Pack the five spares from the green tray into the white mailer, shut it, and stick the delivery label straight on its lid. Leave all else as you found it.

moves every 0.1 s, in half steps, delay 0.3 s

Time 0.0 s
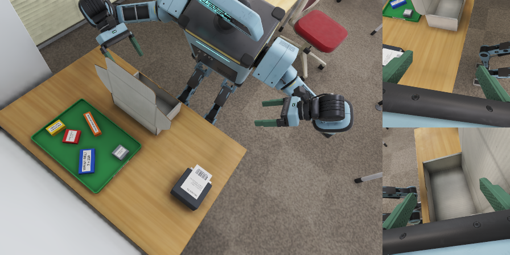C561 R470668396559563449438495422110e434686481 L590654345428566521547523585110e679674354

hold
R500494500 L500494500
R501480502e500480503 L501482502e500484500
R501464502e501462504 L501464502498500501500e500468500
R500450500498500501500e501452502 L500450500e502450503
R500446500e502450499 L500446500e505440503
R500448500e501450502 L500450500e505444503
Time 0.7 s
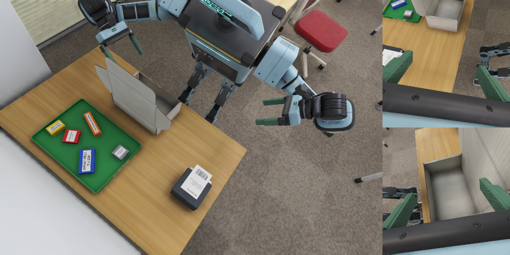C561 R470665396559563449438495422110e434684481 L590651345428565521547524585110e679672354

R500454500e502454503 L500454500e504452505
R500458500e504454505 L500456500e502454503
R500460500e505456506 L500460500e501456504
R499466498e506458508 L500466500e501462504
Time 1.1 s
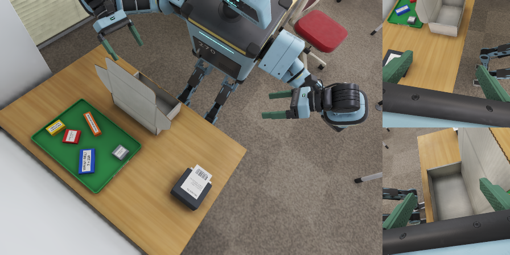C561 R471653396559562449438495422110e434673481 L590640345427565521546524585110e680661355

R499478498e507462512 L499476498e497474502
R499494498502500499500e506480511 L498492497502500499500e496490501
R500502500
hold
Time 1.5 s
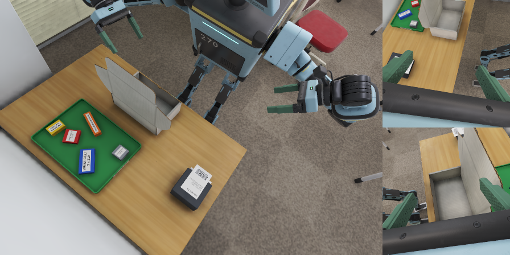C561 R470645396559562449438494422110e435663482 L590632345427565521546524585110e681651356

R500498500
hold
R498498501500502500474
R492498503500508500500 L500500500
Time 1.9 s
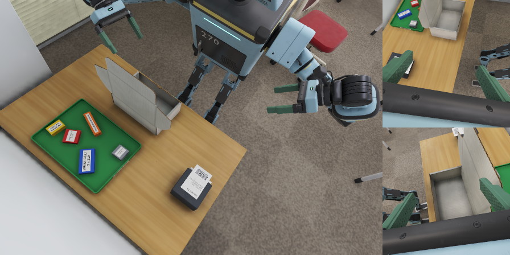C561 R470646396559563449438496422110e436661483 L590632345428566522547523585110e680650356

R485500507503516500500
R475502510503526500500
R469502512503532500500
R466502512506534501500
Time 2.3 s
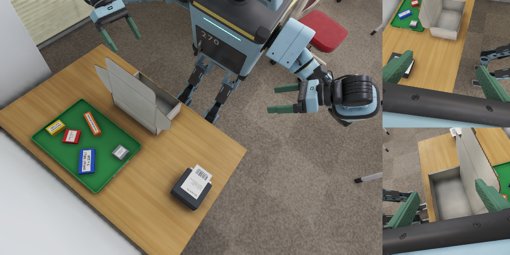C561 R469645397557563447435496424089e436661484 L590632345428566521547523585110e680650356

R463502511506536501500
R462504507506538501500
R463504504504538499500
R462506500504536499500
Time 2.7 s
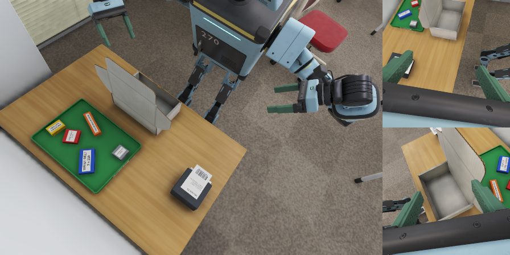C561 R463646399543565438419498441084e436658494 L590632345428566521547523585110e680650356

R462508497504536502500
R461510493504538502500
R461510490504538499500
R463510489504536499500
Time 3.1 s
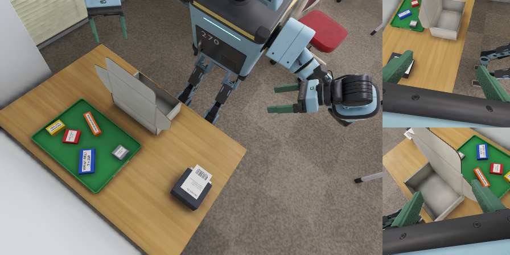C561 R455647400528567431407500463084e436653502 L590632345428566521547523585110e680650356

R463510489506534501500
R470508491504530502500
R477506493503522500500
R488504497500512500500
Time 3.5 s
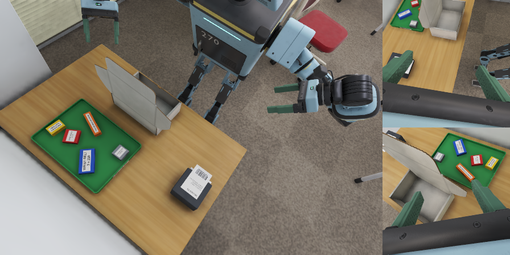C561 R447649398508569428401500489084e436652503 L590632345428566521547523585110e680650356

R496502498500504500500
R500500500
hold
hold
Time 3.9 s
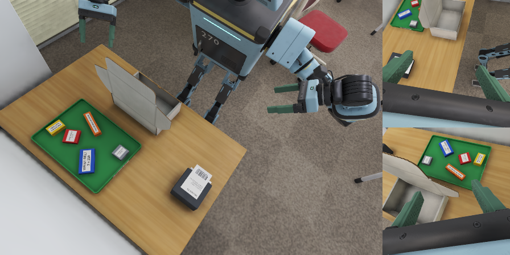C561 R442651396496571429400500506084e436652501 L590632345428566521547523585110e680650356

B500497502
B501493504
B502488508
B502483511
B503478514
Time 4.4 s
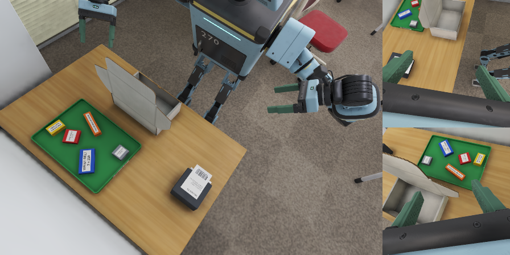C561 R442651396496571430400500505084e435652501 L590632345427565521546523586110e680650356

B504474516
B504470518
B505467521
B505465522
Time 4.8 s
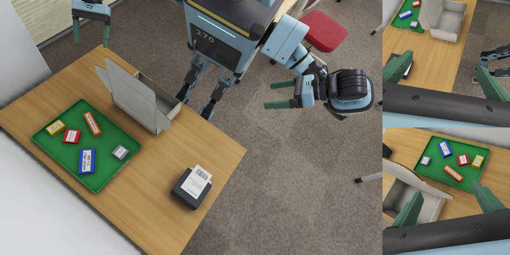C561 R437651395498571429400500502084e428652499 L587632349427565519543524587110e677650362

B505464523
B505463524
B506463524
B506463523
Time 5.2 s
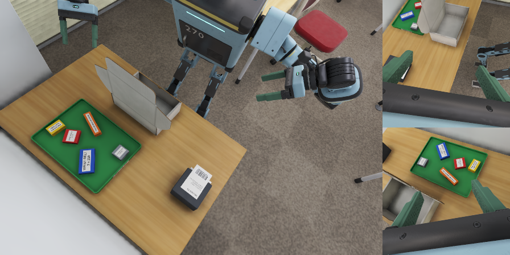C561 R428651392503571429400500496084e413652496 L580632356426566514538524590110e670650374

B505464522
B505466522
B505469520
B504473517
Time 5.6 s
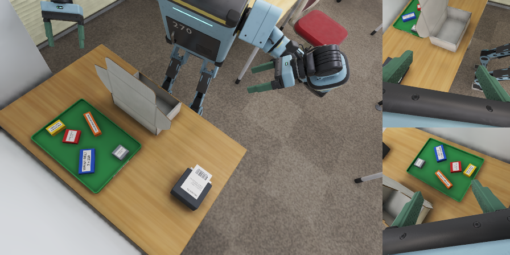C561 R418651389508571430401500489084e396652491 L573632363425566509531524592110e661650387

B503476515
B502480513
B502485510
B502490506
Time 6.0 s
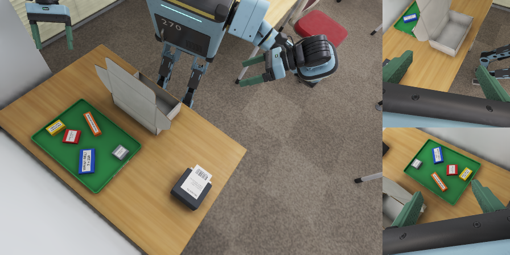C561 R411651385512571430401500483084e382652486 L566632368425566505526523594110e652650398

hold
hold
hold
hold
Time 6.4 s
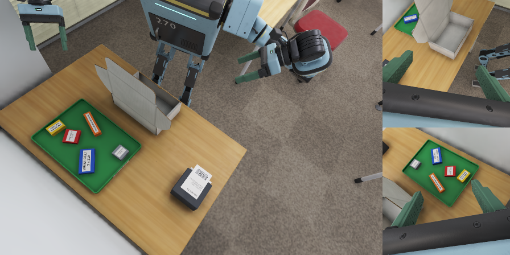C561 R407651383514571431402500481084e375652483 L563632371425566503524524594110e648650404

hold
hold
hold
hold
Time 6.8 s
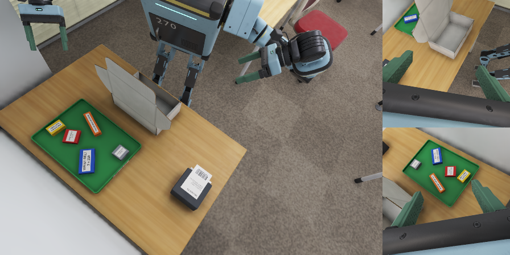C561 R408651383514571431402500481084e375652483 L564632370425566503524524594110e648650403

R509514490502498499472
R516532477503494501500
R526552464505488502500
R533566457505486502500
R537576451507484501500
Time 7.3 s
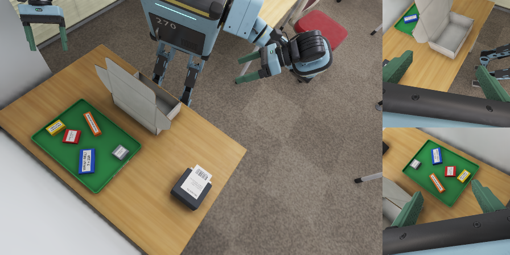C561 R408651383514571431402500481084e375653482 L564632370425566503524524594110e648650403

R537578451507484501500
R537578451505484502500
R540580452505484502500
R540578452505484502500
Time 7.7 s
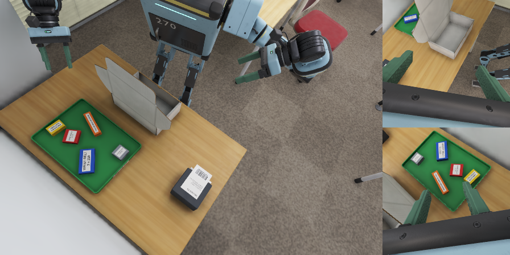C561 R415665374520574436404500470056e378661473 L563632370425566503524523594110e648650404

R537578451505484502500
R537578451506484504500
R538578452506484504500
R536576453505484502500
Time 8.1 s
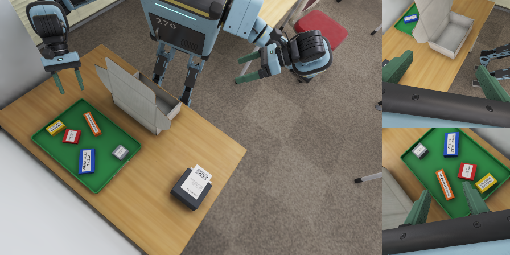C561 R422680365526577441408500460056e384669462 L563632370425566503524523594110e648650404

R533572457505486502500
R528558464503488503500
R521540473502490504500
R510520487
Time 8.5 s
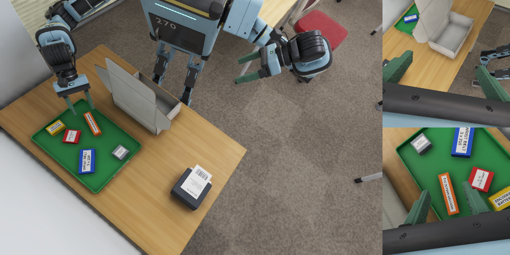C561 R431699353531580449415500448056e391676452 L564632370425566503524523594110e648650404

hold
hold
hold
R503516501
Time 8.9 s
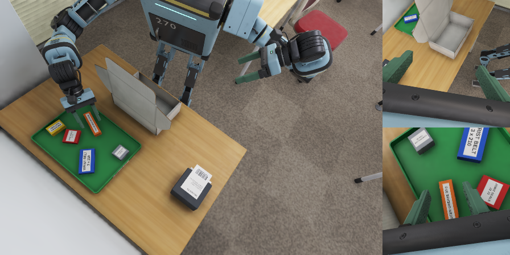C561 R436708347533582453419500442056e397679446 L564632370425566503524523594110e648650404

R503532503
R504542505
R502540504
R501538502
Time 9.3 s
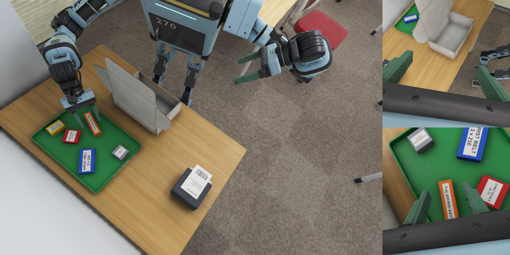C561 R436709347533582453419500442056e397679446 L564632370425566503524524594110e648650404

R501534502
R501530502
R500526500
R500516500
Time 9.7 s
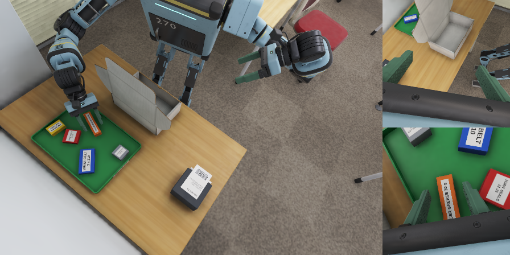C561 R436718348533582453419500442056e398682448 L563632370425566503524523594110e648650404

R500506500
hold
hold
R500500500502500499465
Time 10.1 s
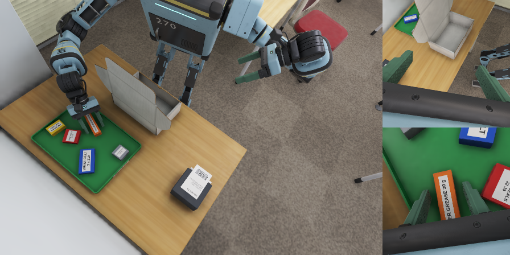C561 R437723348533582453419500442056e399684449 L563632370425566503524523594110e648650404

hold
hold
hold
hold
hold
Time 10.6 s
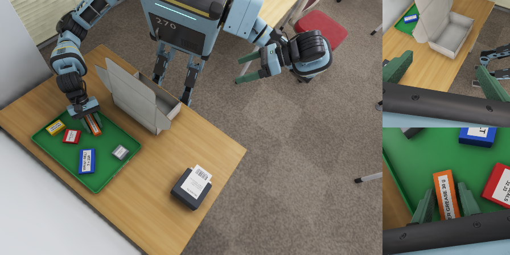C561 R436723348534582454419500442033e399684448 L563632370425566503524524594110e648650404

R500490500
R500472500500500500490
R500452500
R500436500
R500432500
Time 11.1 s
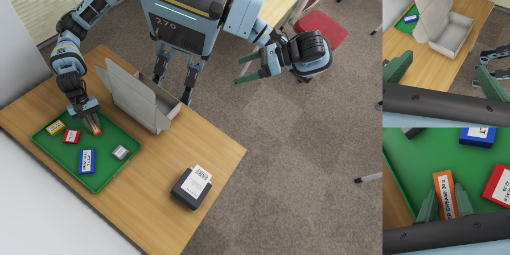C561 R437722348534582454419500442029e399684448 L563632370425566503524523594110e648650404

R500442500500500500500
R500464500
R500484500
R500496500
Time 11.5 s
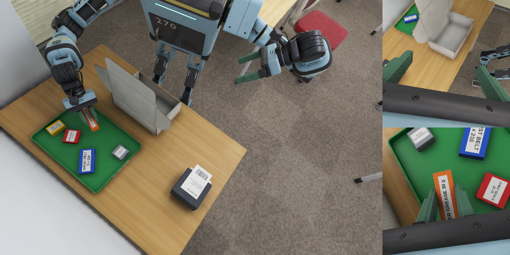C561 R436709348533582453419500442028e397679447 L563632370425566503524524594110e648650404

hold
hold
R497482512500504500500
R493462527500510500500
R488440542501514502500
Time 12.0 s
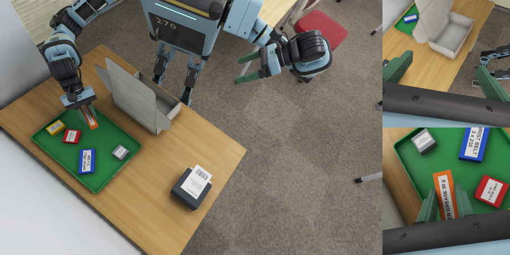C561 R436705348533582453418500442028e396678446 L563632370425566503524523594110e648650404

R487426554501516502500
R487416560501520502500
R489414564503520501500
R492416565504520500500
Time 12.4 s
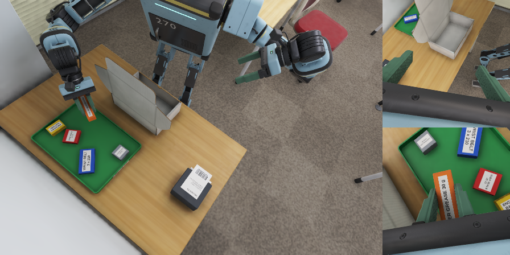C561 R435698353530582451415500447028e392675449 L563632370425566503524523594110e648650403

R497418567504520500500
R505420570504520500500
R514424575505522502500
R528434577507524501500
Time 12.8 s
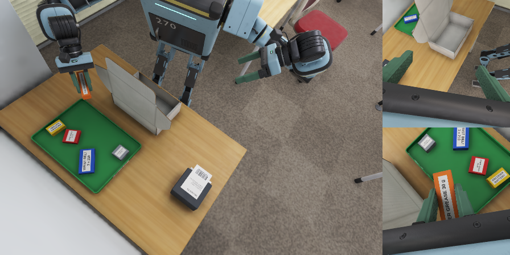C561 R432678368521583448407500462028e386668456 L563632370425566503524523594110e648650403

R543444577510526502500e491446475
R563462568512528501500e498426457
R579482555513528501500e512420438
R593508531513528499500e531428418
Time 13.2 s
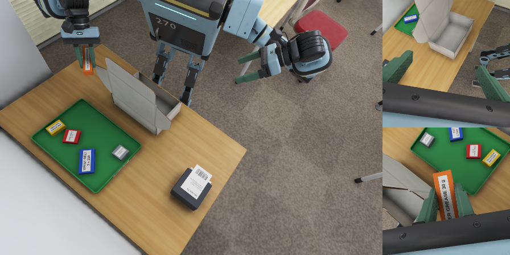C561 R437663384511585449402500479028e382661456 L563632370425566503524523594110e648650403

R595530506511530500500e546438407
R589548484504530500500e555446412
R578558470497530499500e560456423
R568566461495530498500e563468430
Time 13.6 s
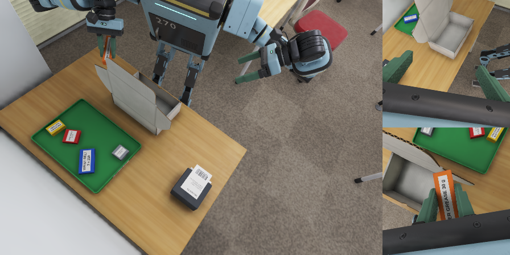C561 R453662394500589455400500500028e385645444 L563632371425566503524523594110e648650404

R564572456493532499500e574478430
R560572453492532501500e577494433
R558576452490532502500e583518437
R555578456492530501500e583536446
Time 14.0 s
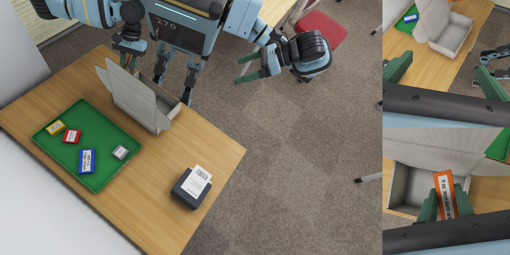C561 R468673389491589455402500520028e397636426 L563632370425566503524523594110e648650404

R552576459492526501500e583522454
R546570462493522503500e578520463
R540566467495518502500e567530473
R532562473496512502500
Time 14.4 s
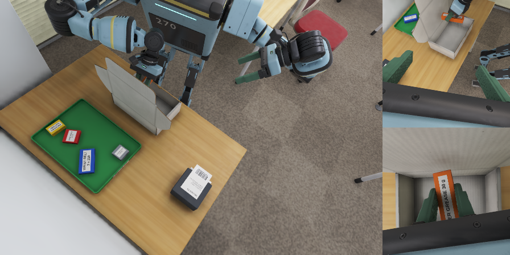C561 R481691378477585453410500544028e415638413 L564632370425566503524523594110e648650404

R526558475498508501500
R520550480498506501500
R515548485498504501500
R511542486
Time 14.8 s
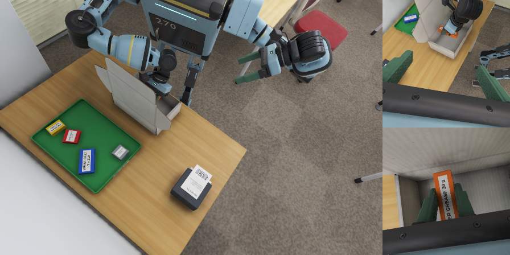C561 R488703372469583453416499554028e429644406 L564632370425566503524523594110e648650404

R509538490499502498500
R506536493
R503534497
R502532499
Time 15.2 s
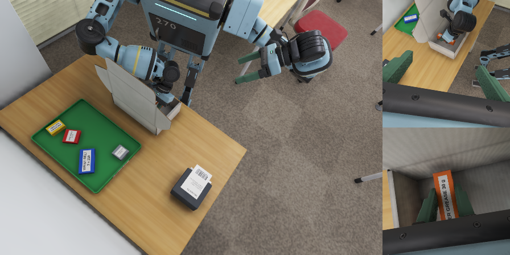C561 R492715367467582453418500557028e435650405 L564632370425566503524524594110e648650404

R500528500
R500518500
hold
hold
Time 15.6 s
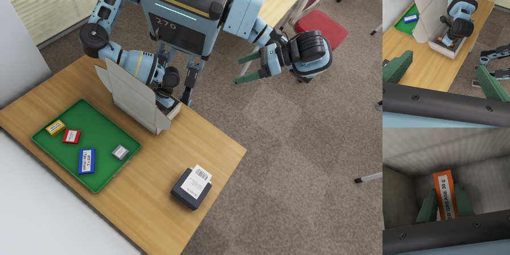C561 R492721367467582453418500557028e437655406 L563632370425566503524524594110e648650404

R500500500500500500511
hold
hold
hold
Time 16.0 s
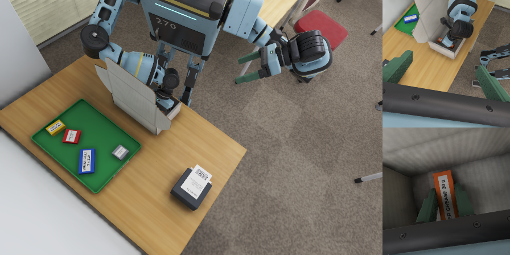C561 R492723367468582453418500557028e437656406 L563632370425566503524523594110e648650404

R500496500
R500478500
R496456502e493470494
R486432508e479454496
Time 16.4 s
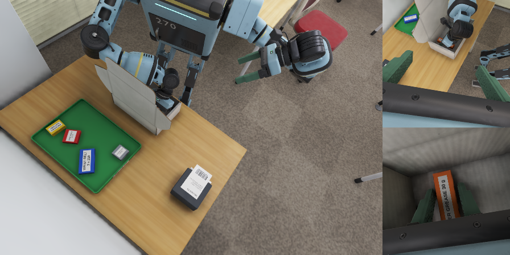C561 R492723367467582453418500557039e437656406 L563632370425566503524523594110e648650404

R473412518
R461406526500496500500
R451410533500494500500
R442414537502492499500e433440526
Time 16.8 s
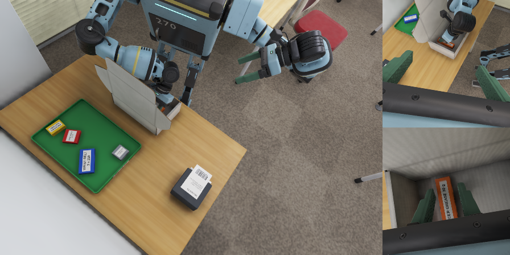C561 R490712368467582453418501557039e435651405 L564632370424566503524524594110e648650404

R439418540503492501500e429418532
R435422542504490500500e425418542
R432426543504488498500e418438556
R429428542504486498500e416450568
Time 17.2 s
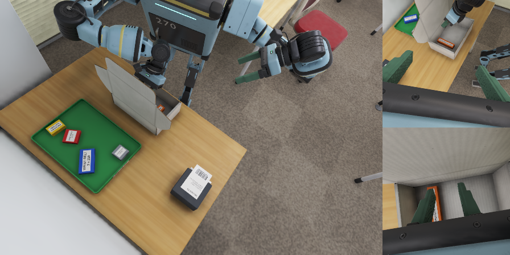C561 R479693375470583452416501554039e422639409 L563632370424565503524524594110e648650403

R427432541506486499500
R423436539506484499500
R418438532505482498500
R409446516502480499500
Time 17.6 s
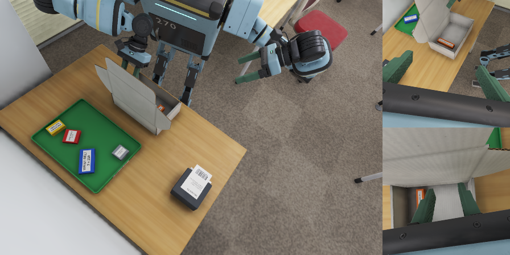C561 R465677384475584452411500546039e405624421 L563632370424565503524524594110e648650403

R404458497499480503500
R412482465495478502500
R425504435488478503500
R445526415488480503500
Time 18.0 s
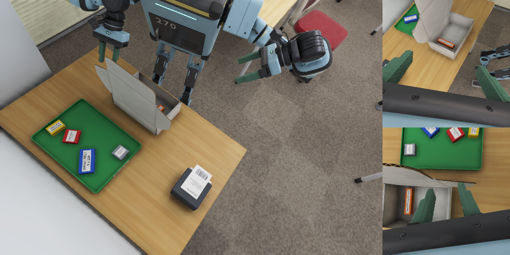C561 R447665390483585451406500533039e387620443 L563632371424565503524524594110e648650403

R462540405488482503500
R479548400488482503500
R490552399490484502500e515524460
R497554399492486501500
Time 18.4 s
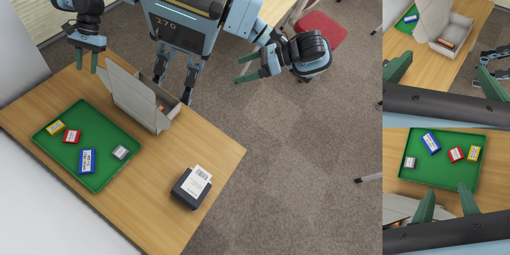C561 R433667376490582443402500518039e379627457 L563632371425566503524524594110e648650403

R504554400493486499500
R507558403493486499500
R510558404494486501500
R514558404496488500500
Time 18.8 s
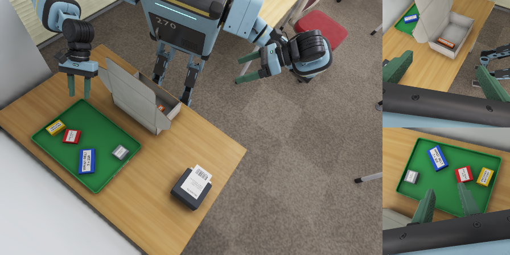C561 R430676357495578438400500508039e382633449 L563632370425566503524524594110e648650404

R516560403496488500500e548528435
R517560405496488500500e553528437
R518560407496486500500e559532436
R518560409496486500500e566536438
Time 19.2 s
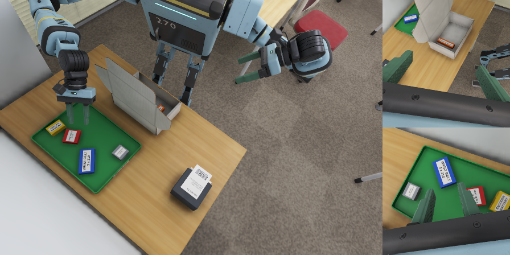C561 R432689334502576435400500497039e389640437 L563632370425566503524524594110e648650404

R518560413497488499500e574538441
R518548428497492499500e571532449
R516534447497494499500
R511520471
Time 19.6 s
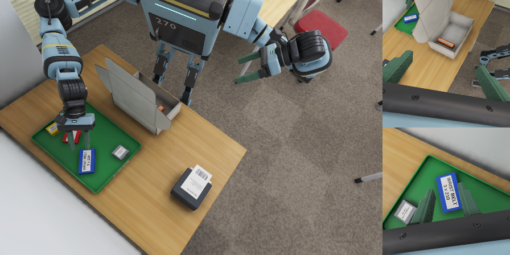C561 R434702314509574434401500487039e401647424 L563632370425566503524523594110e648650403

hold
hold
R502500499
hold
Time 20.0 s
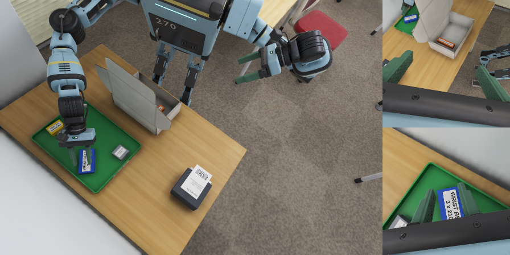C561 R436708305512573433401500483039e413652416 L564632370425566503524523594110e648650403

R502502499500500500540
R501516502500500500540
R498532505500500500540
R498542505
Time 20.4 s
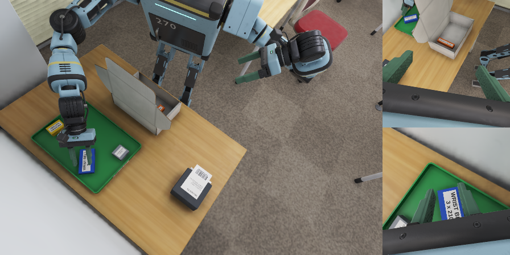C561 R436708305512573433401500483039e413652416 L564632370425566503524524594110e648650403

R498544505
R500538504
R501532502
R502530499
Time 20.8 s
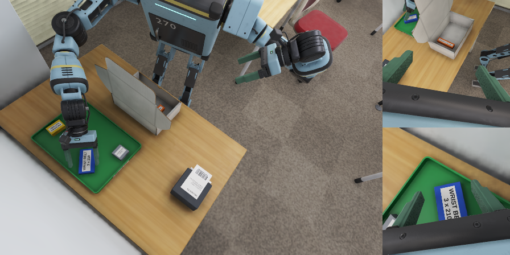C561 R436713305512573433401500483082e414655416 L563632370425566503524523594110e648650403

R500528500
R498518501
hold
hold
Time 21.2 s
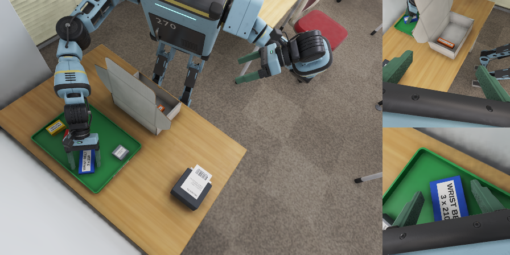C561 R436722306512573433402500483082e416659416 L563632370425566503524523594110e648650403

hold
R502500499500500500465
hold
hold
hold
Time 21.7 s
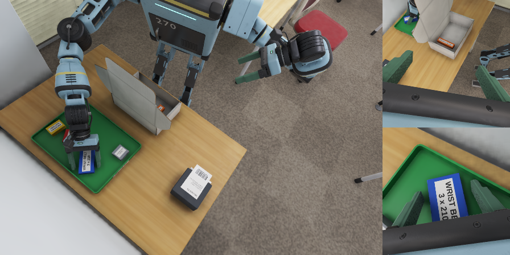C561 R436723306512573433401500483082e416660416 L563632370425566503524524594110e648650403

hold
hold
R500490500
R500472500500498500490
R500452500
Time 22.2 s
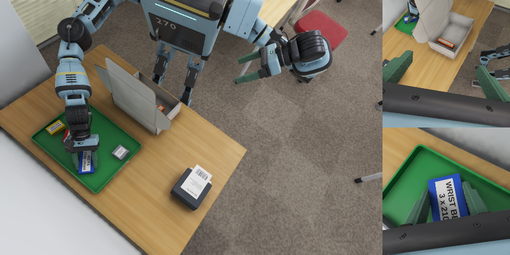C561 R436723306512573433401500483054e417660416 L563632370425566503524523594110e648650403

R498434501
R500432500
R500442500
R500466500
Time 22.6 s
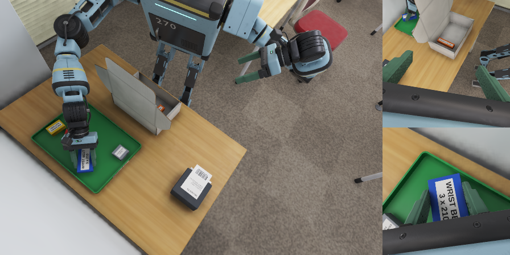C561 R436716306512573433402500482054e414658416 L563632370425566503524523594110e648650403

R500484500
hold
hold
R496486519500504500500
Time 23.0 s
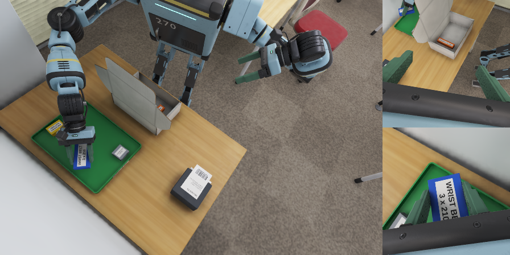C561 R436706306512573433402500482054e411652417 L563632370425566503524524594110e648650403

R492472541500508500500
R485454564500510500500
R483448580500512500500e430460555
R481442590500514500500
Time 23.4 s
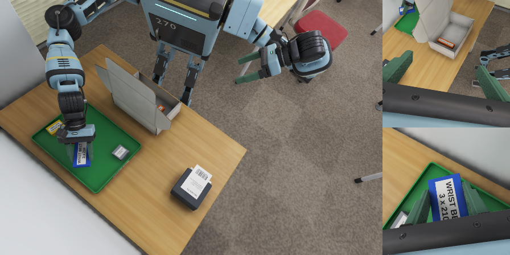C561 R436705307511573433401500483054e409651418 L564632370425566503524523594110e648650403

R482440593502514499500
R484440592504514500500
R486440592504514500500
R489440594504516500500
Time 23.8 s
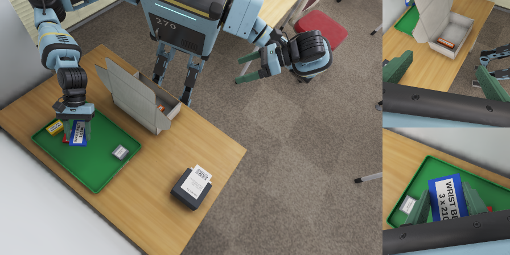C561 R432692326504573431400500494054e395643429 L563632370424565503524523594110e648650403

R491440594504516500500e468464556
R497442596504516500500e474464551
R501442596506516499500e479466547
R506448598511518500500e486466537
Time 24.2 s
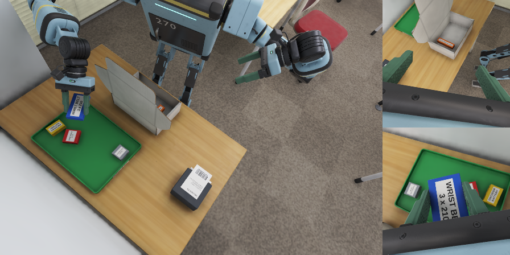C561 R429680346497574433400500505054e385637443 L563632370424565503524523594110e648650403

R513446597513520499500
R524454599513520499500
R533460599514522498500
R545468596517524495500e512460484
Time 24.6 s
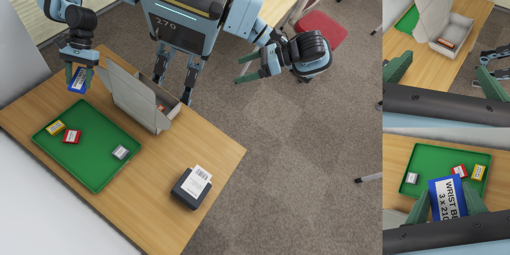C561 R430667366489577437402500518054e380630453 L563632370424566503524524594110e648650403

R560478590519524494500e521456469
R576502567517524495500
R588528540515524495500
R585554508506520499500
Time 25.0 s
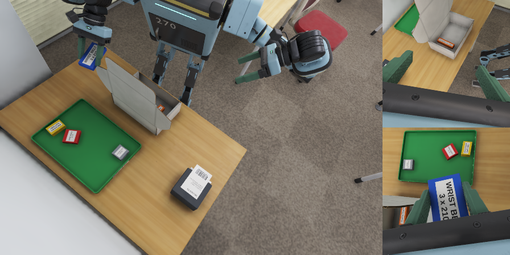C561 R437659387481583448406500534054e380623455 L563632371425566503524523594110e648650403

R574574485496516502500
R561584471491514504500e570530412
R551590466487512506500e571522424
R543592468485508507500e568522437
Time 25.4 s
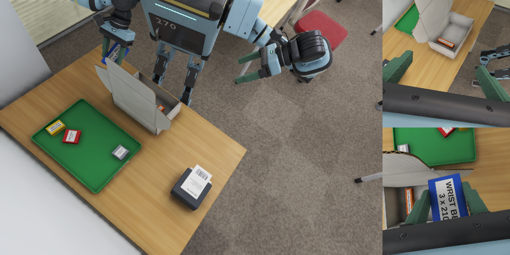C561 R453665394476587457412499547054e391618437 L564632370425566503524523594110e648650403

R535594471486506508500e564540443
R529586476488504508500e558550454
R522582481490504507500e544554465
R515574485491502504500e536548477
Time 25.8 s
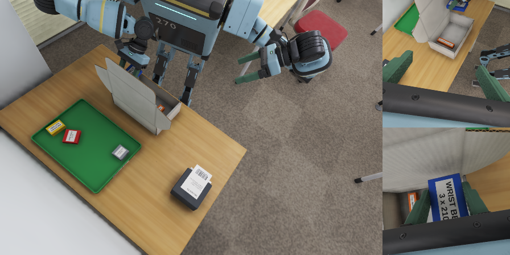C561 R464684387468582452417500555054e406624420 L563632370425566503524523594110e648650403

R510568487493500503500
R506556489495500502500
R503552492
R501546493499500503500
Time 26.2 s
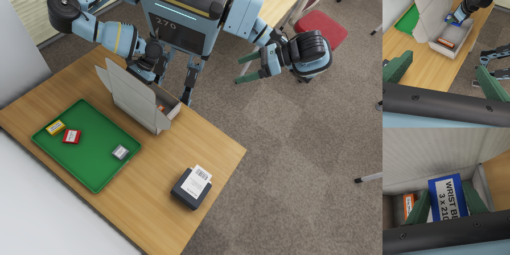C561 R469703382462575446418500557054e416635412 L563632370425566503524524594110e648650403

R502542495
R500538496498500501500
R501534497e509516496
R500534500
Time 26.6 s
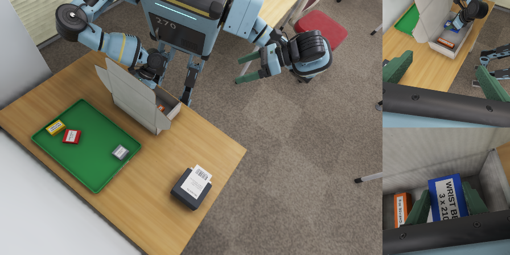C561 R469714381461573445418500558054e420643411 L563632370425566503524523594110e648650403

R500530500
R500518500
hold
hold
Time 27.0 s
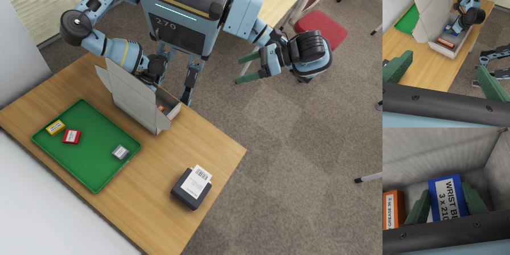C561 R470722380461573444418500558054e422647410 L564632370425566503524523594110e648650403

R500500500500500500511
hold
hold
hold
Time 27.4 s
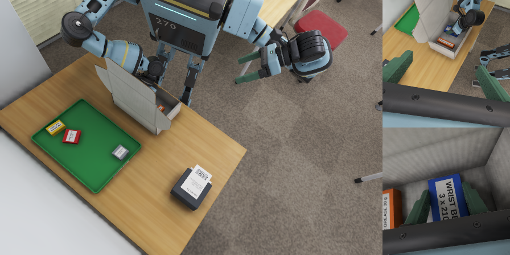C561 R470723380461573444418500558054e422649410 L564632370425566503524524594110e648650403

R500496500
R500478500
R498454501
R493428503e482450504
R488408508502500499500e475436509
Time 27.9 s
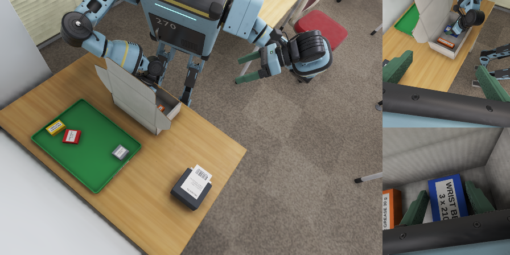C561 R470723380461573444418500558065e422649410 L563632370425566503524523594110e648650403

R479398512504498498500e461428520
R471396517507498497500e450430531
R463398521508498494500e443430543
R459404525512496492500e433434556
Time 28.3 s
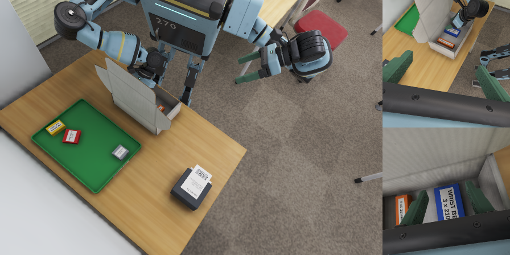C561 R468709381461573444418500558065e418639411 L564632370424566503524524594110e648650403

R456406528516494491500e428438569
R451408533516492491500e428444580
R444414532516490493500
R435422527515488493500
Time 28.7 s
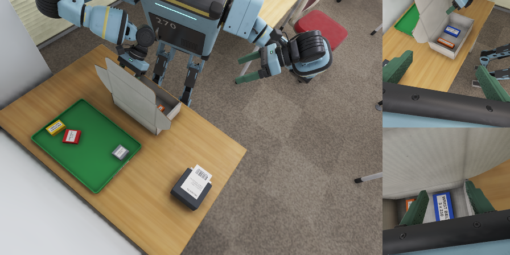C561 R461687385465578448417500556065e406624420 L564632370424565503524524594110e648650403

R420436507505486498500
R412458484496484502500
R415490452489484505500e455522577
R426518428485484507500
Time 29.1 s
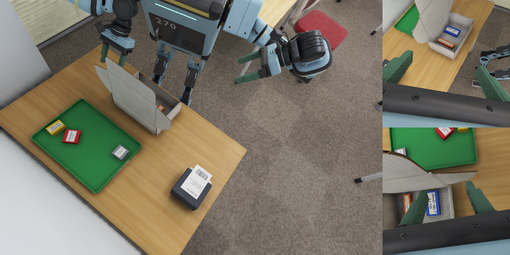C561 R449668392474586456413499550065e390615439 L564632370424565503524524594110e648650403

R444544418485484507500
R455560415487482506500
R464566415488482503500
R470572417490482502500e502536484
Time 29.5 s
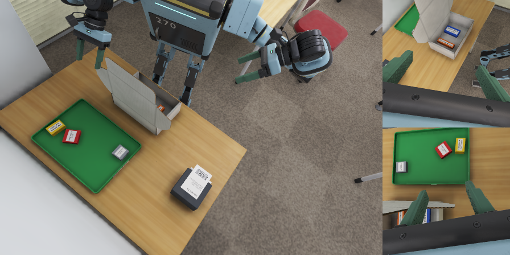C561 R434664385478583449408500540065e381619456 L563632371424565503524524594110e648650403

R475574419492482501500
R477574418492482501500
R479574418494482501500
R479578419494482501500e518534461
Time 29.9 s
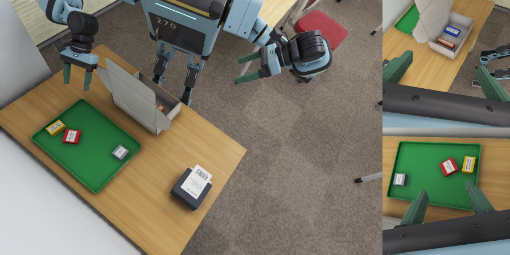C561 R424678366484577439403500526065e379628455 L563632370425566503524524594110e648650403

R480578421496482500500e523530457
R482574425496482502500e524532456
R486562438496486502500e522530462
R491546456497490499500e519522470
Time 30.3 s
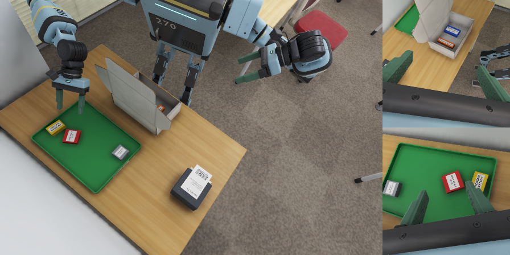C561 R418694348491575434401500513065e382636448 L563632370425566503524523594110e648650403

R497524477
R501508493
hold
R502502499
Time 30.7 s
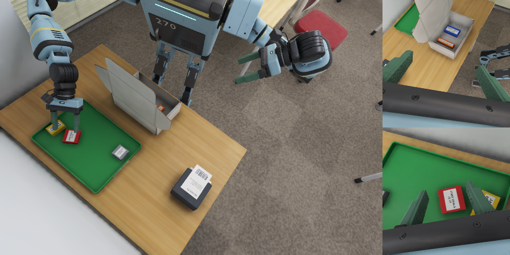C561 R415707335498573432400500503065e386641440 L563632370425566503524523594110e648650403

R500504500500500500511
R501516502
R501532506
R499540507
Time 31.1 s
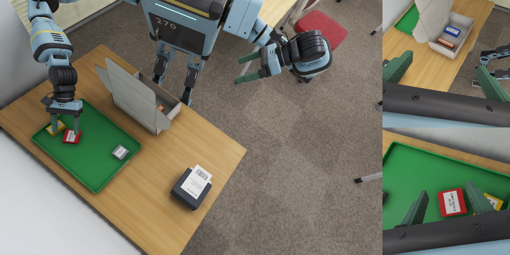C561 R415708335499573432400500502065e387642439 L564632370425566503524524594110e648650403

R498542505
R500538504
R501532502
R500528500
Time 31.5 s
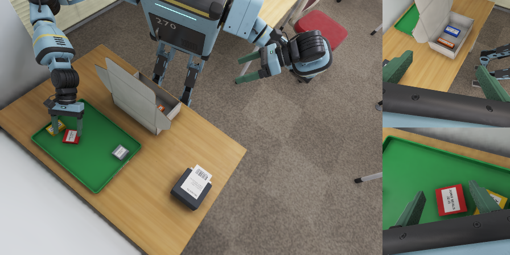C561 R414713336499573432400500502076e387645440 L563632370425566503524523594110e648650403

R500528500
R500516500
hold
hold
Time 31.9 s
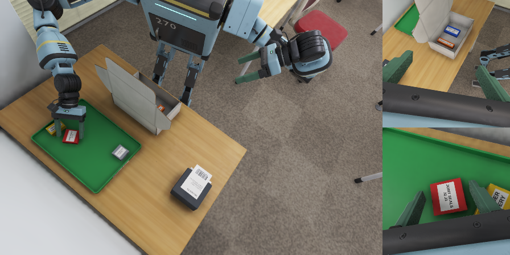C561 R415721336499573432400500502076e388650439 L563632370425566503524523594110e648650403

hold
R500500500500500500473
hold
hold
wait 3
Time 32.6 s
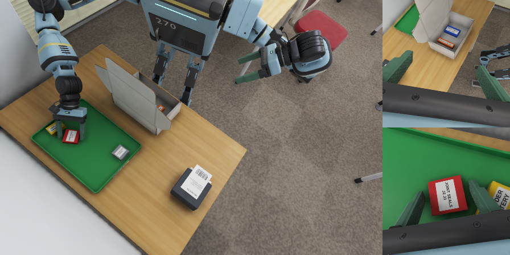C561 R415723336499573432400500502076e389651439 L563632370425566503524523594110e648650403

hold
hold
R500490500e499488498
R500474500e496478500
R500452500500500500490e493470503
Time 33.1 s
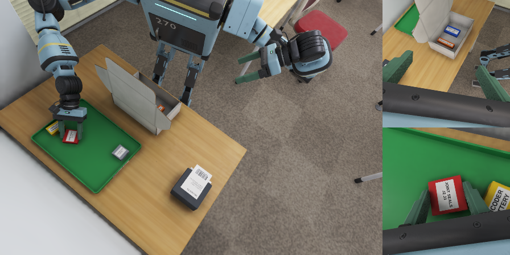C561 R415723336499573432400500502056e389651439 L563632370425566503524523594110e648650403

R501436502e489464509
R500430500e491462509
R501446502e494470505
R500464500
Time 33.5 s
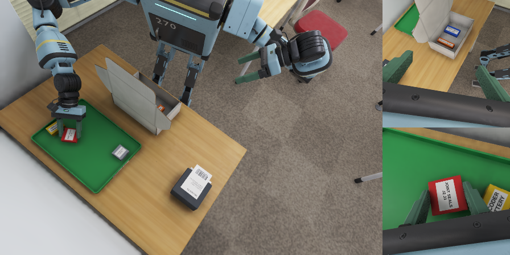C561 R415718336499573432400500502056e388647439 L563632370425566503524523594110e648650403

R500486500
hold
hold
R504484514500502500500
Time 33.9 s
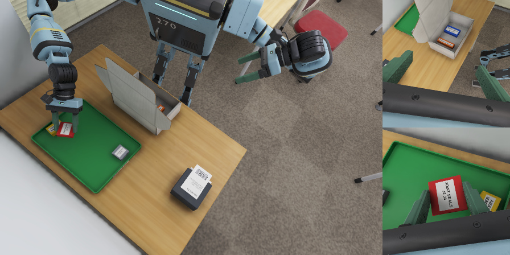C561 R415706336499573432400500502056e386641441 L564632370425566503524523594110e648650403

R508464532500506500500
R512442552501508502500
R516432565503512501500
R519426572502514499500e478462545
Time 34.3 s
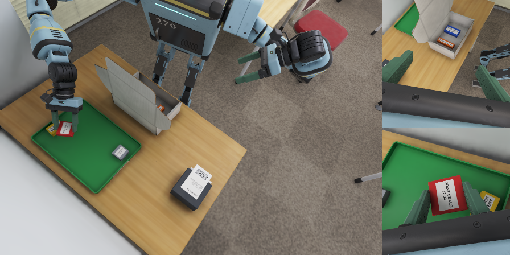C561 R415704337498573432400500503056e386640442 L563632370425566503524523594110e648650403

R521424576504514498500
R523426577504514500500
R527428576506514499500
R531430578508516499500e496460521
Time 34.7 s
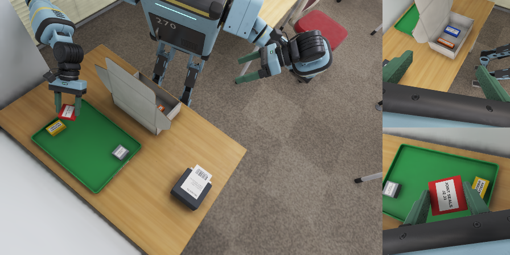C561 R418693348493574433400500510056e381634451 L563632370425566503524523594110e648650403

R535432579508516499500
R540438581511516500500
R547444582514516498500
R558452581515516495500e518452481
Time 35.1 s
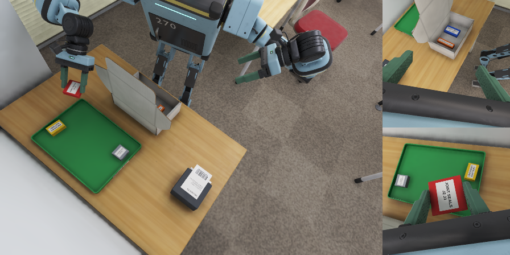C561 R424675366486576436402500522056e379627458 L563632370425566503524523594110e648650403

R567460577517516495500e527448466
R581480565517518495500e539448441
R591504547517518495500e554454419
R589532517507518497500e566474403
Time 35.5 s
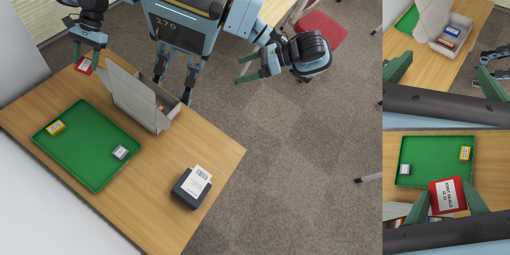C561 R433662384480581445406500533056e380618457 L563632370425566503524523594110e648650403

R581558490498518501500
R567578473491518504500
R554586463485514507500
R544590465485510507500
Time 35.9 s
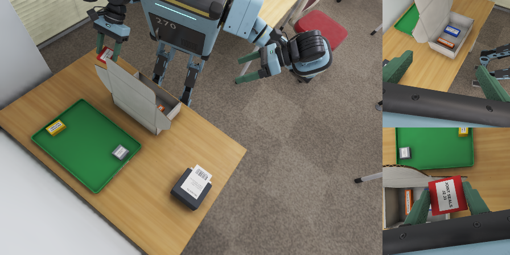C561 R451662393476586455411499546056e391609442 L564632371425566503524523594110e648650403

R539590470485508507500e567550433
R531586477488506508500e563550446
R525582482490504507500e551552458
R519574489493502503500e537548470
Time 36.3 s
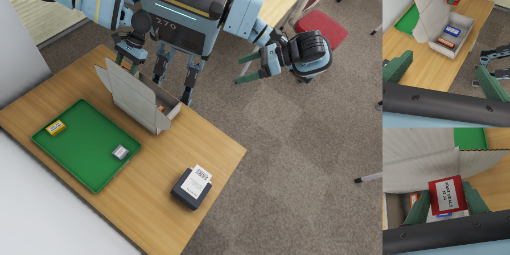C561 R463680387467581451416499555056e406617421 L564632370425566503524523594110e648650403

R514566492495500502500
R510556493495500502500
R506554493
R504546494
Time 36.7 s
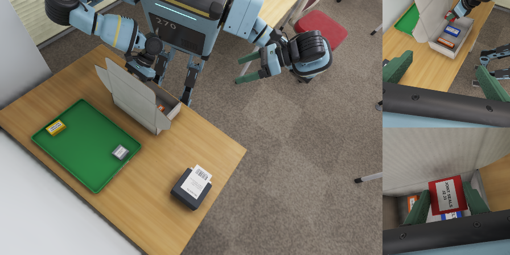C561 R468698383462575447418500558056e417628412 L564632370425566503524523594110e648650403

R500542496501500502500
R501538497
R502536499
R502532499e505516498
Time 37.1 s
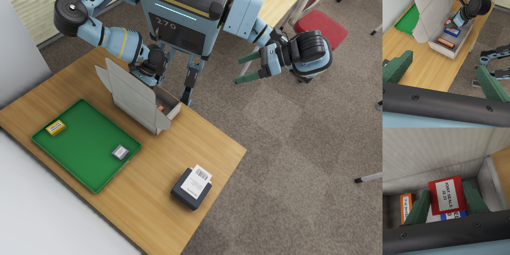C561 R470709381461574445418500558056e421636409 L564632370425566503524523594110e648650403

R500528500e508514499
R500518500e504508498
hold
R498502501500500500500
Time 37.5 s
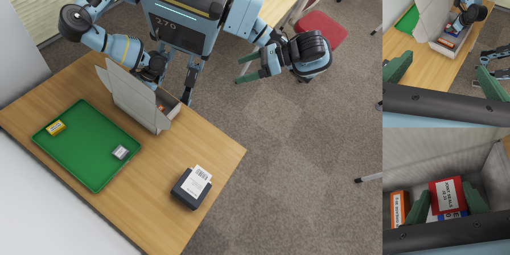C561 R470716381460573445418500558056e423641409 L564632370425566503524523594110e648650403

hold
R500502500502500499511
hold
hold
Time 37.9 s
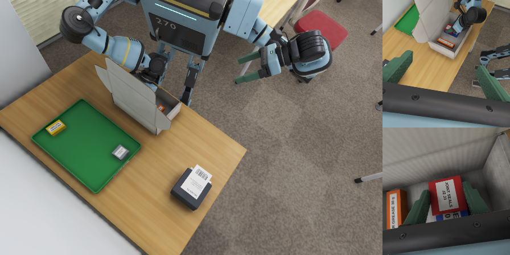C561 R470719381460573444418500558056e424642408 L564632371425566503524523594110e648650403

R498500501500500500500
R501496502
R501480502
R500456500
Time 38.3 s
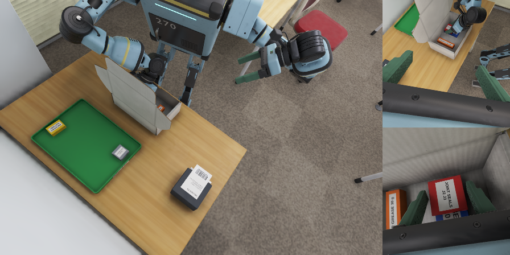C561 R470719381461573445418500558067e424642408 L563632370425566503524523594110e648650403

R492430501
R486408504502498499500e472432515
R482398508505494496500e459422527
R478396510506492495500e451424537
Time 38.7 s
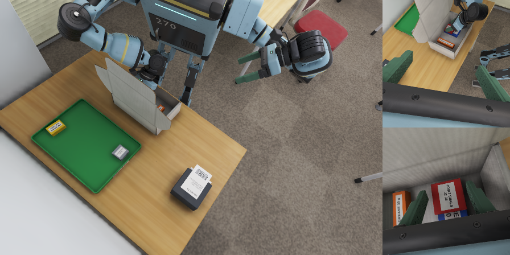C561 R470715381461573444418500558067e423640409 L563632370425566503524523594110e648650403

R472400515508490494500e443428549
R470402520511486495500
R467404524515478493500
R463410525516474493500
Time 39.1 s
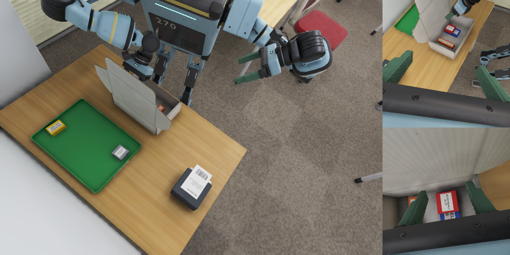C561 R466691383465576445416500554067e414625414 L563632370424566503524523594110e648650403

R457422521515470493500e424464600
R453436517514466496500
R448456512510464498500
R445470505506464499500
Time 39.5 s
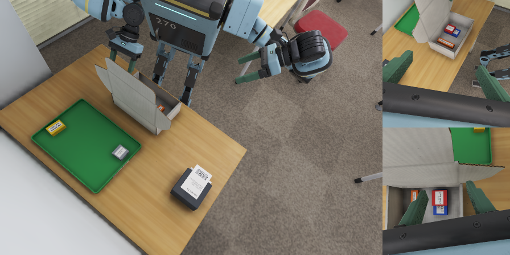C561 R458671388478583449408500540067e399612430 L564632370424565503524524594110e648650403

R439482496503462501500
R437490486501462502500
R435502468501462502500
R436514450501462502500e482530539
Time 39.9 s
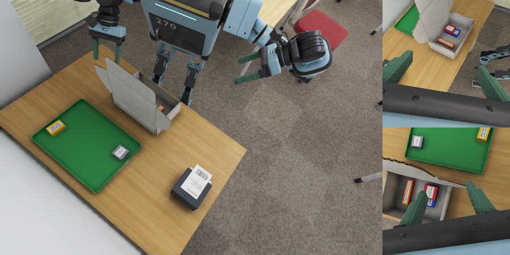C561 R448662390493587451401500514067e385612451 L563632370424565503524524594110e648650403

R440530435502464499500e491524515
R449542424502464499500
R454554422503466501500
R461560421503468501500
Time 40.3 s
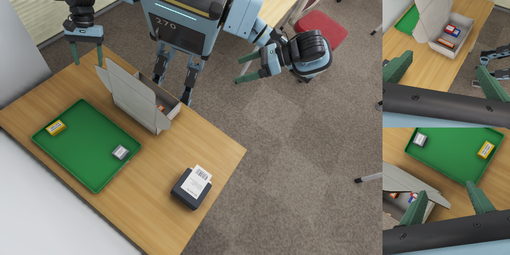C561 R434664382506587452401499486067e378619464 L563632371425566503524524594110e648650403

R463564422503468501500
R464566424503468503500
R463568427503468503500
R460570430503468503500
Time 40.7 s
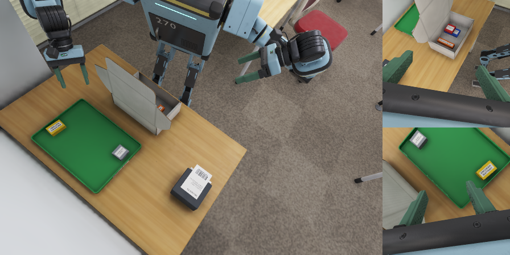C561 R424675365518588457407500463067e378625459 L563632370425566503524524594110e648650403

R456572436503470503500
R451574445501470502500
R444572462497470497500
R438568479493472494500
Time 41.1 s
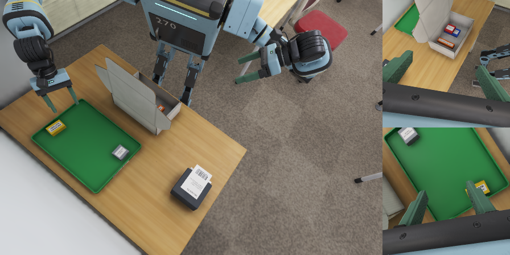C561 R416688352525590464417500444067e383633447 L563632370425566503524524594110e648650403

R444556492490478493500
R459540501490486493500
R479518503494492496500
R494506501
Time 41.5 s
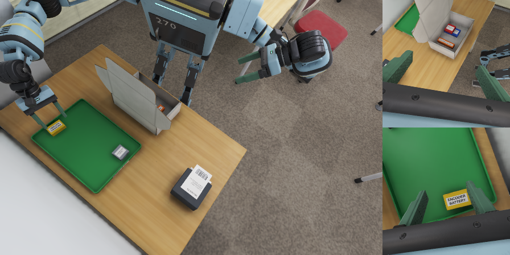C561 R403705343535588469432501426067e389643437 L563632370425566503524524594110e648650403

hold
hold
R499514503500500500520
R498530505
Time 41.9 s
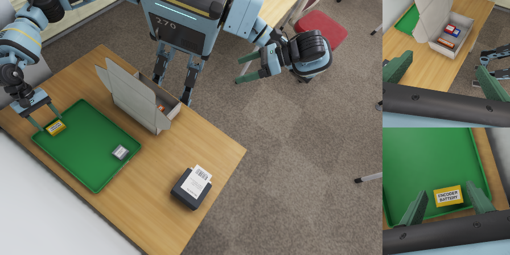C561 R399708343539586468436500423067e390648436 L564632370425566503524524594110e648650403

R499542507502502499500
R500540504
R499538503
R501532502
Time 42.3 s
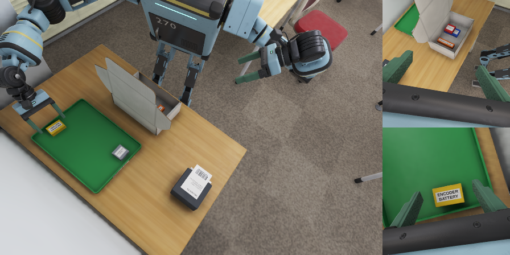C561 R398713344539586468436500423087e390649437 L563632370425566503524523594110e648650403

R501530502
R498526501
R500516500
hold
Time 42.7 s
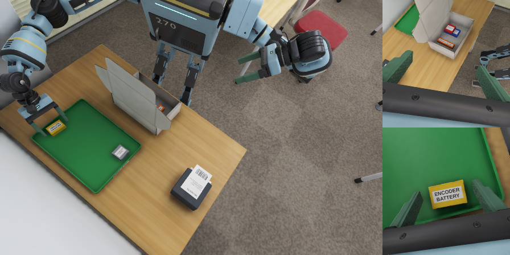C561 R398720345539586468436501423087e391653436 L563632370425566503524523594110e648650403

hold
hold
R498500501501500502465
hold
R500500500
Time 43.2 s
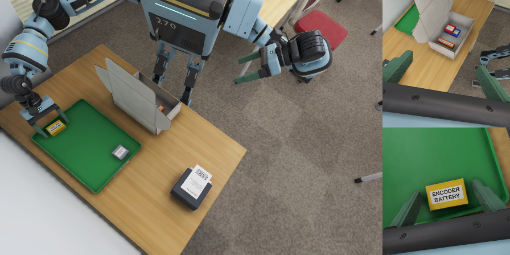C561 R398723345539586468436500423087e392655436 L563632370425566503524524594110e648650403

hold
hold
hold
R500498500
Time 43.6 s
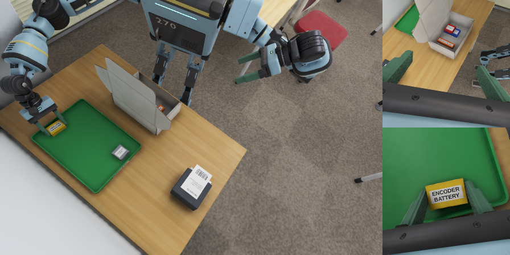C561 R398723345538587468436500423061e392655436 L563632370425566503524523594110e648650403

R500482500e493484503
R500462500e487474506
R500442500e486468508
R500432500e487466510
R499436498e490468511
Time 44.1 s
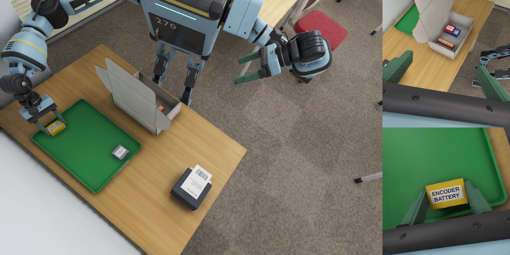C561 R398722345538587468436500423061e392654436 L563632370425566503524523594110e648650403

R500452500
R502474499
R500490500
hold
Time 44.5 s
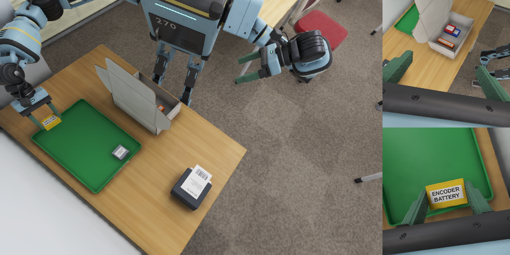C561 R398708345538587468436500424061e389647438 L564632370425566503524523594110e648650403

hold
R514488498502504504500
R533472496506510508500
R555454502509516511500
R567442512511520510500
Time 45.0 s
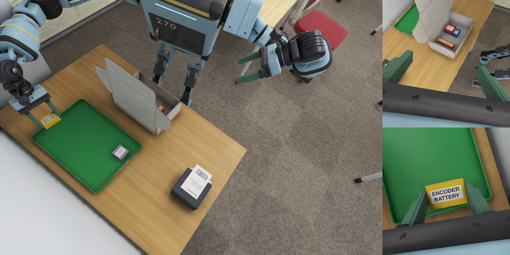C561 R399705345538587468436500423061e388645438 L564632370425566503524523594110e648650403

R566432530510524507500
R559430548506526504500
R550430563500526500500
R546432569499528498500e473458558
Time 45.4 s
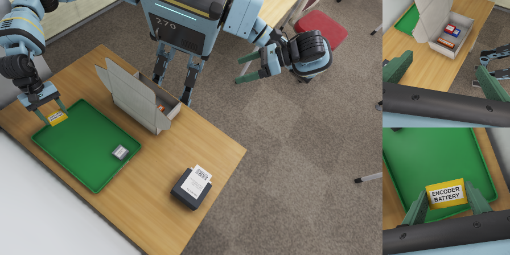C561 R407699345530590469429500430061e387638439 L563632370425566503524523594110e648650403

R541434573498528496500e478456558
R540436574499528498500e480466557
R540438576499528498500e482472552
R541442578499528498500e488476547
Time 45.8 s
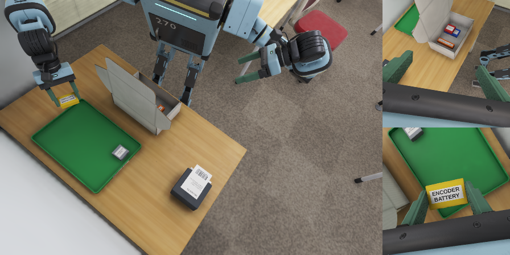C561 R420682358521592465415499447061e382628449 L563632370425566503524523594110e648650403

R546444578497530499500e492472541
R550454578499532498500e499472527
R560466570499534498500
R567480558499536498500
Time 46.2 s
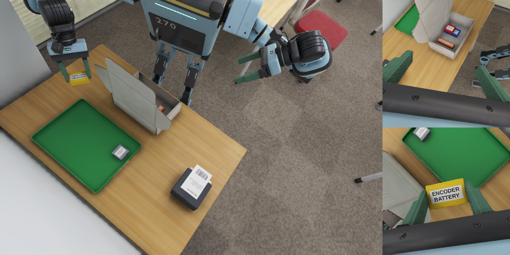C561 R428670372515591461407499463061e378621461 L563632370425566503524523594110e648650403

R573496540499538498500
R577512525499538498500
R579530506498538501500
R581544490498536501500e572470387
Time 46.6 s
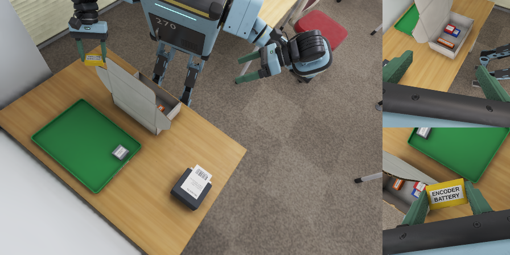C561 R441661389504590456401500490061e379615462 L563632371425566503524523594110e648650403

R580556478497536499500e586482383
R577562470497536499500
R573568467496534500500
R571570464496530500500
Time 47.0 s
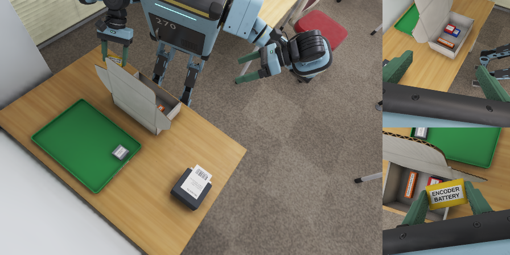C561 R458667391491589455402499518061e391608442 L563632371425566503524523594110e648650403

R569570463497526499500
R564568463497522499500
R557566466498518501500e578540450
R552562470498514501500e574538460
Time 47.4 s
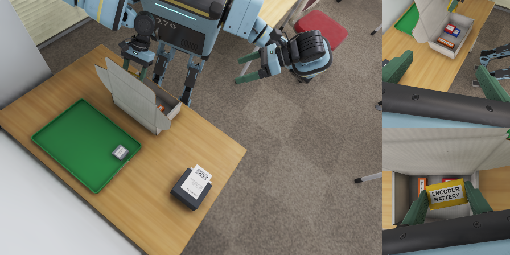C561 R474681384480588456409499541061e411611419 L563632370425566503524523594110e648650403

R543556474500510500500
R536552477499508498500
R529550483
R524544485500502500500
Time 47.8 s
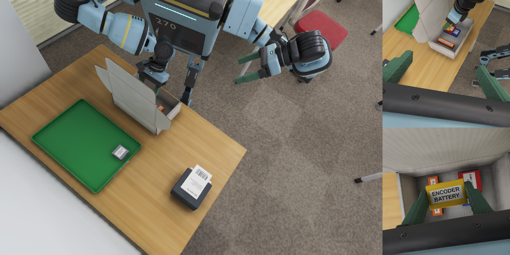C561 R486695377473587458416499554061e429621408 L563632370425566503524523594110e648650403

R519540489500502500500
R514538492
R508536494
R505534496
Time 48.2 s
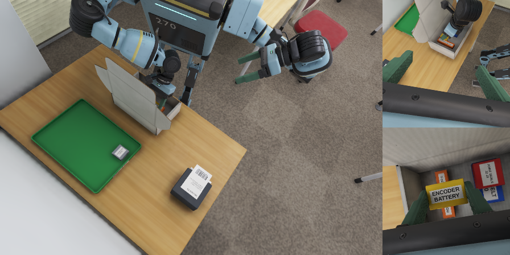C561 R493706372471587459418500557061e437629404 L563632370425566503524523594110e648650403

R502532499
R500530500e508512499
R500518500
R500506500
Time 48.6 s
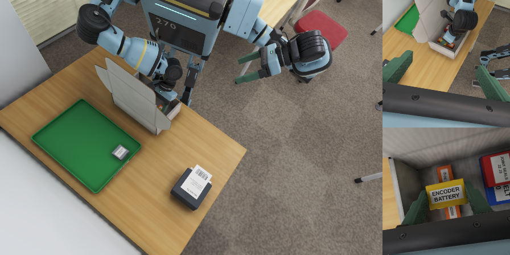C561 R495714371471587459418500558061e441635403 L563632370425566503524523594110e648650403

hold
hold
R501500502500500500511
hold
R500500500
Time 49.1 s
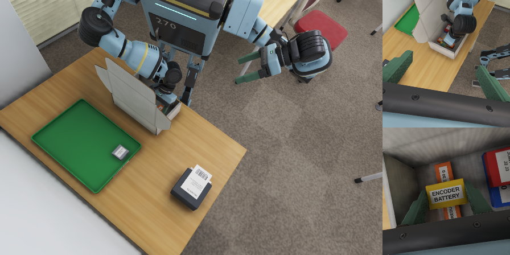C561 R495718371471587459418500557061e442636403 L563632370425566503524524594110e648650403

hold
R500490500
R500468500
R492442506
R478420514500498500500
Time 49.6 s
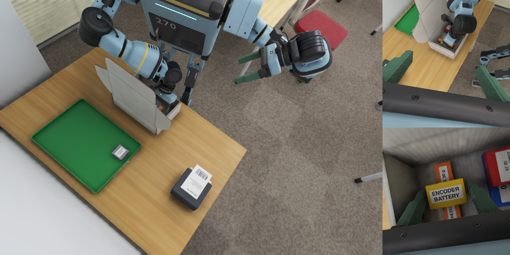C561 R495718371471587459418500557072e442636403 L563632370425566503524523594110e648650403

R462410523500496500500
R449410529500492500500e438434528
R441416535500488500500e425434538
R437420537500484500500e418440547
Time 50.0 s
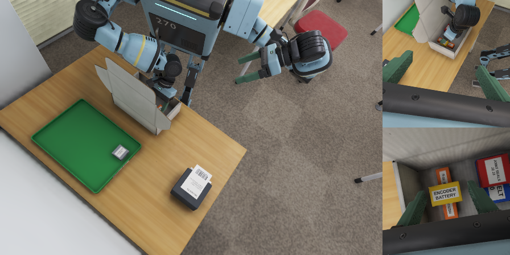C561 R494709372471587459418500557072e437629404 L564632370425566503524523594110e648650403

R431424537500480500500e409448560
R428428539503476501500e405452573
R424430536503474501500e400462586
R422434530503470501500e398474600
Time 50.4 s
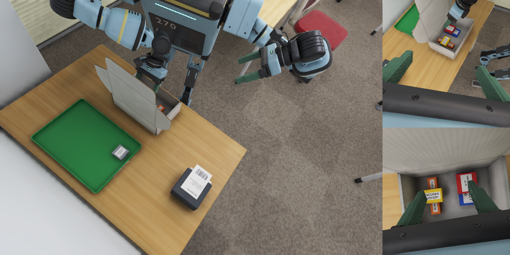C561 R483690379475587457414501551072e422616412 L564632370424565503524523594110e648650403

R417438524501466502500e395490614
R411448518498464501500e403504626
R412460509498464501500
R414470499496462502500
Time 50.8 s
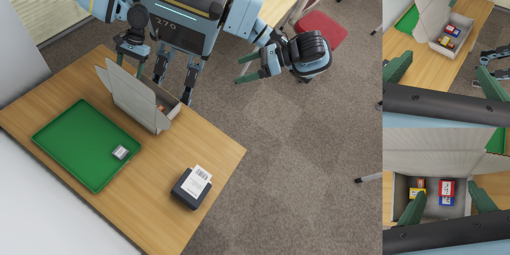C561 R468675386483587454406500535072e401608430 L563632370424565503524523594110e648650403

R419480486493462503500
R427486469490464502500
R443498451487464499500
R464512433486464498500
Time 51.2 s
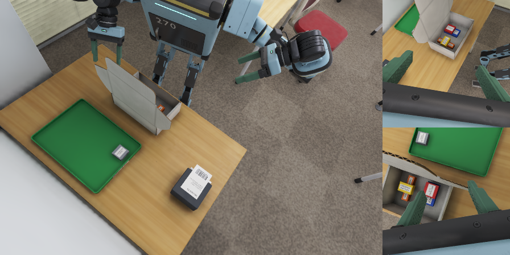C561 R447664389498586450400500505072e382612457 L563632371424565503524524594110e648650403

R489528422486464498500e500520485
R515544415488466497500
R533554413489466496500
R546560416492468497500
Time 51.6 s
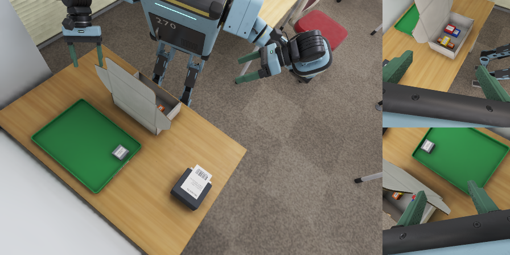C561 R435663380513582444402500478072e377621468 L563632371425566503524524594110e648650403

R550562421492470497500
R555564421492472497500
R555564423493472494500
R556564425493472494500e543542424
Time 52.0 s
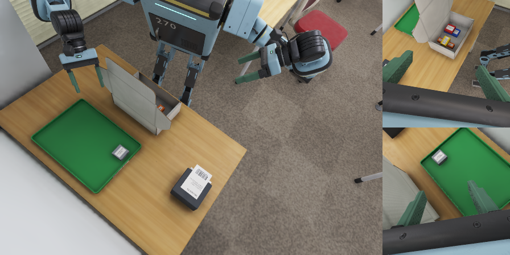C561 R440674362529577443411500455072e379625456 L563632370425566503524523594110e648650403

R554566425494472496500
R555566427496472495500
R553566428496472495500
R553566428496472495500
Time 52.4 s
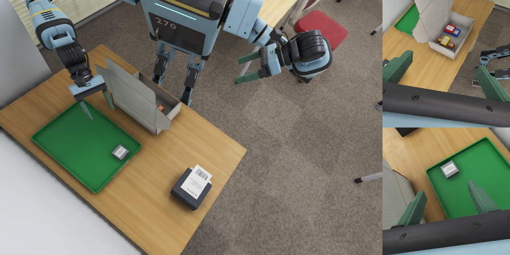C561 R450686347541574446421500439072e387634439 L563632370425566503524524594110e648650403

R548558437496476495500
R541546453498480495500
R528530470498486496500
hold
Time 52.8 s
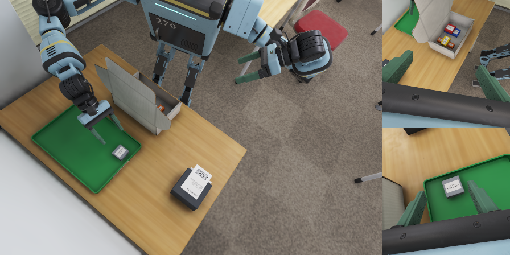C561 R461701329555570455437500423072e401648424 L563632370425566503524523594110e648650403

hold
hold
hold
R502516499500500500503
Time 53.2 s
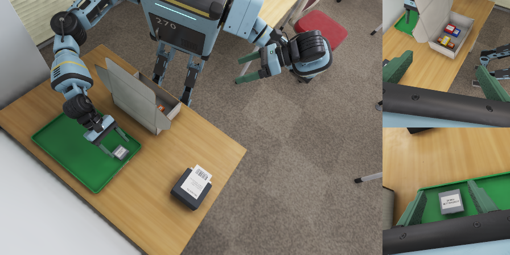C561 R467708322561568460445500416072e412656417 L564632370425566503524523594110e648650403

R501532502
R499542503500498500500
R498542501
R500538500
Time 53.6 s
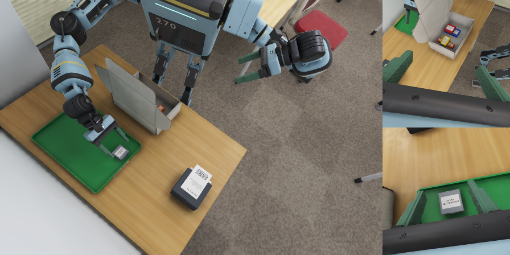C561 R467708322561568460445500417072e412657417 L563632370425566503524524594110e648650403

R501532502
R500528500
R500528500
R500516500
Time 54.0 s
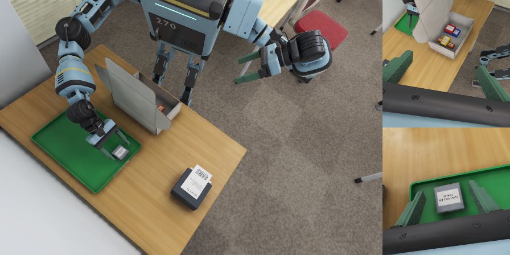C561 R467717323562568460446500416075e415662417 L563632370425566503524523594110e648650403

hold
hold
R498502501500500500465
hold
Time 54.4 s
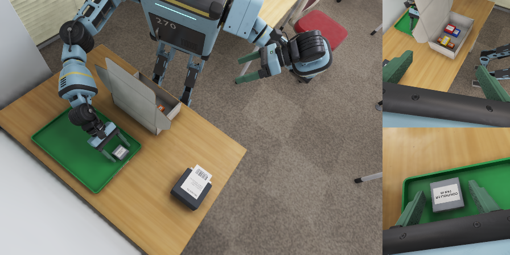C561 R467722323562568460446500416075e417665417 L563632370425566503524523594110e648650403

hold
hold
R500496500
R500480500
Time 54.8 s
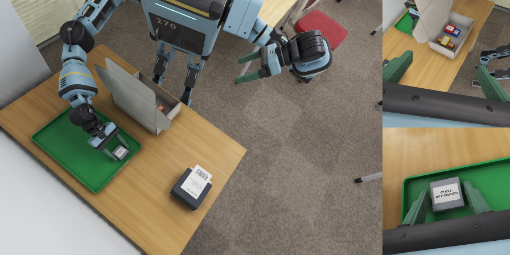C561 R467723323562568460446500416052e417665418 L563632370425566503524524594110e648650403

R500462500
R500442500
R500432500
R502436499
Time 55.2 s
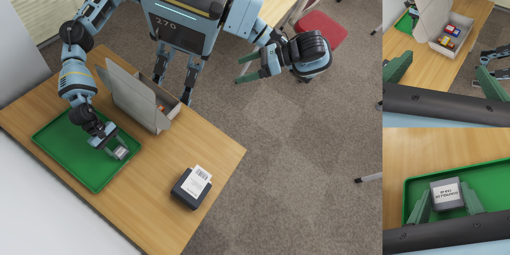C561 R467721323562568460446500416049e416664418 L563632370425566503524523594110e648650403

R500452500
R500474500
hold
hold
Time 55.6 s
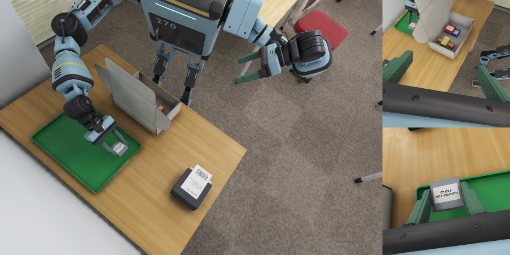C561 R467710323561568460446500416049e412657418 L563632370425566503524524594110e648650403

R500500500
R499498503
R489486516501508502500
R478470529501516502500
R465454549501524502500e425440549
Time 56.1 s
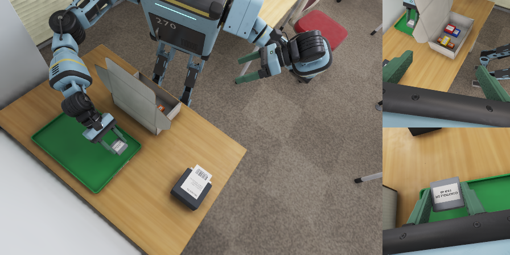C561 R467705323562568460446500416049e411655418 L563632370425566503524523594110e648650403

R455444566501530502500e418420563
R450436575503534501500e424414571
R450436575503534501500e438422572
R447440574505534502500e447434574
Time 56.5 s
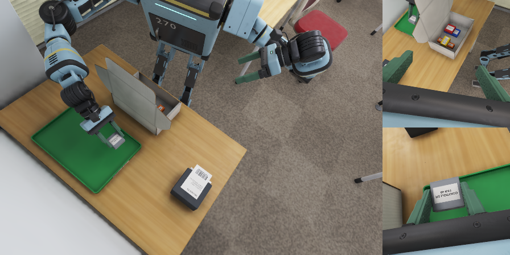C561 R463700329556569454437500423049e401648424 L563632370425566503524523594110e648650403

R445438573505534502500
R441436574506534504500
R443440578506534504500
R452442578508536503500
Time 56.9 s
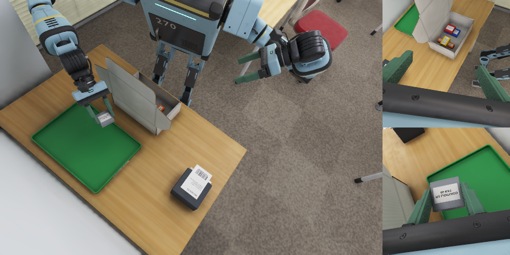C561 R452686345542570442419500441049e387632440 L563632370424565503524523594110e648650403

R461444579511538504500
R475450577512538503500
R488456576512536503500e498466534
R498464573515536504500
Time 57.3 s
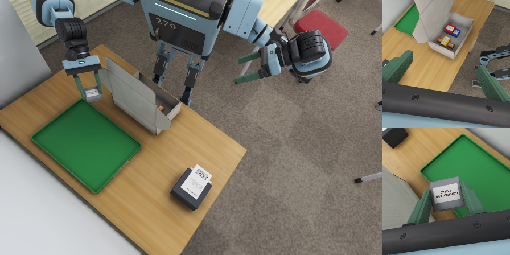C561 R441675359528572437408500460049e379625457 L563632370424565503524523594110e648650403

R505470570517536503500
R517476563518536501500
R524482555517536499500
R537490543515536500500
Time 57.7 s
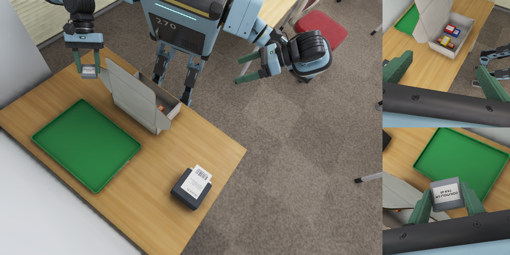C561 R437664376509578438401501486049e378618466 L563632370425566503524523594110e648650403

R548500533513538499500e541450434
R562516516508538499500e555452412
R571534501502538499500e571464394
R570556484493534503500e583484382
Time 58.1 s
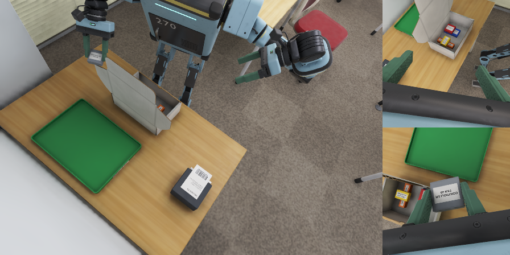C561 R442660390492585448401501516049e381611460 L563632371425566503524523594110e648650403

R567572473485530507500e594506377
R555584467482526508500e594526386
R545588464482520508500e588544402
R535586469483514510500e582552420
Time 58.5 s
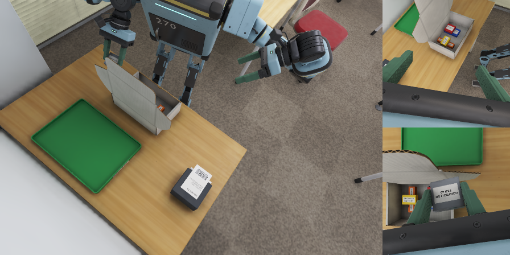C561 R455667391478585453409500542049e395603439 L563632370425566503524523594110e648650403

R528582479484508509500e572554435
R522574486486504508500
R516564491490502507500
R512560497494502505500
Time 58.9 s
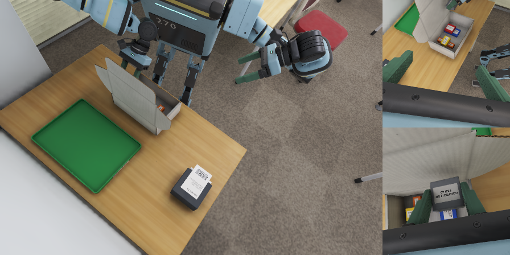C561 R465685384464577447417500556049e414611417 L564632370425566503524523594110e648650403

R511556500495500504500
R508548499
R504542500498500501500e522528490
R503538501
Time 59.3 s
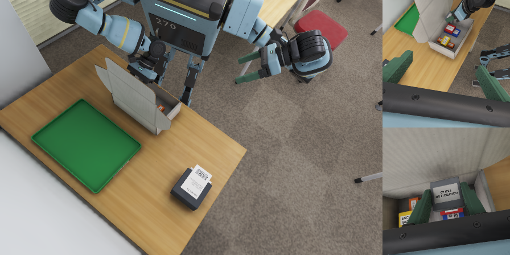C561 R469699382459570442418500558049e425623409 L564632370425566503524523594110e648650403

R503536501
R503536501
R500530500
R500518500
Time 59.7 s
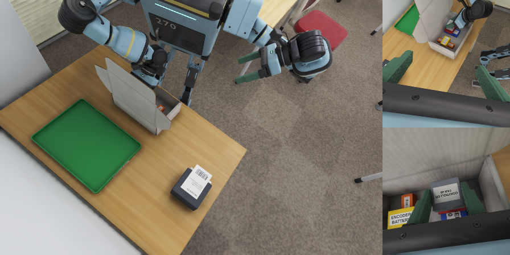C561 R470709381458568440418500557049e429629406 L564632370425566503524524594110e648650403

hold
R500500500
hold
hold
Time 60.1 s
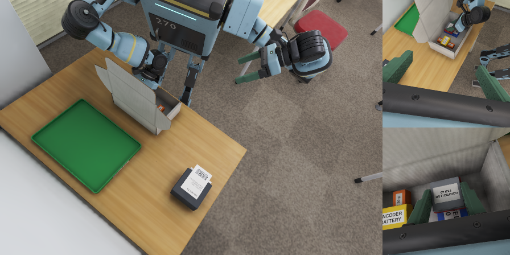C561 R471715382458568440418500557049e430634406 L563632370425566503524523594110e648650403

R499500498 B499501499
R500500496 B498502497
R500500491 B497503495
R500500489500498500500 B496503493
R500500485500496500500 B494504491
R499500483500494500500 B493506490
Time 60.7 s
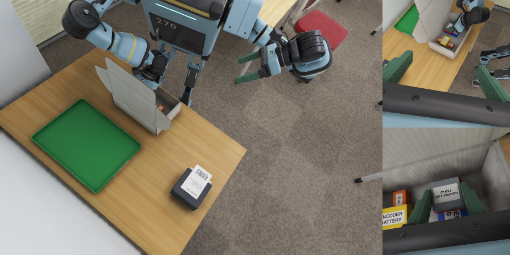C561 R471715381458568440418500558049e430634406 L563632371425566503524523594110e648650403

R498500481500494500500 B492507488
R500500478500494500500e503490501 B492508486
R499500476500494500500 B491509485
R498500474500494500500 B490509484
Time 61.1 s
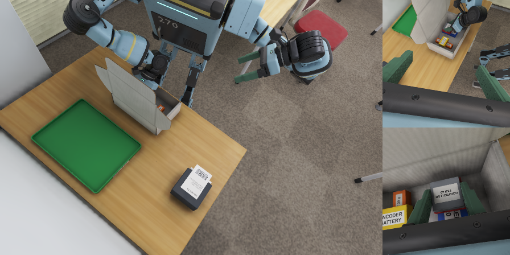C561 R471715381458568440418500557049e430633410 L563632371425566505527523593110e649650401

R499500471500494500500 B488509482
R498500471500492500500 B488510481
R500500470500492500500 B488511481
R500500468500492500500 B488511481
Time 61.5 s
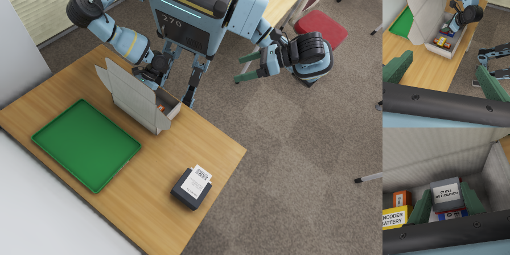C561 R470715381458568440418500558049e432631417 L563632372425566509531523592110e650650398

R498500466499492498500 B487511480
R497500469499492498500e498492501 B487511480
R497500469500492500500e502490499 B488511480
R499500469500492500500 B488511481
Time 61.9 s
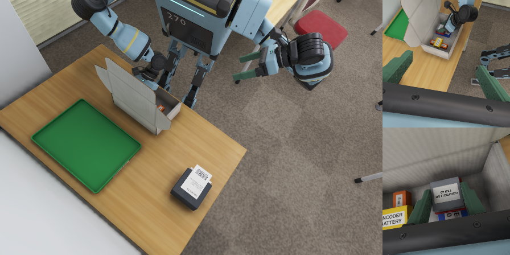C561 R471715381458568440418500558049e433631426 L563632373426566513536523590110e651650395

R499500469500492500500 B488510481
R499498471500494500500 B489510482
R499500474500494500500 B489509483
R499500476500494500500 B490509485
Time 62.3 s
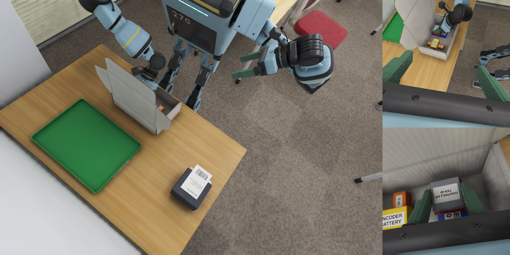C561 R470715381458568440418500558049e437630435 L563632374427566517542523588110e652650391

R500500477500494500500 B491508486
R498500478500494500500 B492507487
R498500481 B493506488
R499500486499496498500 B494505490
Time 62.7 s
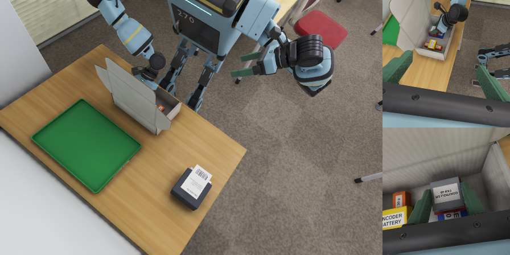C561 R470715381458568441418500558049e440630443 L563632376427566521546523586110e653650387

R500500487e506492498 B495504492
R499500493500498500500e507492496 B496503495
R499500496e500500500 B497502497
R499502498e500502500
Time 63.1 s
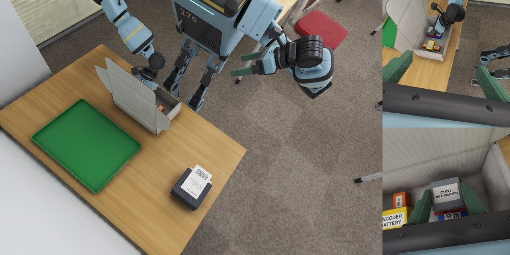C561 R470715381458568440419500558049e443630448 L563632376428566523549523584110e653650385

hold
hold
hold
hold
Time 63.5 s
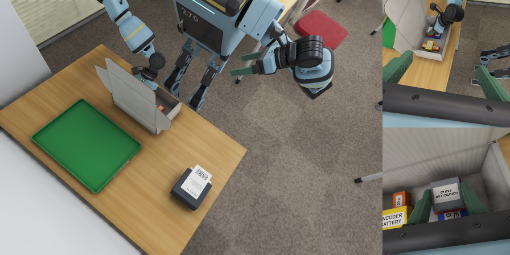C561 R470715381458568440419500558049e444629449 L563632377428566524549524584110e653650384

R500500500500500500511 L500500500500500500460
L500500500500500500460
L500500500500500500460
L500500500500500500460
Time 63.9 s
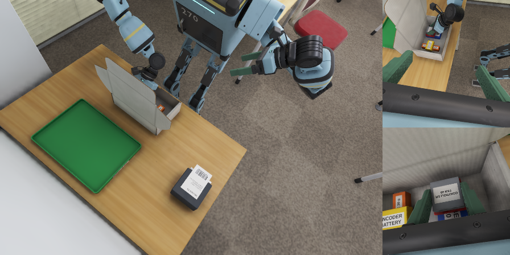C561 R470715381458568441419500558049e444629449 L563632376428566524549523584109e653650384

L500500500500500500472
hold
R500498500
R500482500 L497504497501500502500
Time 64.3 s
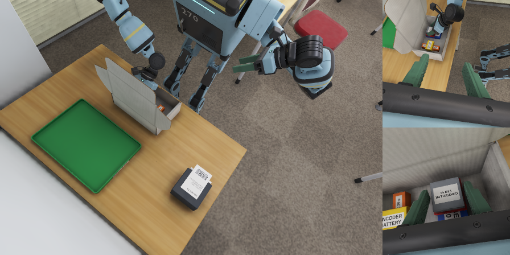C561 R470715381458568441419500558060e444629449 L563632376428566524549523584052e653650384

R500460500 L495510494503500503500
R501438504502494496500e486448520 L491516492505500506500
R499424508502488490500 L488522489508502506500
R496422514504482483500 L484526487511502509500
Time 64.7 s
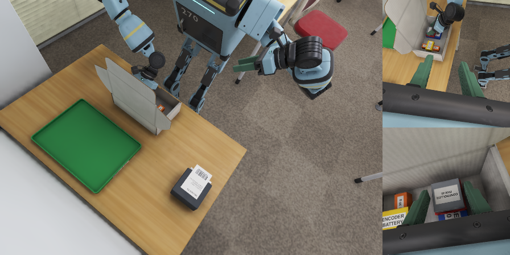C561 R470712381458568441419500558060e444628449 L563633376428565524549523584045e653651384

R497434521507476478500 L481532484512502511500
R497436521507472478500e450446574 L479534481512502511500
R498440523508472475500e459448575 L478534480512502511500
R499442524508472475500e463454576 L476534478513502512500
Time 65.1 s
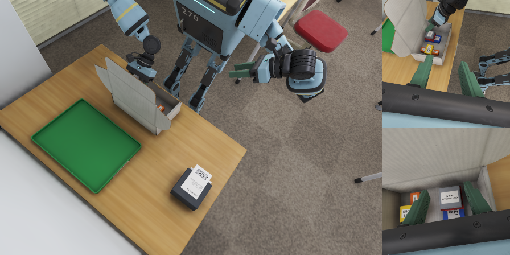C561 R470699383467572439415505552060e438617457 L561637374425560528549521585045e650658384

R498444525508472475500e470460573 L475534477513502512500
R496442527508470475500e475468569 L474530475512504511500
R495442525506470476500e473480567 L472528474512504511500
R490444525499472477500e464504572 L470526471512506511500
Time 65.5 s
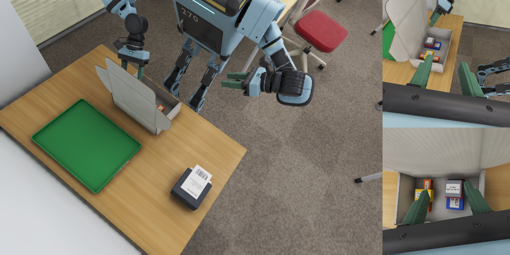C561 R470686388493579439408518535060e429606473 L556644370421550535549517586045e646668385

R482448526489474481500e457528579 L468524469513506510500
R473458523479476484500e455544580 L468520469512506508500
R467468520470482489500 L468520472512506508500
R465478517465488493500 L468520469512506511500
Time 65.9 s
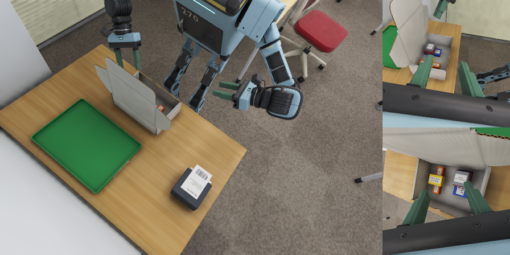C561 R468672394522579442408536513060e422602488 L549652363418539543551513585045e640674384

R466486516465490496500 L468522469513508510500
R465488511463492497500 L468520469512508508500
R465490511463494497500 L466520469511506509500
R466490513463494497500 L467520470511504509500
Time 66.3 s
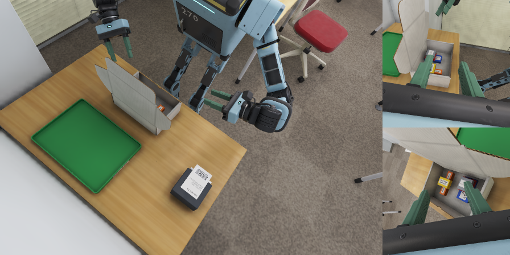C561 R461666398535562430410543493060e414612504 L542656357418528550554508584045e631679381

R468488514463494497500 L468520472511504509500
R469490513466496497500 L471520475509504508500
R471492512469496498500 L472518479508502506500
R475492511472496498500e506576535 L475516480508500506500
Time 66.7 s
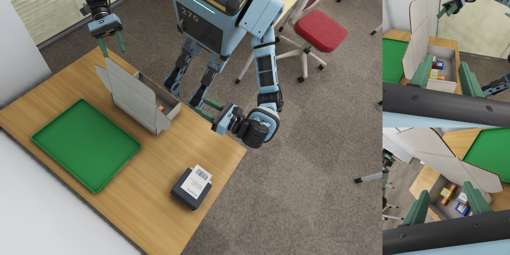C561 R455663401540541418412541477060e411624517 L535661350419518556558505582045e620681378

R475492511473496499500e509570529 L475518480506500508500
R477490509473496499500e511568525 L473516481506500508500
R475492511472494498500e514568522 L473516481506500508500
R473490512467492499500e517570517 L471520478508500509500
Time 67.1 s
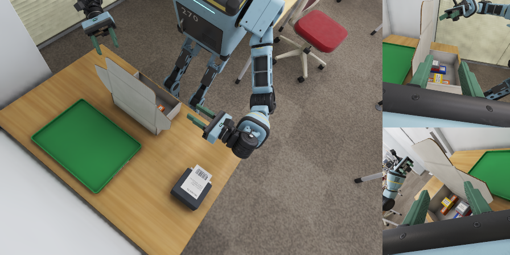C561 R449662403543524413413538468060e411642527 L530664346419511558559503581045e612683377

R469490513465492499500 L466520476509500511500
R467498510463490500500 L465524477511500509500
R466502503464486501500 L462520480508500509500
R471514491470480505500 L461518488505500506500
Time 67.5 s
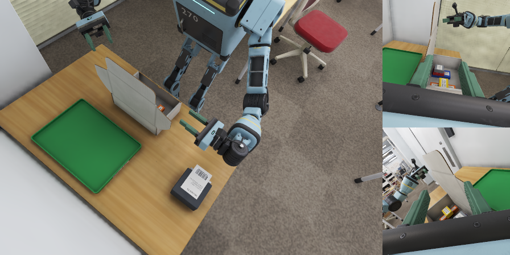C561 R443660406547502412415529456060e414655531 L524669341419502559559503581045e604684376

R476528478477474509500 L461512497504500505500
R486540468486470517500 L464506507
R492546460493470519500 L466502516
R502546453498470520500 L472500519500498497500
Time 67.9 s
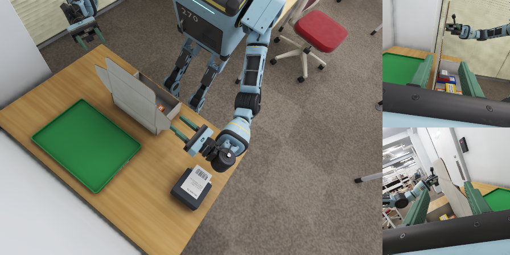C561 R436661405558483420421515440060e418670528 L516673338420494559559502581045e594683374

R514546449500472518500 L473498521
R533526449500482513500 L474498519499500498500
R548510451500492506500 L474496519499500498500
R552498459500498503500 L480496517499500498500
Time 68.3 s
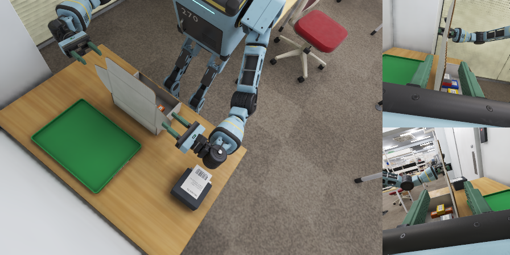C561 R435671396576489436436502423060e420674507 L509673341419494558559501581045e591684376

R544496468 L485498513
R526496481
hold
L500500500
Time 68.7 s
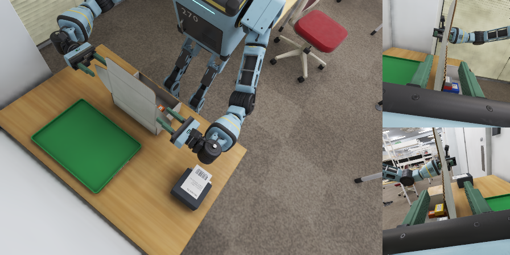C561 R445673387581492441441499419060e423675494 L504673345419495559559501581045e589686377

hold
hold
Le510492494
Le522482486
L500500500e527478482
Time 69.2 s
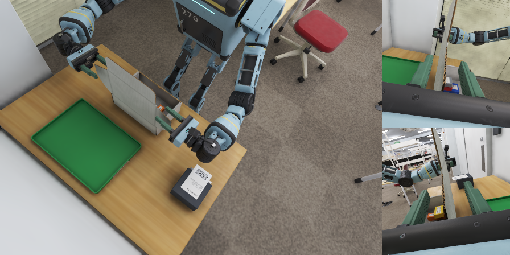C561 R447672385580492441441499419060e423675492 L503673346419495559559501581045e589686377

Le525476484
Le523476483
L500498500e523474483
R500502500 Le520474483
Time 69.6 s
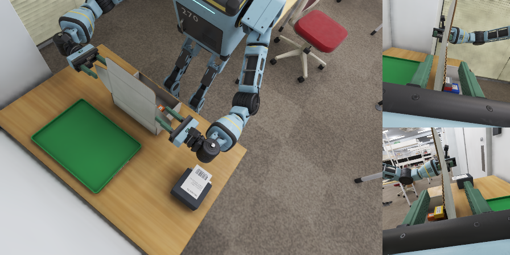C561 R447673385580492441441499419060e423675492 L503673346419495559559501581045e593683375

L500500500e518472484
Le515474484
hold
hold
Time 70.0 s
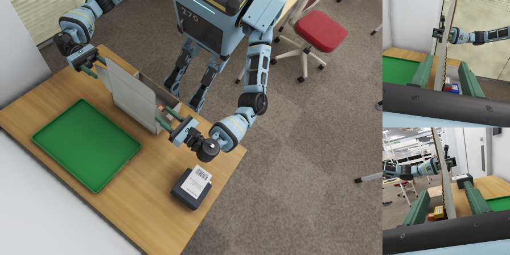C561 R447673385580492441441499419060e423675492 L503673346419495559559501581045e597678371

hold
R503498500502500499460 L497500497502500499460
R505496503502500499460 L498500494502500499460
R505496503502500499460 L499500496500502500465
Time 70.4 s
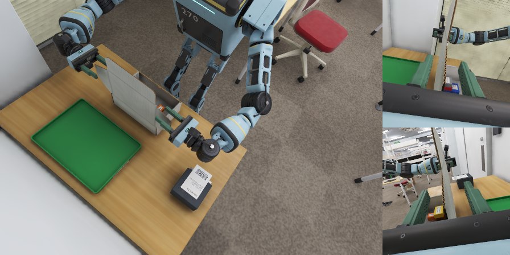C561 R447673385580492441441499419060e423675492 L503673345419495558558501581045e600674370

R501498502499500498460
L500500500500500500500
R500500500500500500500
hold
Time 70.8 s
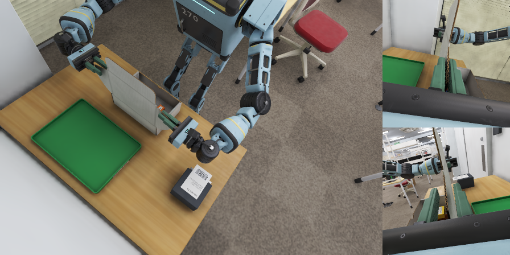C561 R448672386580492441441500419018e423675493 L503673345419495559559501581003e598674369

hold
R503500500500508500500 L501500502500492500500
R504500502501518502500 L501500504500482500500
R507500505500526503500 L502502509498472501500
R508500506501532504500e489504562 L503502510497466500500
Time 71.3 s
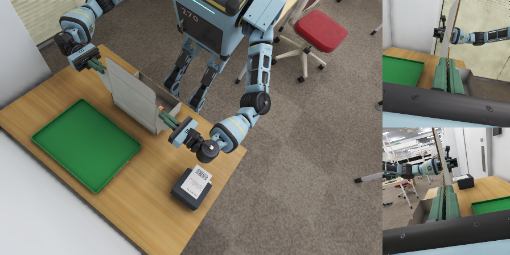C561 R448672386580492441441500419002e423675493 L503673345419495559559501581003e598674369

R510502505501536504500e491502563 L502502512499464498500
R510502505501538504500 L502502512497462497500
R511504507502538506500 L503502513497462497500e567498520
R512504505502538506500 L503502513497462497500
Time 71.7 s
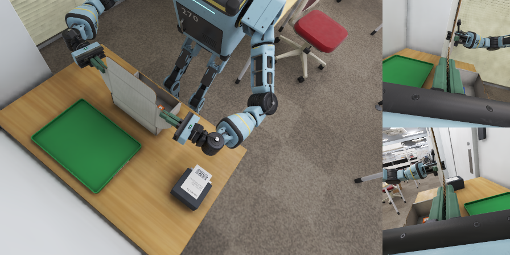C561 R449672387569491428428498431002e422677503 L503673345410495543542502591003e610678373

R511506504505538506500 L502504514496462495500
R511506504505538506500 L500506513496464495500
R514506504504536507500 L499506514496464495500
R514506504504536507500 L500508516496464493500
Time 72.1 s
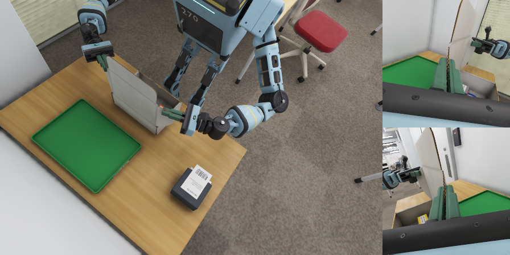C561 R450672388546491411411497454002e422679514 L504673347401495515515503599003e624679378

R515508505504536507500 L501510517498464494500
R515508505502536506500 L501510517496466495500
R515512505504534505500 L501512517499466496500
R517514504505534503500e515524471 L501514517500466494500
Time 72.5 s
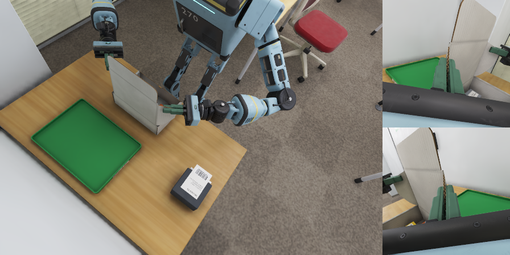C561 R452672390522492403402496478003e421678518 L505673349401495490490504599003e632677380

R518516506507536502500 L503518519500464494500
R516518507507536502500 L503518519503464495500
R518520509506534500500 L504520517505464496500
R518522509506536498500 L506522519507466496500
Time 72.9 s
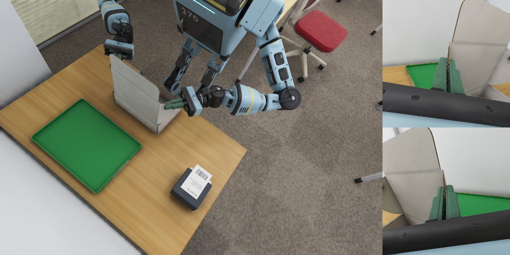C561 R455672392491490401401495510003e423681515 L506673353409493459459506591003e632672378

R520528512505536493500 L507526520509464498500
R520532514503536492500 L508530522511464501500
R521538516502534487500 L509534526514464504500
R524544519504530483500 L511540525518468503500
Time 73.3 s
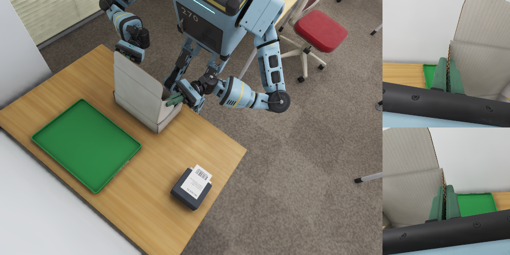C561 R458674394464489408407496537003e432692506 L507674357424492436435505576003e624680379

R524552522507522481500 L513548528521478503500
R524560525507512481500 L515556527520488502500
R519564523509502482500 L515562524518496500500
R516568518511496485500e508512528 L513564518519502497500
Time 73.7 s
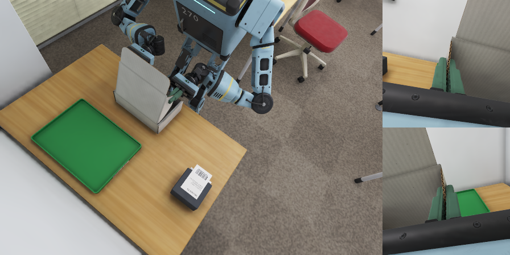C561 R462676397443487419418501557003e446702499 L509677362441490420419501559003e613693385

R511568517512494487500e501506528 L510564515515504495500
R510566515512494487500e501504528 L509564513513506494500
R508564512514494488500 L508562512512508492500
R504558507512494492500 L506558508509508492500
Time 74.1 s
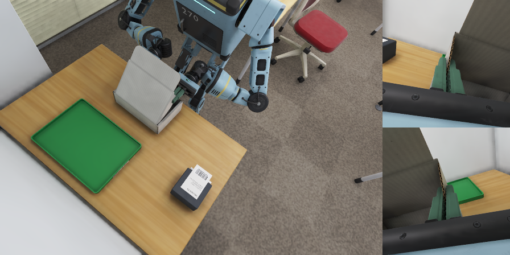C561 R468687404437495423422506563002e452707503 L513688369448497415415494552003e614698391

R500542503 L503540503509506495500
R497522500506496495500
R497512497
L497510497
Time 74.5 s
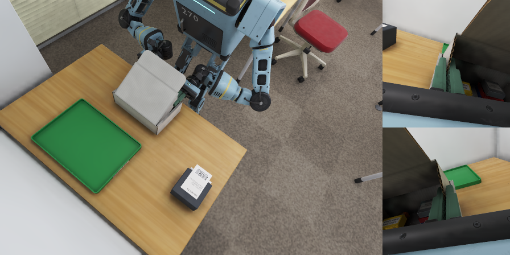C561 R470698407439502421421504561002e452708508 L516699372444501417417496555003e619699394

R497510497505500496540
R497510497505500496540
R499506496503498495539
R500502497
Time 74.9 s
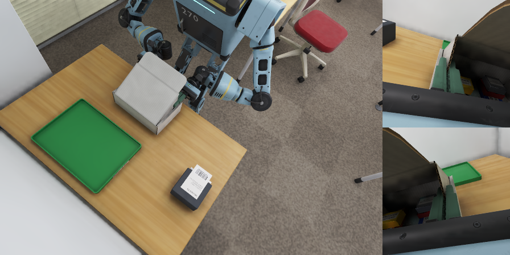C561 R470699407440503420420504560002e451708509 L516700372444502417417496556003e620699394

hold
hold
hold
R501500502501492502500
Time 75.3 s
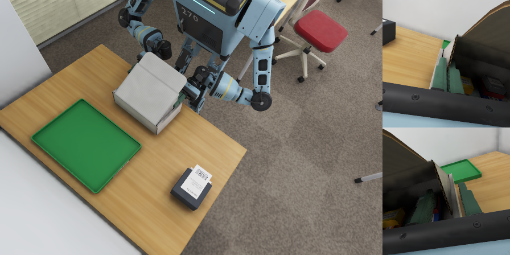C561 R470700407441505420420505559045e451708509 L516700372444503417417495556003e620699394

R502500506501484502500
R503500510501474502500
R505498512501466502500
R506498516502464496500
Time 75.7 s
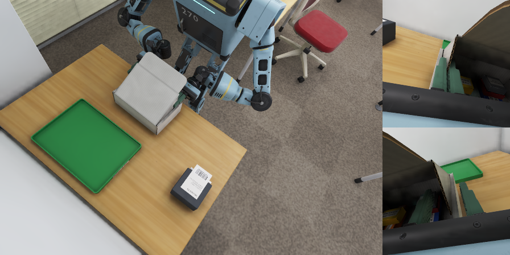C561 R470700407443505418418505558045e450707510 L516700372444503417417495556003e620699394

R507496520502466490500
R507496523500466484500
R505494525500468482500
R505494527500470479500e455442546
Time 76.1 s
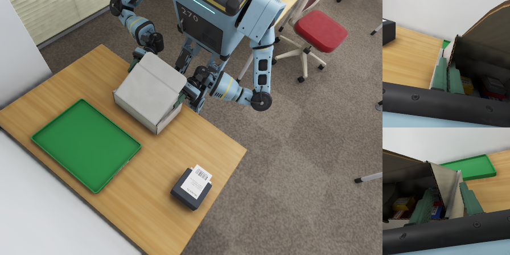C561 R471700410462507408408505538045e440700518 L516700372444503417417495556002e620699394

R505494527502470475500
R505494527502472475500
R505492527502474475500
R505492527502474472500
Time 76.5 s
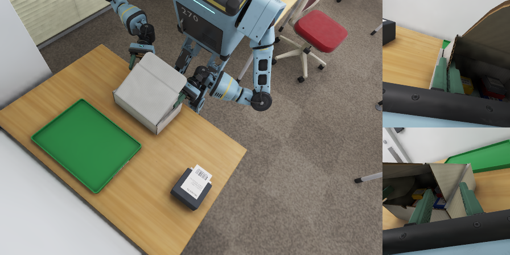C561 R472699417489511401403520513045e430689529 L516700372444503417417495556002e620699394

R505492527504476471500
R504492526505478472500
R503492521507478471500
R501494520508480469500
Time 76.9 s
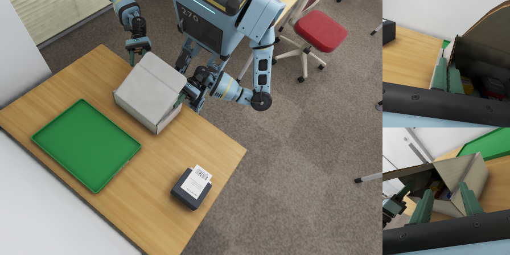C561 R473697423510513401408539495045e425678539 L516700372444503417417495556002e620699394

R501494517510482468500
R503494516510486468500
R502494514512486468500
R501494510515488469500
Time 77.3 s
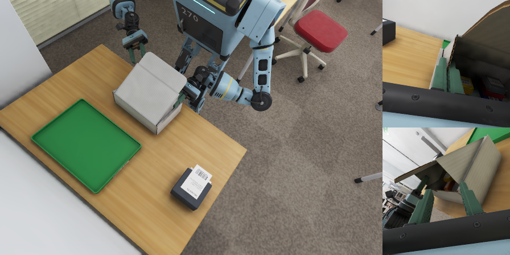C561 R474696428528513405421559485045e424671546 L516700372444503417417495556002e620699394

R499494508515488469500
R501494507515490469500
R501494504517492467500
R500494503518492469500
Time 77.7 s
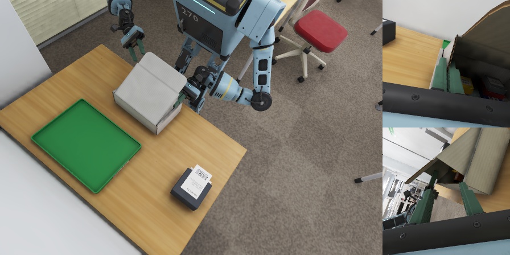C561 R474694430540514410439578485045e425670551 L516700372444503417417495556002e620699394

R500496503518492469500
R500496500518494469500
R499496498521494469500
R499494498521494469500
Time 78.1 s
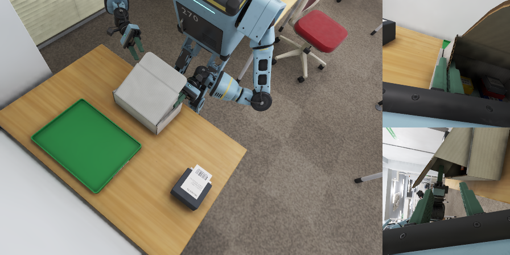C561 R475693432550515414460591492045e425669551 L516700372444503417417495556002e620699394

R502494499519492470500
R502494499519492470500
R500492497521492469500
R502490496521492469500
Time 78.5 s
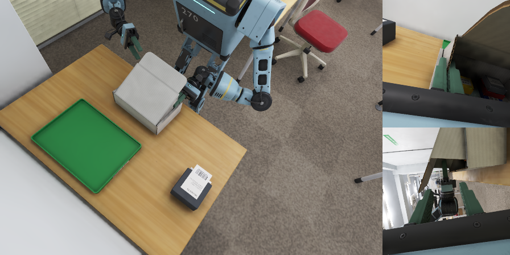C561 R474692432556515418479598503045e423667549 L516700372444503417417495556002e620699394

R502488493519490470500
R504486489519488470500
R503482485517488470500
R505474478515484471500
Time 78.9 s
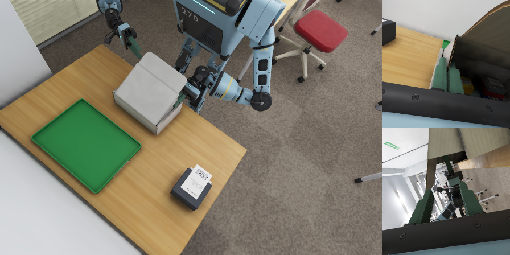C561 R475690431564513424501598518045e422666546 L516700372444503417417495556002e620699394

R510468468514480473500
R522468458509482477500
R535474452506486482500
R539484456504492489500
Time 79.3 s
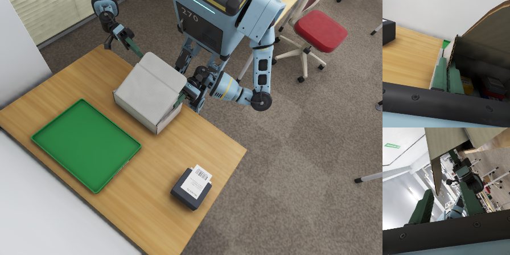C561 R476685427575506434522592533045e420668540 L516700372444503417417495556002e620699394

R537494466
R523498483500500500500
R508500494
hold
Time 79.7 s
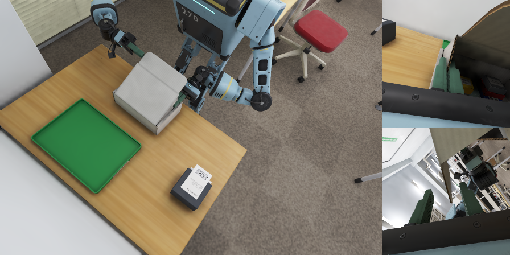C561 R483681418581500441529588539045e420673527 L516700372444503417417495556002e620699394

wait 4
R499502498
hold
hold
hold
R500500500500500500460 L499506498505500496540
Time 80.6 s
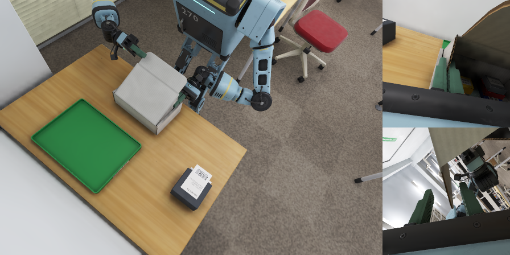C561 R485681417581500441528588539045e420675524 L516700372444503417417495556002e620699394

R500500500500500500460 L499506498505500496540
R499500498500500500460 L497504500503500497540
R500500500500500500470 L497500500503500500540
L499500498501502502534
R500502500 L500500500500502500500
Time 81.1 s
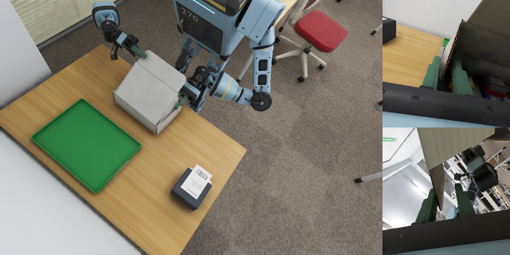C561 R485681417581500441528588539023e420675524 L516701372444505417417496556030e620699394

hold
hold
R498502501 L500500500500504500500
R498504501498500501500 L503500503500510500500
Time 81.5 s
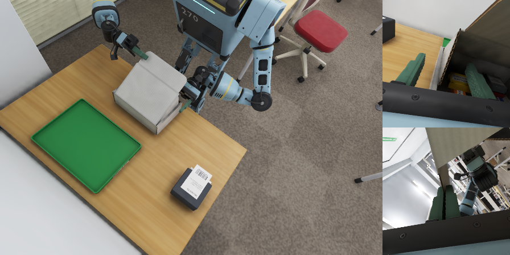C561 R485680417581500441528588539002e420675524 L516701372443505418418495556071e620698394

R498506501 L505500506499520498500
R498504501 L509500508497530497500
L513498510499536498500
L515498511499538498500
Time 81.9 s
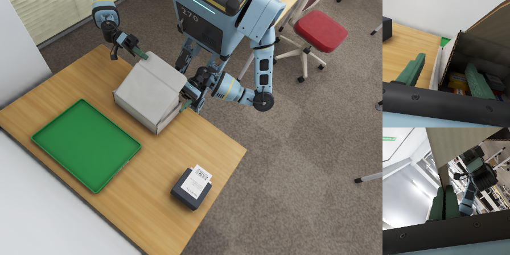C561 R485681417581500441528588538002e420675524 L516701373439505421421495561071e622697393

L518498509497538497500
L521498506497536497500
L524496503499536498500
L527494501500538497500
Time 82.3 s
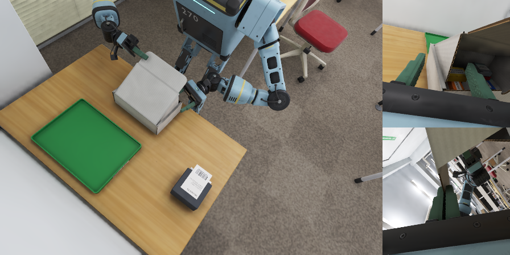C561 R485681417581500441528588538002e420675524 L519701375421506439439497579071e634686389

R498504501497500503500 L529492497499538496500
R500508503491500508500 L528488487496538495500
R501514502482502513500 L520486465492530488500
R503520503474502519500 L507480434487518482500
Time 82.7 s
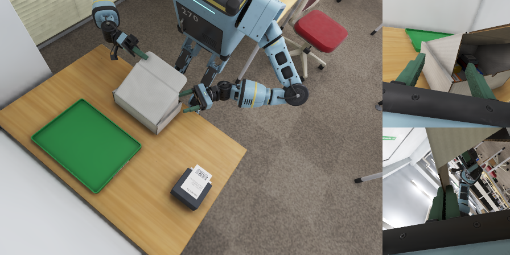C561 R485681417581500441527588538002e420675524 L524700375408507463462499593071e646672387

R501522504471502522500 L489474420483510480500
R501520504473500521500 L474476420482508479500
R504520505471500522500 L463476429482510481500
R504520505468500522500 L456480445483520483500
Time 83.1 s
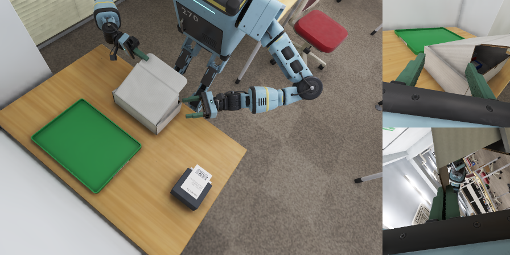C561 R486684418581500441517595524002e421677525 L528696365403514480481508598071e651660386

R503524503467500523500 L457488458486528483500
R501524502467500523500 L458496470490530485500e448538479
R501524502468500524500 L457494474491532487500
R500526500468502524500 L452496478491532484500
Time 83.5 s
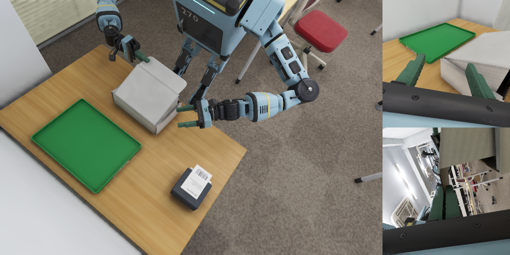C561 R486689419581500441502600503002e424681527 L519691351404526488494522597071e645659380

R500528500467502523500 L448502479496530480500
R500526500467500523500 L442508478499524474500
R500524500467500523500 L438514479504520471500
R499524498468502524500 L436520484508510467500
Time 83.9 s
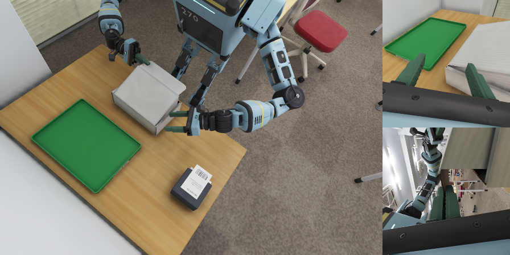C561 R486694419581500441486597481002e428686527 L509690345407536509519527594071e632666374

R497520497468502524500 L439524487511504464500
R496512495467500523500 L440524488511500464500
R494504492467500523500 L446524489510500468500
R491498489467500523500 L455518491506500474500
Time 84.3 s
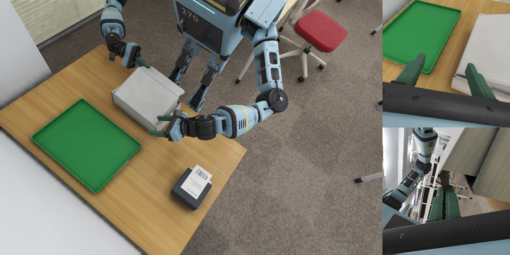C561 R486699419581500441472588462002e432691528 L498693342417552521535519592071e611664367

R491488487467502523500 L471512493504500480500
R487476482467502523500 L486506496
R486468480473500518500 L497502500500500497500
R491470487491500505500 L500500500
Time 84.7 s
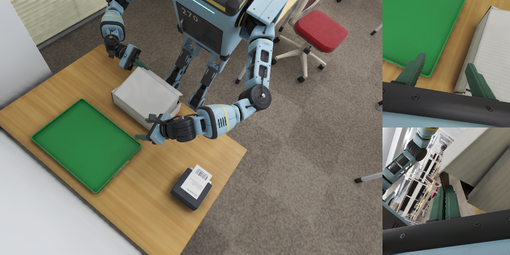C561 R485700417581500441457568441002e434694527 L485698339433569526538502592071e590659364

R499476496511500491500
R503482503524500482500
R504484505529500478500
R505486506530500477500
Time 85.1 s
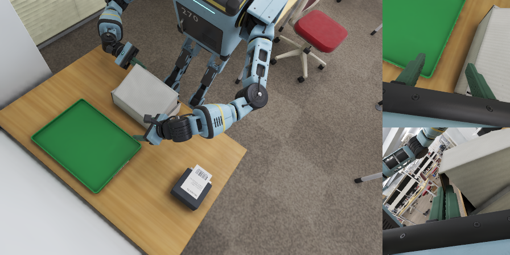C561 R483694414581500441452558434002e434694524 L484699339435571527538500592071e586658364

R505486506530498477500
R504484505530498477500
R504484505529500478500
R505486506529500478500
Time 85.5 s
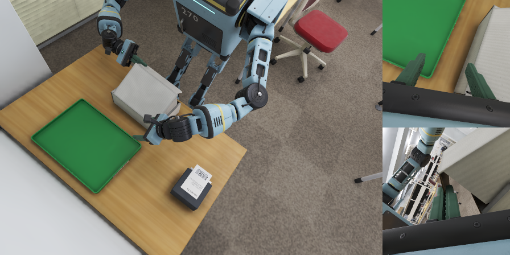C561 R483691415580500441462578449002e431691525 L484699339435571527538500592071e586658364

R504486507527498479500
R502488506523498483500
R503492503517500489500
hold
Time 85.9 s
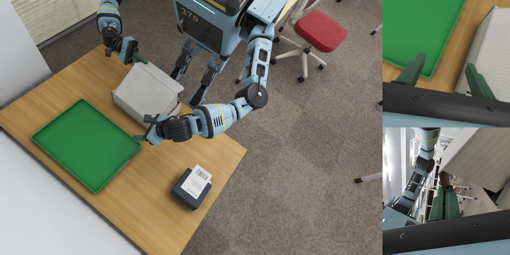C561 R484688416580500441477592469002e428687525 L484699339435571527538500592071e586658364

hold
hold
hold
hold
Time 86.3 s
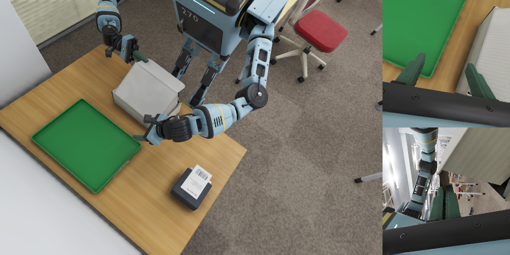C561 R484687417580500441483596478002e426685525 L484699339435571527538500592071e586658364

R501502502
hold
R501500502
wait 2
R500496500506498495540
R500494500511498491540
R500492500514500488540
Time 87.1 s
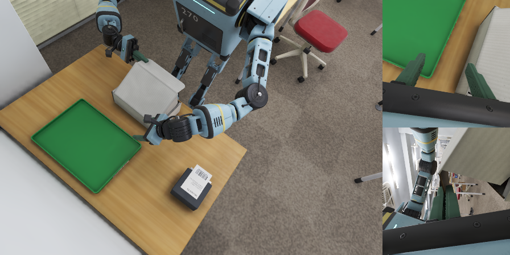C561 R485687417580500440483596478002e426685526 L484699339435571527538500592071e586658364

R497492503515500490540
R483490511512500492540
R466490521509500495540
R451488532506496500540
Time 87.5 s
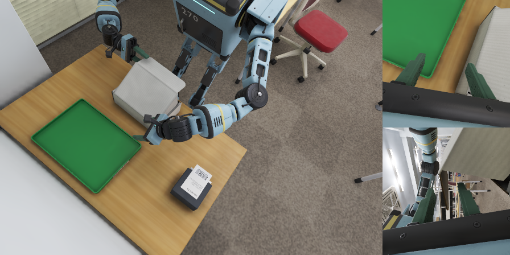C561 R485686417581500441490598486046e426684525 L484699339435571527538500592071e586658364

R445484531502492506528
R459484517497488515500
R479486500491484523500
R491486489488482529500
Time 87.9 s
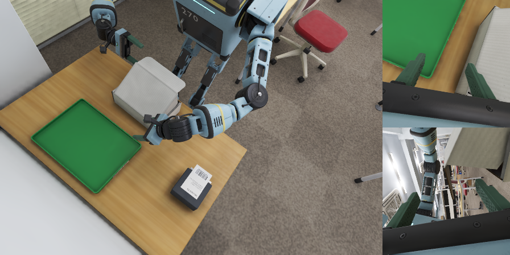C561 R477683422582502442492599492104e423679530 L484699339435571527538500592071e586658364

R494488490486482530500
R494488490486482530500
R494488490488484529500
R492488488488484529500
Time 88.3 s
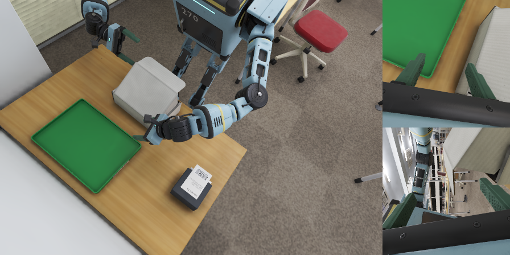C561 R472680422586513452476596483110e420674527 L484699339435571527538500592071e586658364

R492488488486482527500
R492488488486482527500
R491490489488484529500
R491488489488484529500
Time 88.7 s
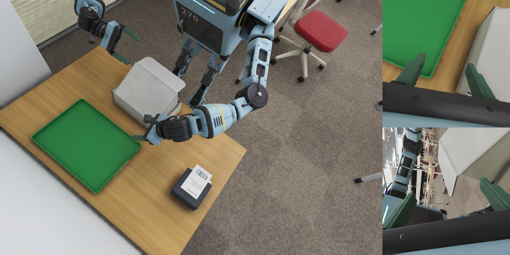C561 R470678420588526459461588472110e418671519 L484699339435571527538500592071e586658364

R491488489488484529500
R492488488486484530500
R491488487486482530500
R490488488488482529500
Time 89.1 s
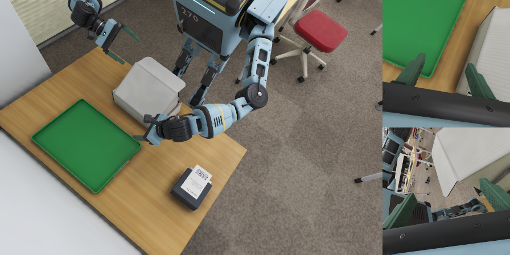C561 R468675417585543468447573456110e416667511 L484699339435571527538500592071e586658364

R490488488486484527500
R490488488486484527500
R490488488488484529500
R490488488488484529500
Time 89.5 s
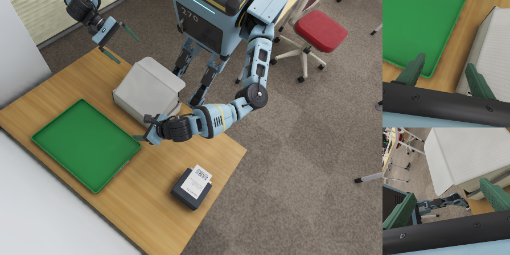C561 R466673415577558474440555443110e415663504 L484699339435571527538500592071e586658364

R490488485488482529500
R488488486488482529500
R490488488486484527500
R491488489490488522500
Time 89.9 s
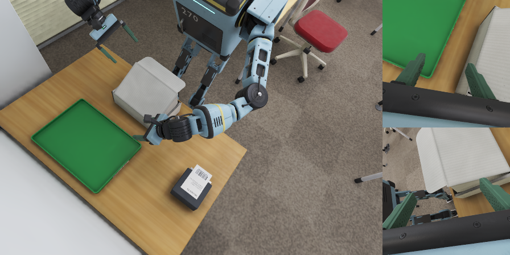C561 R464670412567571477438536430110e415658498 L484699339435571527538500592071e586658364

R494492492493492516500
R496496495496496508500
hold
hold
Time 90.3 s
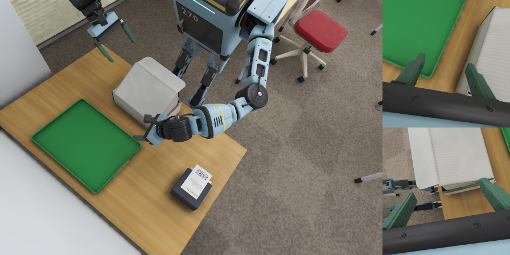C561 R462668409556580477441519421110e415653492 L484699339435571527538500592071e586658364

hold
R513514510497500503500
R530528519495500504500
R548542525494500505500
R562548521494500505500e500520518
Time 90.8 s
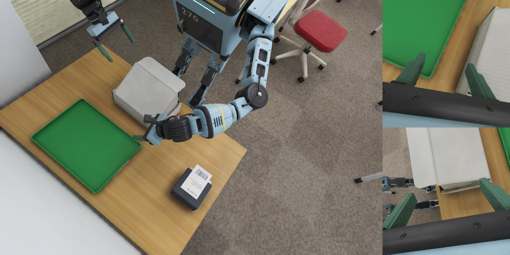C561 R461667409554581477442517421110e415652492 L484699339435571527538500592071e586658364

R576536493495500504500
R584516463 L500502500
R585504443 L495512507
R584500439 L489522518
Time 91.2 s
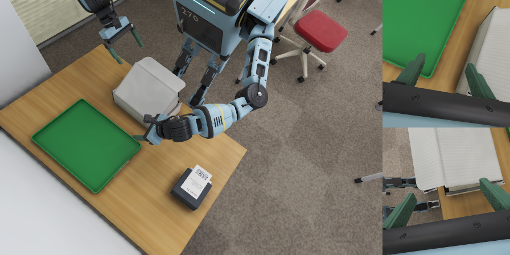C561 R471675413551582474441511420110e415656496 L484699339435571527538500592071e586658364

R584500439499500498500 L484528524
R583500437 L484528527
R575508444 L485528526
R564520451 L487524522
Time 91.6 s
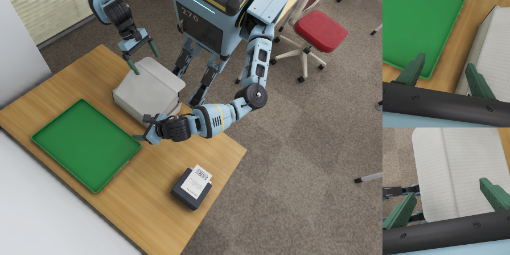C561 R489678403551582473441510420110e421658480 L483701341435571527538500592071e586659364

R537536466498500501500 L492514512
R512544480495500504500
R495542485490502506500 L498502501
R490530485487502509500
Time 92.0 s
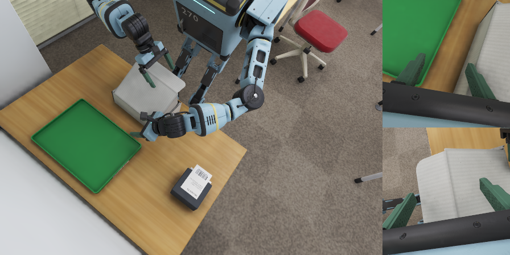C561 R503679392551582473441510420110e432658465 L481706345435571527538500592071e584662366

R486522480483500511500
R481516474483500511500
R478510471483500511500
R478506471486502512500
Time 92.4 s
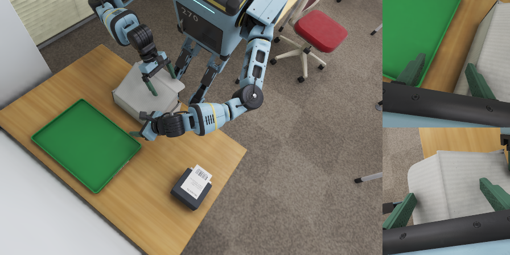C561 R506688387547582468441502419110e433662464 L480707347435571527538500592070e584663366

R478502474486502512500
R481500477485500510500
R486500483
hold
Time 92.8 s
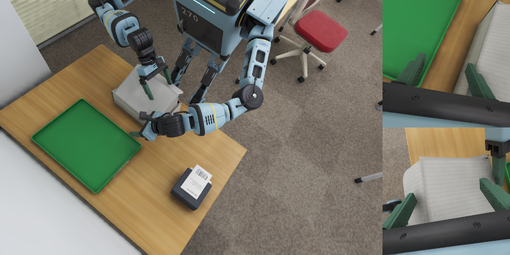C561 R502690382541581459441489420110e433662465 L480707346435571527538500592070e584663366

hold
hold
R496498498
R501492507
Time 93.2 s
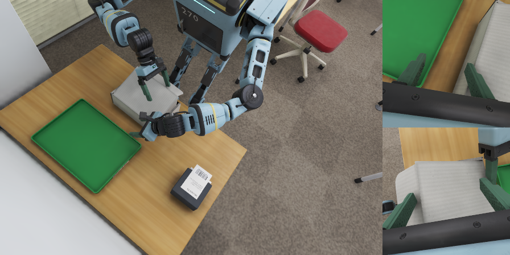C561 R501689380539581455443483420110e433662465 L480707346434571526538501593068e584663366

R509490516497502503500
R515492524500502500500
R520498530506500498500
R524504532509500495500
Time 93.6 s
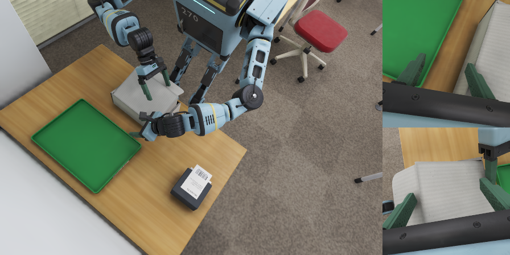C561 R501689381538581455442483420110e433661465 L479707346434571526538501593070e584663366

R523506530509500492500
R521504527508500494500
R511502517
hold
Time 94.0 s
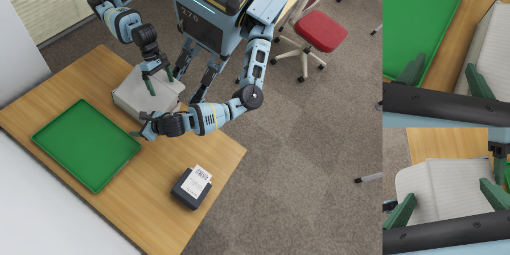C561 R504688386539581457442485420110e432662466 L480707347435571527538500592071e584663366

R500500500502498499500
hold
R500500500500500500500
hold
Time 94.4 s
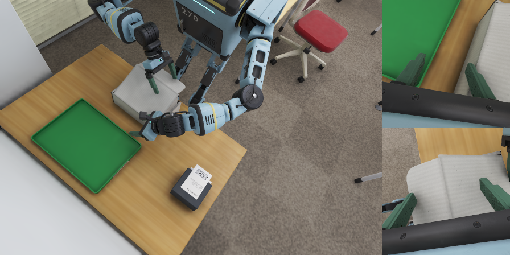C561 R507689390542582460441491420110e432663467 L480707347435571527538500592071e584663366

hold
R505500506502502509500
R510500512504502517500
R520498520508502525500
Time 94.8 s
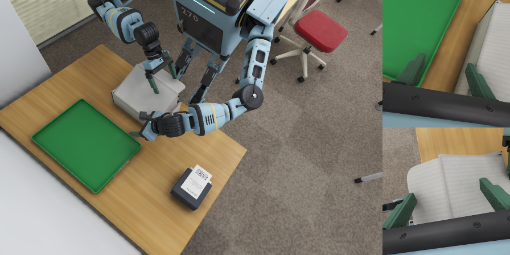C561 R507689390542582460442491419110e432663467 L480707347435571527538500592071e584663366

R521500522510504533500
R516508515510504536500
R508514506509506535500
R500516500509506529500 L500500500
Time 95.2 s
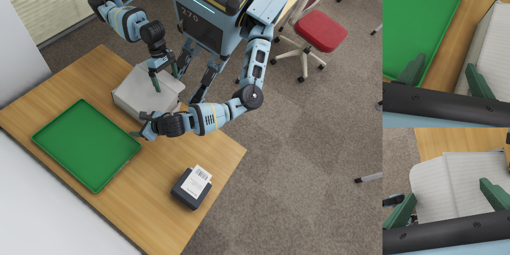C561 R509689393533587462442487420110e434659462 L480707347435571527538500592071e584663366

R497512497505504522500
R494506492500502513500
R491502489498500507500
R490508488494500505500
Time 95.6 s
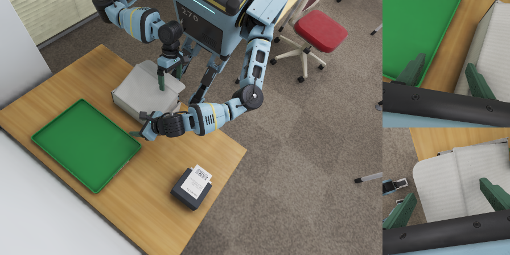C561 R511691395508594468443478421110e442652453 L480707347435571527538500592071e584663366

R491514487491500505500
R490516485492500506500
R487516482492500506500
R486514480493500504500
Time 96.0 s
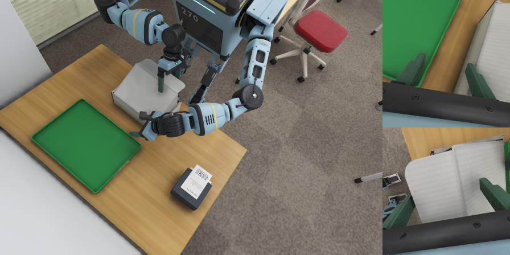C561 R510693393501594466444473422110e443651451 L480707347435571527538500592071e584663366

R485512479494500502500
R485510479
R482514479
R486514483503502500500
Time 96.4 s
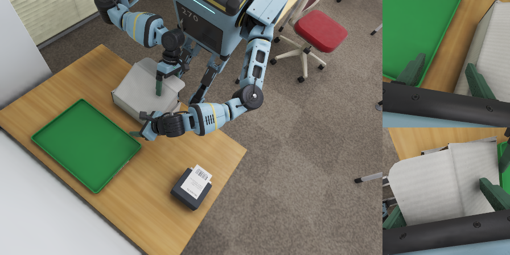C561 R507696389497592461445466424110e443652452 L480707346435571527538500592070e584663366

hold
hold
hold
hold
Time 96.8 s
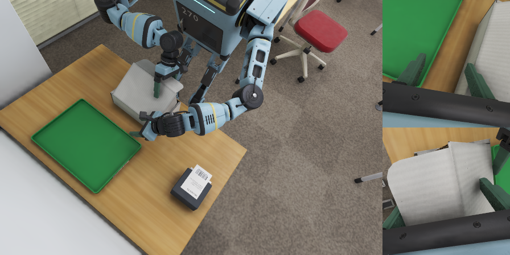C561 R506696386496590458446462424110e443652452 L479707346434571526538501593069e584663366

hold
R501500504509502492500e497494500
R507490515513502491500
R513480521517500489500 L501502502502500499500
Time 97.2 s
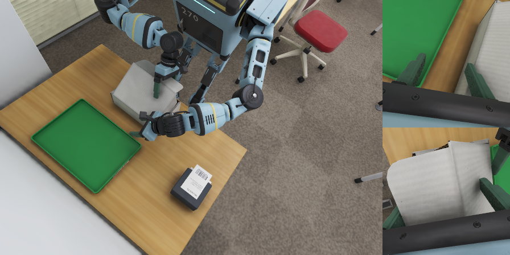C561 R505696386495590457447461425110e443652452 L479707346434571526538501593069e584663366

R518472524518500487500
R517468523520500486500
R513468518521500485500
R509474513520500486500
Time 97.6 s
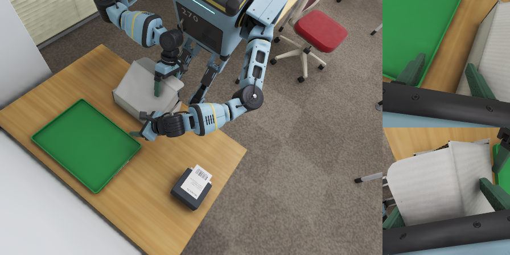C561 R506693388499593462445468423110e443650451 L480707346435571527538500592071e584663366

R506482508517500489500
R504490505
R501496502503500497500
R500500500
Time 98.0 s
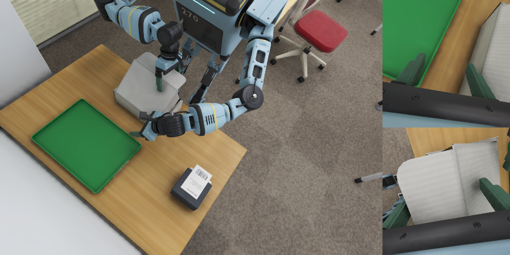C561 R509687392508597476443485420110e443648451 L480707346435571527538500593071e584663366

hold
hold
R500498500505500496500 L501500504
R501492502511500491500 L502502509
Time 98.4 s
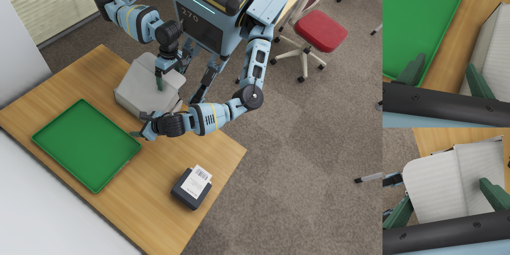C561 R510686393511597480442490419110e444648450 L480707346435571527538500593071e584663366

R501488502520500486500 L505502509
R501488502523500483500 L505502509
R500488500520498486500 L505502509
R498490501517498489500 L503502510
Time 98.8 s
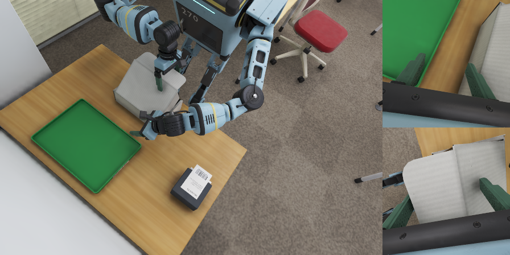C561 R510685393514598483442495419110e444648450 L480707347435571527538500593071e585663366

R497498497512500492500
R495504494508500494500
R495508494500500500500
R496510495492500506500
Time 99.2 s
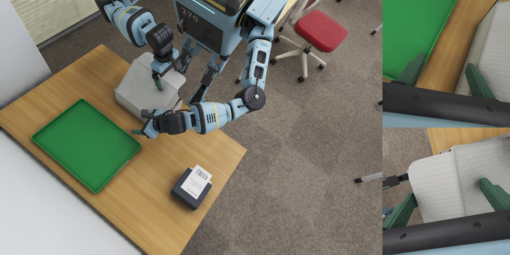C561 R510683393524597498443513419110e445648449 L481708349435571527538500593071e587663365

R495518494485502510500
R492522491482502513500
R491524489480502514500
R490526488483502514500 L501502502
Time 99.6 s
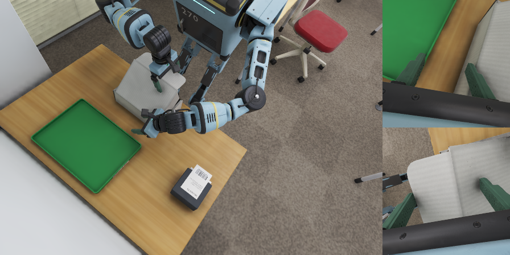C561 R509684392524597499443513419110e446649449 L481708350435571527538500593070e587663365

R490524488486500512500
R490520488489500509500
R492514491494500505500
hold
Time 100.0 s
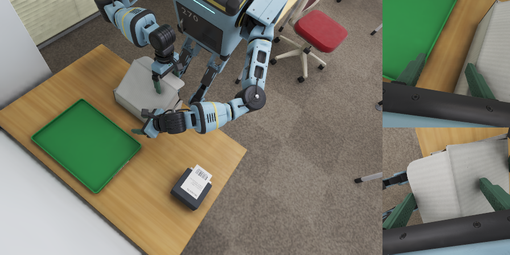C561 R508687391515598486442497419110e444649450 L481708349434571526538500593070e587663365

hold
hold
R492512491496502501500
R490518485491502505500
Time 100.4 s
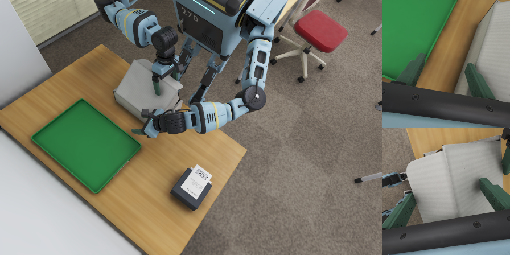C561 R507689389511597480443490419110e444649450 L481708349434571526538500593070e587663365

R489522483492502506500
R487522482494500505500
R487524482495500504500
R487524485495500504500
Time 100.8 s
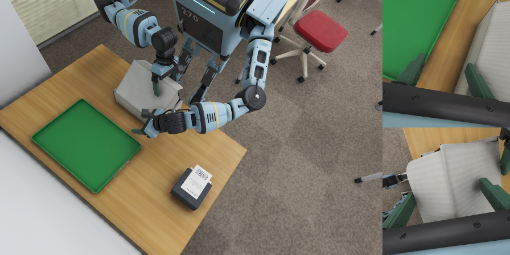C561 R507691388510597477442487419110e443650451 L481708349434571526538500593070e587663365

R488524486494502505500
R488524486494502505500
R490526485493500504500
R491524487494500502500
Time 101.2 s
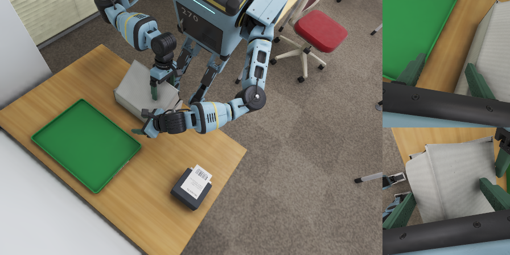C561 R504695385507596474443482420110e444651451 L481707349434571526538500593070e587663365

R494516492
hold
hold
R499506498
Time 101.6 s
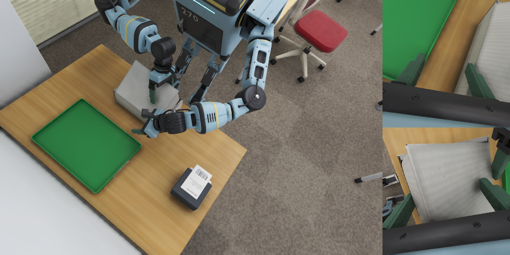C561 R503699383504595469444477421110e443653452 L481707349434571526538500593070e587663365

hold
R500506500
R501508502506500498500
R501512502509500495500
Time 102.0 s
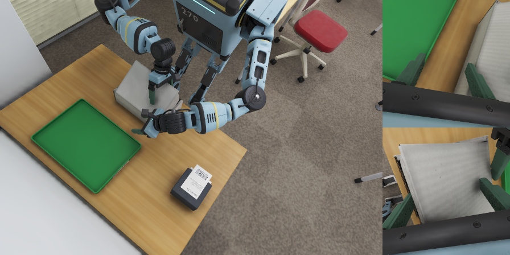C561 R502700382503595468444476421110e443653452 L481708349435571527538500593070e587663365

R504514502512500492500
R504520502514500488500
R504524505515500487500
R505524506517500489500
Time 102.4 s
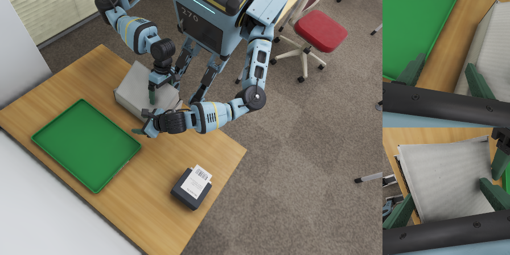C561 R502700382504595470444477421110e444653451 L481707350435571527538500593070e587663365

R504520505517500489500
R503514503513500491500
R503514503512500492500
R503514503
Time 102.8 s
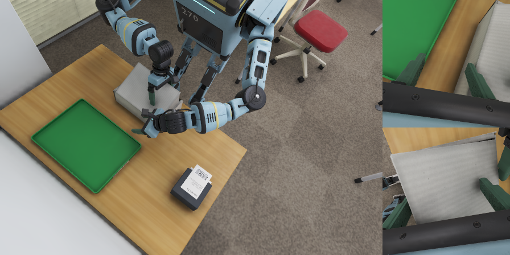C561 R503701383508597476442485420110e444654451 L481708350434571527538500593070e587663365

hold
hold
hold
R504502505497498497500
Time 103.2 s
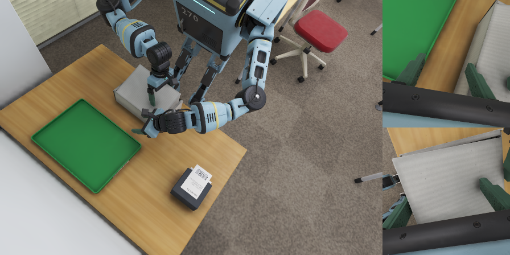C561 R503702384511597480442490419110e445655451 L481708350435571527538500593070e587663365

R506496510488498495500
R507490515480496488500
R506488516474496482500
R504492517473494478500
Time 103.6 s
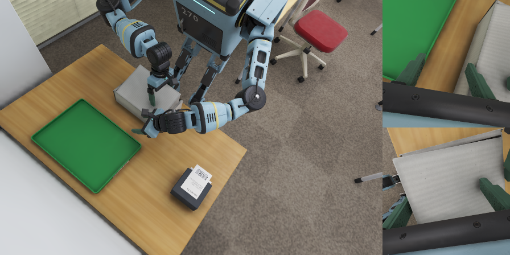C561 R504702384511597479442489419110e444655451 L481708350435571527538500593070e587663365

R503496516474494475500
R505506515476494475500
R506516516483494480500
R505526512490496488500
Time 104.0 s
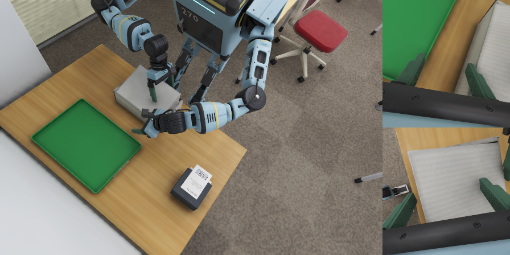C561 R505700387523590463443482420110e436660460 L481708350435571527538500593071e587663365

R504534507
R504536505
R503532503
R501522502
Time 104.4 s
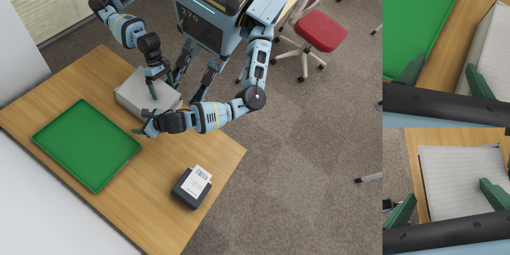C561 R506702390537580452444478420110e431668470 L481708350435571527538500593071e587663365

hold
hold
R501498502 L508486485500500500465
R501484502 L516470473501496502500
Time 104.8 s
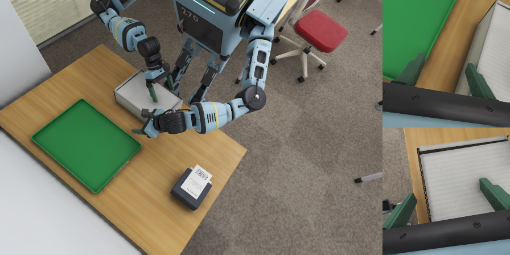C561 R507707390537579451443478421110e432671472 L481708350435571527538500593071e587663365

R498462501 L528458471508488506500
R494450502502502499500 L534460484516480510500
R475450505502506496500 L536466496519474513500
R457456508502510493500 L532472504520474514500
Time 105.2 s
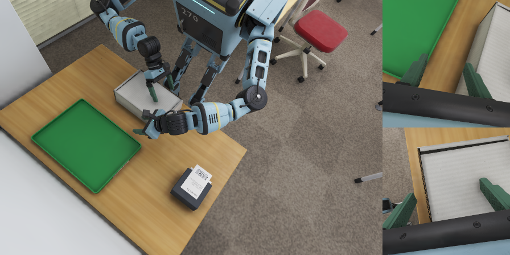C561 R507706391537580452443479420110e432670471 L483705347434571526537500593055e589662365

R440466509501514492500 L529478509523474515500
R434478512499516490500e465486548 L526480509523474515500
R432486513499516490500 L526480509523474515500
R431484511499516490500 L528480511521474516500
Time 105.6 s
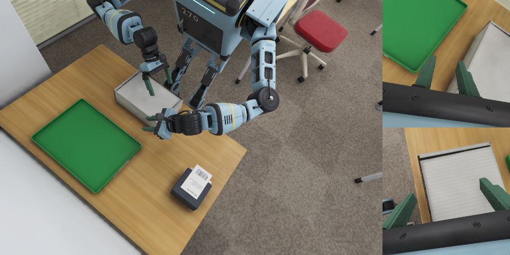C561 R502696392537579452439481423110e428666473 L490697345424561522521490597036e601662365

R429486513501514489500 L529480509520474514500e559494513
R429486513502514490500 L529482509522474513500e556490513
R431486511502516490500 L529486507523474515500e551492514
R432486513499516490500 L531492505523474515500e551496517
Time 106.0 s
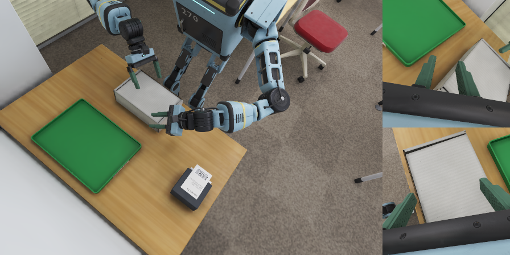C561 R487692394537576447429486431110e421663484 L496693347414549515503476597036e614664367

R432486513499516490500 L534492503523474515500
R432486513499516490500 L535494501523474515500
R438488511501514492500 L537500497524476513500
R444488508501512492500 L537506494524476513500
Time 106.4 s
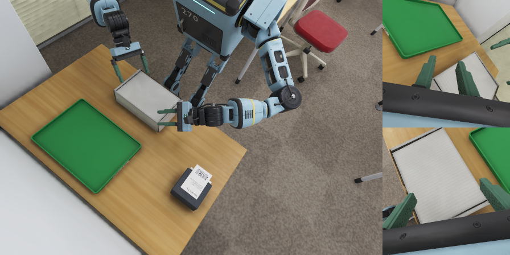C561 R472689397536574443421492439110e417661496 L502689348408538504488460591036e626662370

R456490506501510492500 L539512490526478512500
R468494506500508494500 L541516489527478514500
R484498503 L542520488527478514500
L544522486527478514500
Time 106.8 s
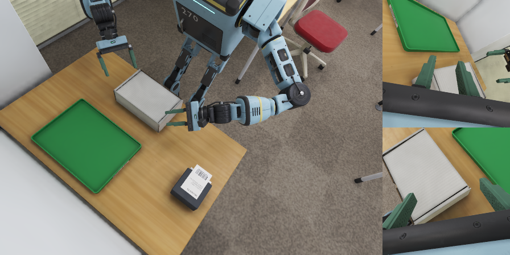C561 R459686399535571440415498448110e414660504 L510689348404529492477443579036e635660374

L544522484526478515500
L545522482526478515500
R500500500 L547522481527480514500
L549522477527480514500
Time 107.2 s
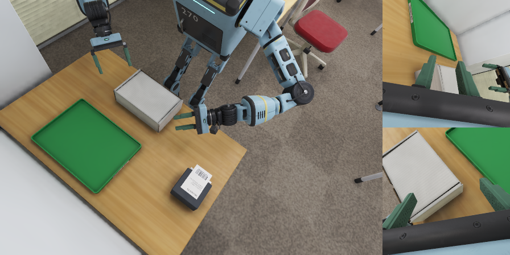C561 R455685400535571438413500451110e414659507 L518692346404523483472429564036e643664380

L555524463527482516500
L561524451528484518500
L566522436526488518500
L569516423522494520500
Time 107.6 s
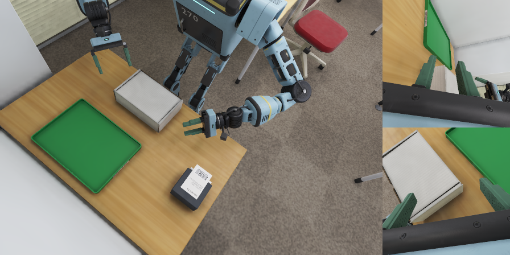C561 R455685400535571438413500451110e414659507 L529698342406517471472413541036e649674391

L568516419521498522500
L565514419521498519500
L563514417520498517500
L562514421518498519500
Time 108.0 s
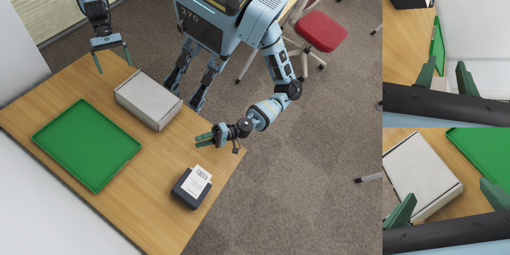C561 R455685400535571438413500451110e414659507 L543702329407511466481404521036e648686402

L551512436516498515500
L536510453512498511500
L519506476
hold
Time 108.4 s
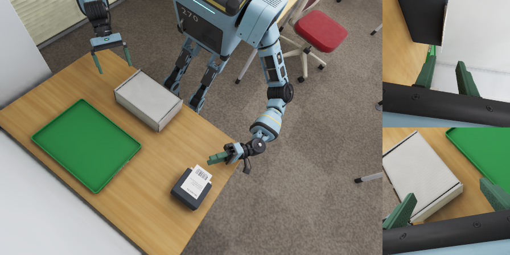C561 R455685400535571438413500451110e414659507 L557706312406502465495400506036e641691399

hold
R500500500500500500460 L486502493502500499500
R500500500500500500460 L474502488
R500500500500500500460 L464502486
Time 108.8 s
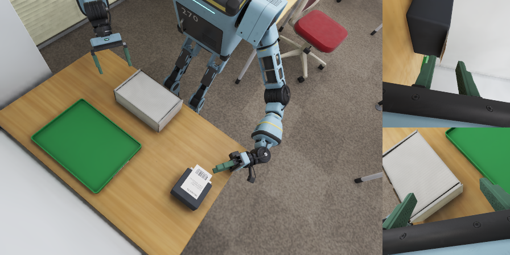C561 R455685400535571438413500451110e414659507 L562707305406499465500400501036e638691396

R500500500500500500460 L463504487
R500500500500500500460 L464502486
R500500500500500500460 L470504486
R500500500500500500460 L481502493
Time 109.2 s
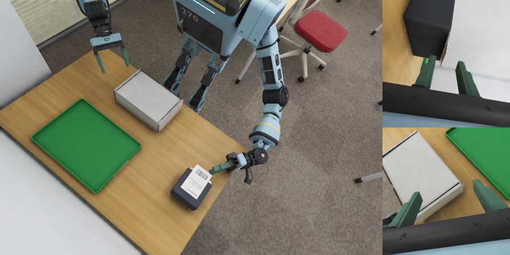C561 R455685400535571438413500451081e414659507 L558707304406500465500400500036e634691394

R500500500500500500462
hold
hold
L502500499500500500465
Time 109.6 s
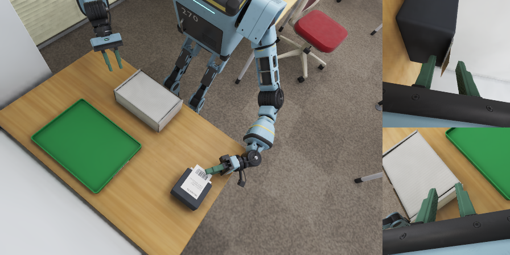C561 R455685400535571439413500451024e414659507 L551708301406500465500400500036e629692391

hold
L500500500
hold
hold
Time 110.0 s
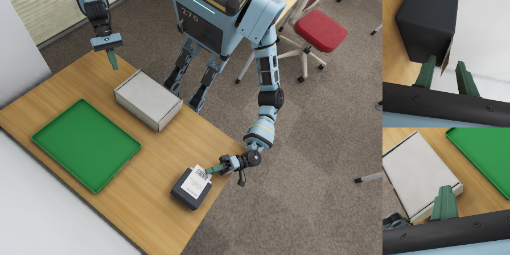C561 R455685400535571439413500451000e414659507 L551708301406500465500400500036e629692391

hold
L500498500
L501484502
L501464504
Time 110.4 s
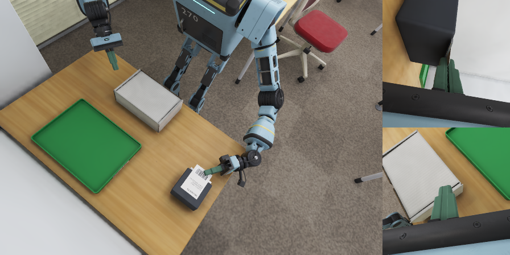C561 R455685400535571439413500451000e414659507 L552708301406500465500400500000e629692391

L505446512
L504438523
L489448552498502504500
L471464580
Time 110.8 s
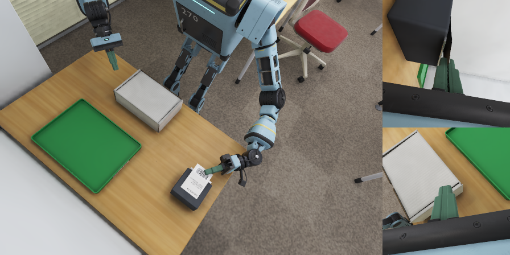C561 R455685400535571439413500451000e414659507 L552704301406500465500400500000e631690391

L460478595495504504500
L456482600495504504500
L458488599497504505500
L456490600
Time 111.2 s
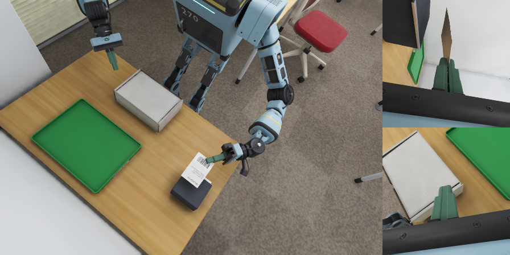C561 R455685400535571439413500451000e414659507 L549694311406499465501400501000e641688396

L456494600
L459496600502500499500
L462500601506498498500
L462502601507496496500
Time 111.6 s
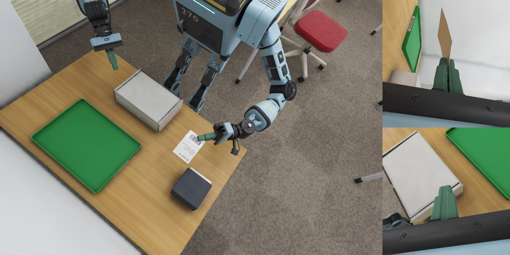C561 R455685400535571439413500451000e414659507 L540691333406495468504400503000e646690404

L462502601509496495500
L461502602509496495500
L457504597506496495500
L450506592505498496500
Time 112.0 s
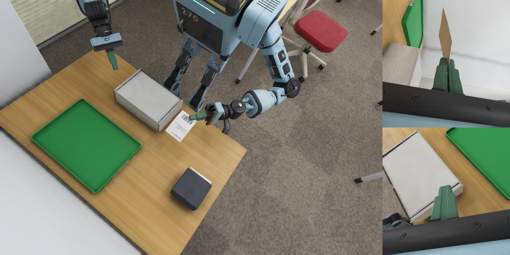C561 R455685400535571439413500451000e414659507 L531690354406498466502400500000e651688408

L434508580
L421510567499504498500
L410512555496506501500
L411514547494504502500
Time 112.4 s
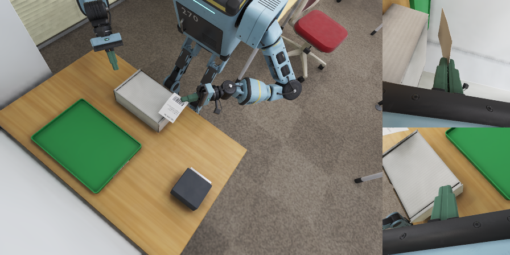C561 R455685400535571439413500451000e414659507 L522691376407503463499400495000e649688405

L425512538494504502500
L445508528496504501500
L472506513
hold
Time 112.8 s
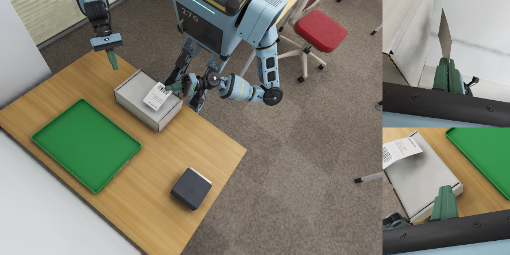C561 R455685400535571439413500451000e414659507 L504694388406501465500400498000e631701404

L500500500
hold
R502502499 L500502500
R517504489 L498510504
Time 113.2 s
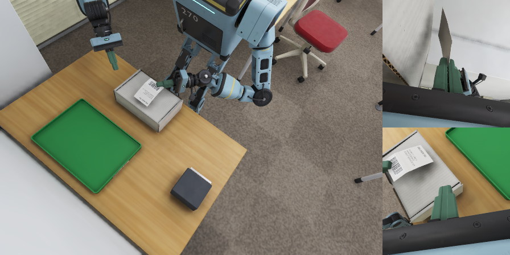C561 R455685400535571439413500451000e414659507 L496695392406500466500400500000e624705405

R536506475 L497516508500498500500
R557508459 L498520507
R572512449 L501522502
R581514441e526512420 L503522500
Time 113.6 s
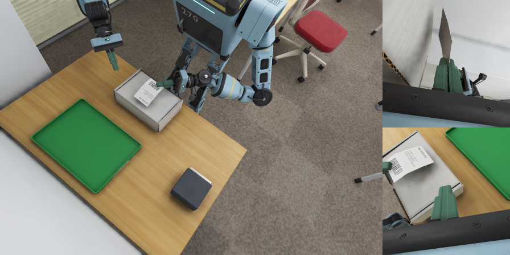C561 R456685399535571439413500451000e414660506 L496696392406500467500400500000e624705406

R581514441 L501520502
R580520445500500500500
R569530452 L500504500
R544546468
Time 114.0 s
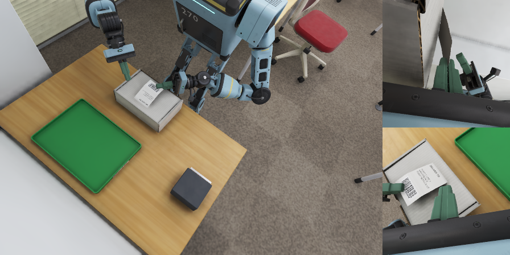C561 R470688389535571439413500450000e418663491 L496700393406500466500400500000e624707411

R520558486
R506556498
R500542500
R498532501
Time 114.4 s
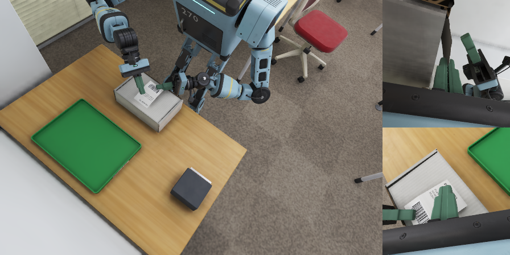C561 R484694379535571439413500450000e426667478 L496702393406500466500400500000e624708412

R500526500
R498518501
hold
hold
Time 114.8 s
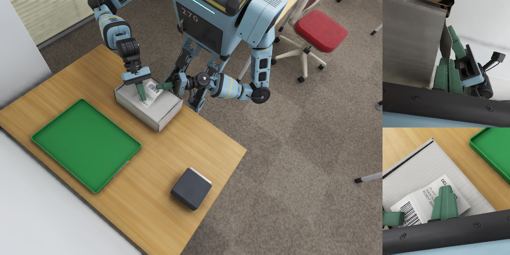C561 R485704378535571439413500450000e428672479 L496702394406500466500400500000e624708412

hold
L500500500500500500512
hold
hold
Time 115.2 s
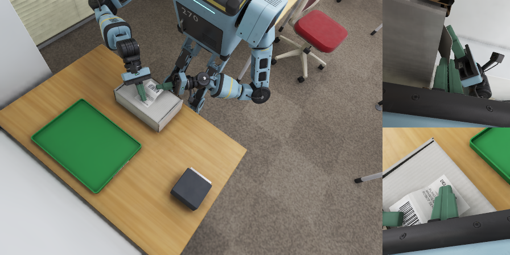C561 R485704378536569437413499450000e428673480 L496702394406501466499400500000e624708411

L499504498501500502500
L505502503
L518502511
L533498508501502502500e536486506
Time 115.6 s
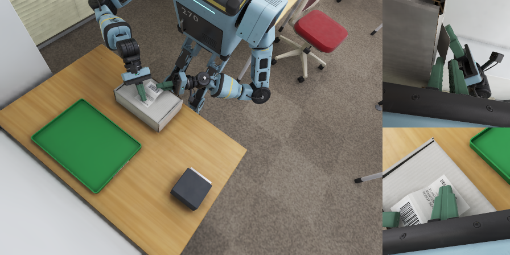C561 R485704378536569437413499450000e428673480 L496701394406501466499400500012e624708411

L551486496504504502500e555468487
R500508500 L562472474506508498500e568444460
R498490501 L570464456508510494500e579416438
R504476507 L575468444505510488500
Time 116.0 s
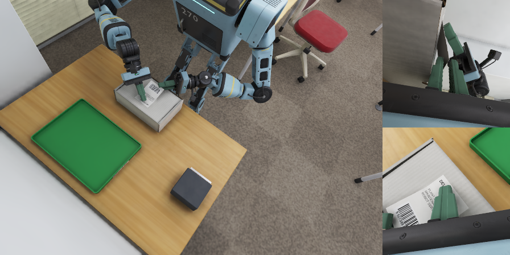C561 R485704378536569437413499450000e428673480 L499701395406500467500400500013e628706412

R514466520 L579480438501510483500
R522478532 L578494434500512482500
R525496536 L571506426499512483500
R520514530 L558508429500512487500
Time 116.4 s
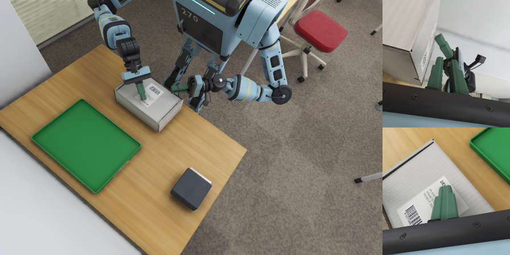C561 R486701379535571438413500450000e427672479 L514695387404506472495400495013e644690401

R510526515 L544508444501510489500
R504528505 L527506464
R500528500e501506504 L511502482
R500522500 L502502496500500500500
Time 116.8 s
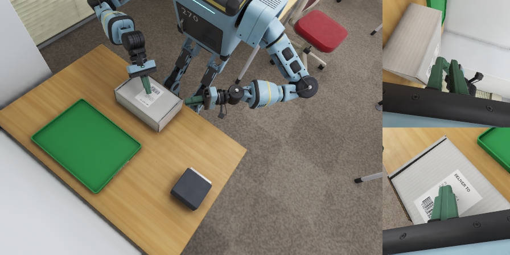C561 R490700386535571439413500450000e427672482 L530694372403518481483402496013e656668395

R498514501 L500500500
R498504501
R498488501
R504474507
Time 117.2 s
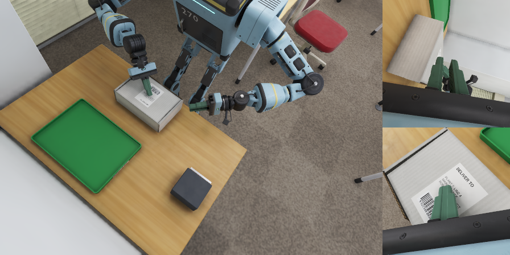C561 R491704386535570438413500450000e427674483 L533695367404520483480402497013e658664395

R515468521
R523482533
R525498536
R521514527
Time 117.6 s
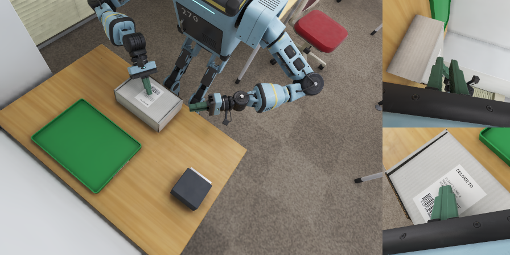C561 R491701387535571438413500450000e426673483 L533695367404521483480402497013e658664395

R510524515
R504528505
R500530500
R500522500
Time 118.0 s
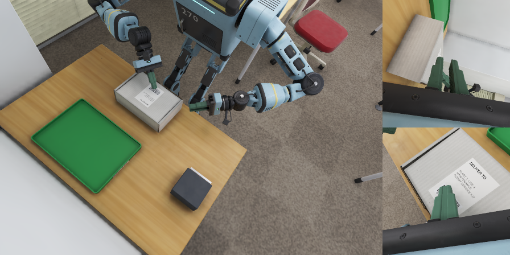C561 R496700393535571439413500450000e426674485 L533695367404520483480402497013e658664395

hold
hold
hold
hold
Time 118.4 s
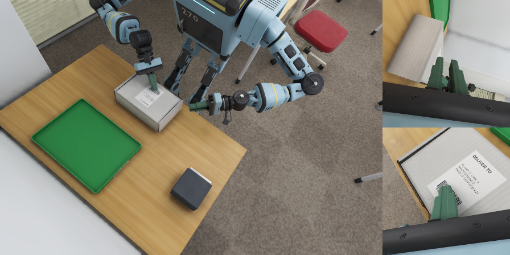C561 R496704394536570438413500450000e427677486 L533695367404520483480402497013e658664395

L499502498
hold
hold
L499500498
hold
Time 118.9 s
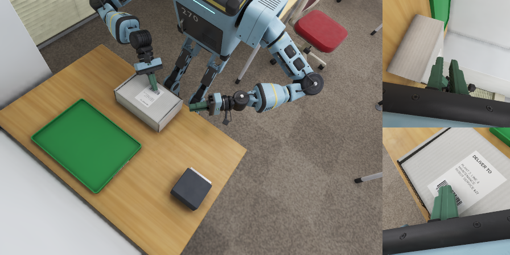C561 R496704394536570438413500450000e427677487 L533695367404521483480402497013e658664395

hold
R500494500504500502540 L500500497500500500540
R496470501504500502540e491476489 L499500498500500500540
R484438506500500500540e479460497 L500500500500500500540
R467422517500500500540 L501500502500500500526
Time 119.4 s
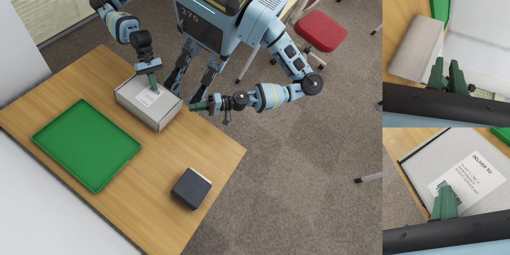C561 R496704394536570438413500450000e427677487 L533695367404520483480402497013e658664395

R445428528500500500529
R428438535
R420448539
R419450537
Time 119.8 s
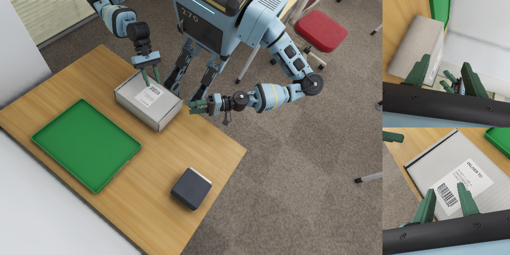C561 R493693396535571439413500450045e423670486 L533695367404520483480402497060e658665395

R422452538
R426454537e478458566
R437462530
R454472520
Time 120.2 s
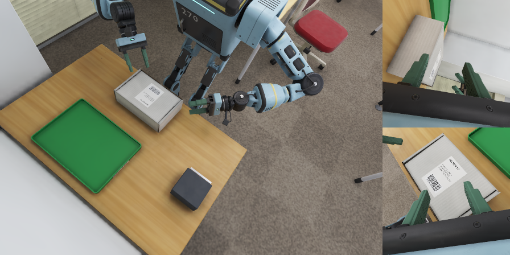C561 R478683403535571438413500451059e415661500 L533695367404520483480402497060e658665395

R478488511
R493496504
hold
hold
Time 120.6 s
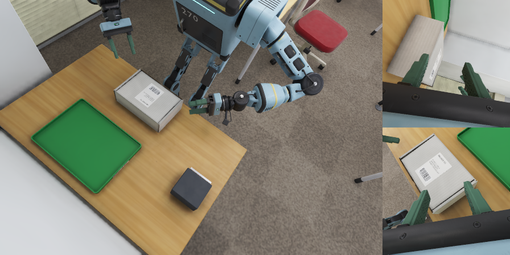C561 R463673410535571438413500451059e412654512 L533695367404520483480402497060e658665395

hold
hold
hold
hold
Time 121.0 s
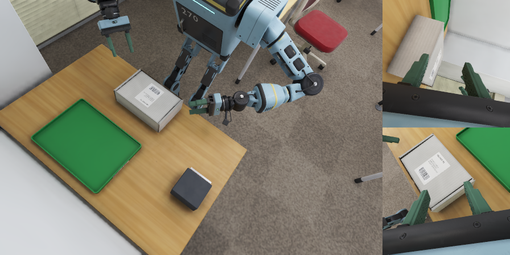C561 R462672410535571439413500451059e412654513 L533695367404520483480402497060e658665395

hold
hold
hold
hold
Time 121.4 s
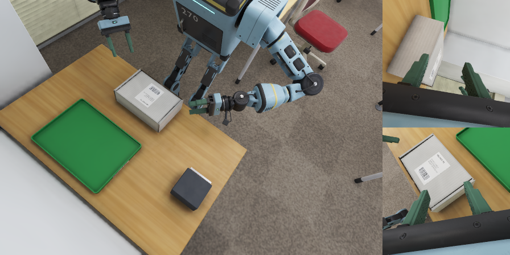C561 R462673410535571439413500451059e412654512 L533695367404520483480402497060e658664395

done
